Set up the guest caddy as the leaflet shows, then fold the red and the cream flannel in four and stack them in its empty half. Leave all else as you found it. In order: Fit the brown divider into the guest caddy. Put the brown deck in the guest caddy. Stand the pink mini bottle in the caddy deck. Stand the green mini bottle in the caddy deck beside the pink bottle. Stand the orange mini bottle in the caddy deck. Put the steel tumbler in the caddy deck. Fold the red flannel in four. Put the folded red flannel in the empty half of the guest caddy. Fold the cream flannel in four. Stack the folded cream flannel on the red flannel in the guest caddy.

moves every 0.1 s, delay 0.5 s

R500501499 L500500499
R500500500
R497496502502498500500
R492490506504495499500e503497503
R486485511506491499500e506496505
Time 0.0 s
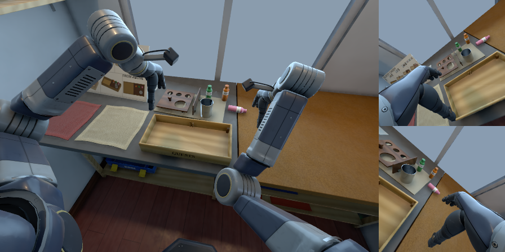C547 R562597359500600500517500599096t515488623i521606624m504606625r487607622l472604602e530603291 L472576358500600500483500401096t515512623i521394624m504394625r487393622l472396602e402562309 E510547

R481479515507488499500e508494507
R476474517509485498500e510493508 L501501499
R470470517510483497500e511492509
R464468516511480496500e513491510
R459466513511478496500e515489511
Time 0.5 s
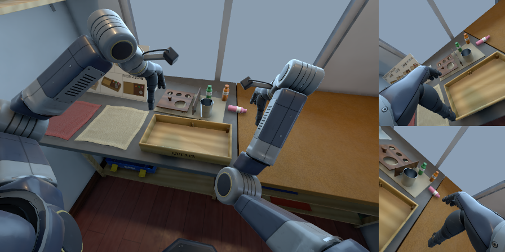C547 R559594361501600504511496599096t515488623i521606624m504606625r487607622l472604602e531603292 L472576358500600500483500401096t515512623i521394624m504394625r487393622l472396602e402562309 E510547

R455467510510476496500e518488511
R452471505509474495500e520487511
R451477500508473494500e521486510
R451483496506473493500e523484510
R454491492504474493500e524484509
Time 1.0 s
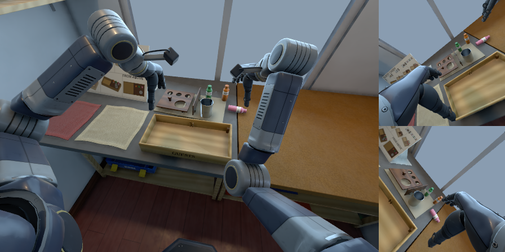C547 R543578371503598522478479595096t515488623i521606624m504606625r487607622l472604602e536599296 L472576358500600500483500401096t515512623i521394624m504394625r487393622l472396602e402562309 E510547

R459500488501475494500e525483508
R465507486498477494500e526482507
R472513485495479494500e526482505
R479518485493481495500e525481504
R486521485491484496500e525482502
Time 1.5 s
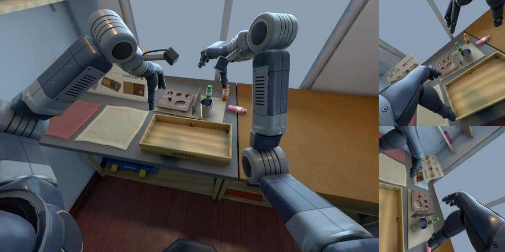C547 R516565373500593536433473569096t515488623i521606624m504606625r487607622l472604602e547591302 L472576358500600500483500401096t515512623i521394624m504394625r487393622l472396602e402562310 E510547

R493522486490487497500e523483501
R499522488490490497500e521483500
R503521490490493498500e520484499
R505518491490495499500e518485498
R507515493491496500500e515487498
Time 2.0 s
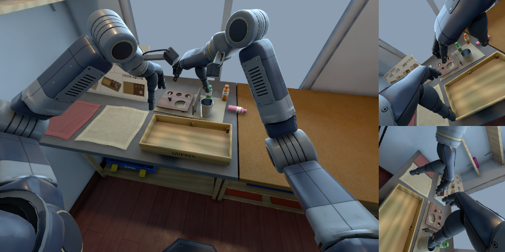C547 R500571365498596528409487538096t515488623i521606624m504606625r487607622l472604602e561581306 L472576358500600500483500401096t515512623i521394624m504394625r487393622l472396602e402562309 E510547

R508513494493498500500e513489498
R507511496494499500500e509492498
R505508497495499500500e505493499
R504505498497500500500e504496499
Re503497499
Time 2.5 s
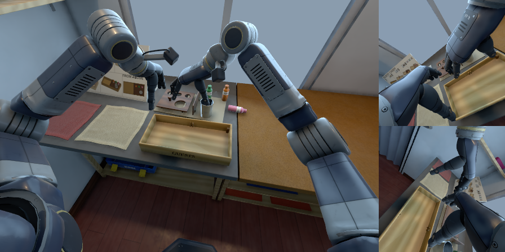C547 R500582359500600509403498525096t515488623i521606624m504606625r487607622l472604602e572572306 L472576358500600500483500401096t515512623i521394624m504394625r487393622l472396602e402562309 E510547

hold
hold
hold
hold
hold
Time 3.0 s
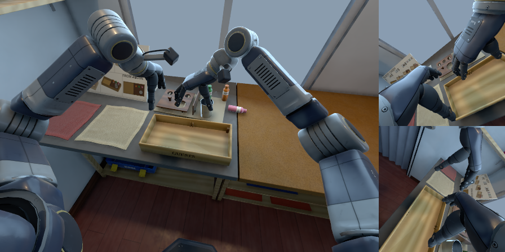C547 R503586358500600500403500524096t515488623i521606624m504606625r487607622l472604602e577568305 L472576358500600500483500401096t515512623i521394624m504394625r487393622l472396602e402562309 E510547

R501501498
hold
R501501498
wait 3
B505501500
B513502499
B522503499
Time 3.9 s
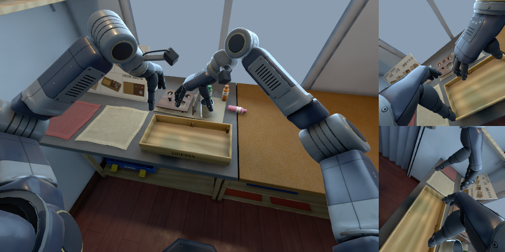C547 R503587357500600500403500524096t515488623i521606624m504606625r487607622l472604602e578568304 L472576358500600500483500401096t515512623i521394624m504394625r487393622l472396602e402562309 E510547

B530504499
B537505499
B543506498
B548507498
B551507498
B552507498
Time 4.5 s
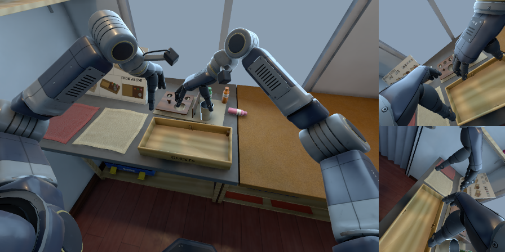C547 R503587358500600500403500524096t515488623i521606624m504606625r487607622l472604602e578568303 L472576358500600500483500401096t515512623i521394624m504394625r487393622l472396602e402562308 E510547

B551507498
B549507498
B546507498
B541506498
R500500498 B535505499
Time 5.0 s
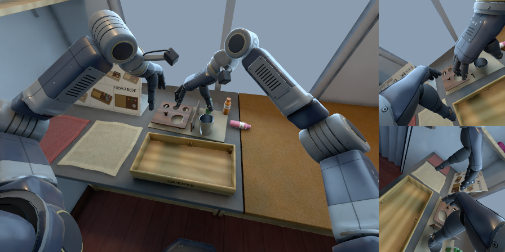C547 R503587358500600500403500524096t515488623i521606624m504606625r487607622l472604602e578568302 L472576358500600500483500401096t515512623i521394624m504394625r487393622l472396602e402562306 E510547

B528504499
B519503499
B510501499
hold
hold
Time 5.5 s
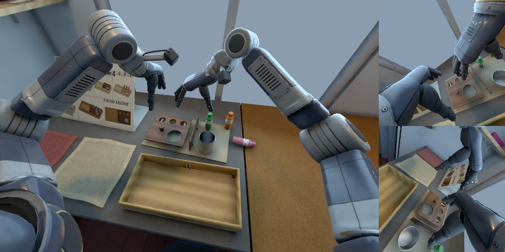C547 R503587357500600500403500524096t515488623i521606624m504606625r487607622l472604602e578568302 L472576357500600500483500401096t515512623i521394624m504394625r487393622l472396602e402562307 E510547

hold
hold
hold
E500506
E500523
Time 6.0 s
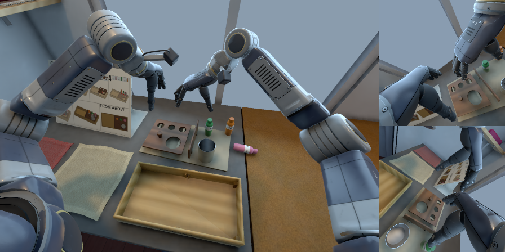C547 R503587357500600500403500524096t515488623i521606624m504606625r487607622l472604602e578568304 L472576357500600500483500401096t515512623i521394624m504394625r487393622l472396602e402562309 E510547

E501540
E501544
E501531
hold
hold
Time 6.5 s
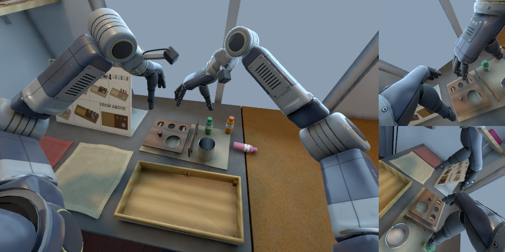C548 R503587358500600500403500524096t515488623i521606624m504606625r487607622l472604602e578568305 L472576358500600500483500401096t515512623i521394624m504394625r487393622l472396602e402562309 E510547

hold
hold
hold
hold
hold
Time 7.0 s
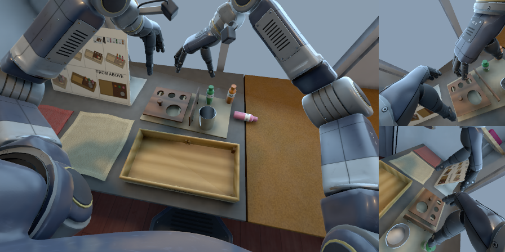C557 R503584360500600500403500524096t515488623i521606624m504606625r487607622l472604602e578565307 L472573360500600500483500401096t515512623i521394624m504394625r487393622l472396602e402559312 E510557

Rr500497501
Ri501500500m501500500r500476499l501488505
Ri502500500m502500500r501442481l504457504
Ri502500500r502441455l507438480
Rr502465451l505452456
Rr501491469l502480458
Rl501498479
hold
Rr501500498l501500498
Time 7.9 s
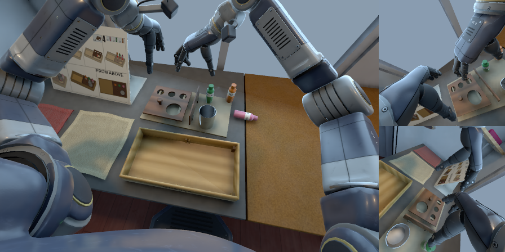C558 R503584360500600500403500524096t515488623i523605624m505606625r488560612l474572609e578565307 L472573360500600500483500401096t515512623i521394624m504394625r487393622l472396602e402559312 E510557

Rr501500498 Lr500504501
Rr500500498l500500498 Li501500500m501500500r500524499l501512505
Rr500500498 Li502500500m502500500r501557481l504543504
Rl500501499 Li502500500r502558455l507562480
Lr503536451l505548456
Rr500500499l500501499 Lr501510469l502520458
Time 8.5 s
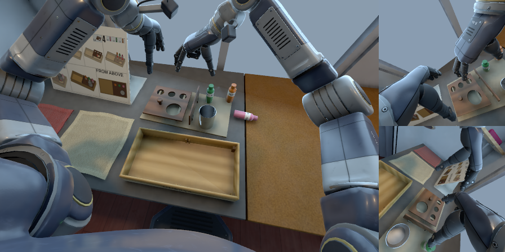C558 R503584360500600500403500524096t515488623i523606624m506606625r490540570l479538562e578565307 L472573360500600500483500401096t515512623i521394624m504394625r487393622l472396602e402559312 E510557

Ll500501477
Lr500500495l501500494
R501506499t500505501i500491501m500494500 L494502498501502500500r500500498l501500498
R501522500t500512501i500485501m500488500 L475508496502507499500r500500498l501500498
R501536500t500512501i501487500m500488500 L458513494503511498500r500500498l500499499
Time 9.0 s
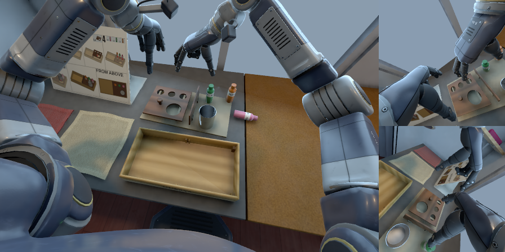C558 R503584360500600500403500524096t515488623i523606624m506606625r490540567l479539560e578565307 L472573360500600500483500401096t515512623i523395624m506394625r490459580l478460584e402559312 E510557

R500542500t500513500i501489500m500488500 L451515493503513498500l500499499e468533457
R501543501t500512500i500488500m500488500 L451515493503514499500r500499499e474531456
R502542501t500513500i500487500m500488500 L453515494503514499500e481530458
R502539501t500512500i500488500m500488500 L453515494504514499500
R501527500t500511500i500488500m500488500 L452515494504514499500
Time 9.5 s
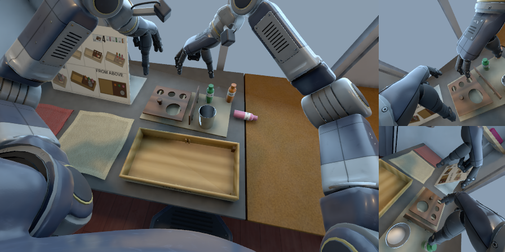C558 R503588360500600500403500524089t515494624i523596626m506600625r490540566l479539559e578567306 L467574360500600501478501402096t515512623i523394624m506394625r490461568l479462561e398563308 E510557

R501515500t500510500i500495500m501488500 L452515494503514499500
R501507499t500508500i500496500m501495500 L452516494503514499500
Rt500503500m500496500e502497500 L458514494503512499500e499511480
Ri500499500m500499500 L477507496
Rt501508498i499495499m500494498r500501499l500500499 L494502498
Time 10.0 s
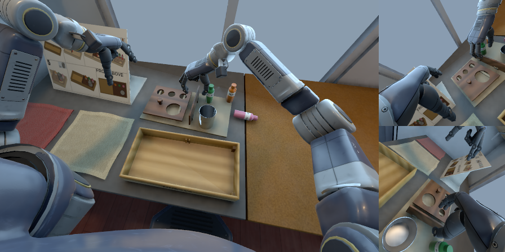C558 R504610361500600500403500524050t515514624i524576625m506580625r490540566l479539559e579580303 L441582357505600507454508412096t515512623i523394624m506394625r490460566l479461560e385581285 E510557

R501500499t500501500i500499500m500499500r500501500l501500500 L501500499500501501500
Rt500509498i500495499m500496499r500500499l500500499 L502500499
Rt499498501i500502501m500502501r500500501l500500501
hold
Ri500503500
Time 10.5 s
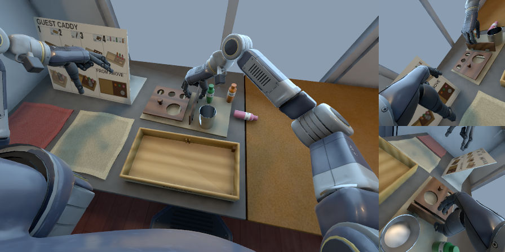C558 R504615361500600500403500524031t515523624i524569625m506569625r490540566l479539559e580582302 L419589355510599511437514424096t515512623i523394624m506394625r490460566l479461560e385590272 E510557

hold
hold
hold
hold
hold
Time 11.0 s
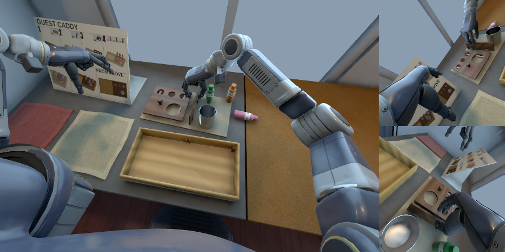C558 R504614361500600500403500524025t515527624i523567626m507568625r490540566l478539560e580581302 L419589355509599510436514424096t515512623i523394624m506394625r490460566l479461560e385590272 E510557

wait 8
L501501498
hold
hold
R501507498t500503500m500498500
R501513498500501501500t500506500i500496500m500495500
R501517498t500506500m500495500
R500517498t500505500i500496500m500495500
R500517499t500505500i500496500m500495500
R500516499t500505500i500496500m500495500
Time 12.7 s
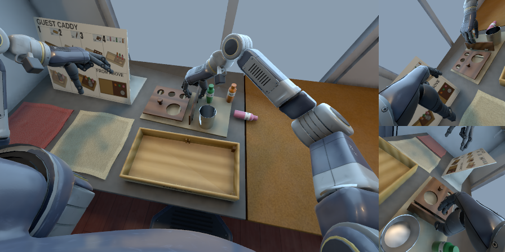C558 R504614361500600500403500524028t515526625i524568625m507568625r490540567l478539560e580581302 L419589354509599510436514424096t515512623i523394624m506394625r490460566l479461560e385590272 E510557

R500510499t500505500i500496500m500494500
Rt500505500i500496500m500494500
R501500499t500505500i500496500m500494500
Rt500500499i500496500m500499499
Rt500500499i500496500
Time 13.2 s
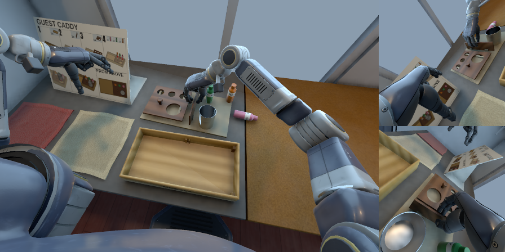C558 R504623361499600500403500525014t515533625i524563625m507561625r490540567l478539560e580586300 L419589354509599510436514424096t515512623i523394624m506394625r490460566l479461560e385590272 E510557

Ri500495500
Ri500495500
R500499499t501506498i499499499m499497499r500500499l500500499
R500491499t501512496i499497498m499495498r500500497l500500497
R501483499t502517494i498495497m499494497l501500497
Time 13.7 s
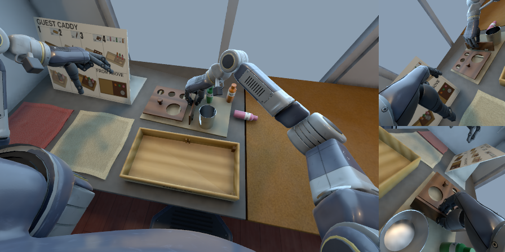C558 R504625361499600500403500525004t515537625i524557625m507556626r490540567l478539560e580588300 L419589354509599510436514424096t515512623i523394624m506394625r490460566l479461560e385590272 E510557

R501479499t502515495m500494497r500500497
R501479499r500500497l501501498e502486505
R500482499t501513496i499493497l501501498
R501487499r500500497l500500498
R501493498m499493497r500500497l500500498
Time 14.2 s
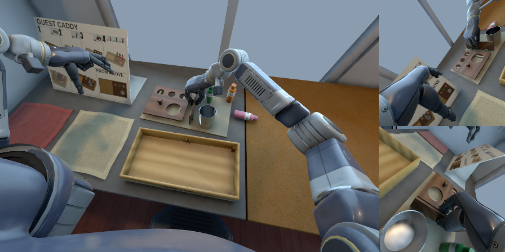C558 R504624361499600500403500525003t515537624i524555625m506555625r490540565l478539559e580587300 L419589354509599510436514424096t515512623i523394624m506394625r490460566l479461560e385590272 E510557

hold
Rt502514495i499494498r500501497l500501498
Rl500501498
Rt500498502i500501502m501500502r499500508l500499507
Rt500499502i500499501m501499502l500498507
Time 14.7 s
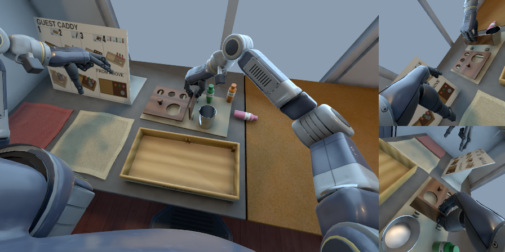C558 R504614361499600500403500525001t515539624i524555625m507555625r491540561l479540555e580582302 L419589354509599510436514424096t515512623i523394624m506394625r490460566l479461560e385590272 E510557

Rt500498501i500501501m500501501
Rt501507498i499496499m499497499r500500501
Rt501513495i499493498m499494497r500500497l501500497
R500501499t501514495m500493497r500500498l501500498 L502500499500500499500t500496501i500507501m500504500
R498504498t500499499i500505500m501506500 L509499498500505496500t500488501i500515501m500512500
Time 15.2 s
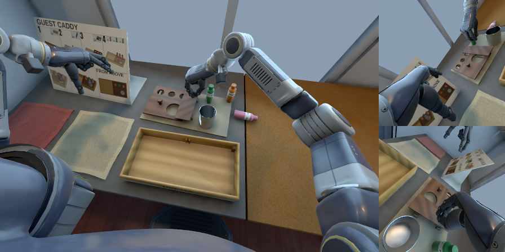C558 R504613361499600500403500525000t515543623i524553625m506552624r490541560l479540554e580581302 L419589354509599510436514424096t515512623i523394624m506394625r490460566l479461560e385590272 E510557

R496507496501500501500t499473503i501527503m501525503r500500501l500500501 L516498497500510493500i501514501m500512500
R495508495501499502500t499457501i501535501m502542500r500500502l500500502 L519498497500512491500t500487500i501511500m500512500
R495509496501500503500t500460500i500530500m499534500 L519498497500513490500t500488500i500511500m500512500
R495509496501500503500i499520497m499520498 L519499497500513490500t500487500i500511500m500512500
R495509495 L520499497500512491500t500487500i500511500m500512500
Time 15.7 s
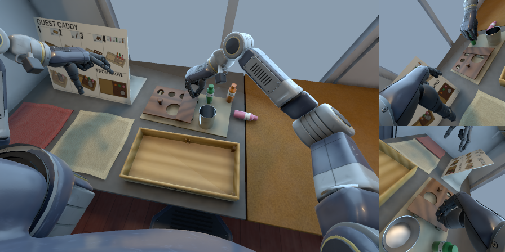C558 R504613361499600500403500525000t515544624i524551626m506550625r490540564l479539557e580581302 L419589354509599510436514424096t515511623i523397625m506395625r490460566l479461560e385590272 E510557

R495508495500500502500 L520499497500512491500t500489500i500512500m500512500
R495508495501500503500 L519499497500513490500t500490500i500506500m500512500e505502510
R495509496 L519498497500513490500t500492500i500506500m500505500
R495509496501499502500 L520498497499512491500t500498500m500505500
R495509495500499502500 L520499497499512491500t500497500
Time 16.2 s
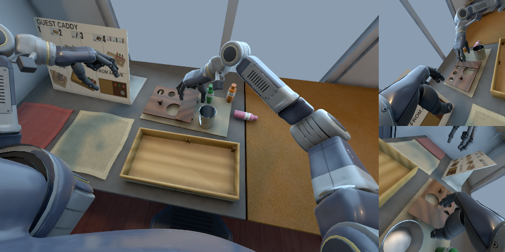C558 R501617359496600501403496525075t515501625i525590627m507593626r490540566l479539559e580586301 L429588353528596506424526440059t515491624i524419626m506415625r490460566l479461560e388593277 E510557

R496508496500500502500 L520499498500512491500t500493499i499505499m500505499r500500499l500500499
R497505497 L520499498500512491500t500498500i500500499m500501500r500500499l501500500
L520499498500512490500i500499500r501500500
L520499497500513490500r500500501l500500501
L520499497500513491500
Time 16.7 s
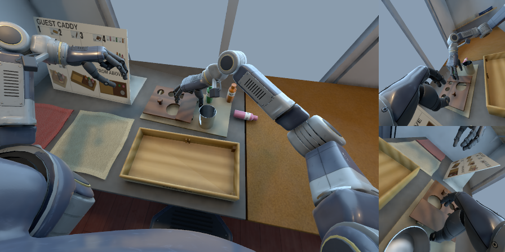C558 R498621357492600502403492524082t515498625i524595625m507595625r490540566l479539559e580590299 L441586352545589497418540459032t515477624i524431626m506429625r490460566l479461560e392595283 E510557

L520499498500512491500
L520499498500512491500
L520500498499512491500e512499514
L521500498499512491500r500500499e513499514
L521499497500512491500e515499515
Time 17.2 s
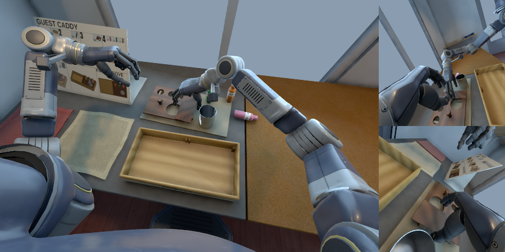C558 R496624356490600502403490524082t515498625i524595625m507595625r490540566l479539559e580592298 L452585351558580484419555479028t515474624i524432625m506432625r490460566l479461560e399598291 E510557

L519499498500511491500
L512500498500507494500
hold
hold
hold
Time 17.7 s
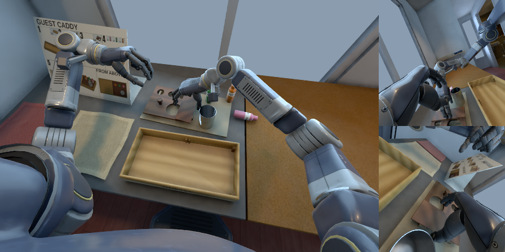C558 R496624356490600502403490524082t515498625i524595625m507595625r490540566l479539559e580592298 L463584350566569469427568496028t515475624i524432625m506432625r490460567l478461560e406599299 E510557

hold
hold
hold
R500508499501500501500t500502500i499498500m500499500 L500500499
R499515499501500502500t500507501i499496501m500497500r500500499l500500499
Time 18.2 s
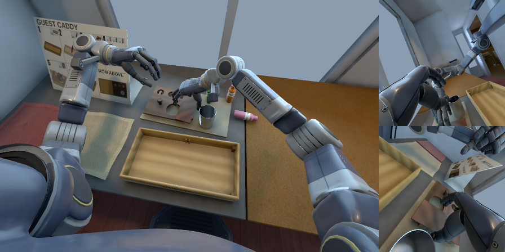C558 R496624356490600502403490524082t515498625i524595625m507595625r490540566l479539559e580592298 L469584349568563462434575504028t515475624i524432625m506432625r490460566l478461560e410599302 E510557

R499517500t500501500i500498500m500499500r501500500l500500501
R499516500t500506501i500496501m500496500r500500499l500500499e499504498
R499510499t500500499i501500500m500499500r500500501l500500501
Rt500498500i500502500m500501500
Rt500496499
hold
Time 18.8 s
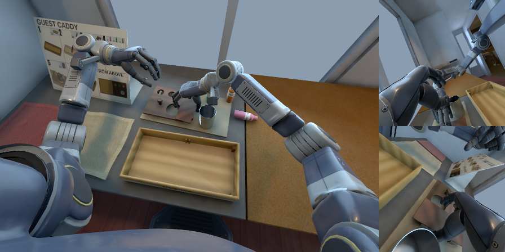C558 R496628356489599503404488524076t515502625i523592626m506593625r490540565l479539559e579594297 L469584349568563462433575504028t515475624i524432625m506432625r490460566l478461560e410599302 E510557

Rt500502500i500497500m500496500
Rt500505500m500495500
Ri500497500m500495500
Rt500504500i500497500m500495500
Rt500504500i500497500m500495500
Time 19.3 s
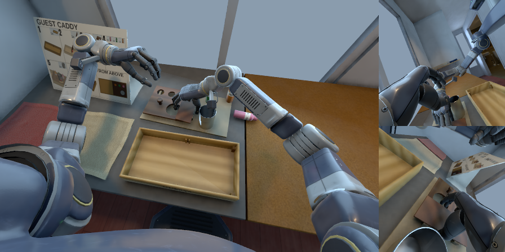C558 R496631357489599503404488524078t515501625i524593626m506593625r490540566l478539560e579595296 L469584349568563462433574504028t515475624i524432625m506432625r490460566l478461560e410599302 E510557

Rt500504500i500497500m500495500
Rt499500500i500497500m500499500
Rt500499500i500497500
Ri500496500
hold
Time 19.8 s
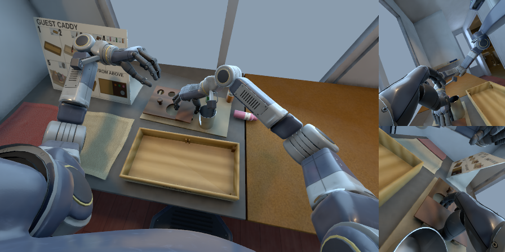C558 R496631357489599503404488524067t515506625i524589626m506586626r490540566l478539560e579595296 L469584349568563462433574504028t515475624i524432625m506432625r490460566l478461560e410599302 E510557

Rt500501500i500501500
Rt500509500i500498500m500496499r500500499l501500499
Rt501516500i500495500m500493499r500500497l501500497
Rt501518499i499492499m500491498
Rr500500497l501500497
Rt500517498i499490499m500490498r500500497l501501497
Ri500491500r500500497
Rr500500497l500500498
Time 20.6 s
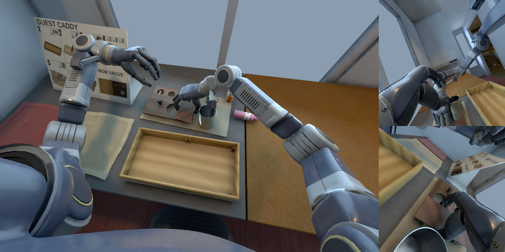C558 R496631357489599503404488524063t515507624i524585626m506585625r490540566l479539559e579595296 L469584349568563462433574504028t515475624i524432625m506432625r490460566l478461560e410599302 E510557

Rm499491499r500500497l500500498
hold
R501499499
R501493499t501518499r500501498l500501499
R501487499
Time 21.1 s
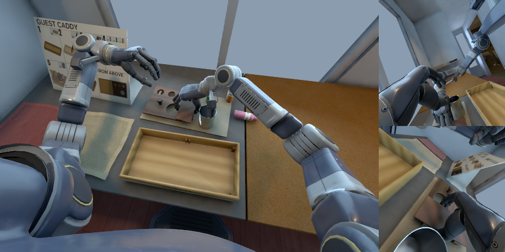C558 R496631357489599503404488524061t515508624i524583625m507584625r490540561l479540555e579595296 L469584349568563462433574504028t515475624i524432625m506432625r490460566l478461560e410599302 E510557

R500484499
R500483499t502516498i499488499m500491499r499501499l500501499
R500485499
R500489499t502517498i499487499r500501499l500501499
R500494499
Rt502519497i499490499m500498500r500502499
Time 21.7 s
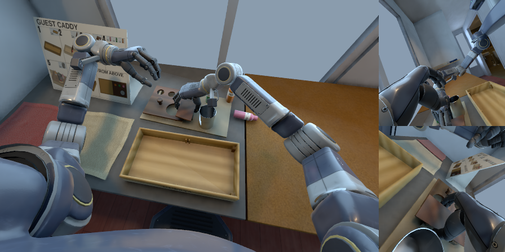C558 R496628356489599503404488524052t515513624i524581626m506579624r490541557l479540552e579594296 L469584349568563462433574504028t515475624i524432625m506432625r490460566l478461560e410599302 E510557

R501500499
hold
hold
hold
R500491495501500503500 L508500500500501502500
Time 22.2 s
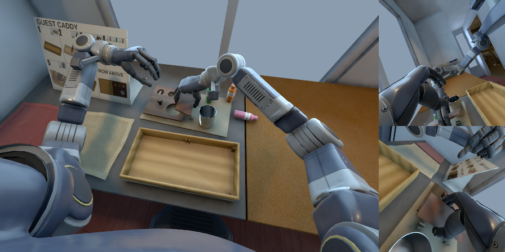C558 R496621357489599503404488524049t515512625i524579625m506573624r490542556l478542551e580591298 L469584349568563462433574504028t515475624i524432625m506432625r490460566l478461560e410599302 E510557

R500481491502499505500 L515499500500501503500
R501480489502499505500e511498496 L519498500500501503500
R501483488502499505500 L518499500500501503500
R502485485503499507500 L517499500500500503500
R502487481504499508500 L517499501500500503500
R503489478504498509500 L517499500500501503500
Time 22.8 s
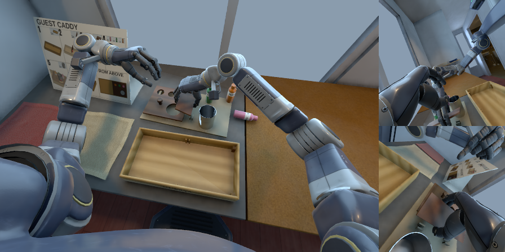C558 R496619356487599503404487524049t515513624i524579625m506574624r490543556l478542551e580591297 L470584349567563461433574504028t515475624i524432625m506432625r490460566l478461560e411599303 E510557

R504491477504498510500 L516499500500501503500e503493507
R504492477504498510500 L514501499500500503500
R503492477504498510500 L512503498500500503500
R503492477504498510500 L510504497
R504492477503498509500 L509505496500500501500
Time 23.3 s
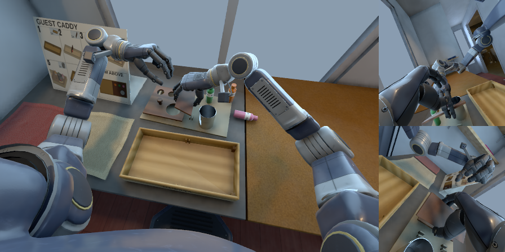C558 R496610349475596508406474521049t515513624i524579625m506574624r490543556l478542551e586594293 L479583350563567460428570505028t515475624i524432625m506432625r490460566l478461560e414597307 E510557

R504493478503498509500e503516477 L508506495499500501500
R503493479504498509500 L507507495500500501500
R502493481503499507500 L506508495500500502500
R501494486502499505500 L505507495
R501497492 L503504496
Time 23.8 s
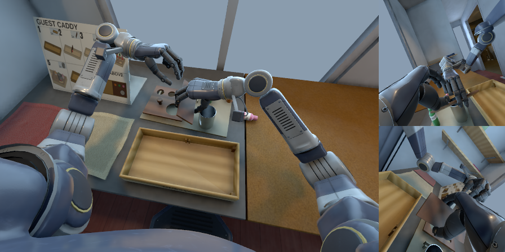C558 R497604337457589515412455514049t515513624i524579625m506574624r490543556l478542551e590606280 L486584350559570459425566506028t515475624i524432625m506432625r490460566l478461560e415595309 E510557

L501502498
hold
hold
Rt503518497i498490499m500497499
hold
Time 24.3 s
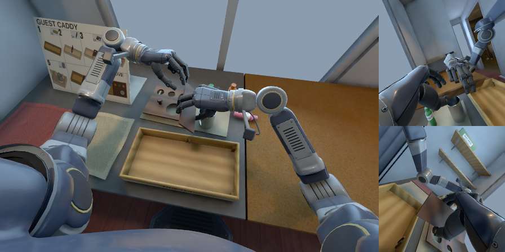C557 R498600327444581518419442509049t515513624i524579625m506574624r490543556l478542551e590614268 L490587348557571459423564505028t515475624i524432625m506432625r490460566l478461560e416598308 E510557

hold
L505504496501501501500t500495500i500505500m500505500
L509508493502502502500
L511511492t500495500i500506500m500505500
L511512492t500496500i500506500m500505500
L510513491t500496500i500506500m500505500
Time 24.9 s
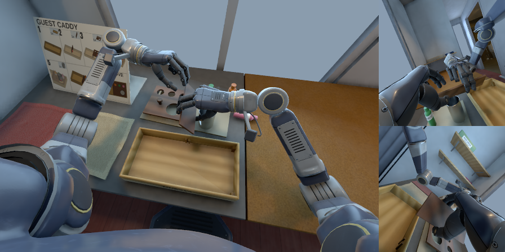C558 R498599326443580518419441509048t516513624i523579625m506573624r490543556l478542551e590614268 L490587347557571459423564505028t515475624i524432625m506432625r490460566l478461560e416598308 E510557

L508512492t500496500i500506500m500505500
L505507495t500496500i500506500m500505500e499502497
Rt500518497i500489499m500495499 Lt500496500i500506500m500505500
Rt498515498i500493500m500494500 Lt499500500i500501499m500505500
Rm500495500 Lt500495499i499505498m500502499
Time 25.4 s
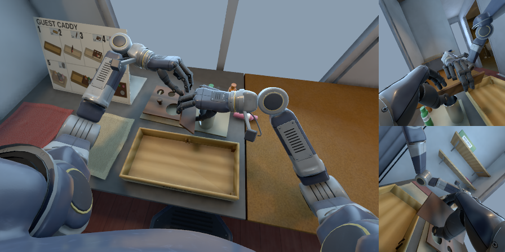C558 R498599326443581518419441509048t516513624i523579625m506573624r490543556l478542551e590614268 L494592345555573459422563507016t515469624i524438626m506439626r490460566l478461560e418600307 E510557

Ri500495500 Lt501487496i498508497m500503497r500500498l501500498
Rt499516497 Lt502480493i497512496m500506496r500500497
Lt502479492i497513495m500506496l501500497
Li497514495r500500497
Lr500500497l501500497
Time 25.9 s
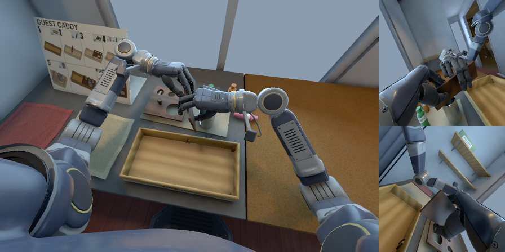C558 R498600326444581518419442509035t517520624i523571624m506568623r490543556l478542551e590614268 L497595343555573459422563507006t515466625i524443627m506447626r490460566l478461560e418602305 E510557

Lt501481493
Lr500500497l500500498
Ll500500498
Rt499512498i500497500
Rt500504499i500499500 Lm499506498r500499498l500499498
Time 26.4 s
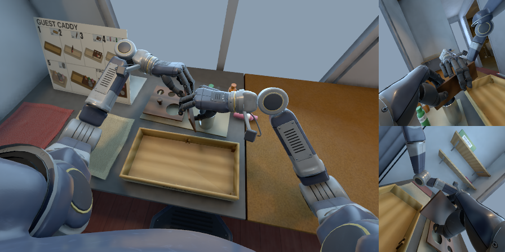C558 R498600326444581518419442509033t516520624i523571625m506565623r490543556l478542551e590614268 L497595343555573459422562507002t516463624i524444626m506449623r490460562l479461557e418602305 E510557

R500499499t500499500i500501500m500501500
R501499499t500498500i500502500m500502500
R501499499t500498500i500503500m500504500 Lr500499499l500499499
R501499499t500498500i500504500m500505500
Rt499491499i500513500m500516501r500498504l500498504
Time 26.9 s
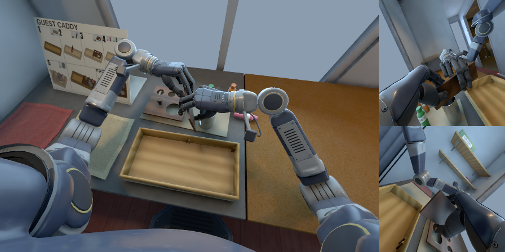C558 R498600326444581518419442509034t516519624i523571625m506565623r490543556l478542551e590614268 L497595343555573459422562507002t516463624i524444626m506449623r490460559l479460553e418602305 E510557

R501500498t499481499i500523500m500523502l500499503 Lr499498499l500499499
R501500498t499479499i500526499m500525502r500498507l501498506
R501500499t500487500i500513500r500499504l500500503 Li498510496m500507496
R501499499t500496500i500502500m500508500r500500504l500500503
Rr500500502l500500502
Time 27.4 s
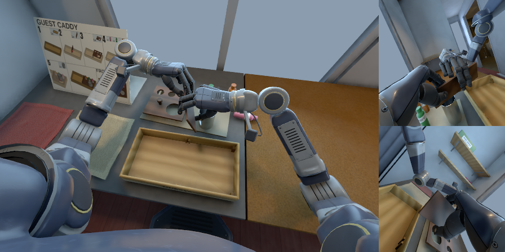C558 R498599326444581518419441509043t516515625i523575625m506569623r490543556l478542551e590614268 L497595343555573459422563507002t515464624i524445626m506449624r490459557l478459552e418602305 E510557

R501500498i500498500r500500502
R501500498r500500502 Lt504480492i498508496m498509495
R501500499l501500501
R501499499
R501498499
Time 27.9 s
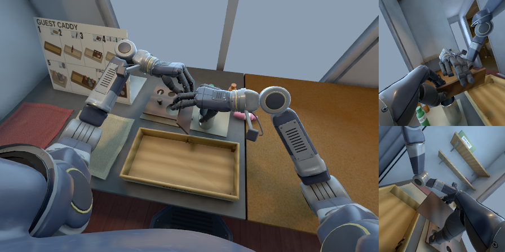C558 R499598326443580518420441509092t515493624i524601625m506598626r490541563l478540557e591614268 L497595343555573459422563507001t514464624i524448625m507448624r490457556l478458551e418602305 E510557

R504495498r500499500l500499501
R508490496
R510488496
R510488496
R512489496499501499500
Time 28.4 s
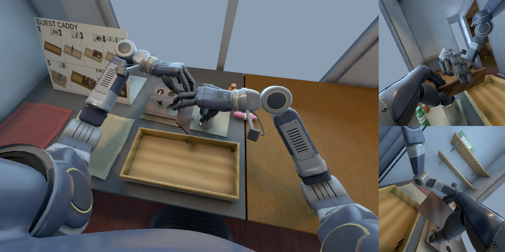C558 R499598326443581518419441509090t515494624i524599625m506599626r490541566l479540559e591614268 L497595343555573459422563507001t514463624i524447625m506448624r490457556l478458551e418602305 E510557

R514490497499501498500 Lt505481493i498508497
R516493498498501496500e513488503
R517497499497502495500e514487502
R520500500496503493500
R524502500496504492500
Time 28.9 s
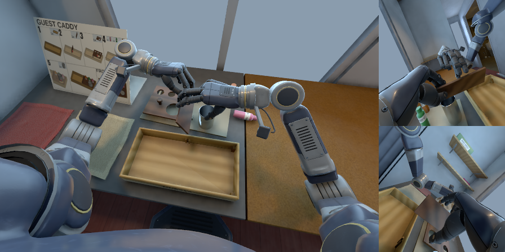C558 R503592325443581518419441509090t515494624i524599625m506599626r490540566l479539560e593612269 L497595343555573459422563507001t514463624i524447625m506448624r490457556l478458551e418602305 E510557

R526503501495505491500
R526503501495504491500
R526503501495504491500
R526503501495504490500
R526503502495505490500e515481500
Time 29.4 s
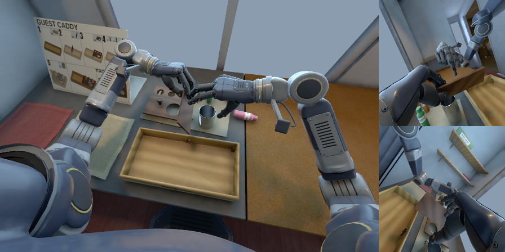C558 R513589324451586516415449515090t515494624i524599625m506599626r490540566l479539560e599606269 L497595343555573459422563507001t515463624i525447625m506448624r490457556l478458551e418602305 E510557

R524503501496504491500
R515502500497502495500
R504500500499501498500
hold
R499501499
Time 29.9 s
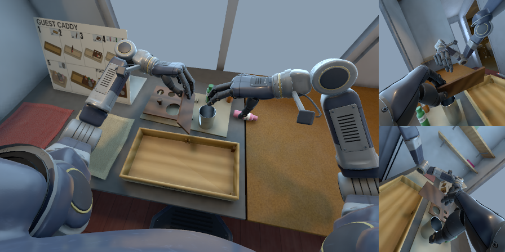C558 R528591325468594511410466526090t515494624i524599625m506599626r490540566l479539560e606599269 L497595343555573459422563507001t515463624i525447625m506448624r490457556l478458551e418602305 E510557

hold
Lt505480493m500510495
Rt500505500i500496500m500496500 L500501497500500501500
Rt500513500i500488500m500489500 L500502487500501505500
Rt500513500i500488500m500489500 L500503476500502510500
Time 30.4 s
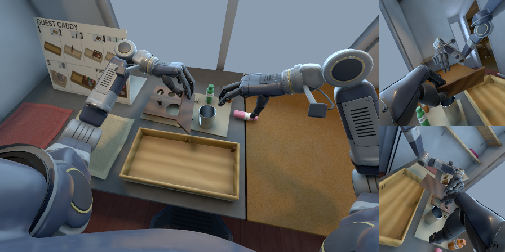C558 R535591326477597508408476531090t515494624i524599625m506599626r490540566l479539560e610594268 L497595343555573459422563507001t515463624i525447625m506448624r490457556l478458551e418602305 E510557

Rt500512500i500488500m500488500 L499504471500502512500
Rt500512500i500488500m500488500 L500504470500502512500m497510494
Rt500505500i500494500m500492500 L500504470501502513500e490495498
Rt500505500m500499499l500500499 L500505471501502513500e490493499
Rt500501500i500497500m500497500 L500507472500502512500e493495499
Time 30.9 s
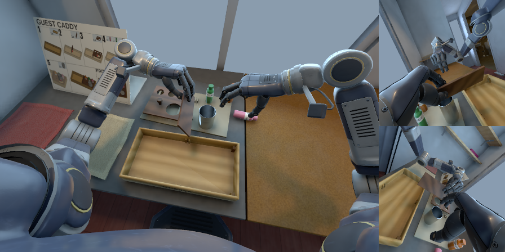C558 R535592326477597508408476531073t515503624i523590625m506592626r490540566l479539560e610595268 L497595339550576458419558508001t516463624i525447625m508448624r490457556l478458551e417603304 E510557

Rt500503500m500496500 L500509473500503511500
Rt500503500i500498500m500498500 L500511477500502511500i497509497m501508496
Rt500511499i500495499m500496499r500501498l501501499 L500512480500502510500
Rt500502500i500498500m500498500r500501500l501500500 L500515482500502509500
Rt500507499i500496499m500495499r500500499l500500499 L501517484500501508500
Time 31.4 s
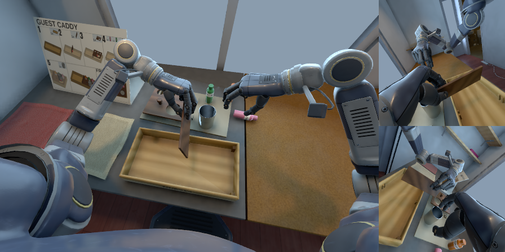C558 R535591326477597508408475531050t515515624i523579625m506580625r490540566l478539559e610595268 L496598323529586458408537512001t516464624i525447625m505449623r490457556l478458551e412602302 E510557

Rt500496500i500502500m500501500r500500501l500500501 L501516488500501506500
L500514493500501503500
L499509496
hold
hold
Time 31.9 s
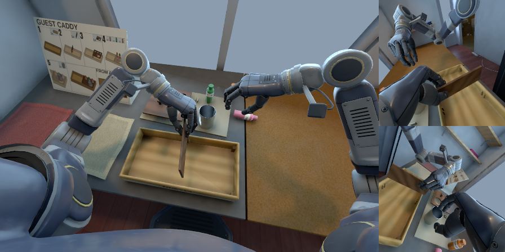C558 R535591326477597508408475531037t515522624i523574625m506574625r490541565l479539559e610595268 L496605312510590457403518515001t517463624i524446626m507449624r490457556l478458551e411601301 E510557

L500500500
L500500500500500501500
hold
hold
hold
hold
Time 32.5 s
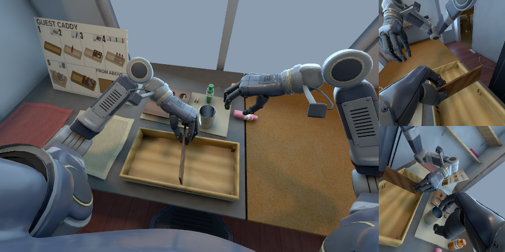C557 R535591326477597508408476531042t515519624i523575625m506575625r490540566l479539559e610595268 L495610309506590457402515516001t517463624i524446626m507449624r490457556l478458551e411603300 E510557

hold
L499501499
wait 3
L501502500499503501500t502480492m498509495e501494507
L502503500498507502500
L502505500497508502500
L501506500497506502500
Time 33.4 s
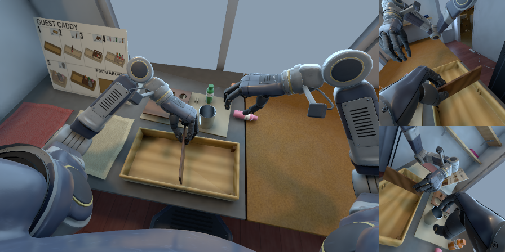C558 R535591326477597508408475531042t515519624i523575625m506575625r490540566l479539559e610595268 L495610309505590457402514516001t517463624i524446626m507449624r490457556l478458551e411603300 E510557

L500509500
L500511499500501501500
L500507499
L500503500500500500500
hold
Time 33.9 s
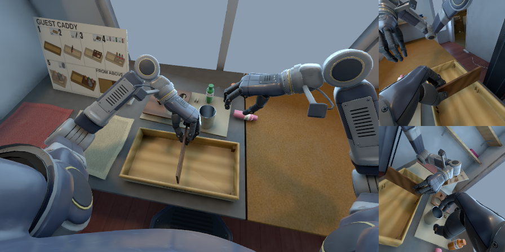C558 R535591326477597508408475531042t515519624i523575625m506575625r490540566l479539559e610595268 L496611310499588453404512525001t516463624i524446626m504449623r490457556l478458551e413600304 E510557

hold
hold
L500500501
L500501503t501481492
L500502502501501499500
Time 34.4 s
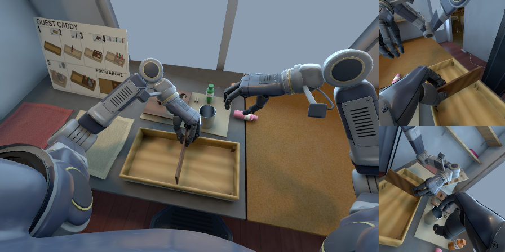C558 R535591326477597508408475531042t515519624i523575625m506575625r490540566l479539559e610595268 L496614310497588452404511526001t516463624i524446626m504449623r490457556l478458551e414601304 E510557

L499503499503501499500
L499504498504500499500
L499505497505500499500
L500506497504500499500
L500507497503500499500
L499509497502500500500
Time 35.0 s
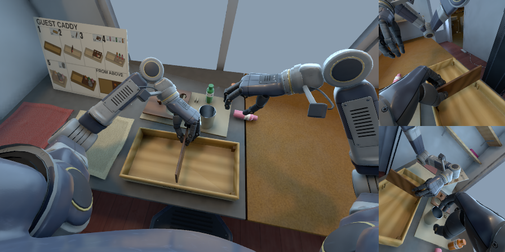C557 R535591326477597508408475531042t515519624i523575625m506575625r490540566l479539559e610595268 L496615311497588453404511527001t516463624i524446626m504449623r490457556l478458551e414601304 E510557

L499511498
L500512498
L500513498e498502496
L500514498
L499516498
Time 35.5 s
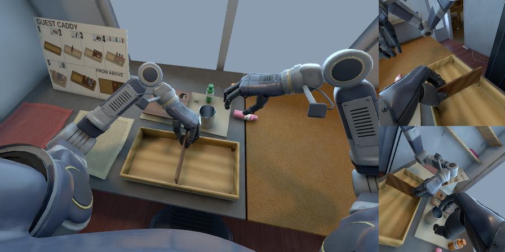C558 R535591326477597508408475531042t515519624i523575625m506575625r490540566l479539559e610595268 L496618310499592460405511528001t515464624i524447626m504449623r490457556l478458551e413603302 E510557

L499516498i497510496m501506498
hold
hold
hold
R500500500
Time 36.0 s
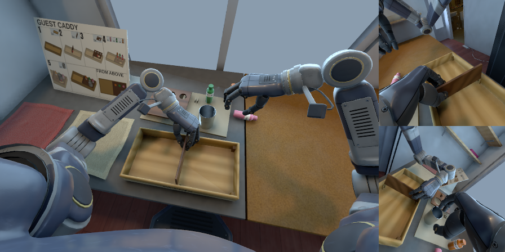C557 R535592326477597508408475531042t515519624i523575625m506575625r490540566l479539559e610595269 L496622310499592461405511528000t517464624i524447626m504449623r490456555l478458550e413605300 E510557

hold
L498514499497499501500
hold
hold
L499509498498499501500
L499504498499500500500
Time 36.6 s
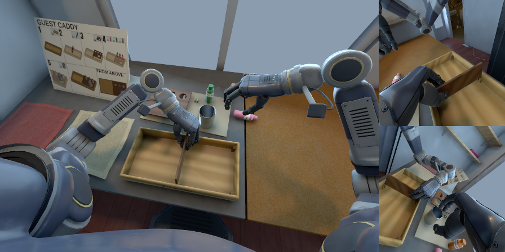C557 R535591326477597508408475531042t515519624i523575625m506575625r490540566l479539559e610595269 L496622310499593463405511529000t518464624i523448626m505450624r490457554l478458550e413605300 E510557

L499501498500500499500
L500498498501499499500
L500496498501499499500
L500495498502499499500
L500494498503498499500
L500495499503498499500
L499497499
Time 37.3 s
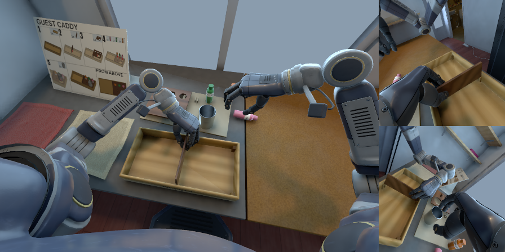C558 R535591326477597508408475531042t515519624i523575625m506575625r490540566l479539559e610595268 L496622310500593464405511530000t517464624i523447626m505449624r490457555l478458551e413605299 E510557

hold
hold
hold
hold
hold
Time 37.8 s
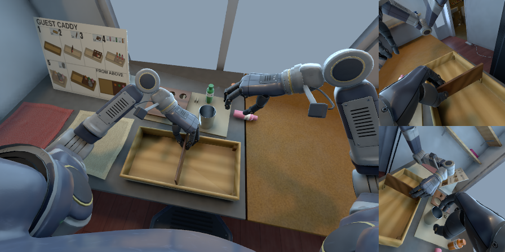C558 R535591326477597508408475531042t515519624i523575625m506575625r490540566l479539559e610594268 L496620309502595469405511528001t517464624i523447626m505449624r490457556l478458551e412605298 E510557

L500500499
L500500499
Lt501481493m500507495
hold
hold
L500502499501499500500
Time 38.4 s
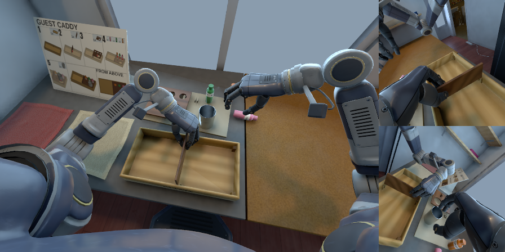C558 R535591326477597508408475531042t515519624i523575625m506575625r490540566l479539559e610595268 L496619309502595469404511527001t517464624i523447626m505449624r490457555l478458551e411605298 E510557

L500502499501499501500
L500502500501499501500
L500503500501499501500
L500505499
L500507499
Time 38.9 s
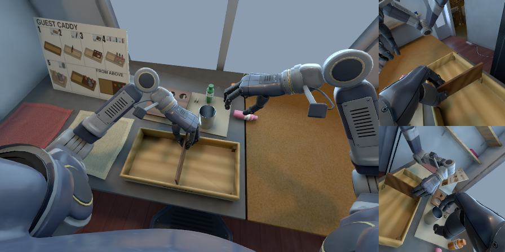C558 R535591326477597508408475531042t515519624i523575625m506575625r490540566l479539559e610595268 L496619309502595469404511527001t517463624i523447626m506449624r490457555l478458551e411605298 E510557

L500508499
L500507499
L500505499
hold
hold
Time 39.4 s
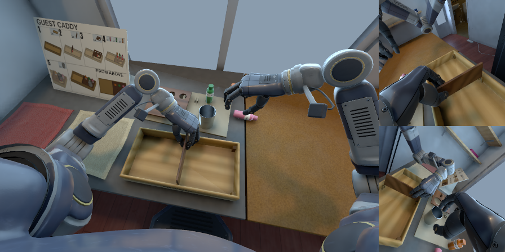C557 R535591326477597508408475531042t515519624i523575625m506575625r490540566l479539559e610595268 L496621310501596471404509526001t517463624i523447626m506448624r490457555l478458551e411605298 E510557

hold
hold
L499504499
L499507499
L500509500
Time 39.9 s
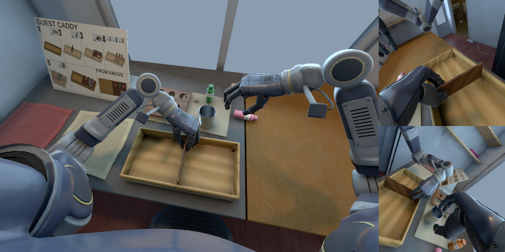C557 R535591326477597508408475531042t515519624i523575625m506575625r490540566l479539559e610595268 L496623310501596471404509526001t517463624i523447626m506448624r490457555l478458551e411606296 E510557

L500509500500500501500t502481493i498511495m500507496e498499500
hold
hold
L499501499
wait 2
L500500499t500490497i498506498m499504498
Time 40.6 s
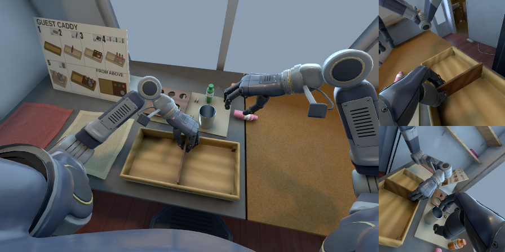C557 R535591326477597508408475531042t515519624i523575625m506575625r490540566l479539559e610595268 L496627310501596470404509526001t517463624i524447626m506448624r490457555l478458551e411607295 E510557

Lt500501500i500501500m500501500
Lt500501500i500498500m500498500
L499497499501500500500t500502500i500497500m500497500
L499487499502500500500t500503500i500496500m500496500
L500476499503499500500t499507500i500490500m500491501r500501502l500501501
L500471498504499500500t498515500i500485500m500483501r501504504l501503503
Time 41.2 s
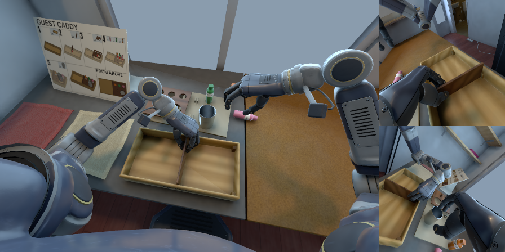C558 R535591326477597508408475531042t515519624i523575625m506575625r490540566l479539559e610595268 L496627310500596470404509526002t518464624i524447626m506448624r490457555l478458551e411607295 E510557

R497502500 L498471499504499500500i499484500m500483501r500501505l501502506
R485506508500499499500 L492474501505496500500t498509500r500501503l501501503
R470511516499499497500 L485477504505492499500m500495500r500499505l500500502e486489498
R457516523498499496500 L475480508505488499500l500500502e479492487
R450518527499498495500 L468483510506484499500e476496478
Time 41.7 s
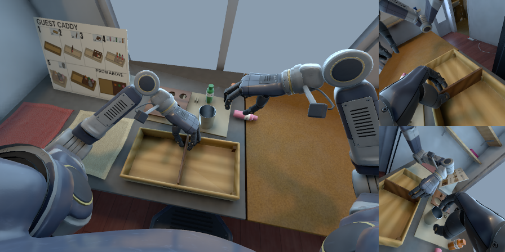C557 R535591326477597508408475531042t515519624i523575625m506575625r490540566l479539559e610595268 L496619310501597474404508525016t517470624i525438626m506440625r490458557l478459551e411605298 E510557

R451518527499498495500 L466483511507482499500r500500502
R454517525499499496500 L466483511507482499500l500500502
R456516524500499496500e468488531 L465483512507482499500r500501501
R456516524500499496500e466486529 L464484514506482499500r500501501l501500501
R456516524499499496500e462486527 L463486516505482499500l501500501
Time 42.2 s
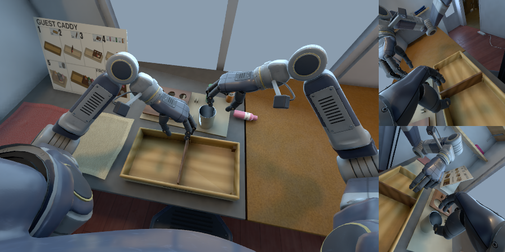C558 R521597334481598505407480530042t515519624i523575625m506575625r490540566l479539559e605592278 L488606313505599484401506511042t515482624i524425626m506425625r490459564l478460557e405599298 E510557

R456516524499499496500e458488524 L463489518504482499500
R454517525500499496500e451488522 L463492520503483500500
R453517526500499496500e447486518 L463493521502484500500
R456516525499499496500e445485513 L462494523501484500500
R462515521500499497500e447487509 L460495525501483499500
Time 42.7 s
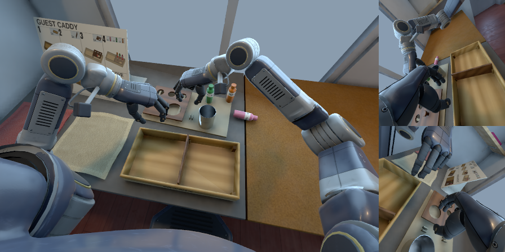C557 R496606348490599502404490527042t515519624i523575625m506575625r490540566l479539560e587585298 L468596321510599499403510477042t515482624i524425626m506425625r490460566l479460559e394599283 E510557

R474514514500499498500e462491503 L459496526501483499500
R487512507 L459496525501483500500
R496507503501500500500 L460495525501483500500
L463495524501484499500e494491498
R501501499 L478497514501490500500
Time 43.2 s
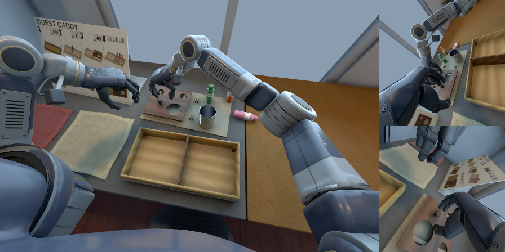C558 R471615362498600500403499525042t515519624i523575625m506575625r490540566l479539560e559578308 L447591333510599507416512448042t515482624i524425626m506425625r490460566l479460559e389597273 E510557

hold
L501500499
L502501499500500500500
L501501499
hold
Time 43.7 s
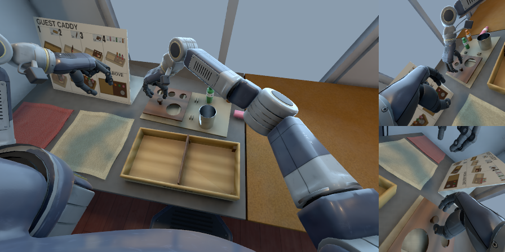C558 R465619365500600500403500524042t515519624i523575625m506575625r490540566l479539560e547575309 L425589347510599511436514425042t515482624i524425626m506425625r490460566l479460559e387594270 E510557

hold
hold
hold
hold
L502501498
hold
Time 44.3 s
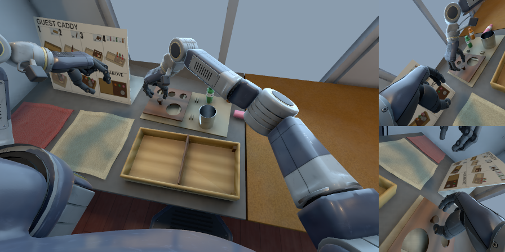C558 R466619365500600500403500524042t515519624i523575625m506575625r490540566l479539560e548575309 L424589348509599511437514424042t515482624i524425626m506425625r490460566l479460559e386594270 E510557

hold
L501500499
hold
R501501499t500504500i500497500m500497500
R502508498i500496500m500496500
R503516498t500504500m500496500
R503520499t500503500i500496500m500496500
R502520499t500503500i500496500m500496500
R501513499t500503500m500496500
Rt500503500i500496500m500496500
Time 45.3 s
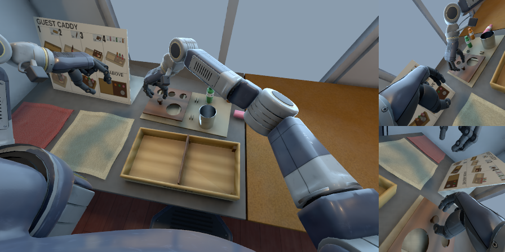C558 R466619365500600500403500524039t515520624i523574625m506574625r490540566l479539560e548576309 L425589348509599511437514424042t515482624i524425626m506425625r490460566l479460559e386594270 E510557

Rt500503500m500496500
Rt500503500i500496500m500496500
Rt500503500i500496500m500496500
Rt500503500i500496500m500496500
Rt500503500i500496500m500496500
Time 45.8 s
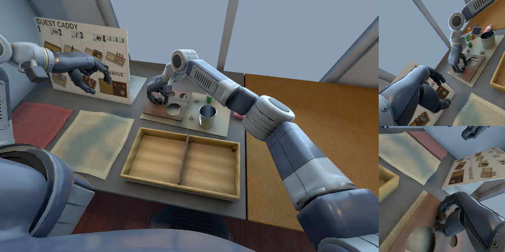C558 R466628365500600500403500524028t515525624i523568625m506567625r490540566l479539560e548580308 L425589348509599511437514424042t515482624i524425626m506425625r490460566l479460559e386594270 E510557

Rt499503500i500496500m500496500
Rt499499500i500496500m500501500
R500499498i500496500
R501491499t500499500
R501482499t501509498i500499499m500495499r500500499l500500499
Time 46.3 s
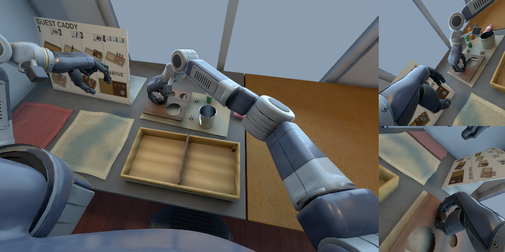C558 R466628365500600500403500524017t516529624i523562625m506561625r490540566l479539560e548580308 L425589348509599511437514424042t515482624i524425626m506425625r490460566l479460559e386594270 E510557

R501478499t502515496i499497498m500493497r500500497l500500497
R500478499t501513497i499498499m500494498l501500497
R500481499t501511497i499496499m500493497r500500497
R501485498t500512497i499495499m500492497r500500497l501501498
R501492499t500514496i499494498m500490496l500500498
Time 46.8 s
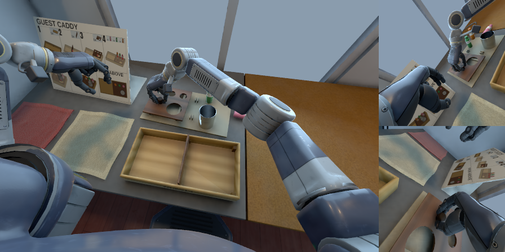C558 R467625365500600500403500524016t515528624i524557625m506562625r490540566l479539559e548580308 L425589348509599511437514424042t515482624i524425626m506425625r490460566l479460559e386594269 E510557

R501498499t500516494i499493497r500500497l500500498
Rt501518494i499493497m499489495l500500498
Rr500501497l500501498
Ri499494498m499488494l500501498
Rt500516494l500501498
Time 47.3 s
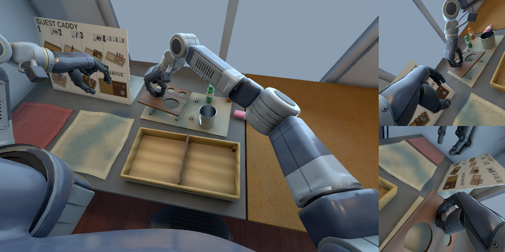C558 R466615365500600500403500524011t516533624i523557625m506560625r490540561l479540555e549575309 L425589348509599511437514424042t515482624i524425626m506425625r490460566l479460559e386594270 E510557

Rr499501498
hold
R502498496
R510489482502499499500e522499501
R519480467504498498500e540500499
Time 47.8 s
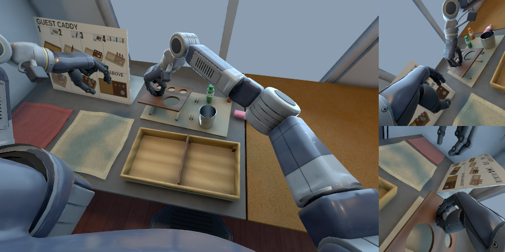C558 R466615365500600500403500524006t516536623i524554624m505560625r491541558l479541552e549575309 L425589348509599511437514424042t515482624i524425626m506425625r490460566l479460559e386594269 E510557

R524478459505497498500e544501496
R525480456504497498500e540501494
R524485456504497498500e537501492
R524491457504498498500e535503490
R525496456504498498500t499515495m500487494r500501500l500501500e531504489
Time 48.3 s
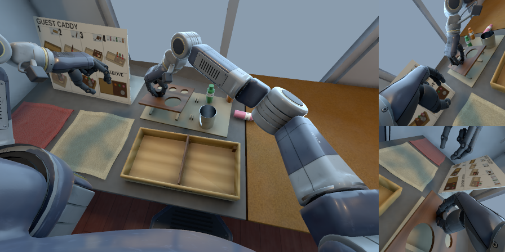C558 R469612360501600502403500523006t516536623i524554624m505560625r490542556l478541551e553575309 L425589348509599511437514424042t515482624i524425626m506425625r490460566l479460559e387594269 E510557

R525499455504497498500e531506487
R526501454505497498500e528504486
R526501454505497498500
R526501453505497498500
R526502454505497498500i499496498m500486493
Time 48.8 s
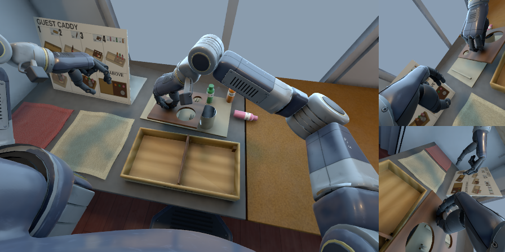C558 R483604337503599511402501519006t516536623i524554624m505560625r490542556l478541551e575576306 L425589348509599511437514424042t515482624i524425626m506425625r490460566l479460559e386594270 E510557

R525504457504497498500
R523507460504497498500e520503483
R521510462504498498500
R519511466504498498500
R514512475t500516494i499497499
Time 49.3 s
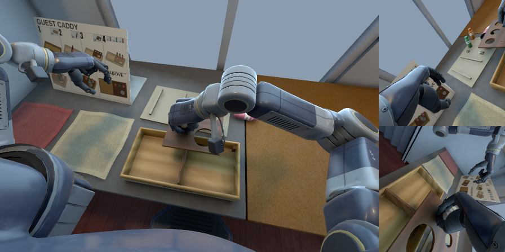C558 R497604313505597522401502513006t515536623i524554624m506560625r490543556l478542551e591580297 L425589348509599511437514424042t515482624i524425626m506425625r490460566l479460559e386594270 E510557

R508512485501499499500
R503508493
hold
hold
hold
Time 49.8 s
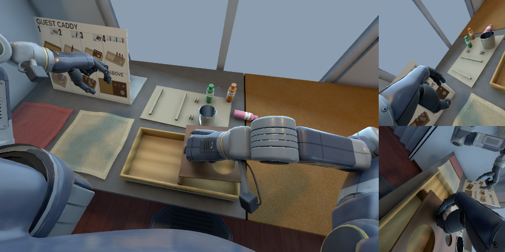C557 R508608293507595530401504509006t515535623i524554623m507560625r490543556l478542551e602584287 L425589348509599511437514424042t515482624i524425626m506425625r490460566l479460559e386594270 E510557

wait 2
R501504500502503500500
R501507500504505501500
R500510500503504501500
R500513499
R500514499501501500500
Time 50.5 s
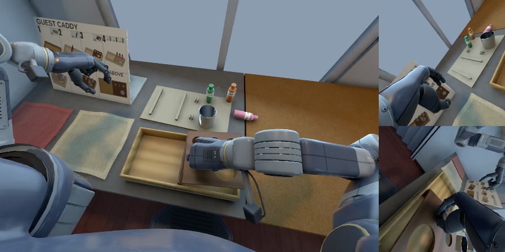C557 R510610290507595530400505509006t515536623i524554624m507560625r490543556l478542551e604586284 L425589348509599511437514424042t515482624i524425626m506425625r490460566l479460559e386594270 E510557

R499514499t501515494i499497499m498485492
R498511498
R496507496
R495504496500500501500
R496503497499500501500
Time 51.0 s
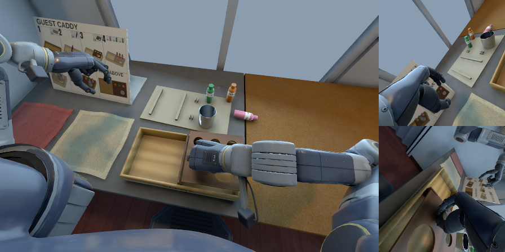C557 R510615291508594533401504514006t515536623i524554624m507560625r490543556l478542551e605589281 L425589348509599511437514424042t515482624i524425626m506425625r490460566l479460559e386594270 E510557

R499503498498500502500
R501504499497500504500
R502505500497500505500i499499500
R502505500497500504500
R502505500498500504500
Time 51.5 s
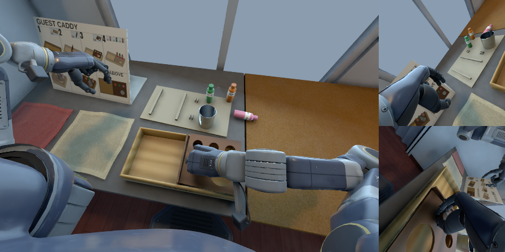C557 R508619290508594533401503515006t516535623i524554624m506559625r490543556l478542551e604593279 L425589348509599511437514424042t515482624i524425626m506425625r490460566l479460559e386594270 E510557

R502506501498500504500
R502507501
R501508501
R501506501
R501503500
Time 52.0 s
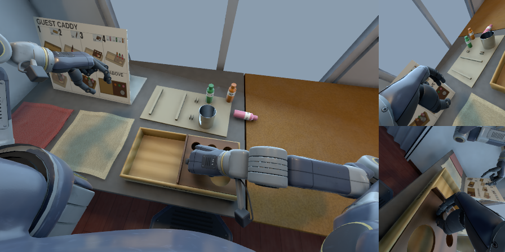C557 R508621290502596528401497515006t515535623i523554624m506559625r490543556l478542551e608594273 L425589348509599511437514424042t515482624i524425626m506425625r490460566l479460559e386594270 E510557

hold
hold
hold
Rt500508498i500499500m500492496
Rt500501500i500499500m500499500
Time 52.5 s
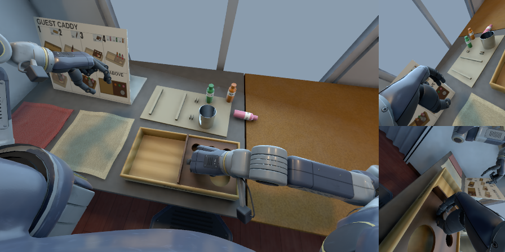C557 R508624291498596526401494514006t515535623i523554624m506559625r490543556l478542551e610595268 L425589348509599511437514424042t515482624i524425626m506425625r490460566l479460559e386594270 E510557

R500500499t500499500i500502500m500501500
R500499499t500498500i500503500m500503500
Rt500497499i500505500m500503499
R500499499t500492500i501512501m500508499r500499502l500499501
R500499499t500482500i500519501m500516499r500499504l501498505
R501498499t500485501i500515501l500499503
R501490499498500500500t500493501m501506501r500499506l501498503
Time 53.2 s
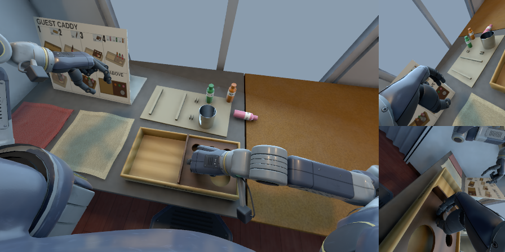C557 R509624290498597526401494515009t515534623i523554624m506561626r490543556l478542551e610595268 L425589348509599511437514424042t515482624i524425626m506425625r490460566l479460559e386594270 E510557

R500482500496500500500l501498503e498487517
R500479500496500500500i500501500r500499505
R500479500496500499500i500501500m500499500r500500502
R500478499495500499500r500500502l500500501
R500480499495500500500r500500501l500500501
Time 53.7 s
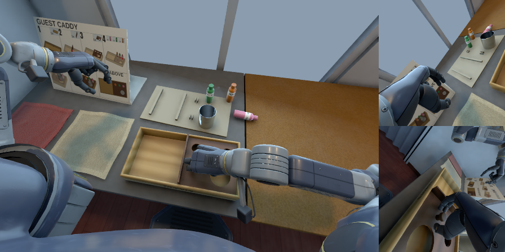C557 R509623291498596526401494515042t515518624i524573625m506577625r490541560l478540555e610594268 L425589348509599511437514424042t515482624i524425626m506425625r490460566l479460559e386594270 E510557

R500488500
Rl500501501
hold
hold
hold
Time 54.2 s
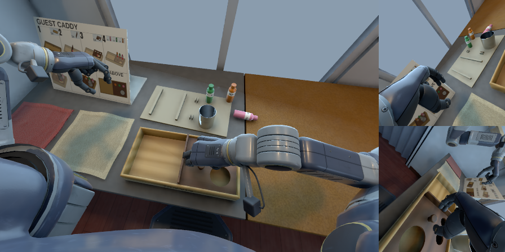C557 R509612291499598518401496515044t515517624i524576625m506577626r490540565l479538558e608587278 L425589348509599511437514424042t515482624i524425626m506425625r490460566l479460559e386594270 E510557

hold
Rt500497500i500505501m499496498
Rt500488501i497514502m499482487
Rt500478500i495523500m499470468
Rt500476499i494522498m500475459
Rt500482498i494515497m501487469
Rm501497482
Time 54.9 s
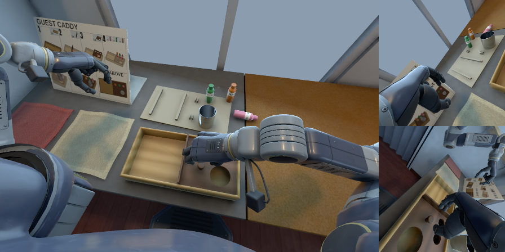C557 R509608291499599516401497515044t515517624i524576625m506576626r490540566l478539559e608585280 L425589348509599511437514424042t515482624i524425626m506425625r490460566l479460559e386594270 E510557

Rm501500492
Rm500500496
hold
hold
hold
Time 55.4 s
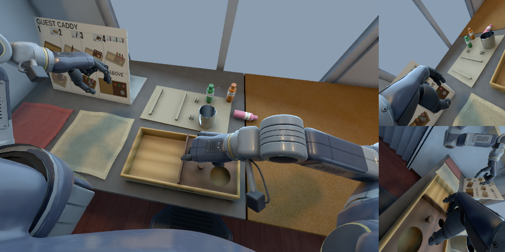C557 R509608291499599516401496515070t515490624i516605624m506544580r490540566l478539559e608585280 L425589348509599511437514424042t515482624i524425626m506425625r490460566l479460559e386594270 E510557

R509503507499507500500t500511501i500493501
R519505517499515500500t500517501i500488501
R529507527498523501500t500515501i500489501
R535508532498528501500t500513500i500493499
R534508532498527501500t500514500i500492499e511504475
R531507530498525501500t500512500i500491499e507502482
R529507528498524501500t500504500i500489500e504503486
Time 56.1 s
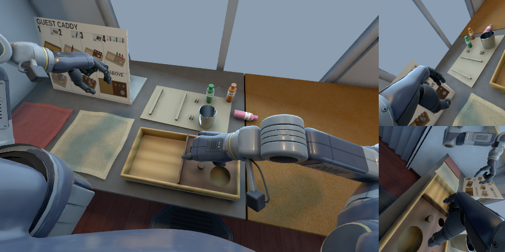C557 R510609292500599516402497519067t515491624i515602625m506543575r490540566l478539559e609586278 L425589348509599511437514424042t515482624i524425626m506425625r490460566l479460559e386594270 E510557

R529507527498524501500t500502500i500495500
R529507527498524501500t500502500i500495500
R529507528499524501500i500497500
R529507528499524501500t500503500i500494500m500500499r500500499
R529507527499523501500t500501500i500499500r500500499
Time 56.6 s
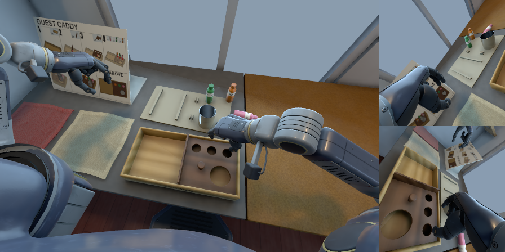C557 R527612309504599510422497562034t515515624i515584625m506543575r490540566l478539559e615589264 L425589348509599511437514424042t515482624i524425626m506425625r490460566l479460559e386594270 E510557

R529507527500523502500r499500500e498502502
R530507528500524502500i500501500m500500501r500500501e498501504
R533507530499527502500e496502508
R534508532499528502500e494502512
R529508528500524502500e494501512
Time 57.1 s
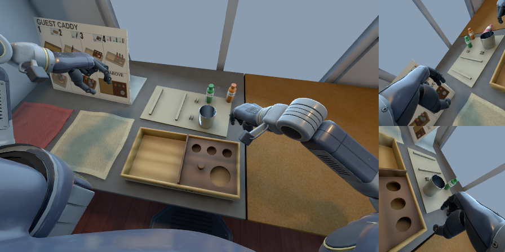C557 R543616324505600504458498591026t515518624i515575625m506543574r490540566l478539559e615593260 L425589348509599511437514424042t515482624i524425626m506425625r490460566l479460559e386594270 E510557

R523506522500519501500
R516507514500513501500
R509509507501507500500
R503506502501503500500
R501502500
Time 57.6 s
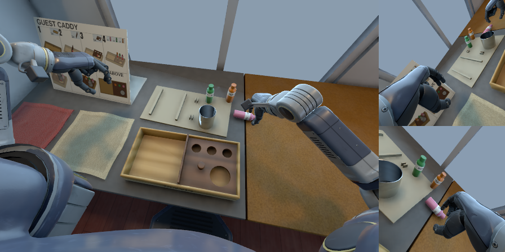C557 R561620341502600500506500600026t515519624i515575625m506543575r490540566l478539559e613594263 L425589348509599511437514424042t515482624i524425626m506425625r490460566l479460559e386594270 E510557

hold
hold
hold
R499510499t500505500i500495500
R499519500500499500500
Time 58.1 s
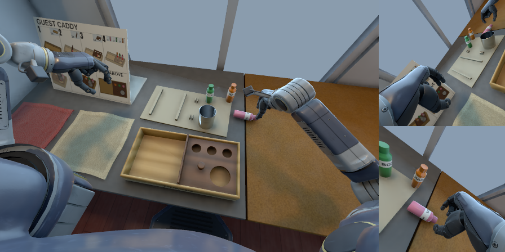C557 R568624349500600500528500596026t515519624i515575625m506543575r490540566l478539559e611595266 L425589348509599511437514424042t515482624i524425626m506425625r490460566l479460559e386594270 E510557

R500523500t500502500i500498500
R501522499t501509498i501492498m500500498r500500498l501500499e498506494
R500520499t500504499i500496499m500500499r500500499l501500500
R500515499t501510498i501490498m500500498r500500498l500500498
R500509499t499496501i499503501m500500501r500500501l500500501
hold
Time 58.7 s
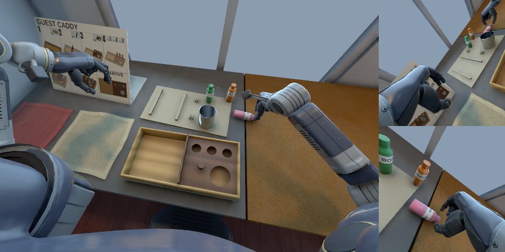C557 R568629349500600500527500596020t515523624i515572625m506543575r490540566l478539559e610597265 L425589348509599511437514424042t515482624i524425626m506425625r490460566l479460559e386594270 E510557

Rt499493501
Rt499492501i499505501
R500502499t499499501i499500501
R500498498t499501501i499499501
R500495499t500503501i500497501
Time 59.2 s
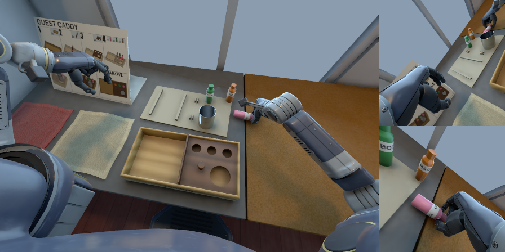C557 R568636349500600500527500596011t516529623i516566624m506543573r490540566l479539559e609601262 L425589348509599511437514424042t515482624i524425626m506425625r490460566l479460559e386594270 E510557

R501495499t500504500i500495500
Rt500505500i500494500
R500499499t500505500i500494500
Rt501502499i501496499r500500499
Rm500500498r500500498l500500498
Rt500502499r500500497
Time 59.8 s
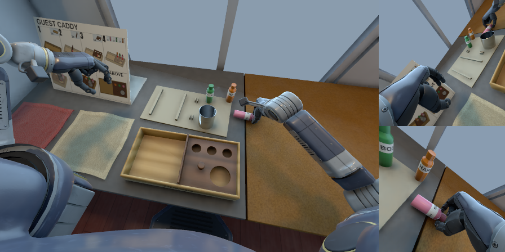C557 R568635349500600500527500596012t515528624i515566626m506543574r490540566l479539560e609600262 L425589348509599511437514424042t515482624i524425626m506425625r490460566l479460559e386594270 E510557

Ri500498499m500500497l500500498
hold
hold
hold
hold
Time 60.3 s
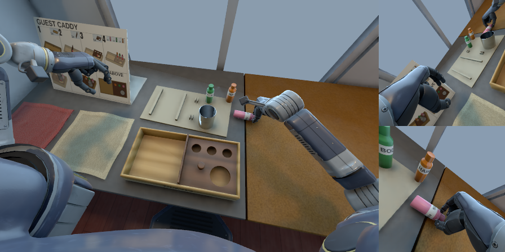C557 R568634349500600500527500596008t515529624i516562626m506543574r490540565l479539559e609600263 L425589348509599511437514424042t515482624i524425626m506425625r490460566l479460559e386594270 E510557

R500499499
R497490500
R493480502
R488477503
R486477503e499486520
R484480504
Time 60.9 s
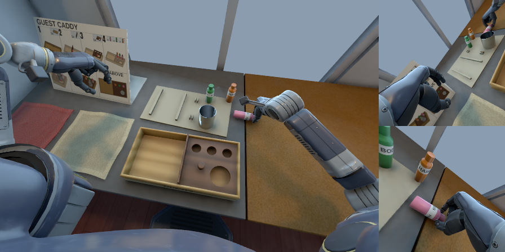C557 R568634349500600500527500596009t515529624i515562625m506543571r490540563l478539557e609600263 L425589348509599511437514424042t515482624i524425626m506425625r490460566l479460559e386594270 E510557

R481483505
R479487505t501504499m500500499r500501499l501500499
R477490505
R475493506
R475496507500500500500e486491522
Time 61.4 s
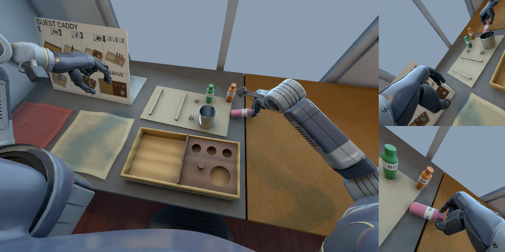C557 R563624350500600500527500596009t515529624i515562625m506543571r490540563l478539557e609595269 L425589348509599511437514424042t515482624i524425626m506425625r490460566l479460559e386594270 E510557

R478496506
R482493504500499500500
R490484502500494500500
R496474500500488500500
R499469499500483500500
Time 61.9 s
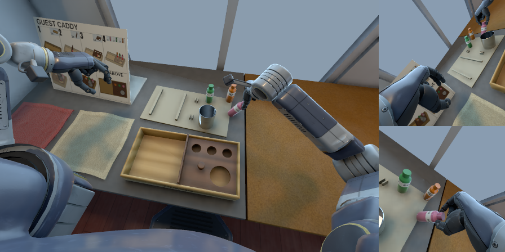C557 R551617354500600500527500596008t515530624i515562625m506544570r490541563l479539556e603591281 L425589348509599511437514424042t515482624i524425626m506425625r490460566l479460559e386594270 E510557

R500469499501482500500e510482500
R501481499501489500500
R501494499
hold
hold
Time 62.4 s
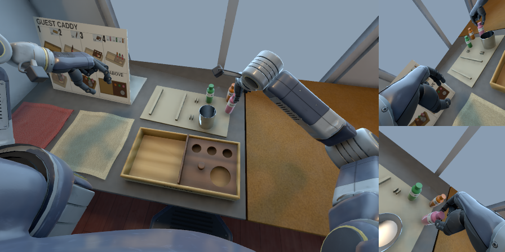C558 R543609356500600500518500598008t515530624i515562625m506544570r490541562l479539556e600586288 L425589348509599511437514424042t515482624i524425626m506425625r490460566l479460559e386594270 E510557

hold
hold
hold
hold
hold
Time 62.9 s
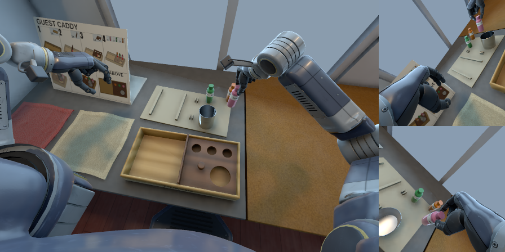C558 R543600356500600500501500600008t515530624i515562625m506544570r490541562l479539556e602581288 L425589348509599511437514424042t515482624i524425626m506425625r490460566l479460559e386594270 E510557

R497495485500492500500t501507498i501494498
R494490471500483499500t501510498i501491498m500500497r500500497l500501498
R494490466500480499500
R494492467500481500500m500500497l500501498
R493495468500481500500i502491497m500500497r500501497l500501498e512503485
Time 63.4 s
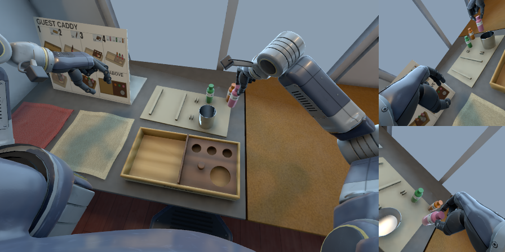C558 R543600356500600500501500600008t515530624i515562625m506544570r490541562l479539556e602581288 L425589348509599511437514424042t515482624i524425626m506425625r490460566l479460559e386594270 E510557

R493498468501481499500m500500497l500501498
R494500468501481499500m500500497r500501497l500501498
R493500467500481500500
R493501466500480500500t501510497m500501498r499501499l500500499
R493502466501479500500
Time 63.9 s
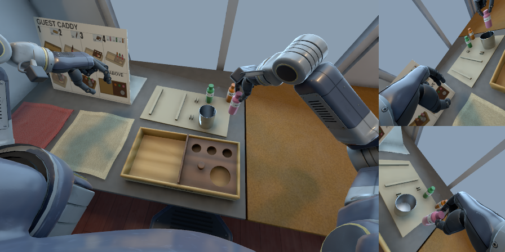C557 R541596343501600501474499597007t515531624i515561626m506544567r490541560l479540554e607583283 L425589348509599511437514424042t515482624i524425626m506425625r490460566l479460559e386594270 E510557

R493503467501480500500e505507485
R494506468500481499500
R494510469500482500500
R494513472500484500500
R496514480500489500500t500507498i500492498r500501499
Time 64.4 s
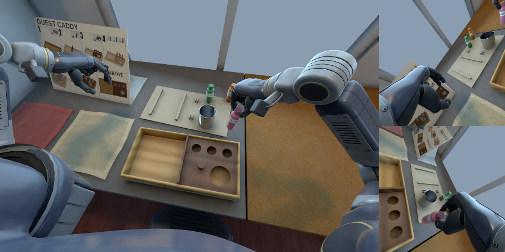C557 R537596325502600503441498581007t515531624i516561625m506544563r490542556l478542552e611587274 L425589348509599511437514424042t515482624i524425626m506425625r490460566l479460559e386594270 E510557

R498513488500494500500t500504499i500495499m500500501r500501500
R499508495500497500500t500503499i500496499m500500502r500500501l501500501
Rm500500503r500499502l501499502
Rm500500503r500499503
Rm500499503r500499502l500499502
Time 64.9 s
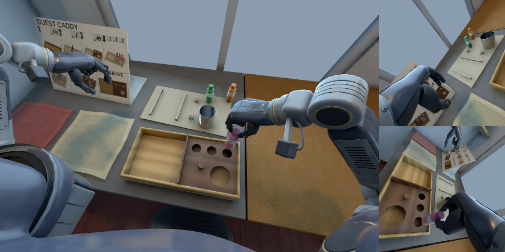C557 R533599308501600506416498555007t516531624i516562625m506545563r490543556l478541551e612594265 L425589348509599511437514424042t515482624i524425626m506425625r490460566l479460559e386594270 E510557

hold
hold
R501500499499500501500
R501500500498500502500
R501503500498500502500
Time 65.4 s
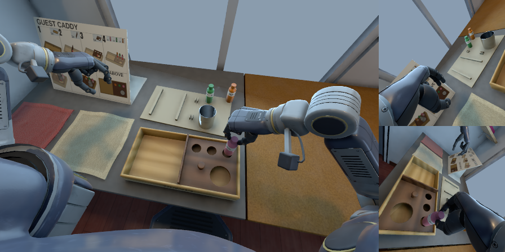C557 R533603305500600506413498549008t515530624i515562626m507544565r490542558l479541553e612597262 L425589348509599511437514424042t515482624i524425626m506425625r490460566l479460559e386594270 E510557

R501506500
R500507499
R500507499
R500507499
R500507499
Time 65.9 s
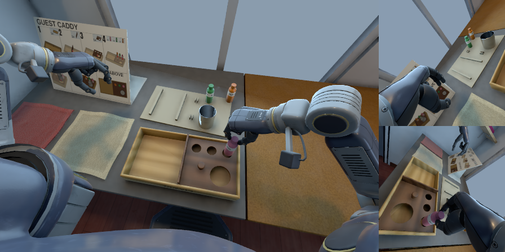C557 R533603306499600504413497549007t515530624i515562626m507543567r490542559l478540554e612597262 L425589348509599511437514424042t515482624i524425626m506425625r490460566l479460559e386594270 E510557

R500507499
R500507499
R500508499
R501509499
R501509499
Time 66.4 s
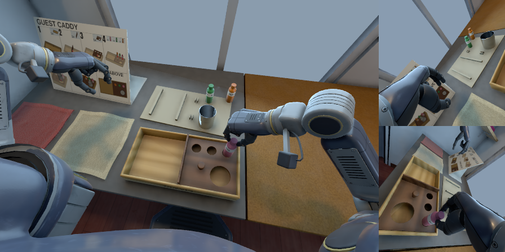C557 R533606306498600503413497549007t515530624i515562626m507543567r490542559l478540554e611600259 L425589348509599511437514424042t515482624i524425626m506425625r490460566l479460559e386594270 E510557

R500510499e500502494
R500510499
R500509499
R500506499
hold
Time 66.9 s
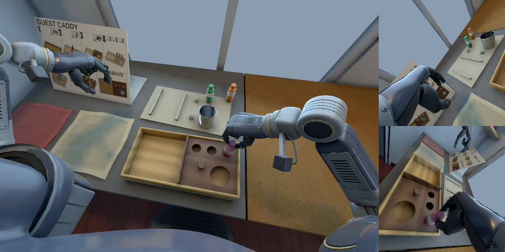C557 R533610306498600503413497549007t515530624i515562626m507543567r490542559l478540554e609603256 L425589348509599511437514424042t515482624i524425626m506425625r490460566l479460559e386594270 E510557

hold
hold
hold
R500500499t500502500i500498500
R500499499t501500500i500499500
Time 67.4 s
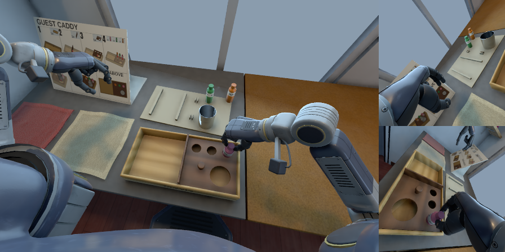C557 R533614306498600503413497549007t515530624i515562626m507543567r490542559l478540554e609605253 L425589348509599511437514424042t515482624i524425626m506425625r490460566l479460559e386594270 E510557

Rt500498500i500501500
R501499499t500497500i500503500
Rt500496500i500504500
R500498499t500493500i500509500m500500502r500500502l500500501
R500487499t500490500i500511500m500499503r500498503l500500502
R500476499m500500505r500499505l500500503
R500472499499500499500m500500504r500499503
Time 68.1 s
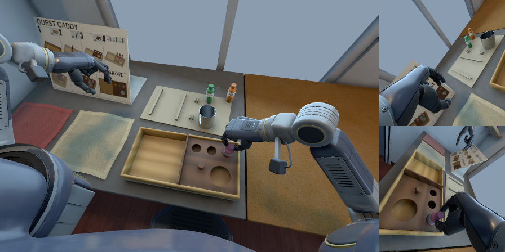C557 R533614306498600503413497549010t515529624i515563626m507543567r490542559l478540554e609605253 L425589348509599511437514424042t515482624i524425626m506425625r490460566l479460559e386594270 E510557

R500473499m500501503r500500502
R499484499r500500502l501500501
R500496499m500500501l501500501
hold
Rl500500501
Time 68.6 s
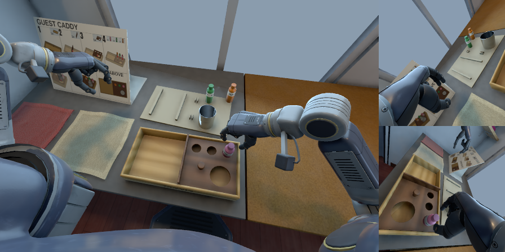C557 R533606306498600503413497549026t515518624i515575626m507543571r490540564l478540557e610601258 L425589348509599511437514424042t515482624i524425626m506425625r490460566l479460559e386594270 E510557

hold
Rt500497501i500505501m499500505
Rt500488501i503515501m499502521
Rt500479500i505520500m498523542l501499501
Rt500476498i506520498m500555543
Rt500483498i506514498m501553527
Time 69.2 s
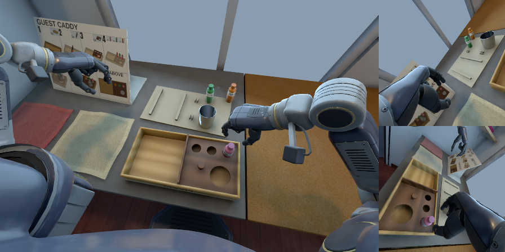C557 R533600306499600502413498549028t515517624i515576626m507543574r490540566l478540559e612595264 L425589348509599511437514424042t515482624i524425626m506425625r490460566l479460559e386594270 E510557

Rt500491498i504509498m502537507
Rm501516500
hold
R499501502t500503501i500496501m500495500
R497502516500503500500t500512501i500488501m500489500
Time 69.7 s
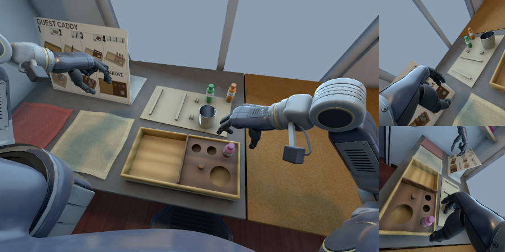C557 R533600306499600502413498549082t515493624i521600626m505580624r490540566l479539560e612595264 L425589348509599511437514424042t515482624i524425626m506425625r490460566l479460559e386594270 E510557

R495503532499507500500t500516501i500487501m500489500
R493504547499509500500i500489500m500489500e492487528
R492504555500510500500t500511500i500489500m500488500e490485531
R492504554500510500500t500513500i500489500m500488500e487487530
R492504551501510500500t500513500i500489500m500488500
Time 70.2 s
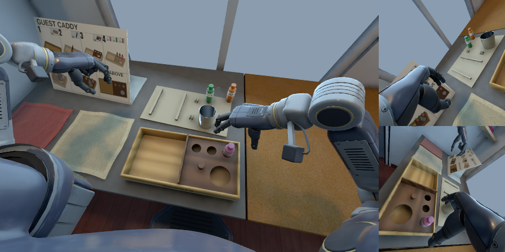C557 R532600307499600502413498550096t515490624i524602625m506601626r490540566l479539560e612595264 L425589348509599511437514424042t515482624i524425626m506425625r490460566l479460559e386594270 E510557

R492504549501510500500t500502500i500501500m500499500
R492504549501509500500t500505499i500498499m500497499r500500498l500500499
R492503552500510500500t500502500i500495500m500497500r500501500l500500499e480486526
R492504553500510500500t500503500i500495500r500500501l500500501e478484526
R493504550501510500500i500499500m500499500r500500501l500500501e477485524
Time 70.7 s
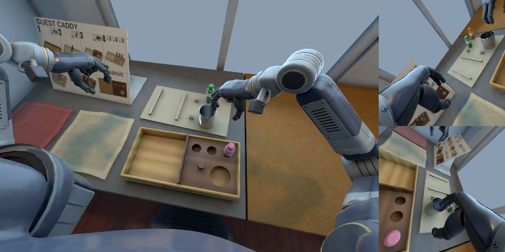C558 R528602334499600500424500564055t515512625i524582626m506582626r490540566l479539560e606589279 L425589348509599511437514424042t515482624i524425626m506425625r490460566l479460559e386594270 E510557

R494504543501509500500t500507499i500498499m500497499r500500499l500500499
R496506528501506500500t500501500i500498500m500498500r500500499l500500499
R498507514t500505500i500496500m500496500r500500498l500500499
R500505504t500497500i500500501m500501500r500500501l500500501
R501503500t500497500i500501500
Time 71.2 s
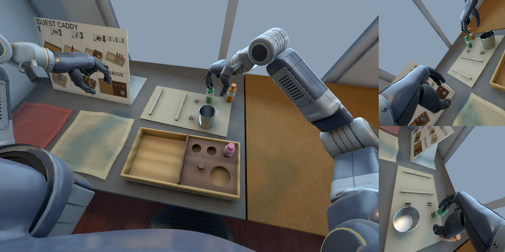C558 R523604362500600499437501577044t515518624i524576626m506576626r490540566l479539560e595583293 L425589348509599511437514424042t515482624i524425626m506425625r490460566l479460559e386594270 E510557

R501501499
hold
hold
hold
hold
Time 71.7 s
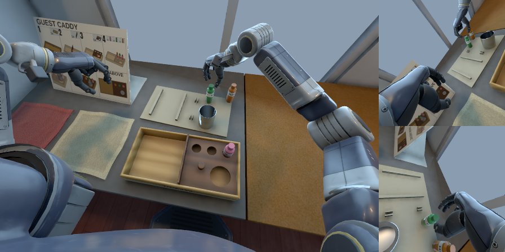C558 R522607374500600499442500582039t515521624i524574626m506574625r490540566l478539559e588580299 L425589348509599511437514424042t515482624i524425626m506425625r490460566l479460559e386594270 E510557

hold
hold
R500500499
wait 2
R501500499
hold
R501501499t500504500i500496500m500496500
R500507499t500505500i500495500
R500514499i500495500m500496500
R500518500t500504500i500495500m500496500
R501517500t500503500i500495500m500496500
R501511499t500503500i500495500m500496500
Rt500503500i500495500m500496500
R500501498500501500500t500503500i500495500m500496500
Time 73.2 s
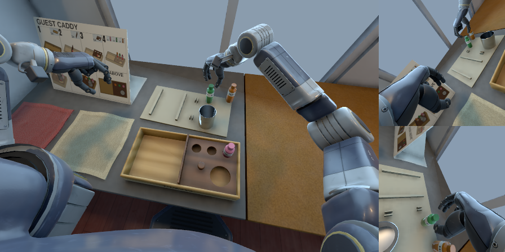C558 R522608374500600500442500582036t515521624i524572625m506572625r490540566l478539560e588581299 L425589348509599511437514424042t515482624i524425626m506425625r490460566l479460559e386594270 E510557

Rt500504500i500495500m500496500
Rt500504500i500495500m500496500
Rt500504500i500495500m500496500
Rt500499500i499500500m500496500
Rm500496500
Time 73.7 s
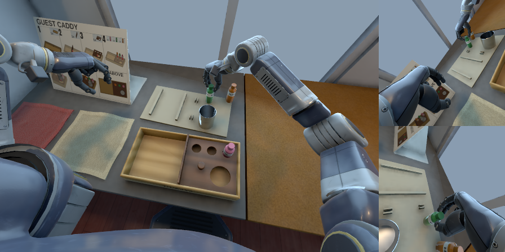C558 R522614374500600500442500582024t515526624i524564625m506566625r490540566l478539560e588584297 L425589348509599511437514424042t515482624i524425626m506425625r490460566l479460559e386594270 E510557

Rm500495500
R501498498m500495500
R503488494500499500500t500505499i500497499m500500499
R506477488501498500500t500510498i500495499m500500499r500500497l501500498
R511470477501496500500t500507499i500496499e518489493
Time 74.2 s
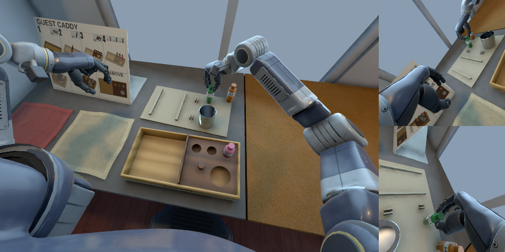C558 R522614374500600500443500582017t515529625i524560626m506560625r490540566l478539560e588584297 L425589348509599511437514424042t515482624i524425626m506425625r490460566l479460559e386594270 E510557

R516469468500494500500i499495499m500499500r500500497l501500497
R517472462500493500500t502505499i499494498m500498499r500500497
R515477460500492500500t502507498i499493498r500500497l500500497
R512485458500492500500t502509498m500498499r500500497
R508493457500492500500t502510497i499493497m500498499r500500497l501501498e518505481
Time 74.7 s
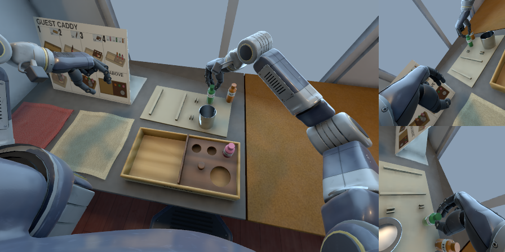C558 R523609371500600500442500581014t514530624i524560626m506557625r490540566l479539559e590583297 L425589348509599511437514424042t515482624i524425626m506425625r490460566l479460559e386594269 E510557

R503498455500492500500t502511497i498492497r500501497l501501498e516506481
R498500453500491500500m500498499l500501498e512509482
R493501452500491501500i498491497r500501498l500501498e508510484
R488502452500491501500e505509488
R485505455500492500500e502508492
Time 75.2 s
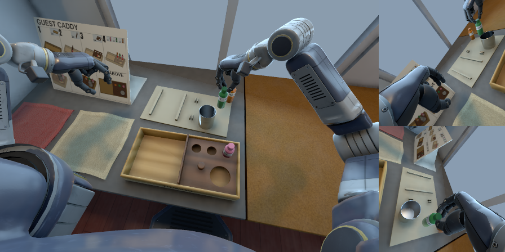C558 R531596352500600502432499573013t514530624i524560626m506556624r490540561l479539555e601582289 L425589348509599511437514424042t515482624i524425626m506425625r490460566l479460559e386594270 E510557

R483507460499492500500t503510497r499501499l500501499e499507496
R482509464499493500500e497507498
R482512468500494500500e496508499
R486513478500496500500
R492511488500498501500
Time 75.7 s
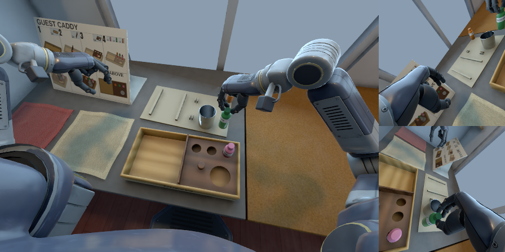C557 R529595326499600503421497561012t514531624i524560626m506555624r490541557l479541552e608587279 L425589348509599511437514424042t515482624i524425626m506425625r490460566l479460559e386594270 E510557

R497507494500499501500
R500503498500499500500
hold
hold
R500500499
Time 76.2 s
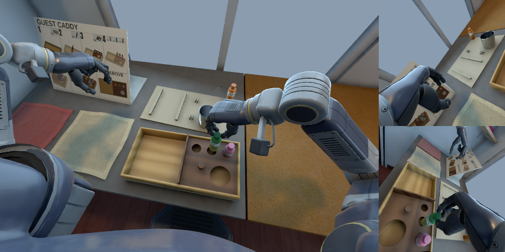C557 R520600309499600503414498551012t515531624i524560626m506555624r490542556l478542551e606592277 L425589348509599511437514424042t515482624i524425626m506425625r490460566l479460559e386594270 E510557

hold
hold
R500501503498500501500
R501502506496500501500
R501506504497500501500
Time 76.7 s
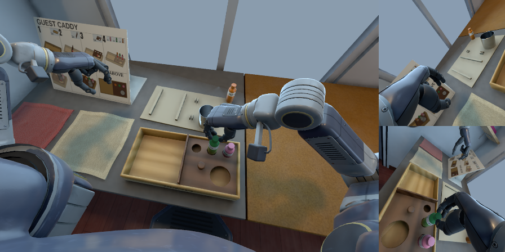C557 R519602307499600503413497550012t515531624i524560626m506555624r490542556l478542551e606593276 L425589348509599511437514424042t515482624i524425626m506425625r490460566l479460559e386594270 E510557

R500510500499500500500
R500511499
R501513499
R501517500
R501518500
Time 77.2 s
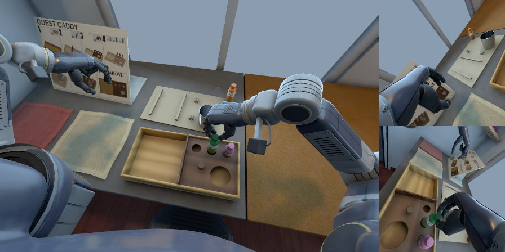C557 R519602309498600499413498550012t515531624i524560626m506555624r490542556l478542551e605593277 L425589348509599511437514424042t515482624i524425626m506425625r490460566l479460559e386594270 E510557

R501519500t503508498r500501499
R501523501t500506499i499497499m500502501r500501500l500500501
R501520503r500500502l500499502
Rt498502500i500500501m500500501
Rt499497502i501502502m500499502r500498509l501497508
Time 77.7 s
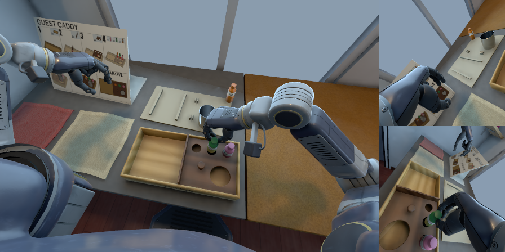C557 R519608309497600499413498550010t515531624i524559625m506554623r490542556l478542551e605597274 L425589348509599511437514424042t515482624i524425626m506425625r490460566l479460559e386594270 E510557

Rt499499502i501499501m500497501l501498507
R501501499t499501502i501497501m500496501
Rt500504500i500495500
Rt500506500i500496500m500498500
hold
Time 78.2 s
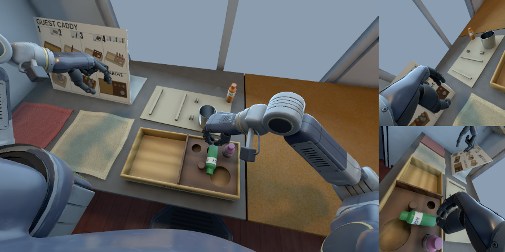C558 R519614309498600498413499550002t516538622i523555624m506555624r490542558l478541553e604601269 L425589348509599511437514424042t515482624i524425626m506425625r490460566l479460559e386594270 E510557

Rt500505499i499497499m500497499l500500499
R500501498500499500500t501507497i499496498m500496498r500500499l500500498
R500501491501493500500t500500499i500502500m500503499l500500499
R500500482501486499500t500486500i501516501m500517501
R499500476501482498500t500475501i501524501m501528502r500500501l501500501
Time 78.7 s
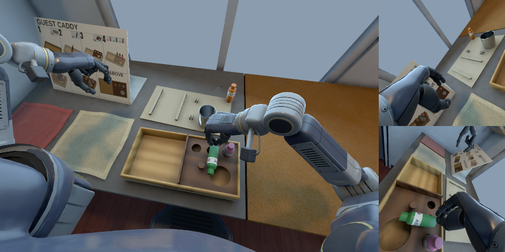C557 R519614309498600499413499550000t515540625i524551626m506551626r490540566l479539560e605601269 L425589348509599511437514424042t515482624i524425626m506425625r490460566l479460559e386594270 E510557

R499500476501481499500t500477500i500520500m500521500
R500504483501487499500i499514499m500512499
R500507492500494500500
R500506497t500498500
hold
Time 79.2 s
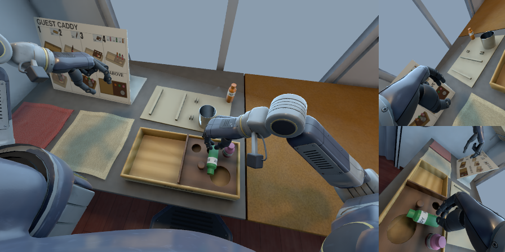C557 R519614304499600499407499537011t515534624i524559626m506561626r490540565l478539558e605601268 L425589348509599511437514424042t515482624i524425626m506425625r490460566l479460559e386594270 E510557

R500501499
hold
R500502499t500504500i500497500m500496500
R500509499500500499500t500506500i500495500m500494500
R500516500m500494500
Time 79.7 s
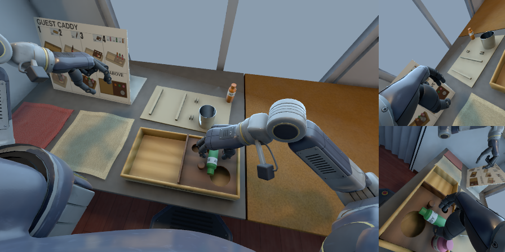C557 R519615298500600500402500521048t515515624i523578625m507578626r490540566l479539559e606602266 L425589348509599511437514424042t515482624i524425626m506425625r490460566l479460559e386594270 E510557

R501520500t500504500i500495500m500494500
R501520499t500504500i500495500m500494500
R500513499t500504500i500495500m500494500
Rt500504500i500495500m500494500
Rt500504500i500495500m500494499
Rt500499500i500495500m500499499
Rt500502500i500499500m500498499
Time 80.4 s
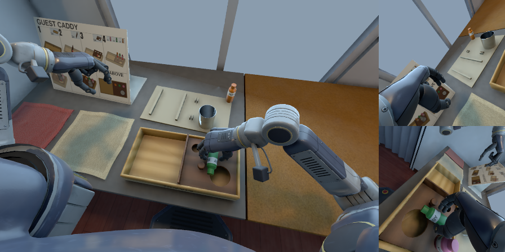C557 R519621298500600500402501521036t515521624i523573625m507571626r490540566l479539559e605605263 L425589348509599511437514424042t515482624i524425626m506425625r490460566l479460559e386594270 E510557

Rt500508498i500499499m499496498r500500499l500500499
Rt501513497i500498499m499494498r500500497l500500497
R500499499t501514497i499496499m500494498
R499490499t501512498i499495499m500493498r500500497l501500497
R497479500r500500497e502486520
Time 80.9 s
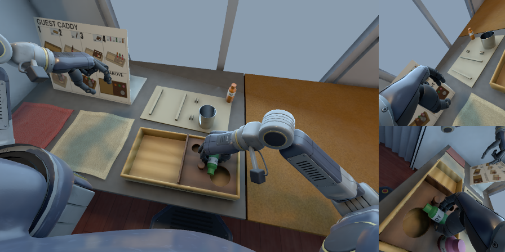C557 R518624298500600500402500521028t515523625i524566626m507565626r490540566l479539559e604606261 L425589348509599511437514424042t515482624i524425626m506425625r490460566l479460559e386594270 E510557

R487477502l501501498e497482533
R474480505r500500497l500501498
R463485508
R457490510r500501497l500500498
R454495510
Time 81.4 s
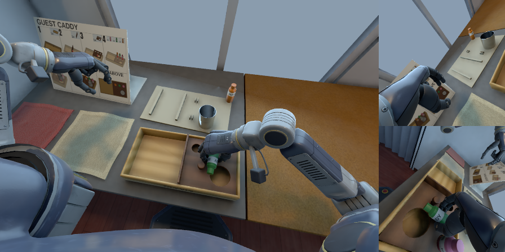C557 R518622298500600500402500521026t515525624i523566625m507565626r490540563l479539556e604606262 L425589348509599511437514424042t515482624i524425626m506425625r490460566l479460559e386594270 E510557

R453500510
R457504509t500511498r500501498l500501499e466490527
R463508508
R469518507
R473528506t500511497r499501499l500501499
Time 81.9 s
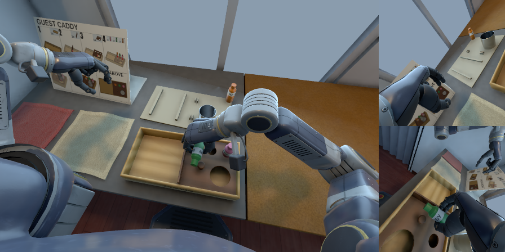C558 R503612302501600499402501521026t516525624i523566625m506565626r490540559l479540553e595597284 L425589348509599511437514424042t515482624i524425626m506425625r490460566l479460559e386594270 E510557

R478534505
R483536504
R489531503
R494522501e498506497
R498512499
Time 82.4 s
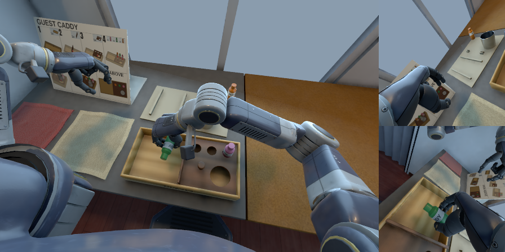C558 R480616307501600499402501521026t515525625i523566625m506565626r490542556l478541551e577594298 L425589348509599511437514424042t515482624i524425626m506425625r490460566l479460559e386594270 E510557

R500504499
hold
hold
Rt500506499i500497499m500496499
R501499499t500501500i500499500m500499500
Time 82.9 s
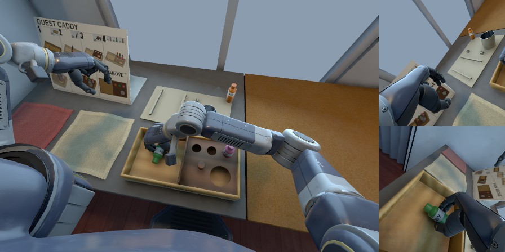C558 R471632309501600500402501521026t515525624i523566625m506565626r490542556l478542551e572600296 L425589348509599511437514424042t515482624i524425626m506425625r490460566l479460559e386594270 E510557

Rt500499500i500501500m500501500
R500499499t500498500i500503500m500503500
R500499499t500497500i500504500m500504500
R501497499t500493500i500507500m500509500r500499502l500499501
R501490499t500491500i500510500m500512499r500499504l500499504
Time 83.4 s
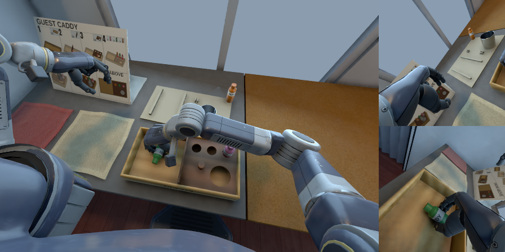C558 R471633309501600500402501521026t515524624i524566625m506565626r490542556l478542551e572600295 L425589348509599511437514424042t515482624i524425626m506425625r490460566l479460559e386594270 E510557

R501482499t500494500m500509499r500498507l500499503
R500478499l501499505
R500478499r500500504
R500478499r500500502l500500503
R501480499r500500502l500500502
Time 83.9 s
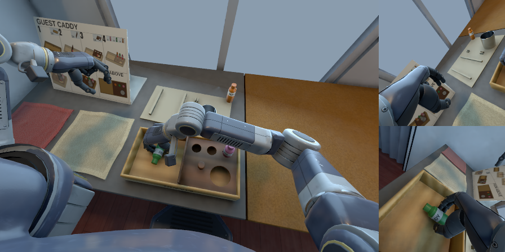C558 R471631309501600500402501521040t515518625i524573625m507573626r490542557l478541551e572600296 L425589348509599511437514424042t515482624i524425626m506425625r490460566l479460559e386594270 E510557

R501488499r500500502
hold
Rl501500501
hold
Rl501499501
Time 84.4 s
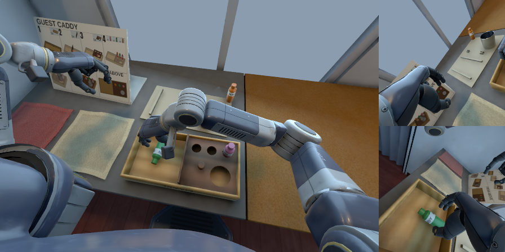C558 R471619309500600500402500521051t515514625i524579625m507580625r490540564l478540557e570594300 L425589348509599511437514424042t515482624i524425626m506425625r490460566l479460559e386594270 E510557

hold
hold
R501501500
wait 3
Ri500502500m500499500
Rt500494501i498508501m499490497
Rt500485501i495517501m498471479
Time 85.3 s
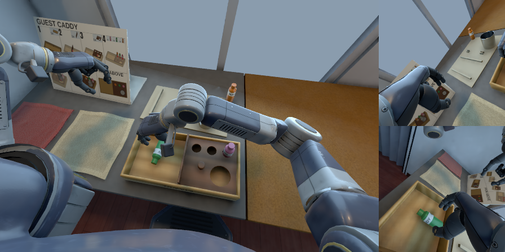C558 R471617309501600500402501521051t515514625i524579625m507580625r490540566l479539560e569593301 L425589348509599511437514424042t515482624i524425626m506425625r490460566l479460559e386594270 E510557

Rt500478499i495521499m499467460
Rt500481497i494517497m501480461
Rm501494474
Rt500495499
Rm501499494
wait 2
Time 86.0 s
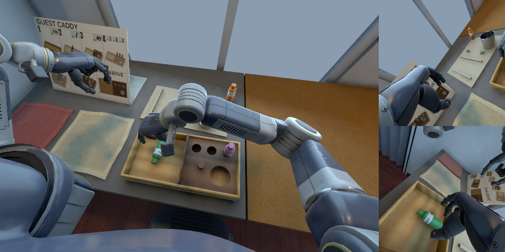C558 R471617310501600500402501521060t515499625i519597626m505550602r490540566l479539560e569593301 L425589348509599511437514424042t515482624i524425626m506425625r490460566l479460559e386594270 E510557

hold
R496507481t500507502i499494502e498502499
R493513466t500516502i499484502e496507497
R495513473t500515501i500485501
R498511488t500511500i500490500
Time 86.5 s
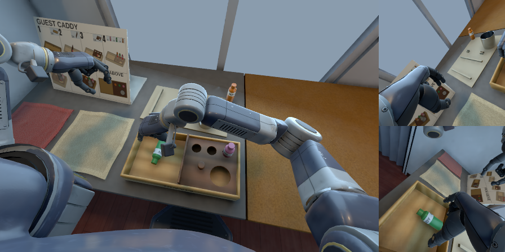C558 R471617310501600500402501521072t515488623i515605624m506544574r490540566l479539560e569593301 L425589348509599511437514424042t515482624i524425626m506425625r490460566l479460559e386594270 E510557

R500507497t500509499i500491499
Rt500512500i500489500
Rt500512500i500489500
Rt500504500i500497500
Rt501507499i501493499m500500498r500500498l500501498
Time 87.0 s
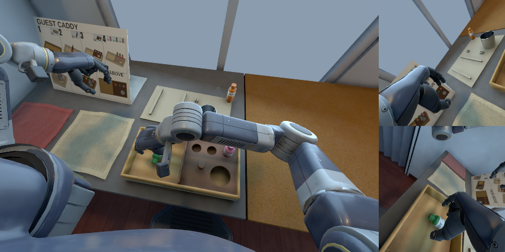C557 R469621300501600500402501521049t515503625i515589626m507544574r490540566l479539560e568595300 L425589348509599511437514424042t515482624i524425626m506425625r490460566l479460559e386594270 E510557

Rt500502500i500498500m499500500r501500500l500501500
Rt500499500i500498500r500500501l500500501
Rt500504500i500495500m500500499r500500499l500499500
Rt500501500i500501500m500500501r500500501l500499500
Ri500502500
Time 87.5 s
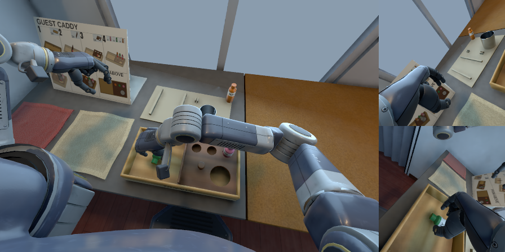C557 R469623300501600500402501521030t515516624i515577625m507544574r490540566l479539559e568596299 L425589348509599511437514424042t515482624i524425626m506425625r490460566l479460559e386594270 E510557

Rt500498500m500500501r500500501
hold
hold
R499509499500502500500t500504500i500496500
R498518499501504501500t500505500i500495500
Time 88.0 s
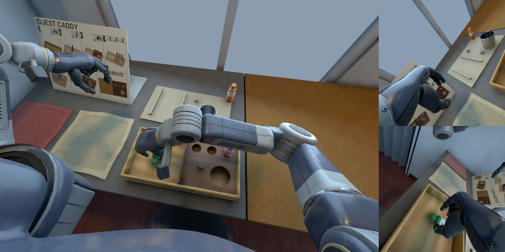C558 R469623300501600500402501521024t515520624i515574625m506544574r490540566l479539559e568596299 L425589348509599511437514424042t515482624i524425626m506425625r490460566l479460559e386594270 E510557

R499522499t500505500
R500521499t500504500i500495500
R500513499500500500500t500504500i500495500
R501505499t500504500i500495500
Rt500504500i500495500
Rt500504500i500495500
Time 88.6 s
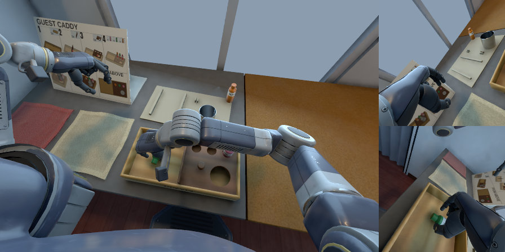C558 R469626300500600500403500524022t515521624i515573625m506543574r490540566l479539559e568599297 L425589348509599511437514424042t515482624i524425626m506425625r490460566l479460559e386594270 E510557

Rt500504500i500495500
Rt499504500i500495500
Rt500501499i500498499
Rt500502499i500497499m500500499r500500498l500501499
Rm500500497r500500497l500501498
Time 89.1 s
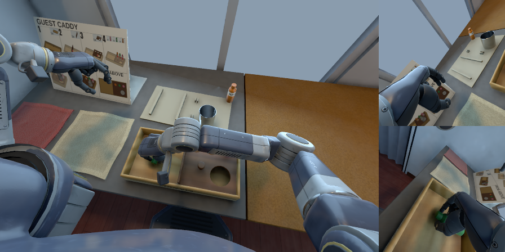C558 R469632300500600500403500525012t516527624i516566626m506543574r490540566l479539559e569602295 L425589348509599511437514424042t515482624i524425626m506425625r490460566l479460559e386594270 E510557

Rt500504499i500496499
hold
hold
hold
hold
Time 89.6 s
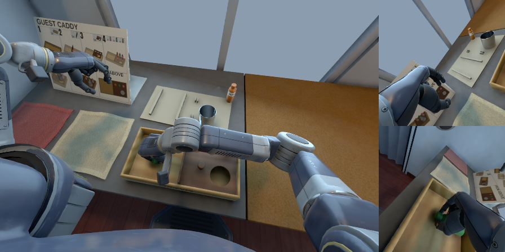C557 R468632300500600500403500525009t515529624i515562625m506544574r490540566l478539559e569602295 L425589348509599511437514424042t515482624i524425626m506425625r490460566l479460559e386594270 E510557

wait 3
R500499500
R501489503
R503480506
R504477509e500484511
R504478512
R505480516
R505483518
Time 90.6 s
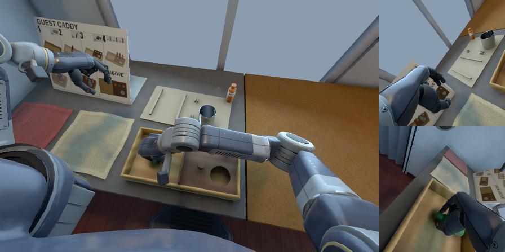C557 R468632300500600500403500525008t515529624i515562625m506544571r490540563l478539557e569602295 L425589348509599511437514424042t515482624i524425626m506425625r490460566l479460559e386594270 E510557

R506486521
R507490523
R508494525
R508496525
R507495521
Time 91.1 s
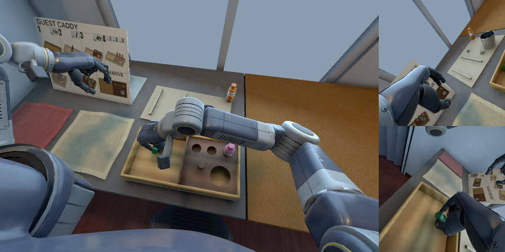C558 R470620306500600500403500525008t515529624i515562625m506544571r490540563l478539557e569595300 L425589348509599511437514424042t515482624i524425626m506425625r490460566l479460559e386594270 E510557

R505491516500501500500e502489505
R503482510500506500500
R502474504501512500500
R501469500501516500500
R500469498500517500500
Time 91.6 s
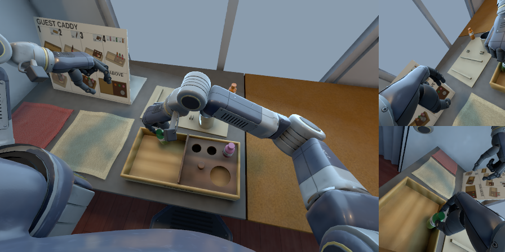C558 R473614319500600500403500525008t515529624i515562625m506544571r490540563l478539557e571591301 L425589348509599511437514424042t515482624i524425626m506425625r490460566l479460559e386594270 E510557

R500481498500511500500
R501494499500504500500
hold
hold
hold
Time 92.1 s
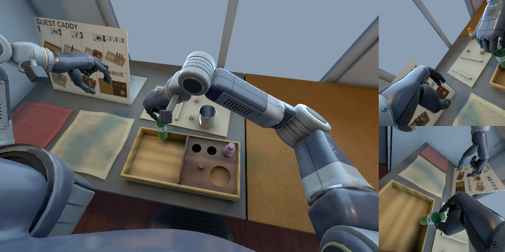C558 R475603325500600501408500540008t515529624i515562625m506544571r490540563l478539557e570583305 L425589348509599511437514424042t515482624i524425626m506425625r490460566l479460559e386594270 E510557

R517494492501500500500t501508498i501493498m500500498r500501498l501500499e515497497
R535487485503500500500t501511497i501490497m500500497r500500497l501501498e528496493
R542488482504501499500i502490497m500500497r500500497l501501498e534501489
R542493481503500499500t501511498m500500497r500500497l500500498e533504486
R542498481503500499500m500500497r500500497l500500498e534506482
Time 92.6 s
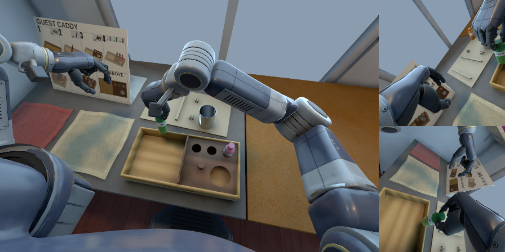C558 R475598325500600500413500549008t515529624i515562625m506544571r490540563l478539557e568580306 L425589348509599511437514424042t515482624i524425626m506425625r490460566l479460559e386594270 E510557

R543501482503500499500m500500497l500500498
R542503482503500499500m500500497r500501498l500501498
R540507483503500499500
R535514485502500499500m500501498r499501498l500501498
R529518487502500499500
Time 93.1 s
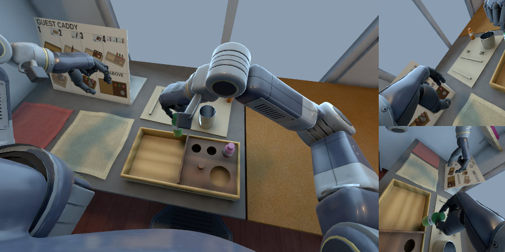C557 R491593318501600505413498549007t515530624i516561625m506544568r490541560l479540555e582581302 L425589348509599511437514424042t515482624i524425626m506425625r490460566l479460559e386594270 E510557

R519517492
R510515495r500502499e508509482
R504509498500500499500
R501503499
hold
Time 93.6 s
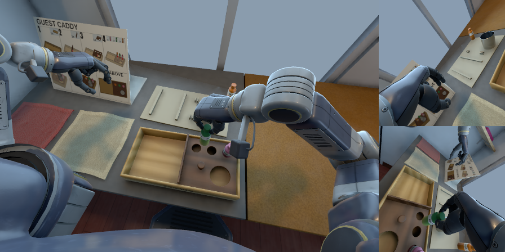C557 R513596309502599511413496549007t515531624i516561625m506544564r490541557l478541552e600590286 L425589348509599511437514424042t515482624i524425626m506425625r490460566l479460559e386594270 E510557

hold
hold
R500504499499500500500
R499507500498500499500
R499508500
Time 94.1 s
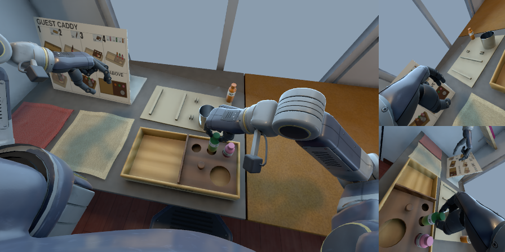C557 R519602307503599513413496549008t515531624i516561625m506545563r490543556l478542551e604595276 L425589348509599511437514424042t515482624i524425626m506425625r490460566l479460559e386594270 E510557

R500508500498500499500
hold
R500502499
hold
hold
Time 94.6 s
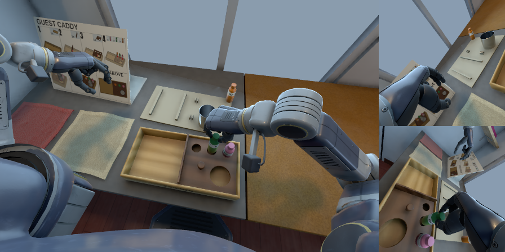C557 R519604307503599511413497549008t515531624i516561625m506545563r490543556l478542551e604596277 L425589348509599511437514424042t515482624i524425626m506425625r490460566l479460559e386594270 E510557

hold
R500502499500500501500t502511497i501490497
R500504499
R501506499
R501507499
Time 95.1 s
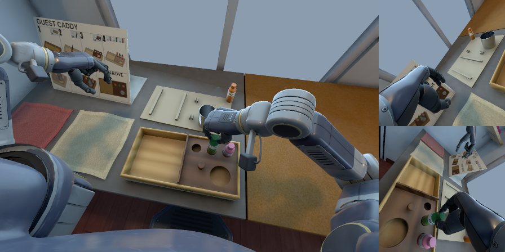C557 R518606308504600509413499549008t515531624i516561625m506545563r490543556l478542551e604596276 L425589348509599511437514424042t515482624i524425626m506425625r490460566l479460559e386594270 E510557

R500505499
hold
hold
hold
R501505498
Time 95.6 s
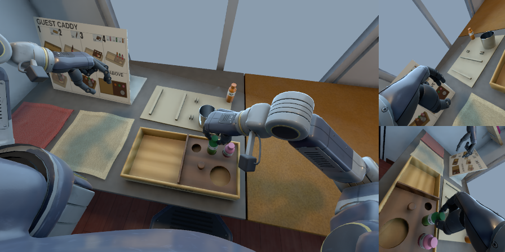C557 R518607308503600509413498549008t516531624i516561625m506545563r490543556l478542551e604598275 L425589348509599511437514424042t515482624i524425626m506425625r490460566l479460559e386594270 E510557

R501510498
R500511499
R500511499
R501511499
R501510499
R500506499
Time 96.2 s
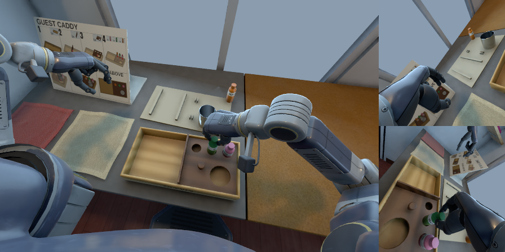C557 R518609307503600509413499549008t516531624i516561625m506545563r490543556l478542551e604599273 L425589348509599511437514424042t515482624i524425626m506425625r490460566l479460559e386594270 E510557

hold
hold
hold
hold
Rt500505499i500495499
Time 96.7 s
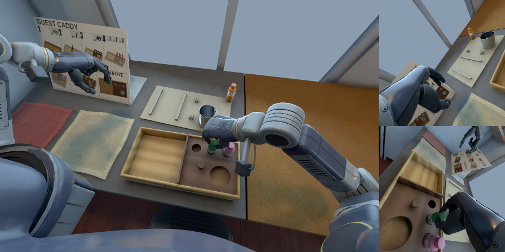C557 R518615307503600509413498549008t516531624i516561625m506545563r490543556l478542551e603603269 L425589348509599511437514424042t515482624i524425626m506425625r490460566l479460559e386594270 E510557

R501501499t499500500i500499500
R501500499t500498500i500501500
Rt500497500i500502500
R500500499t501497500i500504500
R500497499t500493500i500508500m500500502r500499502l500499501
R500487499499500500500t500490500i500512500m500500504r500496503l501497503
R500476499498500501500t499492500m500500506r500499505l501498505
R500471500498500501500m500500506r500499504e501478522
R500473500498500501500m500500505r500501505l500500502e501478520
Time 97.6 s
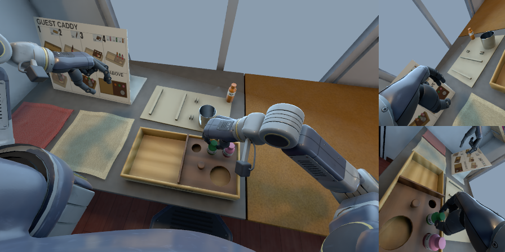C557 R519615307503600509413498549011t516528625i515563626m506545563r490543556l478542551e603603269 L425589348509599511437514424042t515482624i524425626m506425625r490460566l479460559e386594270 E510557

R500484499m500499505l500501503
R501496499499500500500r500500503
Rr500500502l500500502
R500501499l500500501
Rr500499501
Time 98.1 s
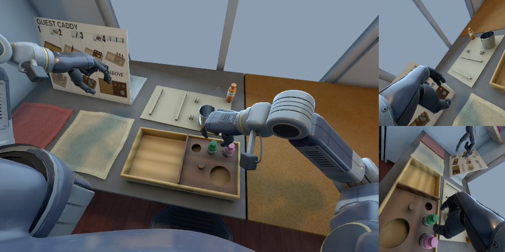C557 R519605307502600507413499550027t515518625i515576626m506545569r490541561l479539555e603597276 L425589348509599511437514424042t515482624i524425626m506425625r490460566l479460559e386594270 E510557

Rt500497500i500505500m500500504
Rt500488501i503514501m499505522
Rt500478500i505523500m498528543
Rt500475498i506522498m497551543l501499501
Rt500482497i506513498m500548525
Ri504507499m503536507
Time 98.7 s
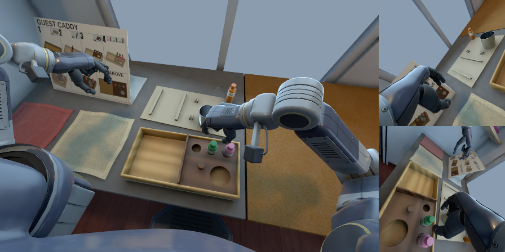C557 R519601307502600505413499550028t515517625i515576626m506544574r490541565l478540559e603594279 L425589348509599511437514424042t515482624i524425626m506425625r490460566l479460559e386594270 E510557

hold
hold
hold
Rm500501500
hold
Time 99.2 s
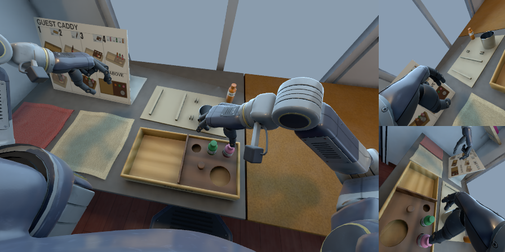C557 R519601307502600505413499550091t515491624i522603625m504589625r490540566l479539560e603594279 L425589348509599511437514424042t515482624i524425626m506425625r490460566l479460559e386594270 E510557

R504501507500502500500t500513502i500492501m500493500
R510502523500505501500t500518502i500488501m500488500
R516503538499507501500m500489500
R521504549499509500500t500511500i500495498m500489500
R523504554499510500500t500511500i500493499m500489500e502492505
R522504552499510501500t500513500i500490500m500488500e501491507
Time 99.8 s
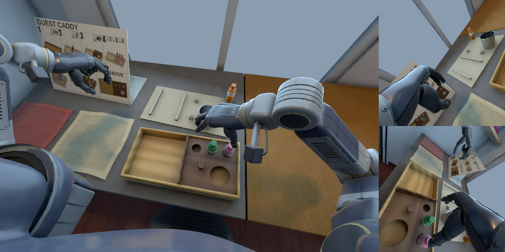C557 R519601308502600505413499550096t515488623i524604625m506606626r490540566l479539560e603594279 L425589348509599511437514424042t515482624i524425626m506425625r490460566l479460559e386594270 E510557

R520504548500510501500t500504500i500488500m500488500e498492509
R520503547500509500500t500502500i500489500m500495500
R520503549500509501500t500502500i500495500m500495500
R521503550500510501500i500497500
R521504550500510501500t500499500m500499500e492487516
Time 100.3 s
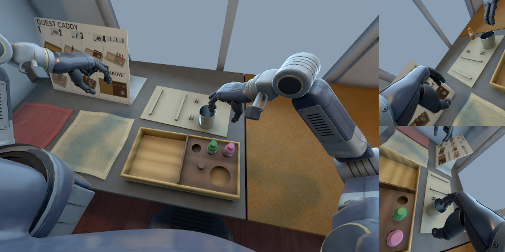C557 R529603332502600502422500563061t515511625i524588625m506586626r490540566l479539560e604592279 L425589348509599511437514424042t515482624i524425626m506425625r490460566l479460559e386594270 E510557

R520503548500509500500t500504499i500496499m500497499r500500499l500500499e491485517
R516505538500508500500t500502500i500499500m500499500r500500501l500501500e490489514
R510507523r500500501e493496507
R505507510501502500500e497500502
Ri500501500
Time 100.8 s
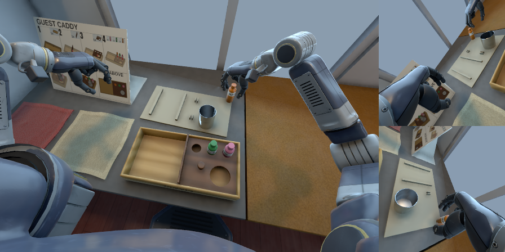C558 R540604360500600500435500576044t515517625i524576626m506576626r490540566l479539560e601588286 L425589348509599511437514424042t515482624i524425626m506425625r490460566l479460559e386594270 E510557

R500502499l500499500
R500501499
hold
hold
hold
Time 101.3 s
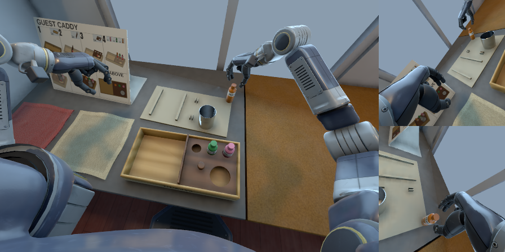C558 R546607375500600499443501582042t515519625i524575626m506575626r490540566l479540560e597584291 L425589348509599511437514424042t515482624i524425626m506425625r490460566l479460559e386594269 E510557

hold
R500499499
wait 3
R499508499t500506500i500495500m500494500
R499515500
R499519500t500506500i500495500m500494500
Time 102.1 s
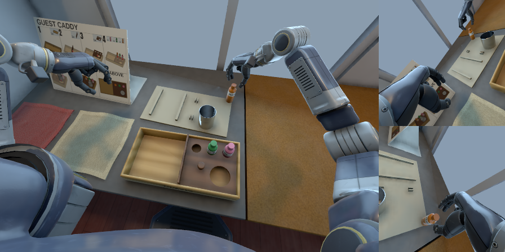C558 R545607375500600500443500582042t515519625i524575625m506575626r490540567l479539560e597584291 L425589348509599511437514424042t515482624i524425626m506425625r490460566l479460559e386594270 E510557

R500518499t500505500i500495500m500494500
R500511499501500500500t500505500i500495500m500494500
Rt500505500i500495500m500494500
Rt500505500i500494500m500494500
Rt500505500i500494500m500494500
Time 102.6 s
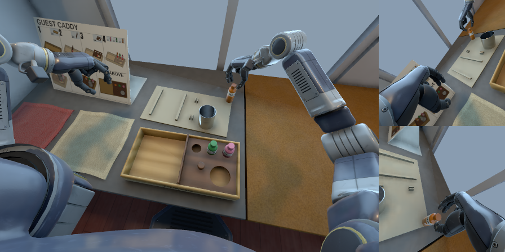C558 R545611375500600499443500582032t515524625i524571625m506570626r490540567l479539560e596585291 L425589348509599511437514424042t515482624i524425626m506425625r490460566l479460559e386594270 E510557

Rt500501499i500494499m500499499
Ri500494500
Rt500506499i500499500m500496499
Rt501511498i499498499m500495499r500500498l500501499
Rr500500497l501500497
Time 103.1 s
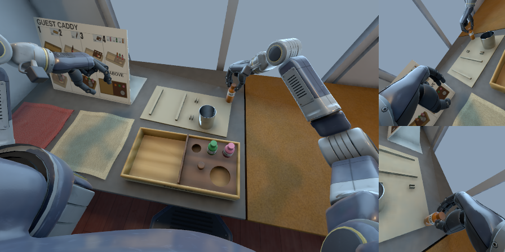C558 R545615375500600500443500582018t515530625i524563626m506562626r490540567l479539560e596588290 L425589348509599511437514424042t515482624i524425626m506425625r490460566l479460559e386594270 E510557

Rt501511497i499496498m500494497r500500497l501500497
Rm500493497r500500497l501501497
Rr500500497l501500497
Rr500500497l500500498
R500499498i499496499r500500497l500500498
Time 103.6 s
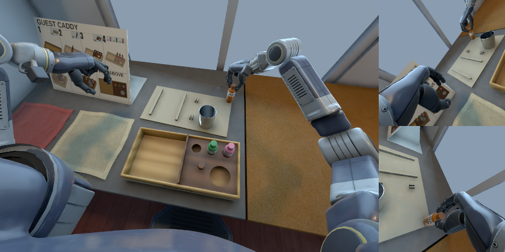C558 R545615375500600500443500582015t515530625i524560626m506561626r490540565l478539559e596588290 L425589348509599511437514424042t515482624i524425626m506425625r490460566l479460559e386594270 E510557

R498487494500499500500
R495472489500498500500r500501498l500501498
R489462481500497500500e507482504
R485459475500496500500r500501498
R483460471500495500500t501512497i499494498m499493497l500501499
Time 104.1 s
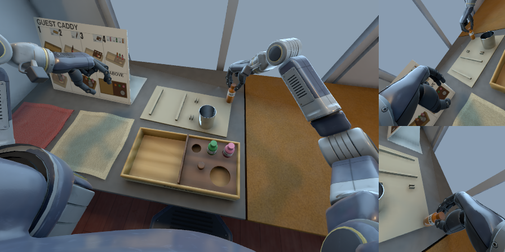C558 R545615375500600500443500582015t515531625i524560625m507561626r490540561l479539555e596588290 L425589348509599511437514424042t515482624i524425626m506425625r490460566l479460559e386594270 E510557

R482462469500494500500t501513497m499492497r499501499
R481471467500493500500t501513496r499501499l500501499
R479480464500493501500e503493500
R477490461500493501500r500501499e503498498
R475497459500492500500e500503499
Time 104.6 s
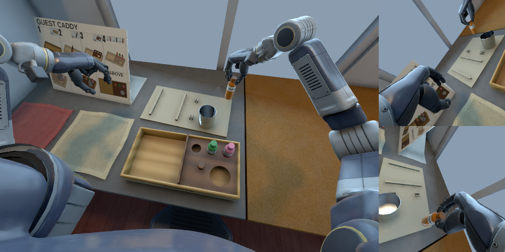C558 R539597366500600501438499579014t515531625i524561625m507560626r491541558l479541552e599582291 L425589348509599511437514424042t515482624i524425626m506425625r490460566l479460559e386594270 E510557

R473501456500491500500e498505500
R472502454500491501500e497505501
R474504456500492501500e495504502
R476507460500493500500
R479514465500493500500
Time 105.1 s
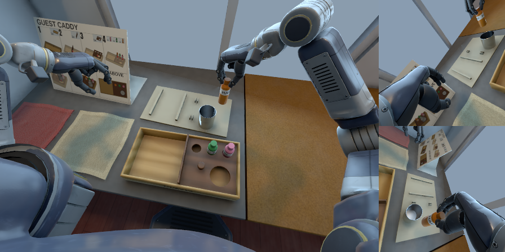C558 R528585347500600502428499570014t516532624i524561625m506560626r490542556l478542551e600578292 L425589348509599511437514424042t515482624i524425626m506425625r490460566l479460559e386594270 E510557

R481521468500494501500
R482525470500494501500
R485527474501495500500
R489525481500497500500e498512494
R494519488500498500500
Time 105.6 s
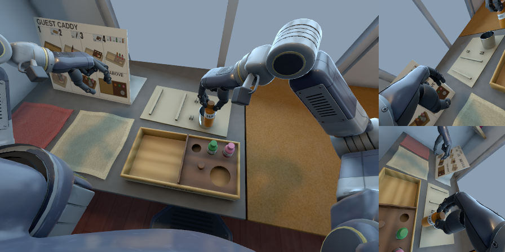C557 R513588323499600502419498558014t516532624i524561625m506560626r490542556l478542551e598581292 L425589348509599511437514424042t515482624i524425626m506425625r490460566l479460559e386594270 E510557

R498510495t500512497m500492496r500501499
R500504498
hold
hold
hold
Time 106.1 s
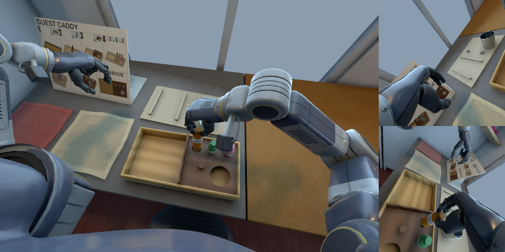C557 R505601310499600503414497551014t516532624i524561625m506560626r490542556l478542551e596590289 L425589348509599511437514424042t515482624i524425626m506425625r490460566l479460559e386594270 E510557

hold
hold
R501501500
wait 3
R500502498502500500500
R501503498505500500500
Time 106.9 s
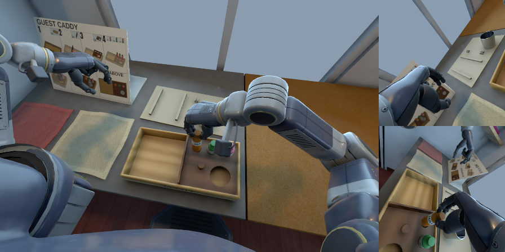C557 R505602310498600503414497550014t515531625i524560625m506560625r490543556l478542551e596591288 L425589348509599511437514424042t515482624i524425626m506425625r490460566l479460559e386594270 E510557

R501504498506500500500
R501505498505500500500
R501505498
R501505498501500500500
R500504499
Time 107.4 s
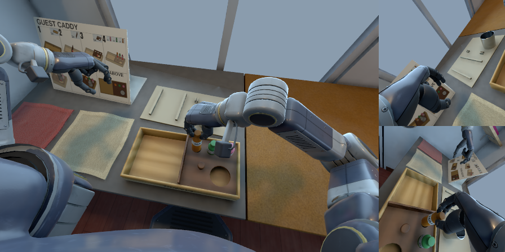C558 R505603310499600505414496550014t515531625i524560625m506560625r490543556l478542551e596592288 L425589348509599511437514424042t515482624i524425626m506425625r490460566l479460559e386594270 E510557

R500502499
hold
hold
hold
R500501498501500500500m499491496
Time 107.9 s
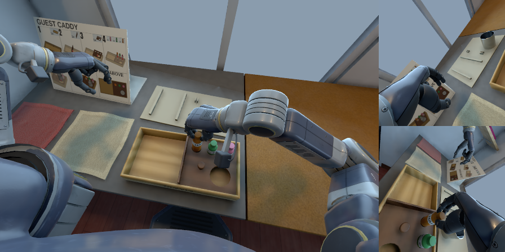C557 R505605310499599511414493550014t515531625i524560625m506560625r490543556l478542551e597594285 L425589348509599511437514424042t515482624i524425626m506425625r490460566l479460559e386594270 E510557

R500502498502500500500
R501503498
R501504499501500500500
R500506499
R500507499
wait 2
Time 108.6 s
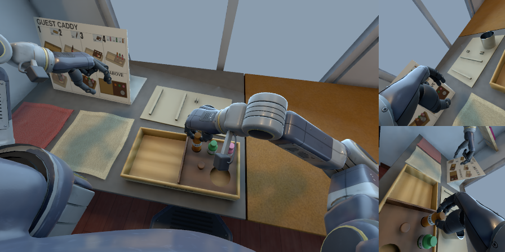C557 R505606309499599513414493550014t515531625i524560625m505559625r490543556l478542551e597595285 L425589348509599511437514424042t515482624i524425626m506425625r490460566l479460559e386594270 E510557

hold
R501505498501500500500
R501510498
R500511498501500501500
R500511499501500501500
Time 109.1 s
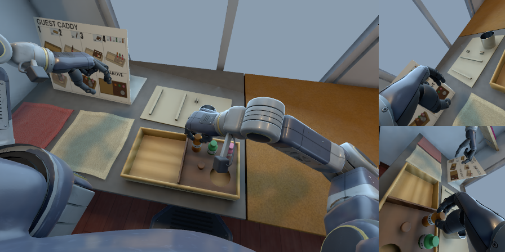C557 R505608309499599513414492550014t515531625i524560625m505559625r490543556l478542551e597596283 L425589348509599511437514424042t515482624i524425626m506425625r490460566l479460559e386594270 E510557

R501511499502500500500
R501511498
R500507498
hold
Rt499512497
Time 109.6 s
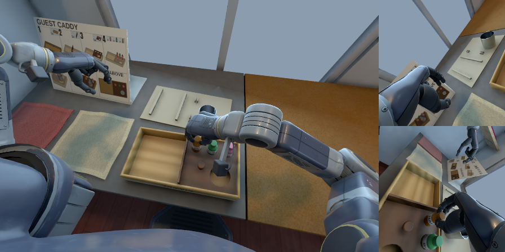C557 R505612309498599514414491550014t515531625i524560625m505559625r490543556l478542551e598599280 L425589348509599511437514424042t515482624i524425626m506425625r490460566l479460559e386594270 E510557

hold
hold
Rt500506498i500497499m500496498
R501501499t501500500i500501500m500499500
Rt500499500i500502500m500502500
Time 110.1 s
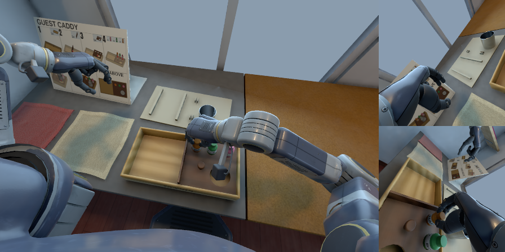C557 R505615309498599516414490549013t515531625i524560625m505559625r490543556l478542551e598601277 L425589348509599511437514424042t515482624i524425626m506425625r490460566l479460559e386594270 E510557

R500500499t500498500i500503500m500503500
Rt500496500i500504500m500504500
R500497499t500493500i500507500m500508500r500499502l500499501
R501487499t500486500i500515500m500515500r500498506l500499503
R502478503t500481499i500521500m501521499r500498506l500499503
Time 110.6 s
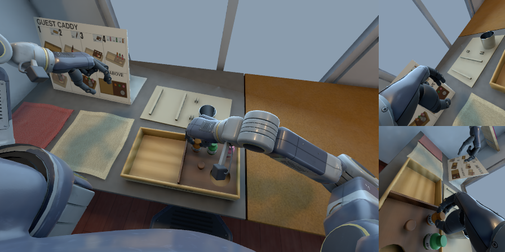C557 R505615309498599516414490549015t515530625i524561625m505560626r490543556l478542551e598601277 L425589348509599511437514424042t515482624i524425626m506425625r490460566l479460559e386594270 E510557

R506483517498500500500t500476499i500525500m501525500r500497504l501499506
R511493532495499500500t500476500i500525500m501526500r500499504e504485508
R514498543494499500500t500481499i500517499m500520500r500501503l501499504e504486508
R516500548494500499500r500501503e500487510
R516500550494500499500i499502499e496486513
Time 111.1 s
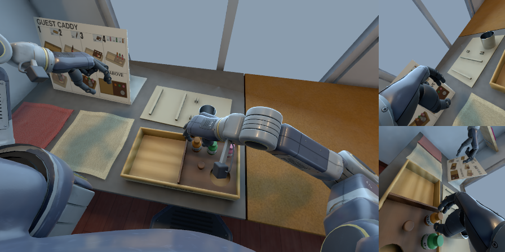C557 R506611309498599516414490549040t515519625i524574625m505573626r490541560l478541553e598600279 L425589348509599511437514424042t515482624i524425626m506425625r490460566l479460559e386594270 E510557

R516500548494500499500i500504499l500500501e494485515
R511504532496500500500e495492510
R505508514498500500500
R502506504
hold
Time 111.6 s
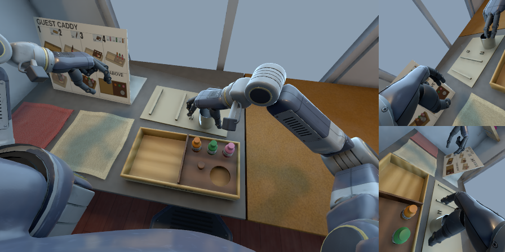C558 R512607330499600506413497549096t515490624i524600626m506605625r490540565l479539559e599592285 L425589348509599511437514424042t515482624i524425626m506425625r490460566l479460559e386594270 E510557

hold
hold
hold
hold
hold
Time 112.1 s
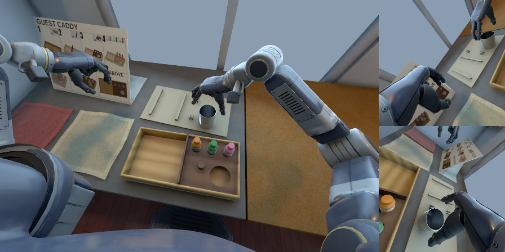C557 R516609342500600500413500549096t515489623i524604625m506605625r490540566l479539560e596589289 L425589348509599511437514424042t515482624i524425626m506425625r490460566l479460559e386594270 E510557

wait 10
R501507499t500508501i500495501m500495500
R501514499501501500500i500495501
R501517500t500507501i500497500m500495500
R501518499500500500500t500505500i500502499m500495500
R501518499t500504500i500504498m500495500
R500516499t500503500i500506498m500495500
R500510499t500504500i500509498m500495500
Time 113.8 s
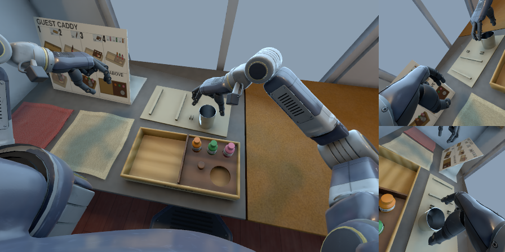C558 R516611342500600500413500550093t515494624i524600626m506603625r490540566l479539560e597589289 L425589348509599511437514424042t515482624i524425626m506425625r490460566l479460559e386594270 E510557

R501504499t500504500m500495500
Rt500504500m500495500
Rt500504500m500495500
Rt500504500m500495500
Rt500504500m500495500
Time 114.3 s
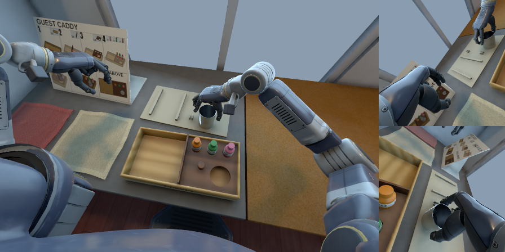C558 R516620342500600500413500550080t515501625i523596627m506595625r490540566l479539560e596595285 L425589348509599511437514424042t515482624i524425626m506425625r490460566l479460559e386594270 E510557

Rt500503500m500495500
Rt500503500m500495500
Rt500503500m500495500
Rt500501500i500501500m500499500
Rt500507500i500498501m500497500r500500499l500500498
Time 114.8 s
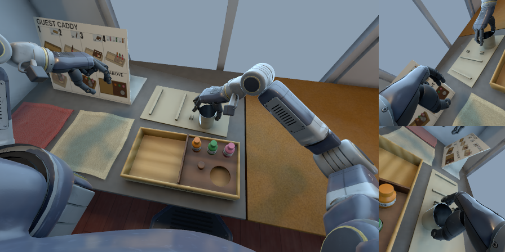C558 R516620342500600500413500550072t515507625i523602626m506587625r490540566l479539560e596595285 L425589348509599511437514424042t515482624i524425626m506425625r490460566l479460559e386594270 E510557

Rt500513499i500495501m500495498r500500497
Rt500514499i500494502m500493499l501500497
Ri500496501m500491499r500500497
Rm500489498r500500497l501501497
R500498499r500500497
R498486495500499500500i500499500r500500497l500500498
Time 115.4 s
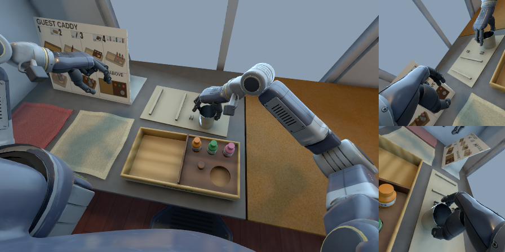C558 R516620342500600500413500550067t515510625i523601626m506583626r490540565l479539559e596595285 L425589348509599511437514424042t515482624i524425626m506425625r490460566l479460559e386594270 E510557

R495471489500497500500r500500497l500500498e503483509
R492462481500495500500e503478512
R490459475500493500500t499512499r500501498l500501498e501479513
R488458470500492500500e498479514
R488460467500491500500e497478513
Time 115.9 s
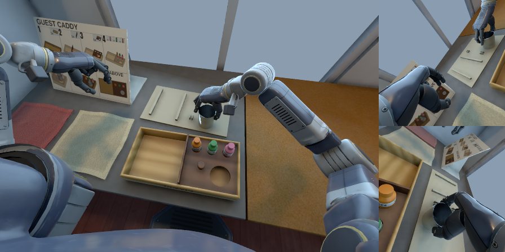C558 R516619342500600500413500550062t516512625i523595628m506584625r490540560l479540555e596595285 L425589348509599511437514424042t515482624i524425626m506425625r490460566l479460559e386594270 E510557

R490471464500490500500r499501499l500501499e499485508
R494484461500489500500e500493503
R500493457499487500500e504501497
R506499453499486500500r500502499e506506492
R512503453500486500500e510511486
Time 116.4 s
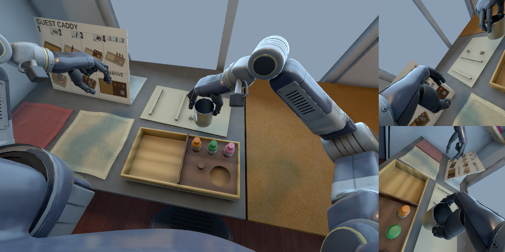C558 R511597330500600501408500539062t515512625i523594627m506584625r491541557l479541552e596585291 L425589348509599511437514424042t515482624i524425626m506425625r490460566l479460559e386594270 E510557

R517506457500486500500e512513482
R519513463499488500500e513518477
R520521468499490500500e513524471
R521527472499491500500e512528465
R519530477500492500500e509529461
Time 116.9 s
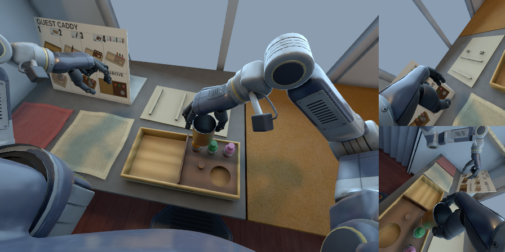C558 R510591306500600501401500516062t515512625i523594627m506584625r490543556l478542551e598582291 L425589348509599511437514424042t515482624i524425626m506425625r490460566l479460559e386594270 E510557

R514526484500494500500
R508519490
R503511496
hold
R500501499
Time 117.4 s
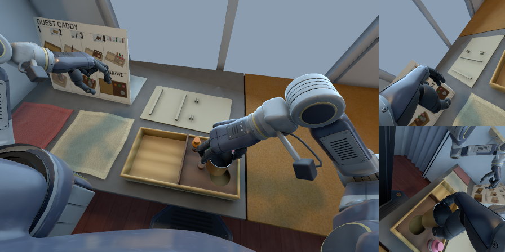C557 R521600289500600500400500495062t515512625i523594627m506584625r490543556l478542551e605594277 L425589348509599511437514424042t515482624i524425626m506425625r490460566l479460559e386594270 E510557

R500501499500499500500
hold
hold
R501503500
R502505500499501499500
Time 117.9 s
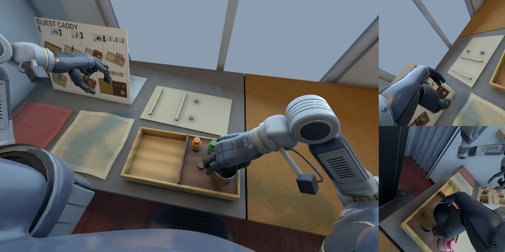C557 R524608285500600500400500492062t515512625i523594627m506584625r490543556l478542551e606603265 L425589348509599511437514424042t515482624i524425626m506425625r490460566l479460559e386594270 E510557

R502506500
R502506500499500500500
hold
hold
hold
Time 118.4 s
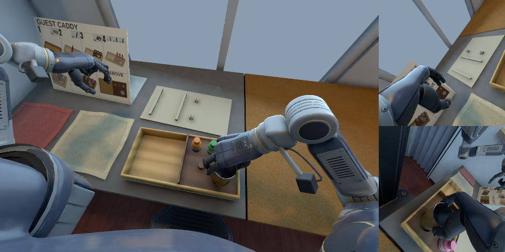C557 R524608285500600500400500491062t515512625i523594627m506584625r490543556l478542551e606603265 L425589348509599511437514424042t515482624i524425626m506425625r490460566l479460559e386594270 E510557

hold
hold
R500503499
R499505499499500500500
R499507499
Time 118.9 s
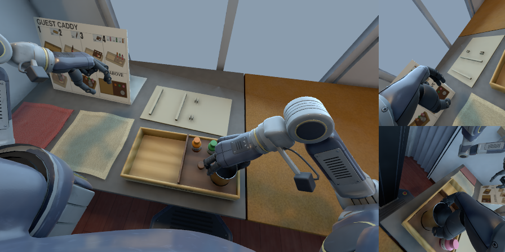C557 R525610286500600499400500491062t515512625i523594627m506584625r490543556l478542551e605604263 L425589348509599511437514424042t515482624i524425626m506425625r490460566l479460559e386594270 E510557

R500508499
hold
hold
hold
R500505499501500500500
R501510498502500500500
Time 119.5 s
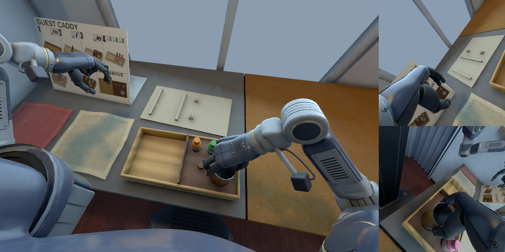C557 R524612285500600497400500491062t515512625i523594627m506584625r490543556l478542551e605605263 L425589348509599511437514424042t515482624i524425626m506425625r490460566l479460559e386594270 E510557

R501511498502500500500
R500510499
R500510499502500500500
R501510499
R501506499
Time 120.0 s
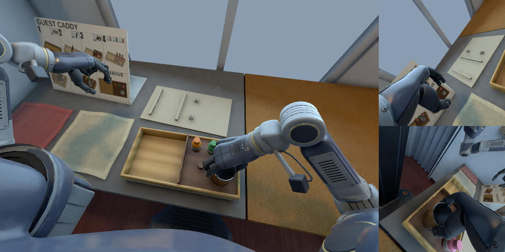C557 R525614285500600498400500491062t515512625i523594627m506584625r490543556l478542551e605606261 L425589348509599511437514424042t515482624i524425626m506425625r490460566l479460559e386594270 E510557

hold
R500501499t498512499
hold
hold
hold
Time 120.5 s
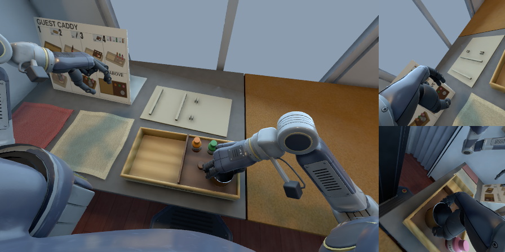C557 R525619285500600501400500491062t515512625i523594627m506584625r490543556l478542551e604610255 L425589348509599511437514424042t515482624i524425626m506425625r490460566l479460559e386594270 E510557

Rt500506500m500494500 L510503500
Rt501500500m500499500 L521507501500499501500
R501500500t500499500i500502500m500501500 L530510503499499502500
R501499499t500497500i500503500m500503500 L536511504499499502500
Rt500497500i500503500m500503500 L538511503499499502500e505500515
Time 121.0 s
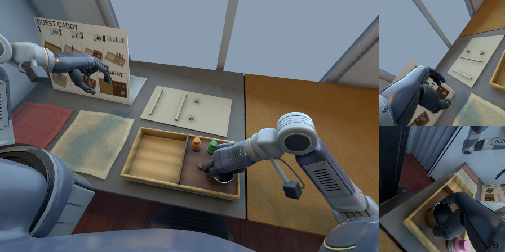C557 R525619285500600501400500491062t514512625i523594627m506584625r490543556l478542551e603610255 L425589348509599511437514424042t515482624i524425626m506425625r490460566l479460559e386594270 E510557

R500498499i500499500 L538511503e505499516
R500488499t500493500i500500499m500505500r500498502l500499502 L536511503500499501500
R500479499t500493500i500501499r500499504l501498503 L534511503500499502500
R500478500500502500500i501501499r500497504l501498505 L532510503499499502500
R501482502500504500500i501499499r500499505l500499503 L532510503499499501500
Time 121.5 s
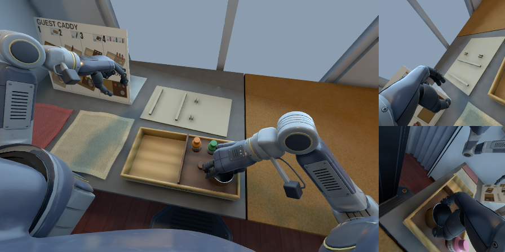C557 R525619285500600501400501491067t514510625i523596627m506587626r490543556l478542551e604610255 L439593350506599510437511423042t515482624i524425626m506425625r490460566l479460559e388596274 E510557

R503489504500508500500i500497500r500500504 L533510502500499501500
R504496506500512501500i500496500m501500500r500500504l500500502 L533510502500499501500e511497520
R505498509500518501500r500500502 L533510503500499501500
R506497512500522500500r500500502e506496494 L533510503499499502500
R507496514500524500500r500500502l500500502 L533511503499499502500
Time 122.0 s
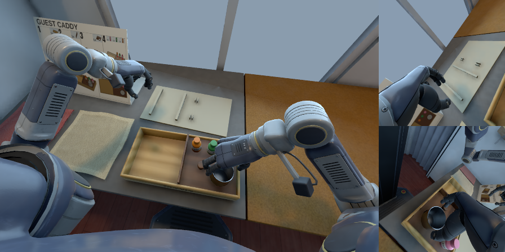C557 R525610286501600501400501493077t514502625i524596626m506592626r490541560l479540555e605606262 L458599352503600508439508422042t515482624i524425626m506425625r490460566l479460559e392595285 E510557

R507497514500523500500 L532511503500499501500
R506497512500521500500 L532510502500499501500
R505497510500520500500l501500501 L533510503499499501500
R505497510501520500500 L535511503499499502500e524494523
R505497511501519500500 L537512503500499502500e526493522
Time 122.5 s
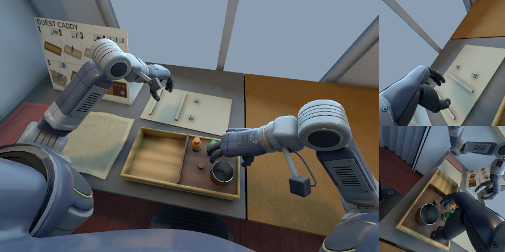C557 R527607291500600501403500525076t514502625i524592626m507592626r490541565l478539558e607604261 L476604354500600507440505420042t515482624i524425626m506425625r490460566l479460559e400594297 E510557

R505497511500519500500 L537511503500498501500e528495520
R506497511500520500500 L534511503499499501500
R506497512500522500500 L528509503500499501500
R506496513500525500500 L521506501500499501500
R506496513500524500500 L511504500
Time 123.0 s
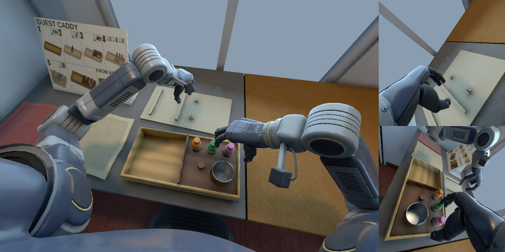C557 R531605298500600501421500561076t514502625i524592626m507592626r490540566l479539560e608603261 L495610356496600505441502419042t515482624i524425626m506425625r490460566l479460559e412592309 E510557

R505497511500521500500e503483517
R504498509500516500500e509476513
R503498506501512500500e509476510
Re505487505
R500501500500502500500
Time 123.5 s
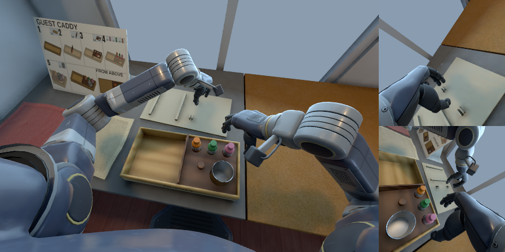C558 R534602305500600500453500588076t514502625i524592626m507592626r490540566l479539560e607599267 L510615358494600504443499418042t515482624i524425626m506425625r490460566l479460559e426590317 E510557

hold
hold
hold
hold
R499500499 L499500500
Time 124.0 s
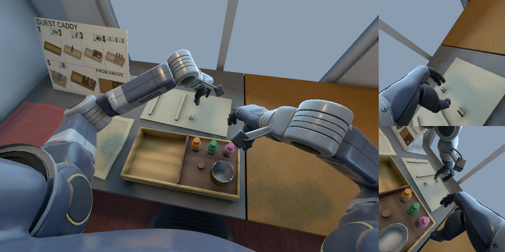C558 R536601309500600501474499597076t514502625i524592626m507592626r490540566l479539560e610590273 L511615358494600504443500418042t515482624i524425626m506425625r490460566l479460559e426591318 E510557

L498500500
R499501499
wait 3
Re505493499
Re511482499
Re513475499
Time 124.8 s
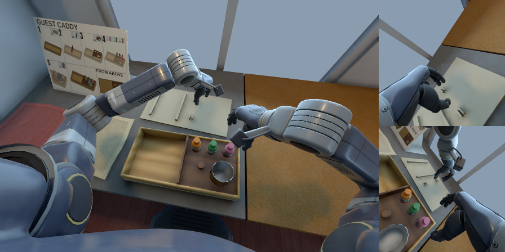C558 R536601309500600500475500597076t514502625i524592626m507592626r490540566l479539560e610590274 L510615358494600504443500418042t515482624i524425626m506425625r490460566l479460559e426591317 E510557

Re513472498
Re510479498
hold
hold
hold
hold
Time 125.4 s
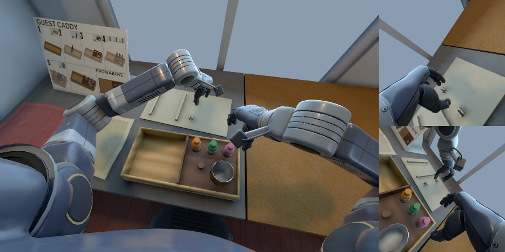C558 R536601309500600500475500597076t514502625i524592626m507592626r490540566l479539560e613583273 L510615358494600504443500418042t515482624i524425626m506425625r490460566l479460559e426591317 E510557

B498504503
B495513509
B491523516
B487533523
B483542529
B480549534
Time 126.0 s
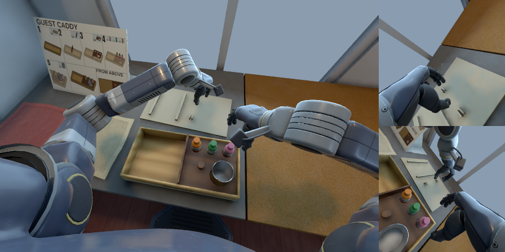C558 R536601309500600500475500597076t514502625i524592626m507592626r490540566l479539560e615578273 L510615358494600504443500418042t515482624i524425626m506425625r490460566l479460559e426591318 E510557

B477554538
B475557541
B474559543
B475559543
B475558542
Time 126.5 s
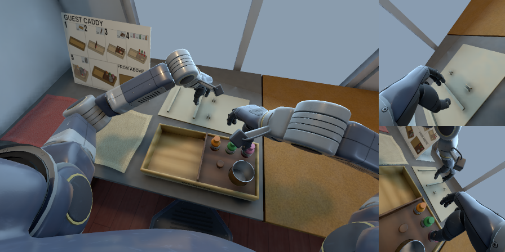C558 R535601309500600500475500597076t514502625i524592626m507592626r490540566l479539560e615578273 L510615358494600504443500418042t515482624i524425626m506425625r490460566l479460559e425591317 E510557

B477554539
B479549535
B482542530
B486535525
B490525518
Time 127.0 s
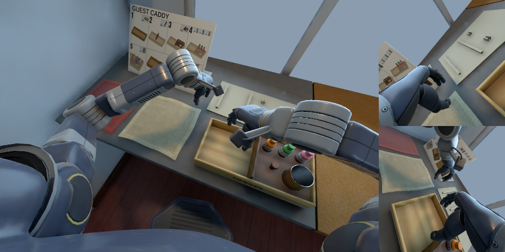C557 R536601309500600500475500597076t514502625i524592626m507592626r490540566l479539560e616578273 L510615358494600504443500418042t515482624i524425626m506425625r490460566l479460559e426591318 E510557

B494515511
hold
hold
hold
hold
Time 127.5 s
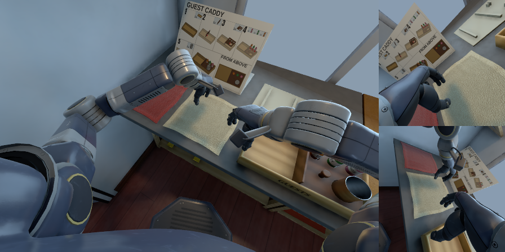C557 R536601309500600500475500597076t514502625i524592626m507592626r490540566l479539560e616578273 L510615358494600504443500418042t515482624i524425626m506425625r490460566l479460559e427591318 E510557

hold
Le502503499
Le509516494
Le517527489
Le521530487
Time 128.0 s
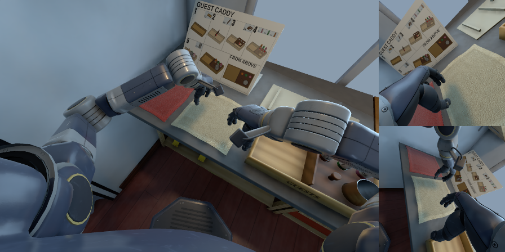C558 R536601309500600500475500597076t514502625i524592626m507592626r490540566l479539560e615578273 L510615358494600504443500418042t515482624i524425626m506425625r490460566l479460559e426591317 E510557

Le523528486
Le524525485
Le525522485
Le525519485
Le525517486
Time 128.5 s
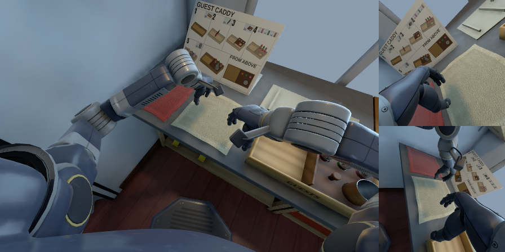C558 R536601309500600500475500597076t514502625i524592626m507592626r490540566l479539560e615578273 L510615358494600504443500418042t515482624i524425626m506425625r490460566l479460559e430597315 E510557

Le525514486
Le525512486
Le525510486
Le521507488
hold
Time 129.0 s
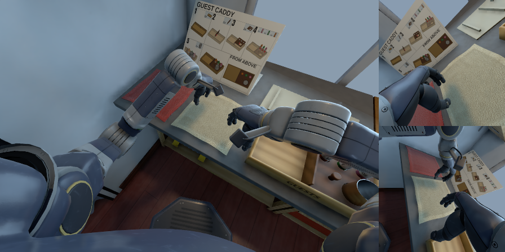C558 R536601309500600500475500597076t514502625i524592626m507592626r490540566l479539560e615578273 L510615358494600504443500418042t515482624i524425626m506425625r490460566l479460559e443611306 E510557

hold
hold
B501502502
B504510507
B509523515
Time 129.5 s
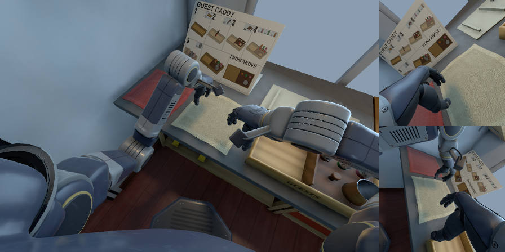C557 R536601309500600500475500597076t514502625i524592626m507592626r490540566l479539560e615578273 L510615358494600504443500418042t515482624i524425626m506425625r490460566l479460559e456617299 E510557

B514536523
B518546530
B521552535
B522555537
B521556537
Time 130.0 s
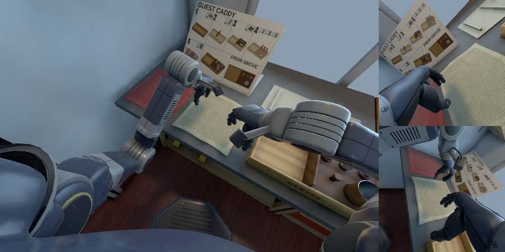C557 R535601309500600500475500597076t514502625i524592626m507592626r490540566l479539560e614578273 L510615358494600504443500418042t515482624i524425626m506425625r490460566l479460559e455618299 E510557

B520554535
B518548532
B515539527
B511529519
B507516511
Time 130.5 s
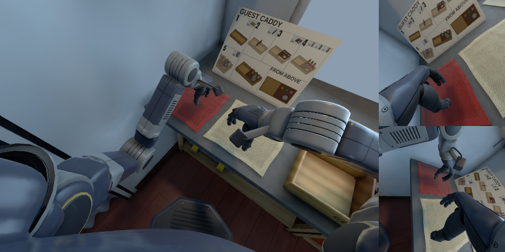C558 R536601309500600500475500597076t514502625i524592626m507592626r490540566l479539560e615578273 L510615358494600504443500418042t515482624i524425626m506425625r490460566l479460559e456618298 E510557

hold
hold
hold
hold
hold
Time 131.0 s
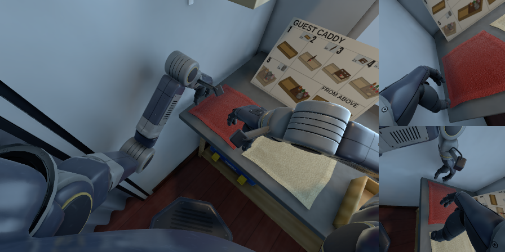C558 R536601309501600500475500597076t514502625i524592626m507592626r490540566l479539560e616578272 L511615358495600504443500418042t515482624i524425626m506425625r490460566l479460559e458618298 E510557

R499501500
hold
hold
hold
R502511503500507500500t501501500m500498500 L497508499
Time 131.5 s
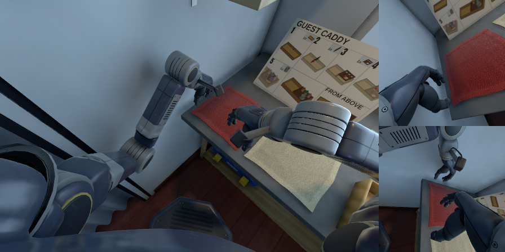C557 R536601309500600500475500597076t514502625i524592626m507592626r490540566l479539560e615578273 L510615358494600504443500418042t515482624i524425626m506425625r490460566l479460559e456618299 E510557

R505522507500514500500t501509500i500492500m500490500 L495516498
R507528510500518500500t500510500i500491500m500488500 L495519497
R508530511500519500500t500510499i500491499m500488499 L495519497
R508530510500519500500t500509500i500490500m500494500 L495519498501499500500
R507529509501519500500t500503500i500495500m500495500e493512503 L495518498
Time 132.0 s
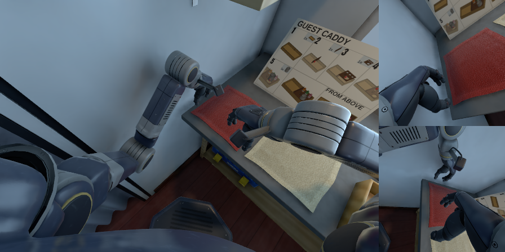C557 R536601309500600500475500597076t514502625i524592626m507592626r490540566l479539560e615578273 L510615358494600504443500418042t515482624i524425626m506425625r490460566l479460559e456618299 E510557

R507529509501519500500t500503500i500495500 L497513498
R507528509500517500500t500499500i500499500m500499500 L498508499
R505522506500511500500t500504499i500496499m500498499r500500499l500500499 L499506500
R502515503500506499500t500502500i500499500m499500500r499500500l500499500 L500505499
R500508500t500504500i500497500m500498500r500500499l500500499 L500503499
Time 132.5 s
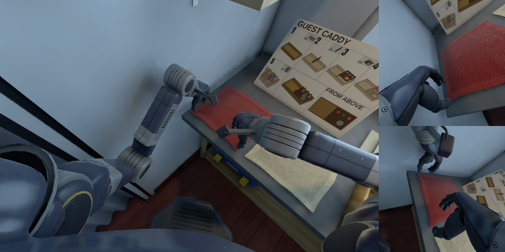C557 R540616315500600500507500600050t515514624i524580625m507578625r490540566l479539560e612586273 L508624357494600504444500417042t515482624i524425626m506425625r490460566l479460559e454622291 E510557

Rt500501500i500501500m500501500r500500501l500500501
R500501499
Rt500499500m500501500
hold
Rr500500499
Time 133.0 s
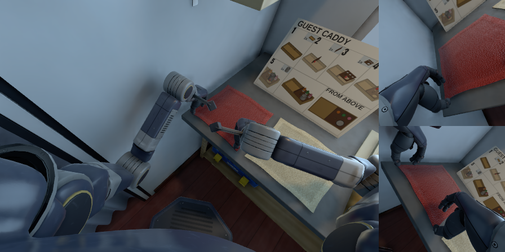C558 R543629319500600500533500595042t515518624i524574625m506575625r490540566l479539559e609592273 L507629357494600504444500417042t515482624i524425626m506425625r490460566l479460559e453624288 E510557

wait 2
R501506497t500505500i500496500m500495500 L499507498t500495500i500507499m500505500
R501513496 L500513498499499499500
R500516497i500496500m500495500e503502494 L500516498t500495500i500506500m500505500
R500516499t500504500i500496500m500495500e503500496 L500516499500500500500t500496500i500504500m500505500
R500510499t500504500i500496500m500495500 L499511499t500496500i500504500m500505500
Rt500504500i500496500m500495500 Lt500495500i500505500m500505500
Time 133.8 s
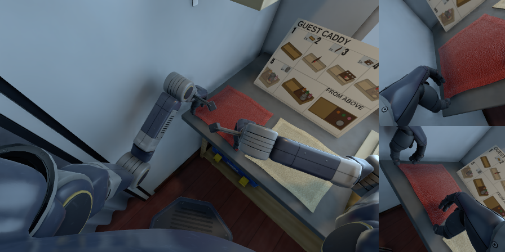C557 R543629319500600500533500594042t515518624i524575625m506575625r490540566l479539560e608592273 L507629357494600504444500417042t515482624i524425626m506425625r490460566l479460559e453624288 E510557

Rt500504500i500496500m500495500 Lt500495500m500505500
Rt500504500i500495500m500495500 Lt500495500i500505500m500505500
Rt500504500i500495500m500495500 Lt500495500i500501500m500505500
Rt499504500i500495500m500495500 Lt500495500m500505500
Rt499504500i500494500m500495500 Lt500494500m500505500
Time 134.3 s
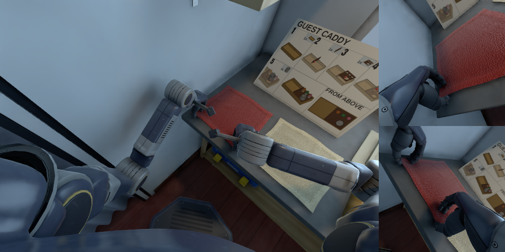C557 R543636318500600501533499594028t515526624i524569625m506567625r490540566l479539560e609593271 L507635357495600504444501417026t515475625i524433625m506434625r490460566l479460559e452626284 E510557

Rt500504500i500494500m500495500 Lt500494500m500506500
Rt500505500i500493500m500494500 Lt500494500m500506500
R499504498t500505500i499493499m500494500 Lt499493499m500507499
Rt500505500i499492499m499494499 Lt499492499m500503499
R499504498499499500500t500505500i499492499m499493499 Lt499494499i500502500m500503499
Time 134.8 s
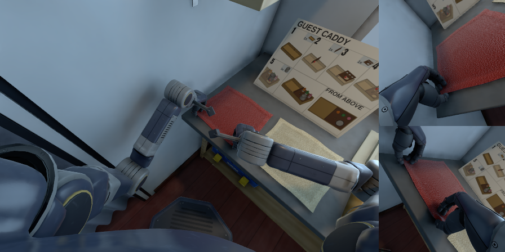C557 R543636319500600501533499594017t515531624i524564626m507562625r490540566l479539560e610593271 L507635357495600505444501417015t515468625i524435626m506440626r490460566l479460559e452626284 E510557

Rt500506499i500497499m500499499 Lt500487496i499506499m499507497r500500499l500500499
Rt500507500 Lt502481493i499510498m499512495r500500497l500500497
Rt500507498i499495498m500497498l500500499 Lt502477490i498512496m499514493
Rt501513495i498490497m499492497r500500498l500500498 L499504499r500500497l501500497
Rt502520491i497486495m499488495r500500497l501500497 Lr500500497
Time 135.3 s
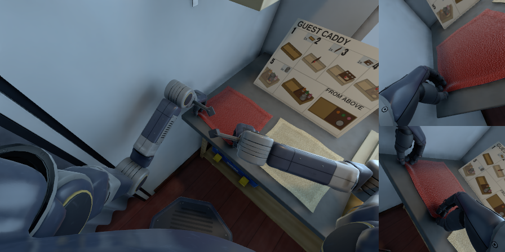C557 R543635319500600501533499594005t515537625i524557626m507556626r490540566l479539560e610593271 L507635357495600505444501417010t515463626i524435626m507443627r490460566l479460559e452626284 E510557

R500502499t502524490i496486495m499488495r500500497 L500502500t500488494r500500497l501499498
R504494502r500500497l501501497 L504493503500500500500r500500497l500500498
R509484507500500500500r500500497 L508484507r500500497l500500498
R511478509501500500500r500500497l500500498 L510478509501500499500l500500498
R510479508r500500497l500500498 L510479508r500499498l500499498
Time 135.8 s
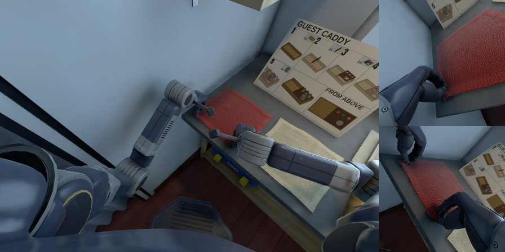C557 R543635319500600501532499595002t515538625i525555626m507555625r490540565l478539559e610593270 L507636357495600504444500417000t517450621i523442624m507450624r490460562l479460556e452626284 E510557

R505487504501500500500i498487495l500500498 L506487505
R501496501r500501497l500501498 Lr499499499l500499499
Rl500501498 Lr499499499l500499499
Rt503525490
Rr499501499l500501499 Lt499495498i500503499m499504498r500499498l500499498
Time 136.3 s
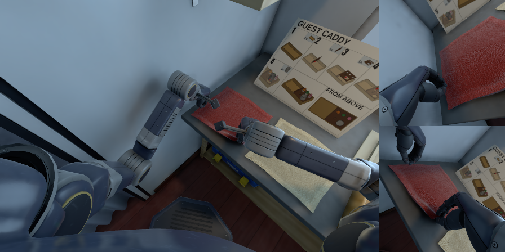C558 R547628322500600501532499595000t515538625i523554626m507553625r490540560l479540555e611591270 L511628360495600505444501417000t518450621i523442624m507451624r491460558l479460553e454623290 E510557

Rl500501499 Lt498504501i500498501m499499501r500499498
Rm498489495r500502499 Lt498505501i500497501r500499499l500500499
Lt498511502i500495501m499493502r500500502l500501501
Lt498521503i501489501m500482502r500501504l501503504
Lt498527502i501487501m500477502r500503507l501503509
Li500490500m500482500r500501508
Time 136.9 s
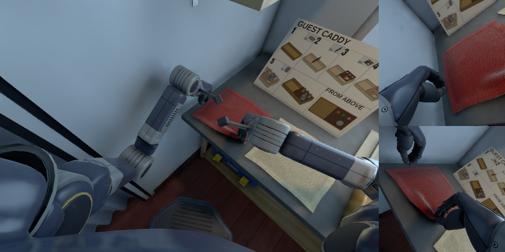C557 R548626323500600502532498595000t515538625i525552626m507553625r490541557l478541551e612589270 L512626361496600505444501417000t518451622i523441624m507451624r490458556l478458550e455621293 E510557

Rt504525490 Lm500491499
Lr500499503
Ll500500501
Lr500500501
hold
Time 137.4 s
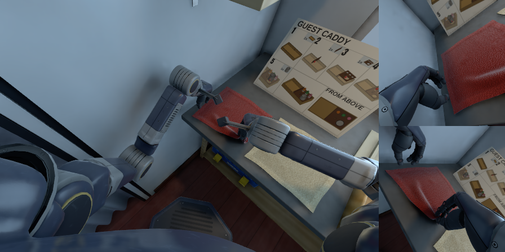C557 R548626323500600502532498595000t514538625i525550625m505553625r490543556l478542551e612589270 L512626361496600505444501417032t515475625i524428626m506430627r490460561l479461556e455621293 E510557

L498501497
L490506485
L483511475499500501500
L487508481
L495503493
hold
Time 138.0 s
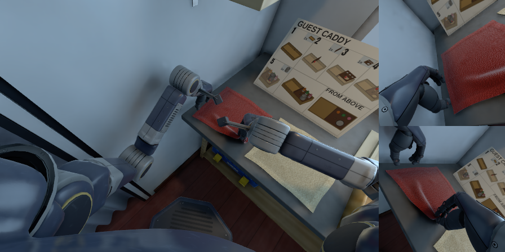C558 R548626323500600502532498595000t513538625i525550625m505553625r490543556l478542551e612589270 L512626361496600505444501417042t515482624i524425626m506425625r490460566l478461560e455621293 E510557

hold
hold
hold
L499507499t500495500i500506500m500505500
L499515500500500501500
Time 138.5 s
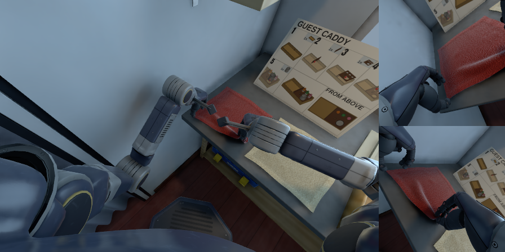C557 R548626323500600502532498595000t513538625i525550625m505553625r490543556l478542551e612589270 L507629354495600504444500417042t515482624i524425626m506425625r490460566l478461560e453625286 E510557

L500518500t500495500i500506500m500505500
L500517499t500496500i500506500m500505500
L499511499t500497500i500506500m500505500
Lt500496500i500506500m500505500
Lt500496500i500501500m500505500
Lt500496500m500505500
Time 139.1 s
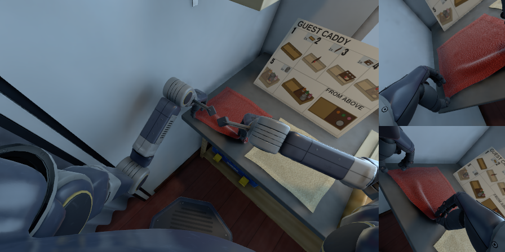C557 R548626323500600502532498595000t513538625i525550625m505553625r490543556l478542551e612589270 L507632354494600504444500417035t515478624i524429626m506429625r490460566l478461560e452626284 E510557

Lt500496500m500506500
Lt500496500m500506500
Lt500496500m500506499
Lt500496500m500506499
Lt499496500m500506499
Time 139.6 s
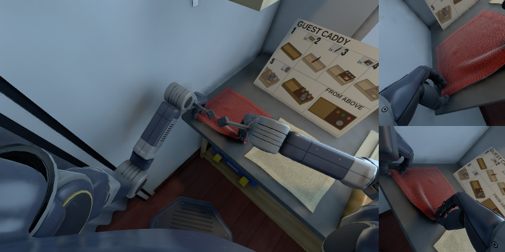C557 R548626323500600502532498595000t513538625i525550625m505553625r490543556l478542551e612589270 L507635355495600505444501417023t515473624i524434626m506436626r490460566l478461560e452627282 E510557

Lt499496500m500505500
Lt500496500m500505500
Lt500495500m500505500
Lt500495500m500506500
Lt500494500m500502499
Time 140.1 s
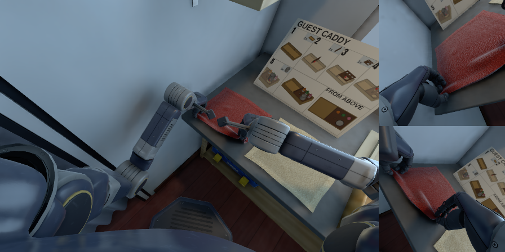C557 R548626323500600502532498595000t513538625i525550625m505553625r490543556l478542551e612589270 L507635355495600505444501417014t516467624i524434626m506444625r490460566l478461560e452627282 E510557

Lt500492499
Lt500492497i500504499m500506497
Lt501485494i499508498m499510495r500500498l501499498
L499505499t502478491i498512497m498514494r500500497
L502499502t502476490i498510497m498515493r500500497l501500497
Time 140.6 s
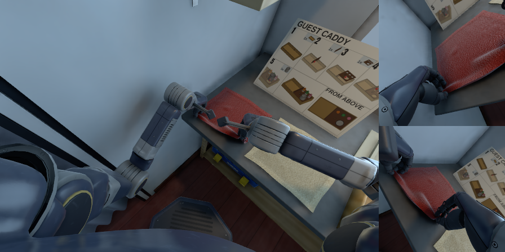C557 R548626323500600502532498595000t513538625i525550625m505553625r490543556l478542551e612589270 L507635355495600505444501417008t515463625i524434626m506448627r490460566l478461560e452627282 E510557

L505492507500500500500r500500497l501500497
L507486510r500500497
L507484510r500500497l500500498
L507484510501500499500r500500497l500500498
L506486509i499505498l500500498
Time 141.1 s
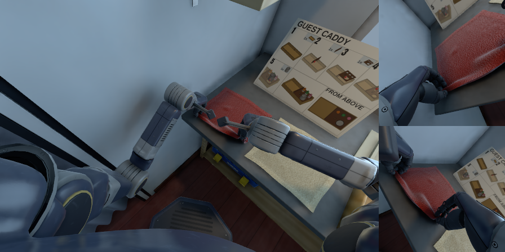C557 R548626323500600502532498595000t513538625i525550625m505553625r490543556l478542551e612589270 L507635355494600505444501417000t516459624i523439625m505448626r490460564l479460558e452627283 E510557

L504491505r500499497l500499498
Ll500499498
L499501500
Lr499499499l500499499
hold
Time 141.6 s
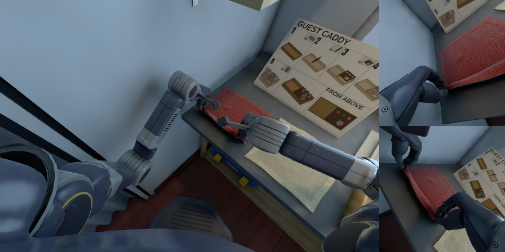C557 R548626323500600502532498595000t513538625i525550625m505553625r490543556l478542551e612589270 L511628360495600505444501417000t519458624i523441624m508449627r490460560l479460554e454623291 E510557

Lr499499499l500499499
R501500500 L501499500r500498499
R508493507501500499500 L508492506501500499500
R516485514502500499500e509486496 L516485514502500499500
R521483517502500499500e511484494 L520482518502500499500
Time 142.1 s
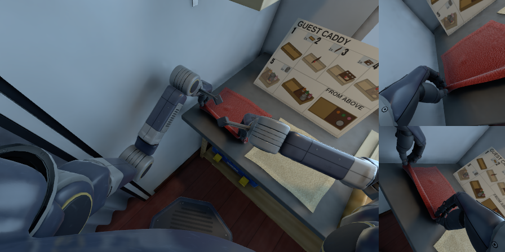C557 R548626323500600502532498595000t513538625i525550625m505553625r490543556l478542551e612589270 L512626361495600505444502417000t519458624i523441624m508449627r490458556l478459551e455621293 E510557

R523484519502500499500e510487492 L521484519502500498500
R522488520503500499500e508491491 L521489519502500498500
R522494519503500499500e507494490 L521494519503500498500
R522501519503500499500e506497489 L521500519
R522506520 L522506519502500499500
R522512519503500499500 L521512519503500498500
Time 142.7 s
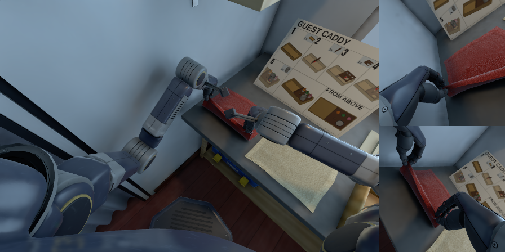C557 R554621328501600504532496595000t513538625i525550625m505553625r490543556l478542551e615585268 L518621367496600507444504417000t519458624i523441624m508449627r490457556l478458551e459617299 E510557

R521516518 L520516518503500498500
R518518516502500499500 L518518515502500498500
R515518514502500499500 L514518513502500498500
R512518511502500500500e500505495 L511518511502500499500
R510517509502500500500e500504496 L510518509502500499500
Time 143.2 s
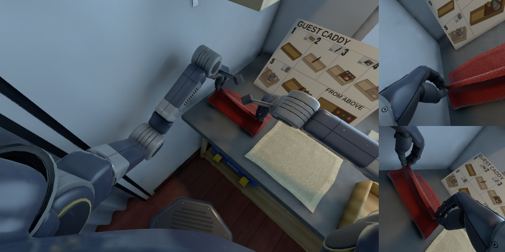C557 R567618340503600508532492594000t514538625i525550625m505553625r490543556l478542551e619582263 L530619378498599510444508417000t519458624i523441624m508449627r490457556l478458551e466609307 E510557

R509517507 L509517507
R507516506501500499500 L507516506
R504510504 L503510504501500499500
R501504501501500500500 L500504501
hold
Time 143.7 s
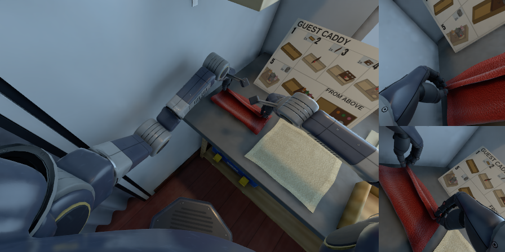C558 R577628349504599511532488594000t514538625i525550625m505553625r490543556l478542551e619586259 L540628387501599514444512418000t519458624i523441624m508449627r490457556l478458551e470605308 E510557

hold
R499501499t504524490i496492496m500490495 Lt499480491
R499500499t503512495i499502500m501500498r499499502l500499501 L499500500t498490495i500500499m498506495r500501502l500501501
Rt501486500i502522502m501520501r500499504l501499503 Lt497509500i501491501m499490499r500502505l501502505
R499500500t501468500i503535501m501531501r500497507l501497506 L499499499t496523501i501485502m500480499r500504507l500501506
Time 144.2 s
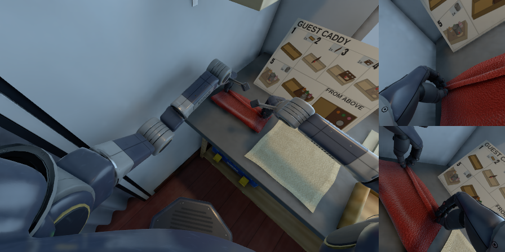C557 R580634352504599513532486594000t514538625i525550625m505553625r490543556l478542551e618588258 L543634390502599515444514418000t519457624i523441624m508449627r490457556l478458551e472604308 E510557

R499499500t500465500i499529499r500498507l501498507 L500499499t495526501i500486501m499479499r500502507l501501507
R499496499t500473498i498518498m500517499r500499505 L499497499t497523499m498484499
R499488498t500482498l500500502 L499488499t498515499i500497500m498493500r500499503
R499478499t499488498r500500502l500500501e504487505 L499479499
R497475501500499500500t500501500r500500501e505483507 L497475498t500499500r500500501
R494478503499497500500t500506501 L492477495t501494501m500501500
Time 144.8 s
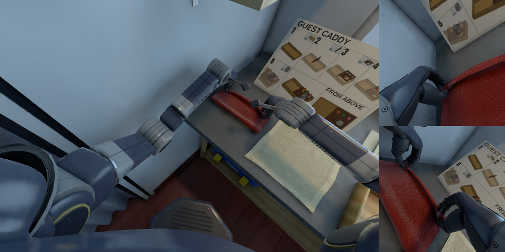C558 R580633352504599513532486594029t515527625i526571627m506571626r490541560l479540554e618588258 L543633390502599515444514418015t517465624i524433625m508439626r490459561l478460555e472604308 E510557

R489488506499493500500t500507501 L485483488t501493501
R483498511498489500500 L478489482
R473502518497482500500 L472492479
R465503523496477500500 L469493477
R465504523496478500500e489488529 L469493476e480516490
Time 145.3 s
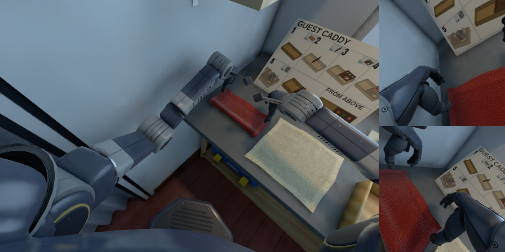C558 R580625352504599513532486594075t515498623i524589625m507588625r490540566l479539559e619584259 L543625390502599515444514418050t514489624i524424625m506424625r490460566l479460559e472603309 E510557

R469503521497480500500e489488527 L469493476
R471503519497481500500 L469493476
R472503519497481500500 L469493475
R471503519497481499500 L469493475
R470502520497481499500 L471494478
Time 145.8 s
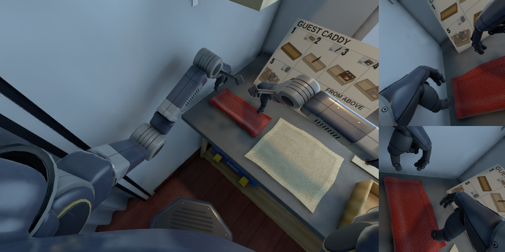C558 R568623360501600508505492600069t515505624i524589625m506588625r490540566l479539559e617579269 L530618380502599516445514418042t515482625i524424625m506425625r490460566l479460559e465610305 E510557

R467503522497478498500 L482497486
R465504524497476498500e464496533
R470504520497480498500
R478503514498485498500
R486506508500490499500
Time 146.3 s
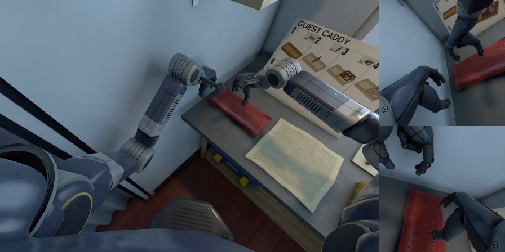C558 R551624371500600501468499595069t515505624i524589625m506588625r490540566l479539559e608575284 L514614367503599516445514418042t515482625i524424625m506425625r490460566l479460559e456618298 E510557

R492508504500495500500
R497506501500498500500 L500500499
hold
hold
hold
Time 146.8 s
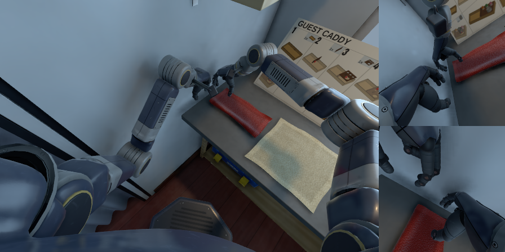C558 R535626382504600495435506576069t515505624i524589625m506588625r490540566l479539559e591573299 L509613364502599515445514418042t515482625i524424625m506425625r490460566l479460559e454620295 E510557

hold
R500510491t500506500i500494500m500495500
R501518483499500499500
R502518487t500506500i500494500m500495500
R502514494t500505500i500495500m500495500
R502509497t500505500i500495500m500495500
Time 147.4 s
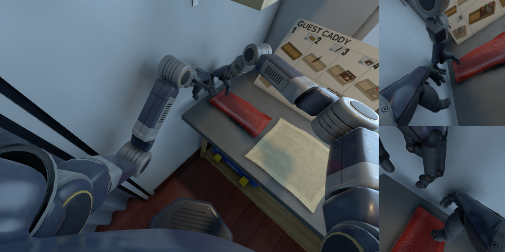C558 R533628384504600496431506573069t515505624i524589625m506588625r490540566l479539559e587575301 L509613364502599515444514418042t515482625i524424625m506425625r490460566l479460559e454620296 E510557

R502504497499500499500t500504500i500495500m500495500
R503502496t500504500i500495500m500495500
R502502496499500499500t500504500i500495500m500495500e502495500
R502502497t500504500i500495500m500495500
R502502497499500499500t500504500i500495500m500495500
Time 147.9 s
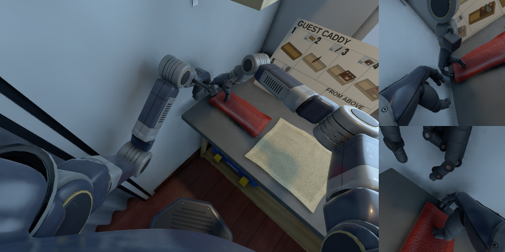C558 R534635379505600495432507573055t515512624i524581625m506582625r490540566l479539559e590579298 L509613364502599515444514418042t515482625i524424625m506425625r490460566l479460559e454620296 E510557

R502502496i500495500m500495500
R503502496498500498500t500503500i500495500m500495500
R503502497t500503500i500495500m500495500
R502502497498500498500t500503500i500495500m500495500
R502502496498500498500t500503500i500495500m500495500
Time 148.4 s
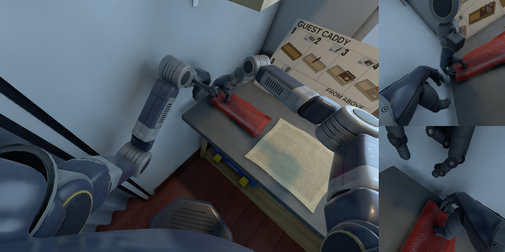C558 R535636378506600494432509573042t515518624i524574625m506575625r490540566l479539559e591578298 L509613364502599515444514418042t515482625i524424625m506425625r490460566l479460559e454620295 E510557

R502502497498500498500t500503501i500495500m500495500
R503502497498500498500t500503501i500495500m500495500
R503502496497500497500t500504500i500495500m500495500
R503502496t500505500i500494500m500494500
R502503497t500505500i500494500m500494500
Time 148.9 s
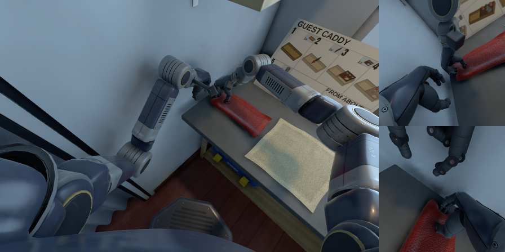C558 R536636377508599491432512572029t515523624i524567625m506567625r490540566l479539559e591577298 L509613364502599515444514418042t515482625i524424625m506425625r490460566l479460559e454620295 E510557

R502503497t500505500i499493500m500494500
R502503497t500507499i499493499m500493499
Rt501503500i499491499m500492499
Ri499492499m500492499
Ri499491498m499492499
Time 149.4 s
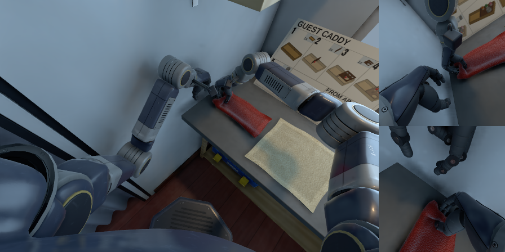C558 R537635375512599488433517572018t515528625i524560626m506560626r490540566l479539559e591576299 L509613364502599515444514418042t515482625i524424625m506425625r490460566l479460559e454620295 E510557

R502501498500500500500t502514497i498492497m499493496r500500499
R505492494501500501500t503523494i497489496m498490494r500500497l501500498
R507483491502500502500t504530490i496488495m498487492
R509478489503500503500r500500497l501500497
R511477487504500503500r500500497
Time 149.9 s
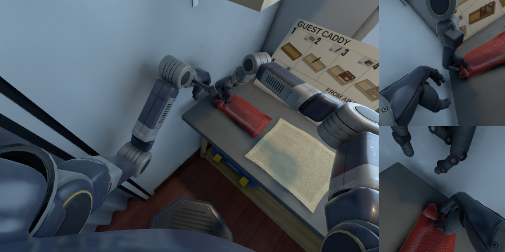C558 R538635375512599487433517572011t514528625i525554627m507553627r490540566l479539559e591576298 L509613364502599515444514418042t515482625i524424625m506425625r490460566l479460559e454620295 E510557

R514479483505500504500r500500497l501500497e525495481
R517481480505500505500r500500497
R521482477506500506500r500500497l500500498
R521484477506500506500r500501497l500500498
R512491485504500504500l500501498
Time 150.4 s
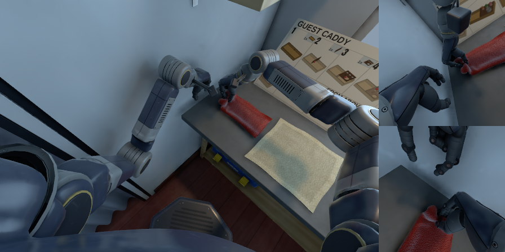C558 R540629372509599490432513572006t513530625i523549625m506551626r490540563l479539557e597575295 L509613364502599515444514418042t515482625i524424625m506425625r490460566l479460559e454620295 E510557

R503498495
R499501499r499501499l500501499
Rl500501499
Rr499501499
Rr500502499l500501499
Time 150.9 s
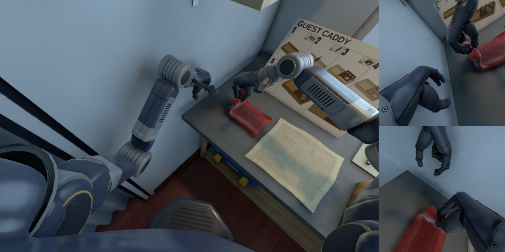C558 R550618362500600501432499573005t513530625i523549625m506552627r491540558l479539553e612576279 L509613364502599515444514418042t515482625i524424625m506425625r490460566l479460559e454620296 E510557

R501501498
R508502490503500503500
R516504481505500505500
R520506478506500506500e513517463
R519509479506500505500
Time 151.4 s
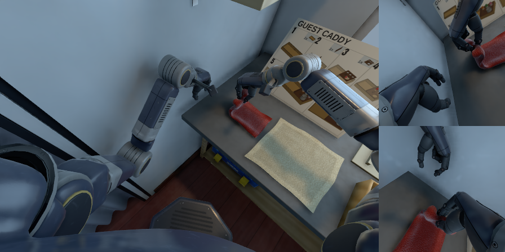C558 R551618360498600502432497573005t513530625i523549625m506552627r490541557l479541552e613577277 L509613364502599515444514418042t515482625i524424625m506425625r490460566l479460559e454620296 E510557

R517513480505500505500
R515514482505500505500
R513515485504500504500
R510516487503500503500
R508517490503500502500
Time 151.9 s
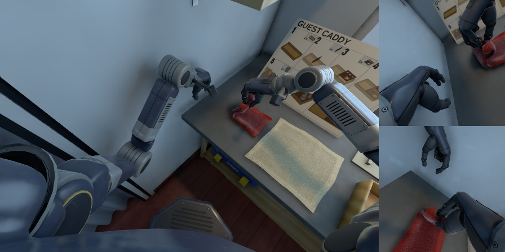C558 R557619354492599508432488573005t513530625i523549625m506552627r490543556l478541551e617582266 L509613364502599515444514418042t515482625i524424625m506425625r490460566l479460559e454620296 E510557

R506515493502500502500
R503510496
R501504498500500500500
hold
hold
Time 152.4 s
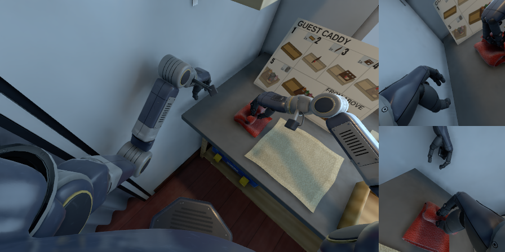C557 R564626346484597517434477571005t513531625i523549625m506552627r490543556l478541551e617594249 L509613364502599515444514418042t515482625i524424625m506425625r490460566l479460559e454620296 E510557

R499500499
R500500498t504518495i499498499m500496496r500499502l500500501
R501500498t503500498i501514501m501512498r500499504l501498505e502496498
R501499497t502488500i501524501m500522500r500497507
R503499496t502485500i500522500m500520499r500498507l501498506
R503498495t500487500i499517498m500514499 L499501499
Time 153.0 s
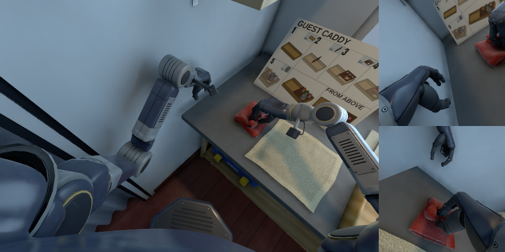C557 R566630344482597519434474571005t513531625i523549625m506552627r490543556l478541551e615598244 L509613364502599515444514418042t515482625i524424625m506425625r490460566l479460559e454620296 E510557

R503497496t500495499i500507498m500505499l500500503
R502494496t500499500i500502499r500500502
R501484497
R499475500
R494481504497499497500
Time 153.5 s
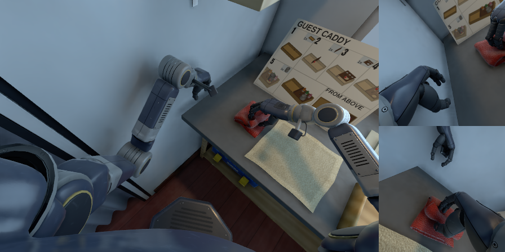C557 R567630343482597519434474571039t515520625i524573626m506574626r490540564l479539557e616597243 L509613364502599515444514418042t515482625i524424625m506425625r490460566l479460559e454620296 E510557

R489492509493499493500
R483500516488500489500e507465546
R478506521485500486500e499460560
R476508523484499484500
R477508522484500485500
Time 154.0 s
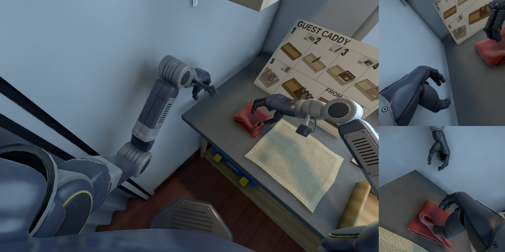C557 R568622342483597518434475571045t515517624i524576625m506577625r490540566l479539559e618595243 L509613364502599515444514418042t515482625i524424625m506425625r490460566l479460559e454620296 E510557

R484509515490500489500
R492509506496500494500
R498506501499500498500
R499502499
hold
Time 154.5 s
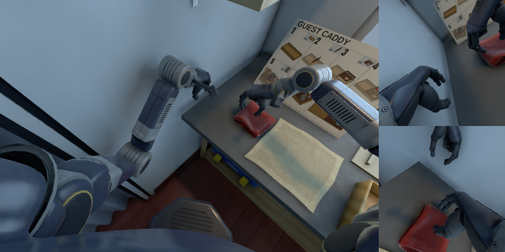C558 R559624351507599492431510572045t515517625i524576625m506577625r490540566l479539559e617577269 L509613364502599515444514418042t515482625i524424625m506425625r490460566l479460559e454620295 E510557

hold
hold
hold
R503504504500505500500t500506500i500496500m500496500
R505508509499509501500
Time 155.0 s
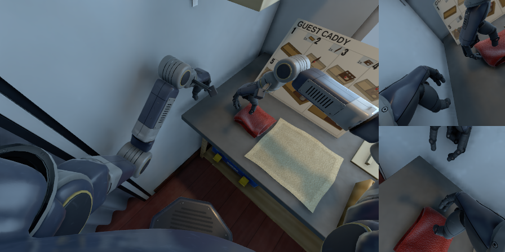C558 R556626354515598485433521571045t515517625i524576625m506577625r490540566l479539559e611573281 L509613364502599515444514418042t515482625i524424625m506425625r490460566l479460559e454620295 E510557

R504511508499507501500t500505500i500496500m500496500
R502513504500504500500t500505500i500496500m500496500
R500515501t500504500i500496500m500496500e499504500
R500515499t500504500i500496500m500496500e499504500
R500510499t500505499i500496500m500496500e499503500
Rt500505499i500496500m500496500
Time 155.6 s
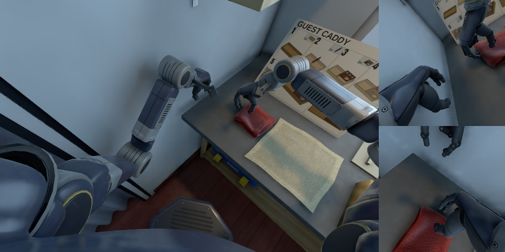C558 R557629357512598483438521576036t515522625i524573625m506573625r490540566l479539559e611573282 L509613364502599515444514418042t515482625i524424625m506425625r490460566l479460559e454620295 E510557

Rt499505500i500496500m500496500
Ri500496500m500496500
Rt500505500i500496500m500496500
Rt500501499i500496500m500496500
Ri500496500m500495500
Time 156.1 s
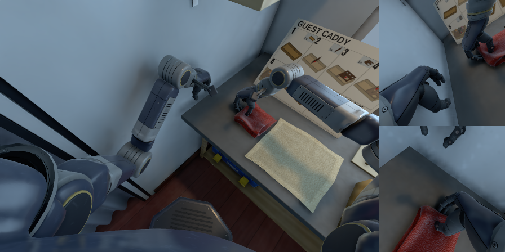C557 R558635358512598483440521577025t516527624i524567625m506567625r490540566l479539559e610576282 L509613364502599515444514418042t515482625i524424625m506425625r490460566l479460559e454620296 E510557

Ri500496500m500495500
Ri500495500m500495500
Ri500495500m500495500
Rt499502500i500495500m500494500
Ri500494500m500494500
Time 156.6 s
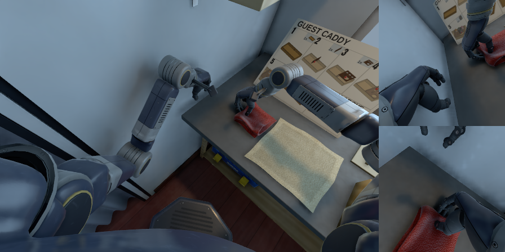C557 R558635358512598483440521577019t515527625i524561625m506561625r490540566l479539559e610576282 L509613364502599515444514418042t515482625i524424625m506425625r490460566l479460559e454620296 E510557

Ri500494500m500493499
Ri499493499m500493499
Rt501509499i499496499m499496498
R501501498t502518496i498492497m499493496r500501498l500500498
R502491495t503526493i497490496m499490494r500500497l501500497
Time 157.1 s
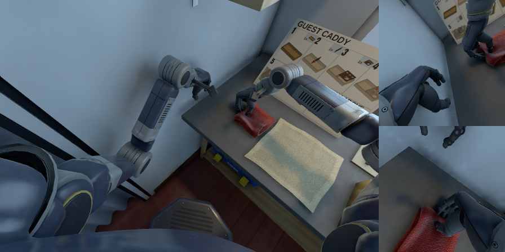C558 R558635358512598483440521577015t515525625i524555626m507555626r490540566l479539559e610576282 L509613364502599515444514418042t515482625i524424625m506425625r490460566l479460559e454620295 E510557

R503481492t503527491i497490495m499489494r500500497
R502476490i497490496r500500497l501501497
R502476491t503527492m497489495r500500497
R501485494i496490496m497488495r500500497l500500498
Rt503528491r500500497l500500498
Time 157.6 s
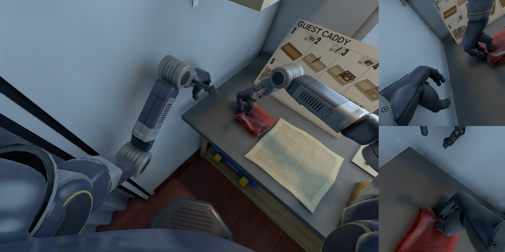C558 R558634357512598483440521577007t514527625i524548625m507550625r490540565l479539558e610576282 L509613364502599515444514418042t515482625i524424625m506425625r490460566l479460559e454620295 E510557

Ri495489495m498487493l500500498
Rr500501497l500501498
hold
Rl500501499
Rr499501499l500501499
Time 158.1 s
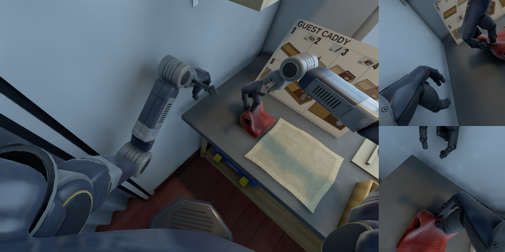C557 R559624354512598483440521577005t514528625i525548625m504549626r490540560l479540554e613572279 L509613364502599515444514418042t515482625i524424625m506425625r490460566l479460559e454620296 E510557

R500498498500501500500 L499501496500499500500
R500486491500503500500r499501499l500501499e506489495 L496506479497496501500
R499474482500506500500r500501499e511482489 L493511460495493501500
R499469478500507500500r500502499e510481489 L492513451494491500500
R499468477500507500500t503528491 L492513450493490500500
R500471475500506500500 L492514452492491501500
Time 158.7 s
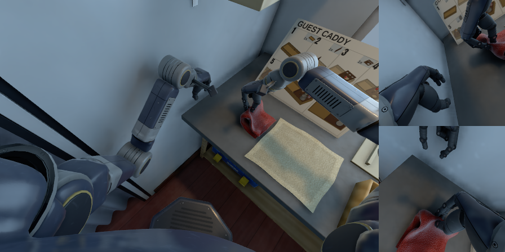C558 R559624354512598483440521577005t515528625i525548625m508548626r490541557l478541552e613572279 L509613364502599515444514418042t515482625i524424625m506425625r490460566l479460559e454620295 E510557

R500474472499505500500 L492513456493492500500
R499480467 L495508473496495500500
R498486462499499499500e509489480
R498491458498497499500e510491476 L500501499
R498494454498496499500e510495473
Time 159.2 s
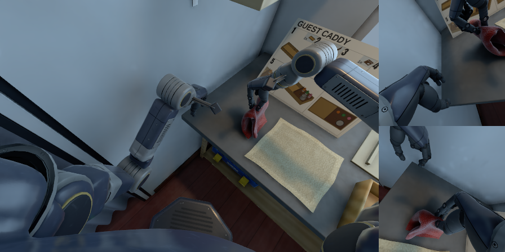C557 R559610345510598482448520583005t514529625i525548625m508548626r490543556l478542551e618564274 L506618344500600506456506410042t515482625i524424625m506425625r490460566l479460559e453626284 E510557

R498495451498495499500e509500471
R498495453498495499500e508500471
R498497472e505498482
R499500491499499500500
hold
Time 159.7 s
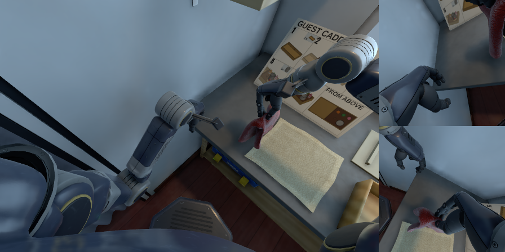C558 R559600326511598481451522584005t514529625i525548625m508549626r490543556l478542551e624558262 L504621332500600500463500407042t515482625i524424625m506425625r490460566l479460559e453629277 E510557

hold
hold
hold
hold
B500500498
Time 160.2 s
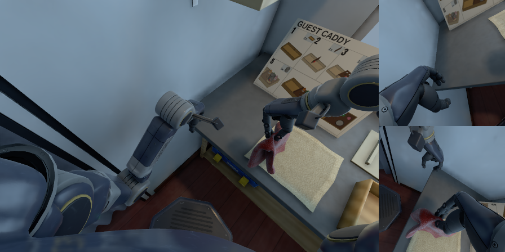C557 R559598308513597480446524581005t514529625i525548625m508548626r490543556l478542551e627558251 L504621332500600500463500407042t515482625i524424625m506425625r490460566l479460559e453629278 E510557

R499501499 B499501491
B499502478
B498503465
B498504454
B497505445
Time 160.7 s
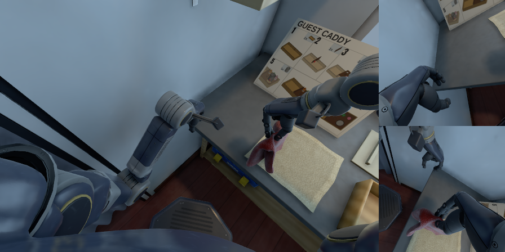C557 R559598308513597479446524580005t514529625i525548625m508548626r490543556l478542551e627558251 L504621332500600500463500407042t515482625i524424625m506425625r490460566l479460559e453628277 E510557

B497506437
B497507431
B497507427
B496507426
Rt504528490 B496506427
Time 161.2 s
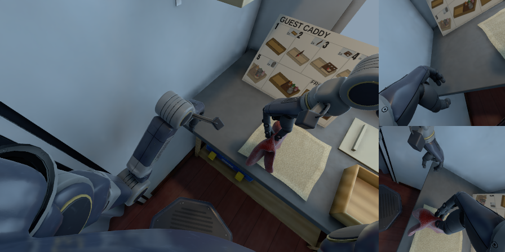C557 R558598308513597479446525580005t514529625i525548625m508548626r490543556l478542551e627558251 L504621332500600500463500407042t515482625i524424625m506425625r490460566l479460559e453628277 E510557

B497506430
B497506436
L499501500 B497506444
B497504453
B498503463
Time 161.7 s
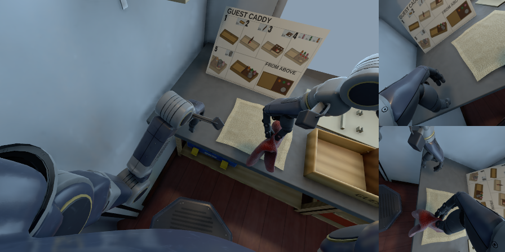C558 R558598308513597479446524580005t513529625i525548625m508549626r490543556l478542551e627558251 L504621332500600500463500407042t515482625i524424625m506425625r490460566l479460559e453628277 E510557

B499502475
Rt506528491 B500501488
hold
hold
hold
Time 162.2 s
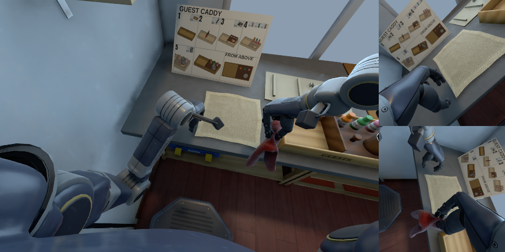C557 R559598308513597479446524580004t511529625i525548625m508549626r490543556l478542551e627558251 L504621332500600500463500407042t515482625i524424625m506425625r490460566l479460559e453628278 E510557

hold
hold
hold
hold
hold
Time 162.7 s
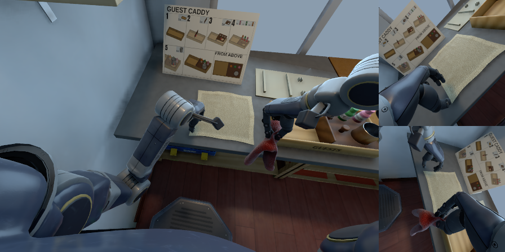C557 R558598308513597479446524580004t511529625i525547625m508549627r490543556l478542551e627558251 L504621332500600500463500407042t515482625i524424625m506425625r490460566l479460559e453628277 E510557

hold
hold
hold
hold
hold
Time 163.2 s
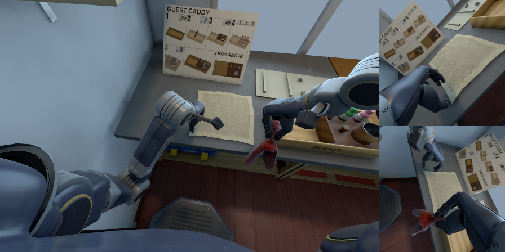C557 R558598308513597479446524580004t511529625i525547625m508549627r490543556l478542551e627558251 L504621332500600500463500407042t515482625i524424625m506425625r490460566l479460559e453628277 E510557

R520501497501508500500
R541502494502516500500
R549503492503518501500e502508448
R548502492503518501500
R547502493502518500500
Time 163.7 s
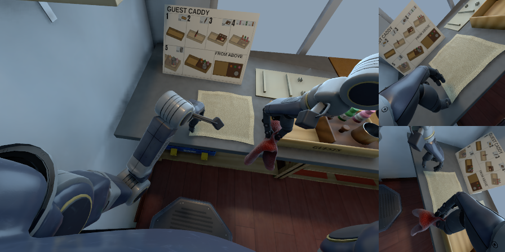C557 R558598308513597479446524580004t511529625i525547625m508549627r490543556l478542551e627558251 L504621332500600500463500407042t515482625i524424625m506425625r490460566l479460559e453628277 E510557

R547502493502518500500
R548502493502518500500e492505467
R545502493502517500500t508528491e492502473
R527502496501511499500e496500486
hold
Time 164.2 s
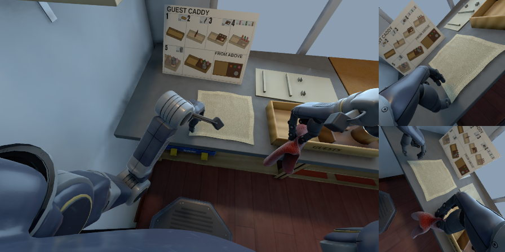C557 R578599306506598480468521592004t510529625i525547625m508550627r490543556l478542551e628562231 L504621332500600500463500407042t515482625i524424625m506425625r490460566l479460559e453629278 E510557

R499500500
hold
hold
hold
hold
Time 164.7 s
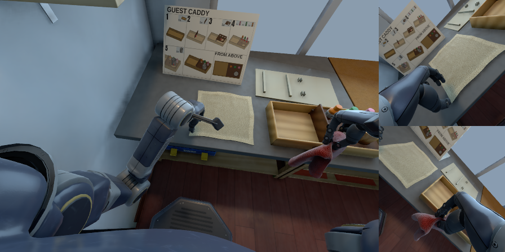C557 R601600303500598483497517598004t508530625i525547625m508550627r490543556l478542551e624566215 L504622332500600500463500407042t515482625i524424625m506425625r490460566l479460559e453629277 E510557

hold
R498500500
hold
hold
hold
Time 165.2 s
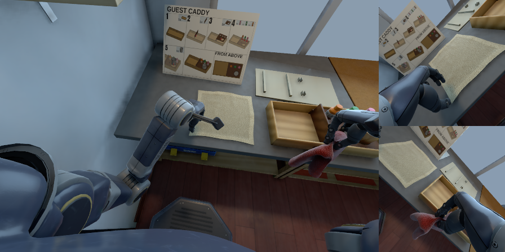C557 R601600303501598482497518598004t508530625i525547625m508550627r490543556l478542551e624565215 L504621332500600500463500407042t515482625i524424625m506425625r490460566l479460559e453629278 E510557

hold
hold
hold
hold
hold
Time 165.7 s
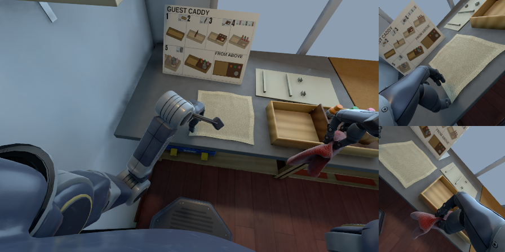C557 R601599303501598482497518598004t508530625i525547625m508550627r490543556l478542551e624565215 L504621332500600500463500407042t515482625i524424625m506425625r490460566l479460559e453629277 E510557

hold
hold
hold
hold
R502507512505503500500
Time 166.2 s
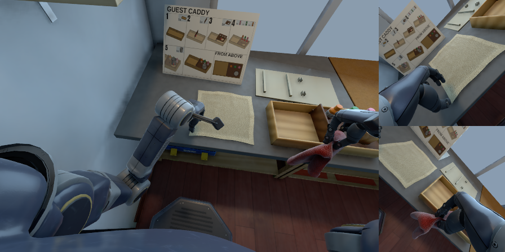C557 R601599303501598482497518598004t508530625i525547625m508550627r490543556l478542551e624565215 L504621332500600500463500407042t515482625i524424625m506425625r490460566l479460559e453629277 E510557

R504513525510506500500
R505515528511507500500
R505515527511506499500e499515506
R504515526510506499500
R503516525510506499500
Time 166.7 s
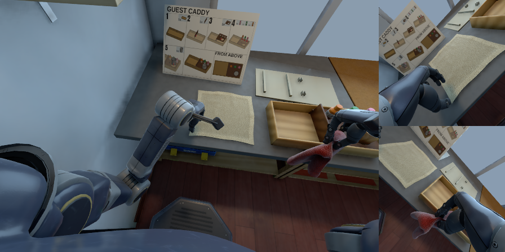C557 R601599303501598482497518598004t508530625i525547625m508550627r490543556l478542551e624565215 L504621332500600500463500407042t515482625i524424625m506425625r490460566l479460559e453629277 E510557

R503517524510506498500
R503518523509506498500
R503519522509506499500
R502518521509505499500
R502516519508504498500
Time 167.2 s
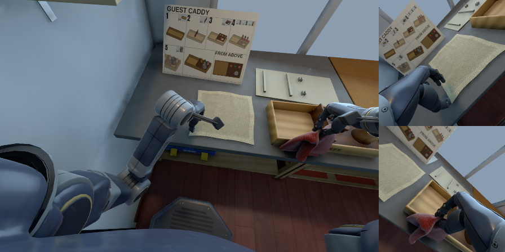C557 R603607319500600501508499600003t508531625i525547625m509551628r490543556l478542551e624574219 L504621332500600500463500407042t515482625i524424625m506425625r490460566l479460559e453628278 E510557

R502515518506504498500
R502514517506504498500e493515509
R502513517506503498500
R502511516505502499500
R501510515505502499500
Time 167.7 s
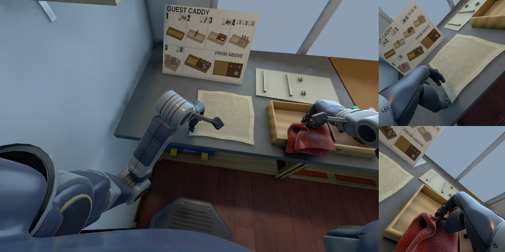C557 R605617332503598518519482597003t507532624i525547625m509552628r490543556l478542551e621587224 L504621332500600500463500407042t515482625i524424625m506425625r490460566l479460559e453628278 E510557

R501510514505503499500
R502510514504503499500
R502509514504502498500
R501509513504502498500
R500506508503501499500
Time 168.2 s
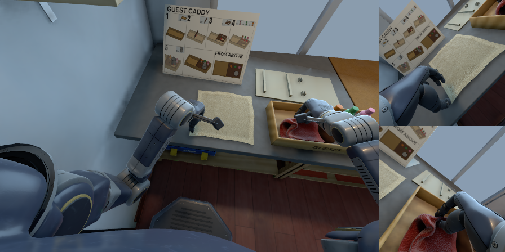C557 R607624343507596528524471593002t507532624i525547625m509552628r490543556l478542551e617596229 L504621332500600500463500407042t515482625i524424625m506425625r490460566l479460559e453629277 E510557

hold
hold
hold
Rt510521493i496493497m496487492r500499501l500500501 L499504500
R500500499t509507498i499506501m498501496r500498503l501498504 L499507500
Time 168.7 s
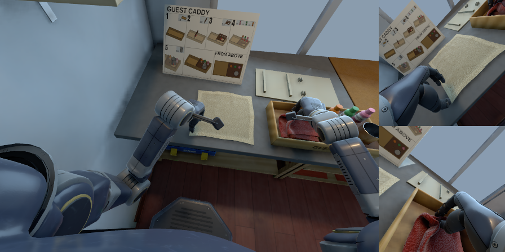C557 R608629351511593534527464589002t507533624i525547625m509553629r490543556l478542551e612603234 L504621332500600500463500407042t515482625i524424625m506425625r490460566l479460559e453629277 E510557

R500499498t508491500i500522501m499518499r500499505l501498506 L500508500
R499499497t508484501i500525501m499515497r500499505l501498506 L500508499
R498498496t506482501i499520499m499519497l500499504 L499508499
R499496496t503485500i499511499m499511498r500500502l500499503 L499508500
R499495496t502489500i500503499m500507500r500500502l500500502 L499507500
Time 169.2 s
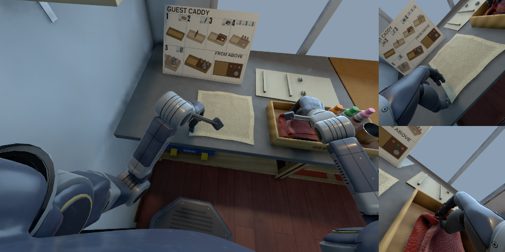C557 R608630352511593535527463589003t506533624i524548625m507554629r490543556l478542551e612604234 L504622332500600500463500407042t515482625i524424625m506425625r490460566l479460559e453629277 E510557

R499493496t501492500m500500501r500500502 L499505500
R500484496495497501500r500500502e517476504 L499503499
R500476496490494503500t500498500e528458511 L500502499
R498472496488492503500t499504500m500499500r500499501e527453514 L500502499
R495473495488492503500t498506500r500499501 L499503499
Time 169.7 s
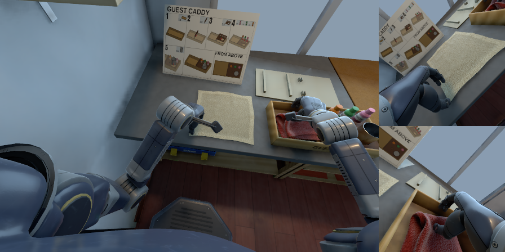C557 R608628351511593536527463589044t516518624i524576625m506577624r490541563l478539559e612604233 L504626332500600500463500407042t515482625i524424625m506425625r490460566l479460559e452630273 E510557

R490478493490492502500 L499503499
R482488490492493502500 L499503499
R473500487494495501500 L499503499
R465509484496496501500e500500501
R460513481496496501500 L500502500
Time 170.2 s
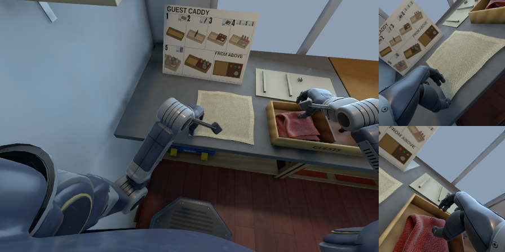C557 R607617348505597522520477595047t516514624i524575625m506576625r490541565l478539559e621589236 L504628332500600500463500407042t515482625i524424625m506425625r490460566l479460559e451630272 E510557

R459514480496496500500 L500502500
R458515480497495500500
R457515480497495501500e496508506 L499501499
R457514480497496501500e496506510
R458514481497496500500
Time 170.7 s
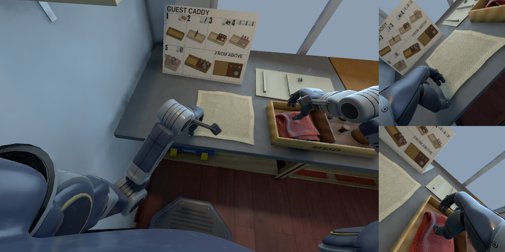C557 R594615341501599510509490599043t515517624i524575625m506575625r490540566l478539559e624581239 L504629332500600500463500407042t515482625i524424625m506425625r490460566l479460559e451630271 E510557

R462513482497496500500
R467513484497497500500
R477513489498498500500
R486511494499498500500
R494507497499499500500
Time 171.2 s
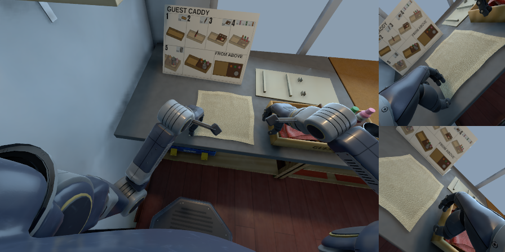C557 R571623330500600504501496600043t515518624i524575625m506575625r490540566l478539559e622586242 L504629332500600500463500407042t515482625i524424625m506425625r490460566l479460559e451630271 E510557

hold
hold
hold
hold
hold
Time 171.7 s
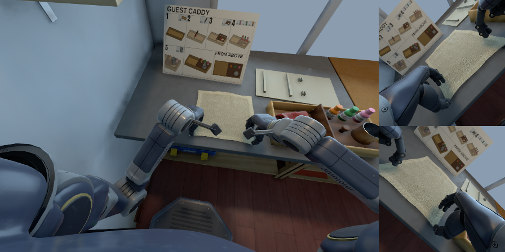C557 R558629323500600500496500600043t515518624i524575625m506575625r490540566l478539559e619591247 L504629332500600500463500407042t515482625i524424625m506425625r490460566l479460559e451630270 E510557

hold
R500500499
hold
R500501499
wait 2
R499507498t500503500i500497500m500496500 L500507500t500496500i500504500m501504500
R499513497t500504500i500496500m500495500 L500514500i500505500m501505500
R500516497t500504500i500496500m500495500e500503493 L499517499t500495500i500505500m500505500
R500516498t500504500i500496500m500495500 L499516499t500495500i500505500m500505500
R500510499t500503500i500496500m500495500 L500511499t500495500i500505500m500505500
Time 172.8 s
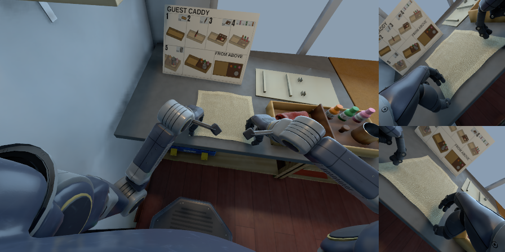C557 R558629323500600500496500600043t515518624i524575625m506575625r490540566l478539559e619591247 L504629332500600500463500407042t515482625i524424625m506425625r490460566l479460559e451630270 E510557

Rt500503500i500496500m500495500 Lt500495500i500505500m500505500
Rt500503500i500496500m500495500 Lt500495500i500505500m500505500
Rt500504500i500496500m500495500 L499505498t500495500i500506500m500505500
Rt500504500i500496500m500495500 Lt500495500i500506500m500505500
Rt500504500i500496500m500496500 Lt500495500i500506500m500505500
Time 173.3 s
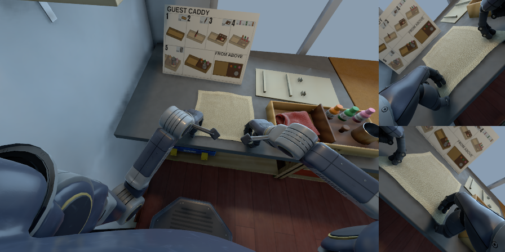C557 R558635323500600500496500600032t515522624i524570625m506569625r490540566l478539559e618593245 L504635333500600500463501407030t515476625i524431625m506431625r490460566l479460559e449631265 E510557

Rt500504500i500496500m500496500 Lt500495500i500507500m500505500
Rt500504500i500495500m500496500 Lt500495500i500507499m500505500
Rt500504500i500495500m500496500 Lt500495500i500508499m500505500
Rt500504500i500495500m500496500 Lt500494500i499508499m500505500
Rt500504500i500494500m500496500 Lt500494500m499505500
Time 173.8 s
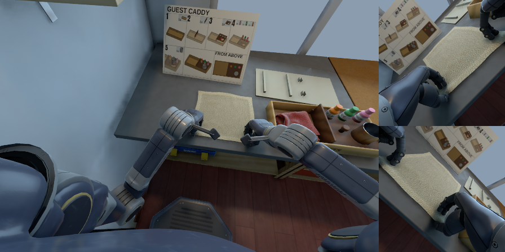C557 R558635323500600501496499600021t515527624i524564625m506563625r490540566l478539559e618593245 L505635333501600501463501407016t515468625i524437626m507437625r490460566l479460559e449631265 E510557

Rt500504500i499494500m500496500 Lt500492499i499502499m499501499
Rt500504500i499494499m500496500 Lt500492497i499505498m499503498
Rt500504500i499493499m500496500 Lt501484494i498509497m500507497r500500498l500500498
Rt500505500i500493499m500495500 Lt502478490i497514495m499511495r500500497
Rt499507499i500498499m500495500 Lt502476490i497514495m499511496r500500497l501500497
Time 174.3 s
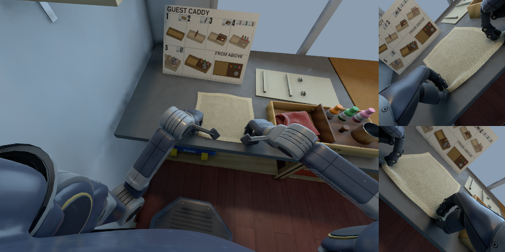C557 R558635323500600501496499600010t515533624i524558626m506558625r490540566l478539559e618593245 L505635333501600501463501407004t515463625i524444626m507443626r490460566l479460559e449631265 E510557

Rt500507498i499495498m500498499 Lr500500497
R500503499t500516495i497491497m499494497r500500498l501500498 L499503499m500509496r500500497l501500498
R501494505500500500500t501523492i496486496m499490495r500500497 L500495504500501500500r500500497l500500498
R503484511t502525490i496485495m499489495r500500497l501500497 L502485510r500500497l500500498
R503479514501500500500t502525490r500500497 L502479514501500500500l500500498
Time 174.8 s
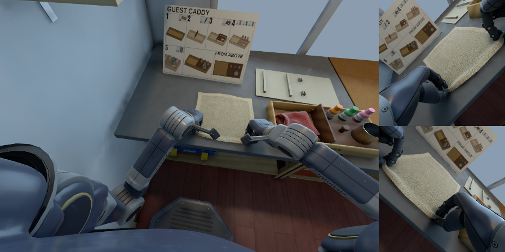C557 R558635323500600501496499600003t516535626i525553626m507553626r490540566l478539559e618593245 L505635333501600501463501407000t516460625i524445626m506445625r490460564l479460558e449631265 E510557

R502479513t502526490r500500497l501500498 L502479513r500499497l500499498
R501487507501500500500m498489494r500500497l500500498 L501487507l500499498
Rt501527489i495488495r500500497l500500498 Ll500499498
Rl500500498 Lr499499499
Rr500501497l500501498 Ll500499499
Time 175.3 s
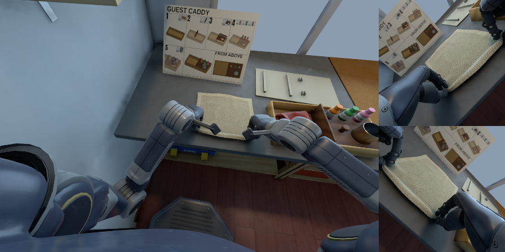C557 R559631326500600501496499600001t516536625i525551626m507552625r490540563l479539557e619592247 L505631336501600501462501407000t517460625i525445626m506446625r490460559l479460554e450631269 E510557

Rl500501498 Lr500498499
hold
R500499502r499501499l500501499 L500499501
R502492511501500500500l500501499 L501492511501500499500
R503485520502500500500r500502499e501488517 L503485521502500499500
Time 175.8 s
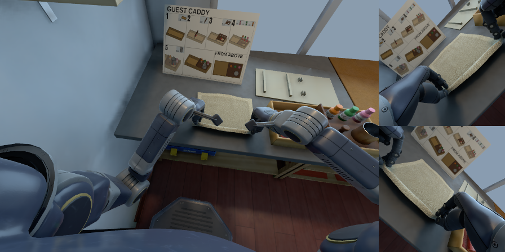C557 R559626329500600502497498600000t515536625i523550626m505552625r490540558l479540553e619590251 L506626339500600501462502407000t517460625i525445626m506446625r490459557l478459551e452629277 E510557

R504483526502500500500 L504484526502500499500
R505484529503500500500 L505485528502500499500
R505488529503500500500 L505488529503500499500
R505494528503500500500 L505493528503500499500
R505501528503500500500e496496514 L505501528503500499500
R505506529503500500500e495498513 L504507529503500499500
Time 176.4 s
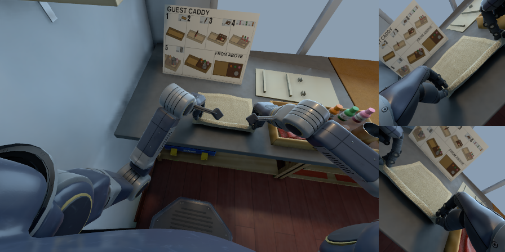C557 R560622334500600503497497600000t515536625i523550626m505552625r490542556l478541551e619587255 L506622344501600503462503407000t517460625i525445626m506446625r490457556l478458551e454627282 E510557

R505512529503500500500e494502512 L504512528503500498500
R505516527503500500500 L504516527503500498500
R504518523503500500500 L504518523
R504518520 L503518520502500499500
R503518516502500500500 L503518516
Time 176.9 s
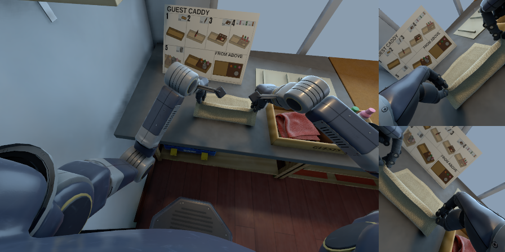C557 R563617350499600508497492600000t515536625i523550626m505552625r490543556l478541551e618584264 L509617360503600507462508408000t517460625i525445626m506446625r490457556l478458551e456621293 E510557

R502517513 L502518513502500499500
R501517511502500500500 L502517511
R502516510 L501517510
R501511506i497487495 L500510505501500500500
L500504501
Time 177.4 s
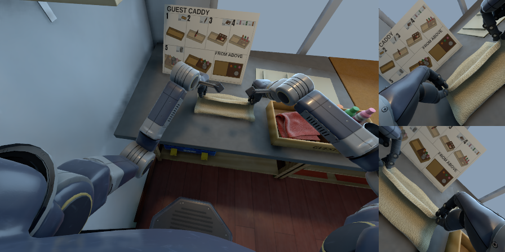C558 R566625365499599512497488599000t515536625i523550626m505552625r490543556l478541551e614586270 L512625374505599511462512408000t517460625i525445626m506446625r490457556l478458551e456620295 E510557

Ri496488495
hold
Rt502526490i495489496m500490495 L499501499
R500500499t501514495i500501500m501501499r500499502l500499501 Lt500487494i497506497m500502497r499501502l500501501
Rt500489500i502522503m501519502r500498506l500499503 L499500500t499507499i499489500m500489500r500501503l500501503
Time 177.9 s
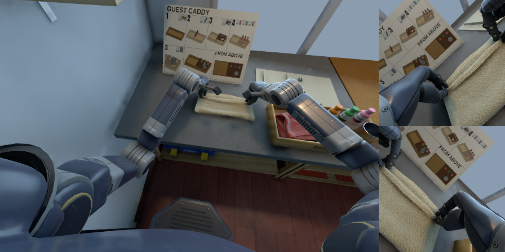C558 R567634371499599514496486599000t515536625i524550625m505552625r490543556l478541551e610590272 L513633381505599512462514408000t517460625i525445626m506446625r490457556l478458551e456620295 E510557

R500499500t500471499i501536500m500530500l501498507 Lt498521500i500479500m500481501r500502508l501503506
Rt500466499m500532499 L500499500t499524500i499483499m500480501r500501505l501502507
R499499499t500470497i498519497r500500502 L500498499t499522500i499489499m500488500
R499497499t499480497m500509500r500500502l500500502e502494501 L499497499t499515499i499497499m500496500r500500502l500500502
R500487499t499487497l500500502 L499489499r500500502l500500501
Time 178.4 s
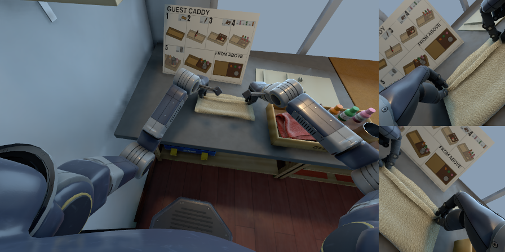C557 R567633371499599514497486599001t515537625i524552626m506554625r490542557l478541552e610590272 L513634381505599513462514408000t516459624i525444626m506445624r490458557l478459552e456620295 E510557

R499477499t501495499r500500502 L499479499r500500502
R497475499500498500500t502506502r500500502 L497475497t500496501r500500502
R493479499500495500500t499510503 L492476495t500493501
R487489499499492499500r500499501 L484480491
R481498499498488499500 L476485487
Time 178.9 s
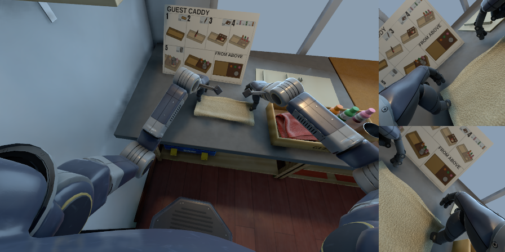C558 R567632372499599514497486599076t515498623i524588625m506589625r490541563l479539559e611589272 L513632381505599513462514408048t515487624i523425625m506424625r490459564l479461559e456620295 E510557

R471502499497480499500t500502500e496490513 L471488484500500500500
R462503498497474499500e492490518 L468488483
R462504498497475498500e489493519 L467488482
R466503499497478498500 L469489483
R469503499497479499500 L481493489
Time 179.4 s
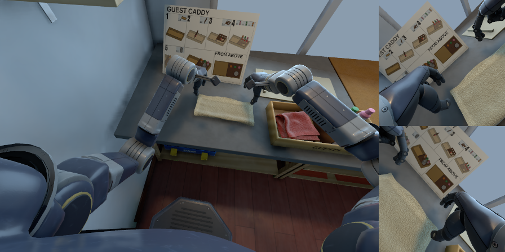C558 R563622371499599513487487598070t515504625i523589625m506589626r490540566l479539560e612584274 L508620378505599513462514408043t515483624i523425625m506424625r490460566l478461559e456618298 E510557

R470503499498479499500 L494499495
R470503498498479498500
R470503498498480498500 L500501500
R470502498498480498500
R468503498499479497500e476494521
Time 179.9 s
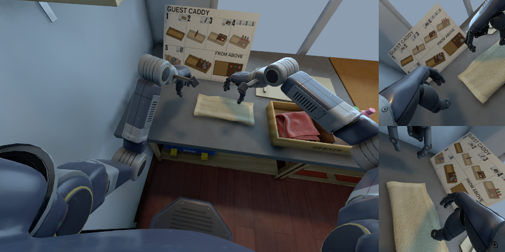C558 R544623371498600505446494584069t515505625i523589625m506589626r490540566l479539560e607580283 L492613369506599513463515408043t515482624i523425625m506424625r490460566l478461559e450622293 E510557

R464503498499476497500e469493524
R461504498498474496500e461493525
R467503498498478497500e464494520
R477503498499484498500e473496513
R486506499500490499500e482498508
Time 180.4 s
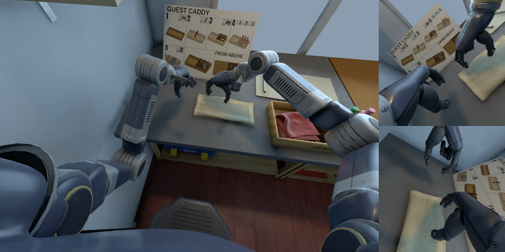C558 R527625370500600500418500557069t515505625i523589625m506589626r490540566l479539560e597580293 L491613369505599513462514408043t515482624i523425625m506424625r490460566l478461559e450622292 E510557

R491507499500494500500
R495505498 Li501497501
R497502498 Li502495501
Rm501502499
Li503493501
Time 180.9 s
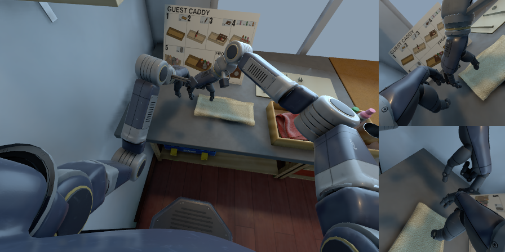C558 R511627369506600499402506521068t515505625i523589625m506588626r490540566l479539560e579577304 L491613369505599513463514408042t515482624i523427625m506424625r490460566l478461559e450622292 E510557

Li503492501
Rm501503500
R498500498501499499500m501504500 Li502491501
Li502491501
R498501498t500503500i500495500m500497500 Li502491501
R500508494500502499500t500504500i500494500m499495500
R501515489500503498500t500504500i500494500m499495500
R503517491500503498500t500504500i500495500m500495500 Li500502500
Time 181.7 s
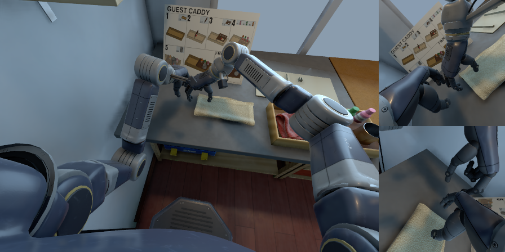C558 R510628369505600498402506518067t515505625i523589625m506587625r490540566l479539560e576577305 L490613369505599513463514408041t515482624i523428625m506424625r490460566l478461559e450622292 E510557

R503514496t500504500i500495500m500495500 Li499505500
R504509499500500499500t500504500i500495500m500495500 Li499505500
R504503499t500504500i500495500m500495500
R503501498500500499500t499504500i500495500m500495500
R503501498500500499500t499504500i500496500m500495500
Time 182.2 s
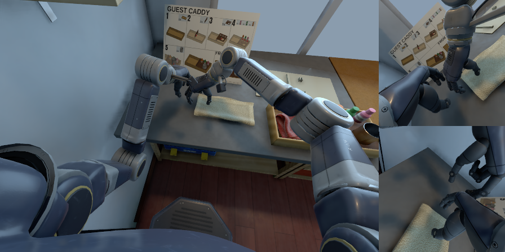C558 R510632367507600499402507519060t515509625i523583625m506584625r490540566l479539560e578579304 L491613369505599513463514408046t515482624i525419626m506424625r490460566l478461559e450622292 E510557

R503501499500500498500t499504500i500496500m500495500
R503501499t500504500i500496500m500495500
R503501499500500499500t500504500i500496500m500495500
R504501499500500499500t500505500i500496500m500495500
R504501499500500498500t500505500i500496500m500495500
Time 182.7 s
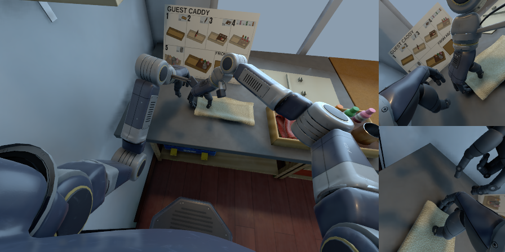C558 R511635366509600498402509520046t516515624i523575625m506576625r490540566l479539560e579581303 L491613369505599513462514408043t515482624i524424626m506424625r490460566l478461559e450622292 E510557

R503501498500500498500t499504500i500496500m500495500
R502501498499500498500t499504500i500496500m500495500
R503501499499500497500t499505500i500496500m500495500
R503501499500500497500t500505500i500496500m500495500
R502501498500500497500t500505500i500496500m500494500
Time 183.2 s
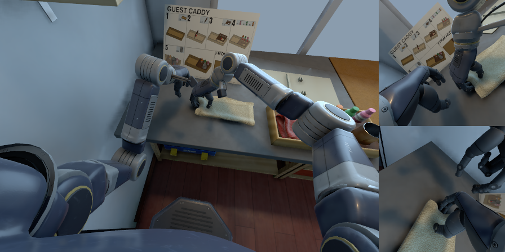C558 R513635365511599498403511520032t516521624i523569625m506568625r490540566l479539560e580580303 L491613369505599513462514408043t515482624i524424626m506424625r490460566l478461559e450622292 E510557

R503502498t500505500i500495500m500494500
R503502498t500505500i500495500m500494499
Rt500506500i500495500m500493499
R502502499t500506500i500494500m500493499
R502502499i500493499m500493499
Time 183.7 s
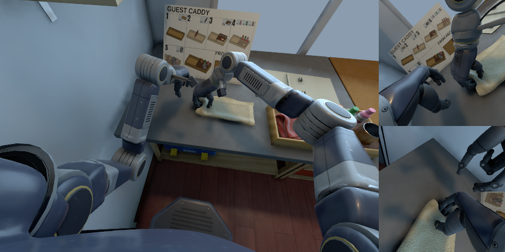C558 R515635365516599497403516520019t515528625i523563625m506561626r490540566l479539560e579579303 L491613369505599513462514408043t515482624i524424626m506424625r490460566l478461559e450622292 E510557

Rt501503499i500492499m500497498
Ri499492499
R502501499i499493499m499498498
R506492498500500501500t501506499i499496499m499496499
R511482497500500503500t501515496i498494497m499493497r500501499l500500499e514492496
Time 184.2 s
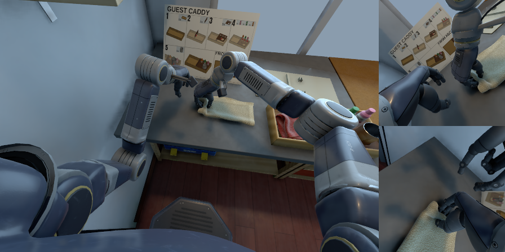C558 R516635365518598497404518520010t514532625i524558626m507555627r490540566l479539560e580578304 L491613369505599513462514408043t515482624i524424626m506424625r490460566l478461559e450622292 E510557

R514477496501500504500t502523493i497491496m499489495r500500497l501500497
R516478495501500505500t503528490i497489495m499487493
R520479494501500506500r500500497l501500497
R525480494502500507500r500500497l500500497
R529482493502500509500t503528490
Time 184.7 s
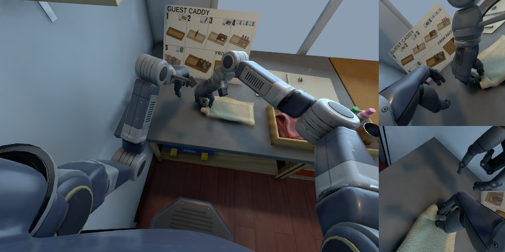C558 R517634364517598497404518520008t514530625i524552626m506554626r490540566l479539560e581578303 L491613369505599513462514408043t515482624i524424626m506424625r490460566l478461559e450622292 E510557

R529485492501500509500i496490496m497487494r500500497l500500498e523504482
R518491495501500506500l500501498
R506497498t503528490r499501497l500501498
Rl500501498
hold
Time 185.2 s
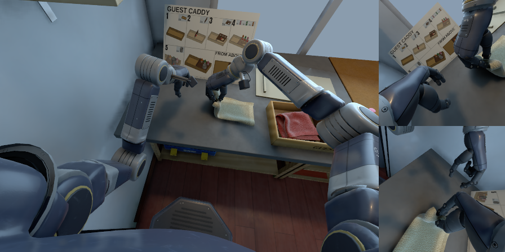C558 R527621362507600500402507520004t514532625i525549625m508552626r491540561l479539556e593577297 L491613369505599513462514408043t515482624i524424626m506424625r490460566l478461559e450622292 E510557

Rr500501499l500501499
Rl500501499
Rr500502499
hold
hold
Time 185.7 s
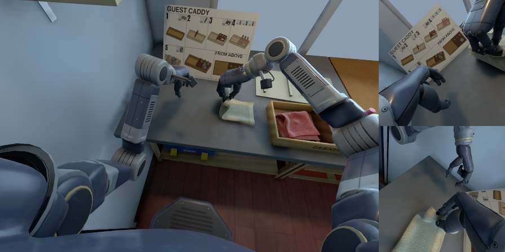C558 R535617361498600501402498520004t513532625i524550625m505552627r490541557l479540552e599578292 L491613369505599513462514408043t515482624i524424626m506424625r490460566l478461559e450622292 E510557

hold
R512502496501500503500
R525504494501500507500
R529507493502500509500m500487493
R527509493502500508500
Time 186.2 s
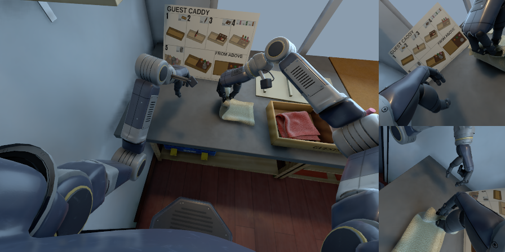C558 R535617361498600501402498520004t513532625i524550625m505552627r490543556l478542551e599578292 L491613369505599513462514408043t515482624i524424626m506424625r490460566l478461559e450622292 E510557

R524512493501500507500i497489495e509511483
R522514494501500507500
R519516495501499506500
R516516496501499504500
R512516497501500503500
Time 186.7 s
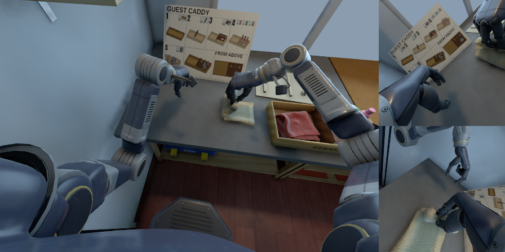C558 R544619359488599503403487520004t513532625i524550625m503552627r490543556l478542551e603583286 L491613369505599513462514408043t515482624i524424626m506424625r490460566l478461559e450622292 E510557

R509515497501500502500
R505510498500500501500
hold
hold
hold
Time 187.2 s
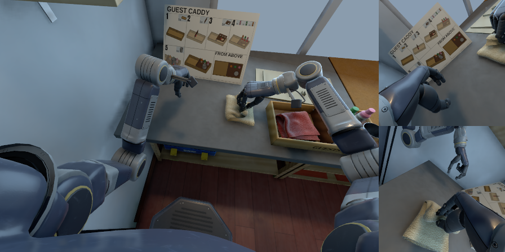C558 R555627356477597505405477519003t512532625i524549625m502552627r490543556l478542551e606590278 L491613369505599513462514408043t515482624i524424626m506424625r490460566l478461559e450622292 E510557

R500500499i497491496m503488493
Rt504518494i499500499m503495495r500499502l500499501
R501499499t503499498i501514501m502512498r500499504l500499503
R503499498t502487499i500524501m500523500r500499506l501497506
R504499498t502483500i500524500m500520500r500499504l501498507
R504498498t500485500i499517498m500514499
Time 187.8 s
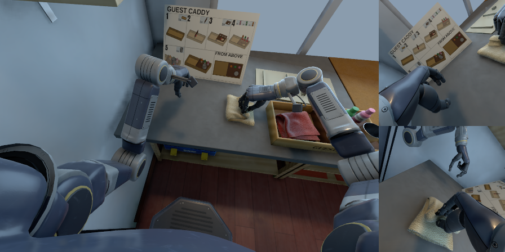C558 R557630356476597505405475519003t512532625i524549625m502552627r490543556l478542551e606593277 L491613369505599513462514408043t515482624i524424626m506424625r490460566l478461559e450622292 E510557

R505497498t500494500i499507499m500504499r500500502
R504494498t500499500i499501499r500500502
R502484499r500500502
R499475500r500500502e506486503
R492480500500500496500
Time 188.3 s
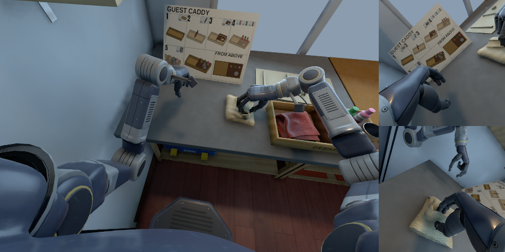C558 R558630356476597505405475519034t515523624i525570626m507572626r490541562l479539557e606592276 L491613369505599513462514408043t515482624i524424626m506424625r490460566l478461559e450622292 E510557

R485491501498500491500
R475501504497500484500r500499501
R468506506496500479500
R465508506495500478500
R466509505495500479500e477474533
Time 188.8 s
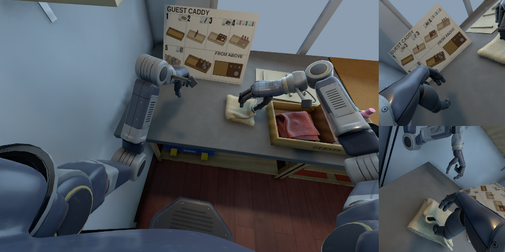C558 R560622356476597505405475519045t515517624i523576625m507576625r490541565l479539559e608589276 L491613369505599513462514408043t515482624i524424626m506424625r490460566l478461559e450622292 E510557

R477510503497500485500
R489509501500500493500
R497506500500500498500
hold
hold
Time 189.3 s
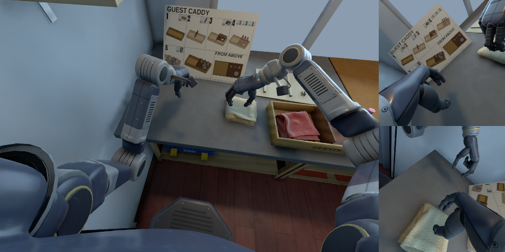C558 R547622358506600499402507520044t515517624i523576625m507576625r490540566l479539559e603579288 L491613369505599513462514408043t515482624i524424626m506424625r490460566l478461559e450622292 E510557

hold
hold
R500508502501501500500t500504500i500497500m500496500
R501517504501502500500t500505500i500496500m500495500
R501521503500502500500i500496500m500495500
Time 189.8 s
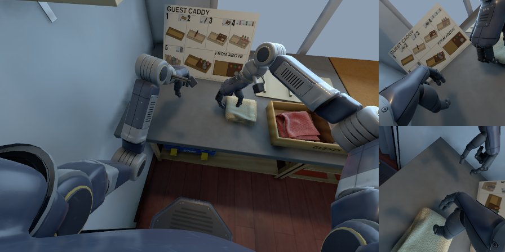C558 R542626359521598496404522519044t515517624i523576625m507576625r490540566l479539559e597575295 L491613369505599513462514408043t515482624i524424626m506424625r490460566l478461559e450622292 E510557

R500520501t500504500i500496500m500495500
R500513499t500504500i500496500m500495500
Ri500496500m500495500
Rt500504500i500496500m500495500
Rt500505500i500496500m500495500
Rt500505500i500496500m500495500
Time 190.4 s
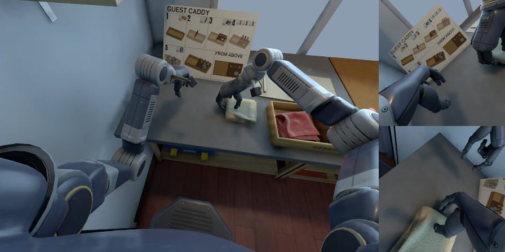C558 R542632360521598496405521522036t515521624i523573625m506572625r490540566l479539559e596578294 L491613369505599513462514408043t515482624i524424626m506424625r490460566l478461559e450622292 E510557

Rt500506499i500496500m500495500
Rt500507499i500496500m500495500
Rt500502499i500496500m500495500
R499501499500500501500i500496500m500495500
Ri500496500m500494500
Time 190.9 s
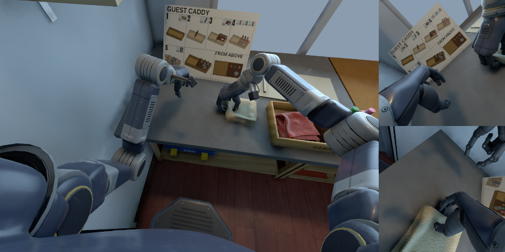C558 R542635360521598496405521522027t515524625i523566625m506564625r490540566l479539559e596579294 L491613369505599513462514408043t515482624i524424626m506424625r490460566l478461559e450622292 E510557

Rt500502500i500496500m500494500
Rt500502500i500496500m500494499
Ri500495500m500493499
Ri500495500m499493499
Ri500495500
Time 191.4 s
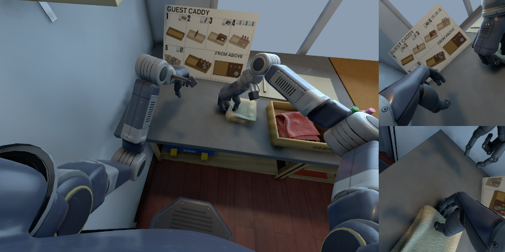C558 R542634360521598496405521522020t515524624i523560625m507557626r490540566l479539559e596579294 L491613369505599513462514408043t515482624i524424626m506424625r490460566l478461559e450622292 E510557

Ri500494499
Ri500494499
R502500499t501510499i499497499m500497498
R504491497t502519496i498494497m499493496r500501498l500501498
R507481495t502527493i497490496m499489494r500500497l501500497e508489498
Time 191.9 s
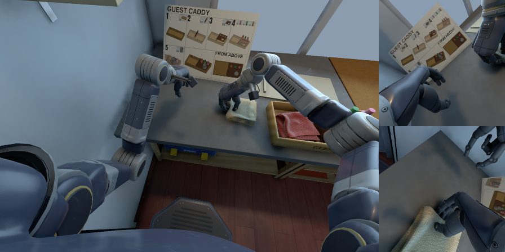C558 R542634360520598496405521522014t515523625i524554626m507550626r490540566l479539559e596579294 L491613369505599513462514408043t515482624i524424626m506424625r490460566l478461559e450622292 E510557

R508476495t503526492i498492496m499489494r500500497l501501497e510485497
R507476495t503526492r500500497l501501497
R504485496i497493497r500500497
Rt503526492i497493497r500500497l500500498
Rt503527492r500500497l500500498
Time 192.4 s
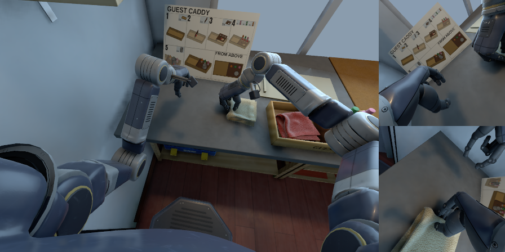C558 R542633360520598496405521522007t514525625i523548625m506548625r490540566l479539559e597579294 L491613369505599513462514408043t515482624i524424626m506424625r490460566l478461559e450622292 E510557

Ri498492496l500500498
Rr500501497l500501498
hold
Rl500501499
R501498498r499501499l500501499
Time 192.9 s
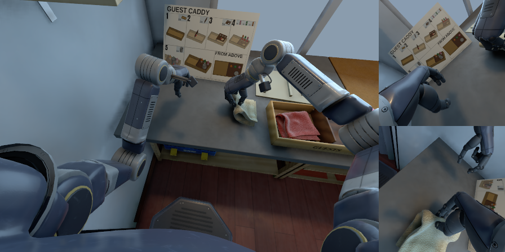C558 R545623358520598496405521522005t514527625i522546624m505547625r490540561l479540554e600574293 L491613369505599513462514408043t515482624i524424626m506424625r490460566l478461559e450622292 E510557

R506487492500503500500
R510475486500506500500r499501499
R512469483500507500500r500502499
R513469482500508500500e517486486
R512471480500509500500e518484484
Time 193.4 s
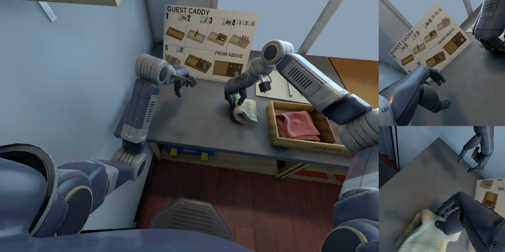C558 R545623358520598496405521522005t514528625i525548625m505548626r491541557l479541552e600574293 L491613369505599513462514408043t515482624i524424626m506424625r490460566l478461559e450622292 E510557

R511474476500510500500
R509481471499512499500
R507487466499515499500
R505492459499517500500e520495468
R504495455499519499500e520494465
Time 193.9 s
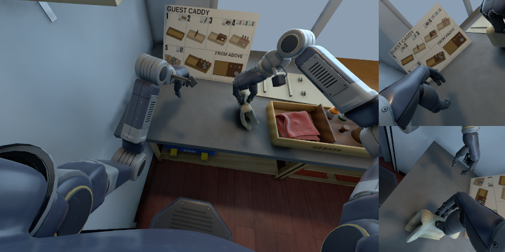C558 R550610351520598494407521532005t514528625i525548625m505548626r490543556l478542551e608569287 L491613369505599513462514408043t515482624i524424626m506424625r490460566l478461559e450622292 E510557

R506497455499520499500e516495466
R509497457499519500500e515496462
R514497462499519500500e513498461
R520499467499519500500e509499461
R526500474500519500500e508502457
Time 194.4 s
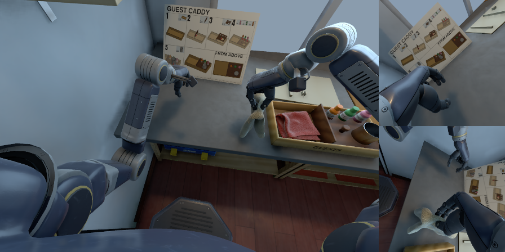C558 R555600334518598489419521554005t513529625i525547625m505549626r490543556l478542551e618565273 L491613369505599513462514408043t515482624i524424626m506424625r490460566l478461559e450622292 E510557

R532500479501518500500e504502455
R538501484501518500500i496491496
R543502489501518500500
R546503492501517501500
R548502494502517501500e493506465
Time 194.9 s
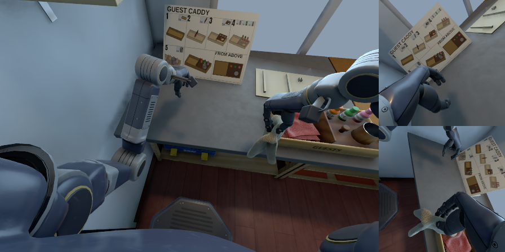C557 R562599312513597482444522580004t511529624i524547624m505549626r490543556l478542551e627564251 L491613369505599513462514408043t515482624i524424626m506424625r490460566l478461559e450622293 E510557

R548502494502517500500e493503468
R544502493502516500500e493503473
R526501496501510500500e496502486
R508500499
hold
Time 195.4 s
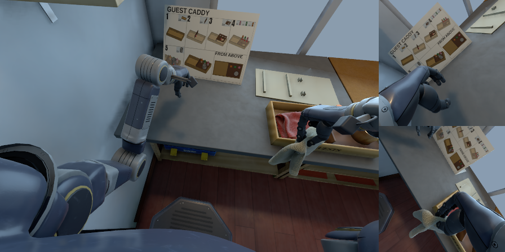C557 R584599305505598481475520595004t510529624i524547624m505549626r490543556l478542551e627569226 L491613369505599513462514408043t515482624i524424626m506424625r490460566l478461559e450622292 E510557

R498501499500500499500
hold
hold
hold
hold
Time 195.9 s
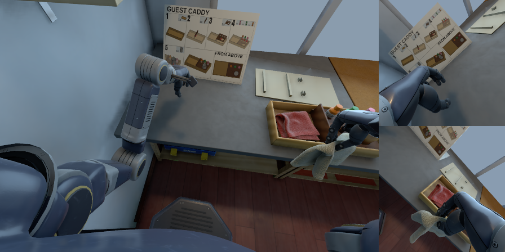C557 R602600303500599483496517598004t509529624i524546624m505549627r490543556l478542551e624570215 L491613369505599513462514408043t515482624i524424626m506424625r490460566l478461559e450622293 E510557

hold
hold
hold
hold
hold
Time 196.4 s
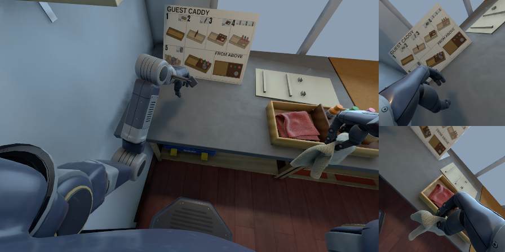C557 R602600303501599483496517598004t509529624i524546624m505549627r490543556l478542551e624570215 L491613369505599513462514408043t515482624i524424626m506424625r490460566l478461559e450622293 E510557

hold
hold
hold
R502507512505503500500
R504513525510506500500
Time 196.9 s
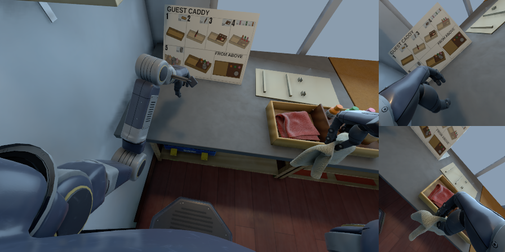C557 R602600303501599483496517598004t509529624i524546624m505549627r490543556l478542551e624570215 L491613369505599513462514408043t515482624i524424626m506424625r490460566l478461559e450622293 E510557

R504515529511507500500
R504514528510507499500m499486492
R504513527510507499500e498515508
R504513526511506499500e497514506
R503514526511506498500i496491496m497486492e496517507
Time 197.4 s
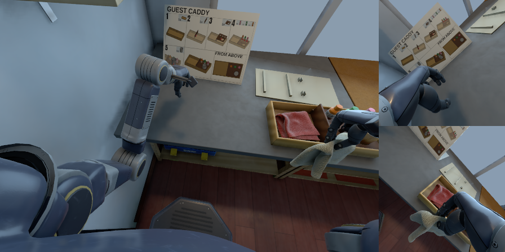C557 R602601305501599486498514599004t509529624i524546624m505550627r490543556l478542551e624572216 L491613369505599513462514408043t515482624i524424626m506424625r490460566l478461559e450622293 E510557

R503514525510506498500e494520510
R503513524509506498500e494520510
R502512522509506498500
R502511520508505499500
R502511519507504499500
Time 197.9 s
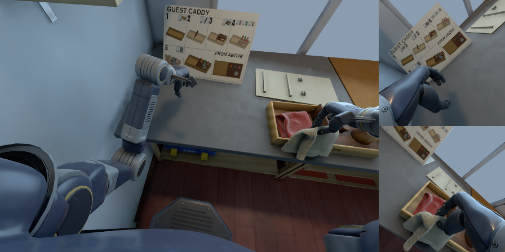C557 R605609322500600505510495599003t509530624i524547624m508550627r490543556l478542551e622581220 L491613369505599513462514408043t515482624i524424626m506424625r490460566l478461559e450622293 E510557

R502511518506503498500
R502511517505503498500i498490495
R502510515505502499500
R501509515505502499500
R501509515504502498500
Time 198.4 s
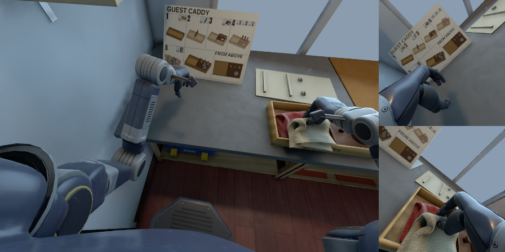C557 R606616336504598521521478595003t508531624i522547625m507551628r490543556l478542551e619592226 L491613369505599513462514408043t515482624i524424626m506424625r490460566l478461559e450622293 E510557

R502509515504502498500i496491496e496507509
R502509515505502499500
R501509513504502499500i496490496
R500506507
R500502502
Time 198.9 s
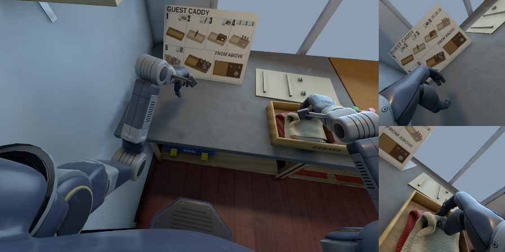C557 R608621346508595530525469592003t509531624i524547624m507551628r490543556l478542551e615599231 L491613369505599513462514408043t515482624i524424626m506424625r490460566l478461559e450622293 E510557

R500501500501500500500t508524493
hold
hold
hold
R500500499
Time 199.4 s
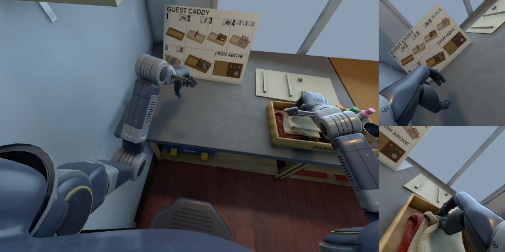C557 R609625353511593536527463589003t508531624i524547625m507551628r490543556l478542551e612603236 L491613369505599513462514408043t515482624i524424626m506424625r490460566l478461559e450622293 E510557

Rt508515495i499499499m498495494r500499502l500499501
R499499498t507498499i502518503m499515499r500499504l500499503
R499498497t507486500i502526501m499526499r500496507l501497506
R499497496t506483501i500526500m500521498r500498507l501498507
R499496496t503483501i499518497m500513498r500499505
R499495496t502488500i499509498m500504499r500501503
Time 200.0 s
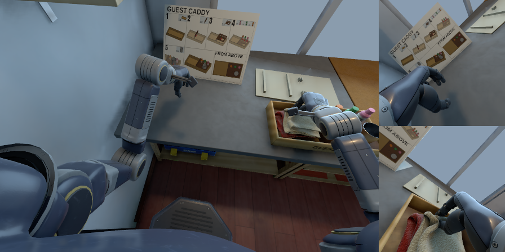C557 R609625353511593536527462589003t508531624i524547625m507552628r490543556l478542551e612603236 L491613369505599513462514408043t515482624i524424626m506424625r490460566l478461559e450622293 E510557

R499493496499500500500t501492500i499502499m500501500r500500502l500500501
R500487496494497501500
R500479496489492503500
R499476493487491503500t499503500e526454511
R496477489487491503500t499505500
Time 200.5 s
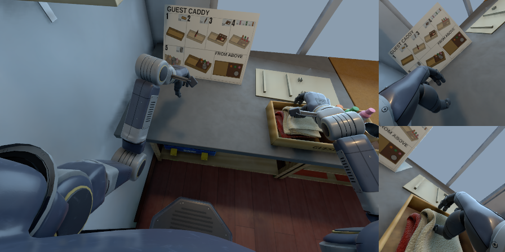C557 R609623352511593536527462589046t516516624i524577626m506577625r490540565l479539559e612603235 L491613369505599513462514408043t515482624i524424626m506424625r490460566l478461559e450622293 E510557

R494480481490492502500t499505500
R492484474494494501500
R490488467497496501500
R489490463498496501500e500495470
R489491461498496500500e499494467
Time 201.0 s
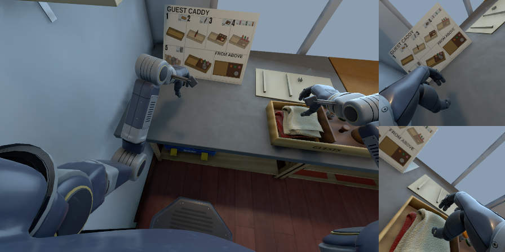C558 R608614348505598521518478596050t516512624i523577625m506578625r490540566l479539559e621589238 L491613369505599513462514408043t515482624i524424626m506424625r490460566l478461559e450622293 E510557

R489491460499496500500e495497467
R488490460499496500500e493499467
R488490460498496500500e492497468
R489490460498496501500e489498468
R489490461499496501500e486500467
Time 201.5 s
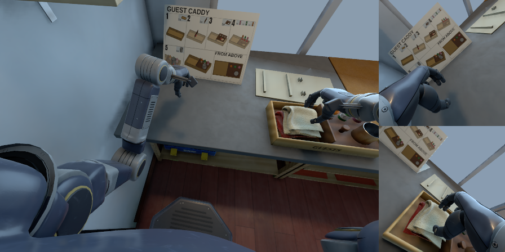C557 R604606332501599513508487599047t515516624i523577625m506578625r490540566l479539559e624582229 L491613369505599513462514408043t515482624i524424626m506424625r490460566l478461559e450622293 E510557

R488491461499496500500e484504469
R489492463498496500500e481525483
R494495477e486527498
hold
hold
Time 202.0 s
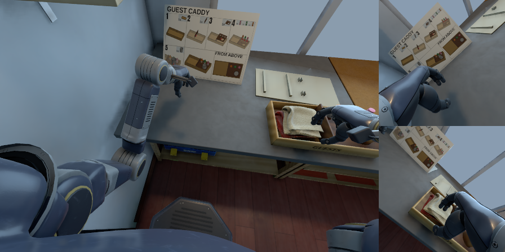C557 R598600310500599511501489599047t515516624i523577625m506578625r490540566l479539559e619581210 L491613369505599513462514408043t515482624i524424626m506424625r490460566l478461559e450622293 E510557

hold
R499500499
hold
hold
hold
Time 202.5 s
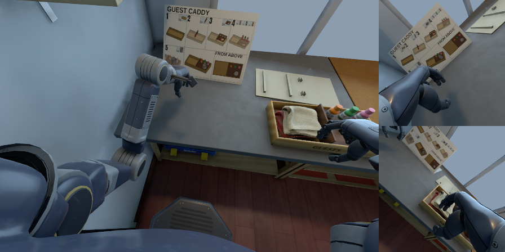C557 R594597297500600509496491600047t515516624i523577625m506578625r490540566l479539559e612589202 L491613369505599513462514408043t515482624i524424626m506424625r490460566l478461559e450622293 E510557

hold
hold
hold
hold
hold
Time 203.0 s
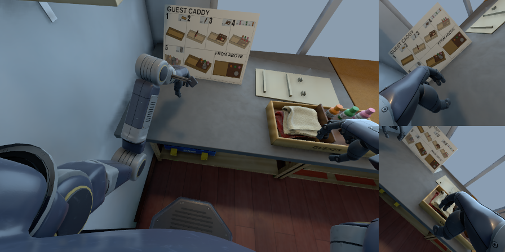C557 R594597297500600509496491600047t515516624i523577625m506578625r490540566l479539559e612589202 L491613369505599513462514408043t515482624i524424626m506424625r490460566l478461559e450622293 E510557

hold
hold
hold
hold
hold
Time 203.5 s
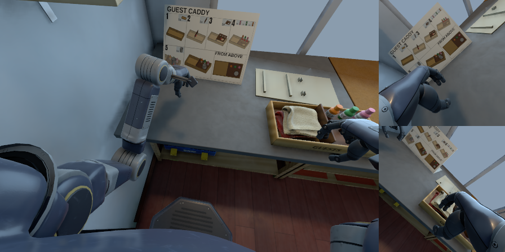C557 R594597298500600509496491600047t515516624i523577625m506578625r490540566l479539559e612589202 L491613369505599513462514408043t515482624i524424626m506424625r490460566l478461559e450622293 E510557

done
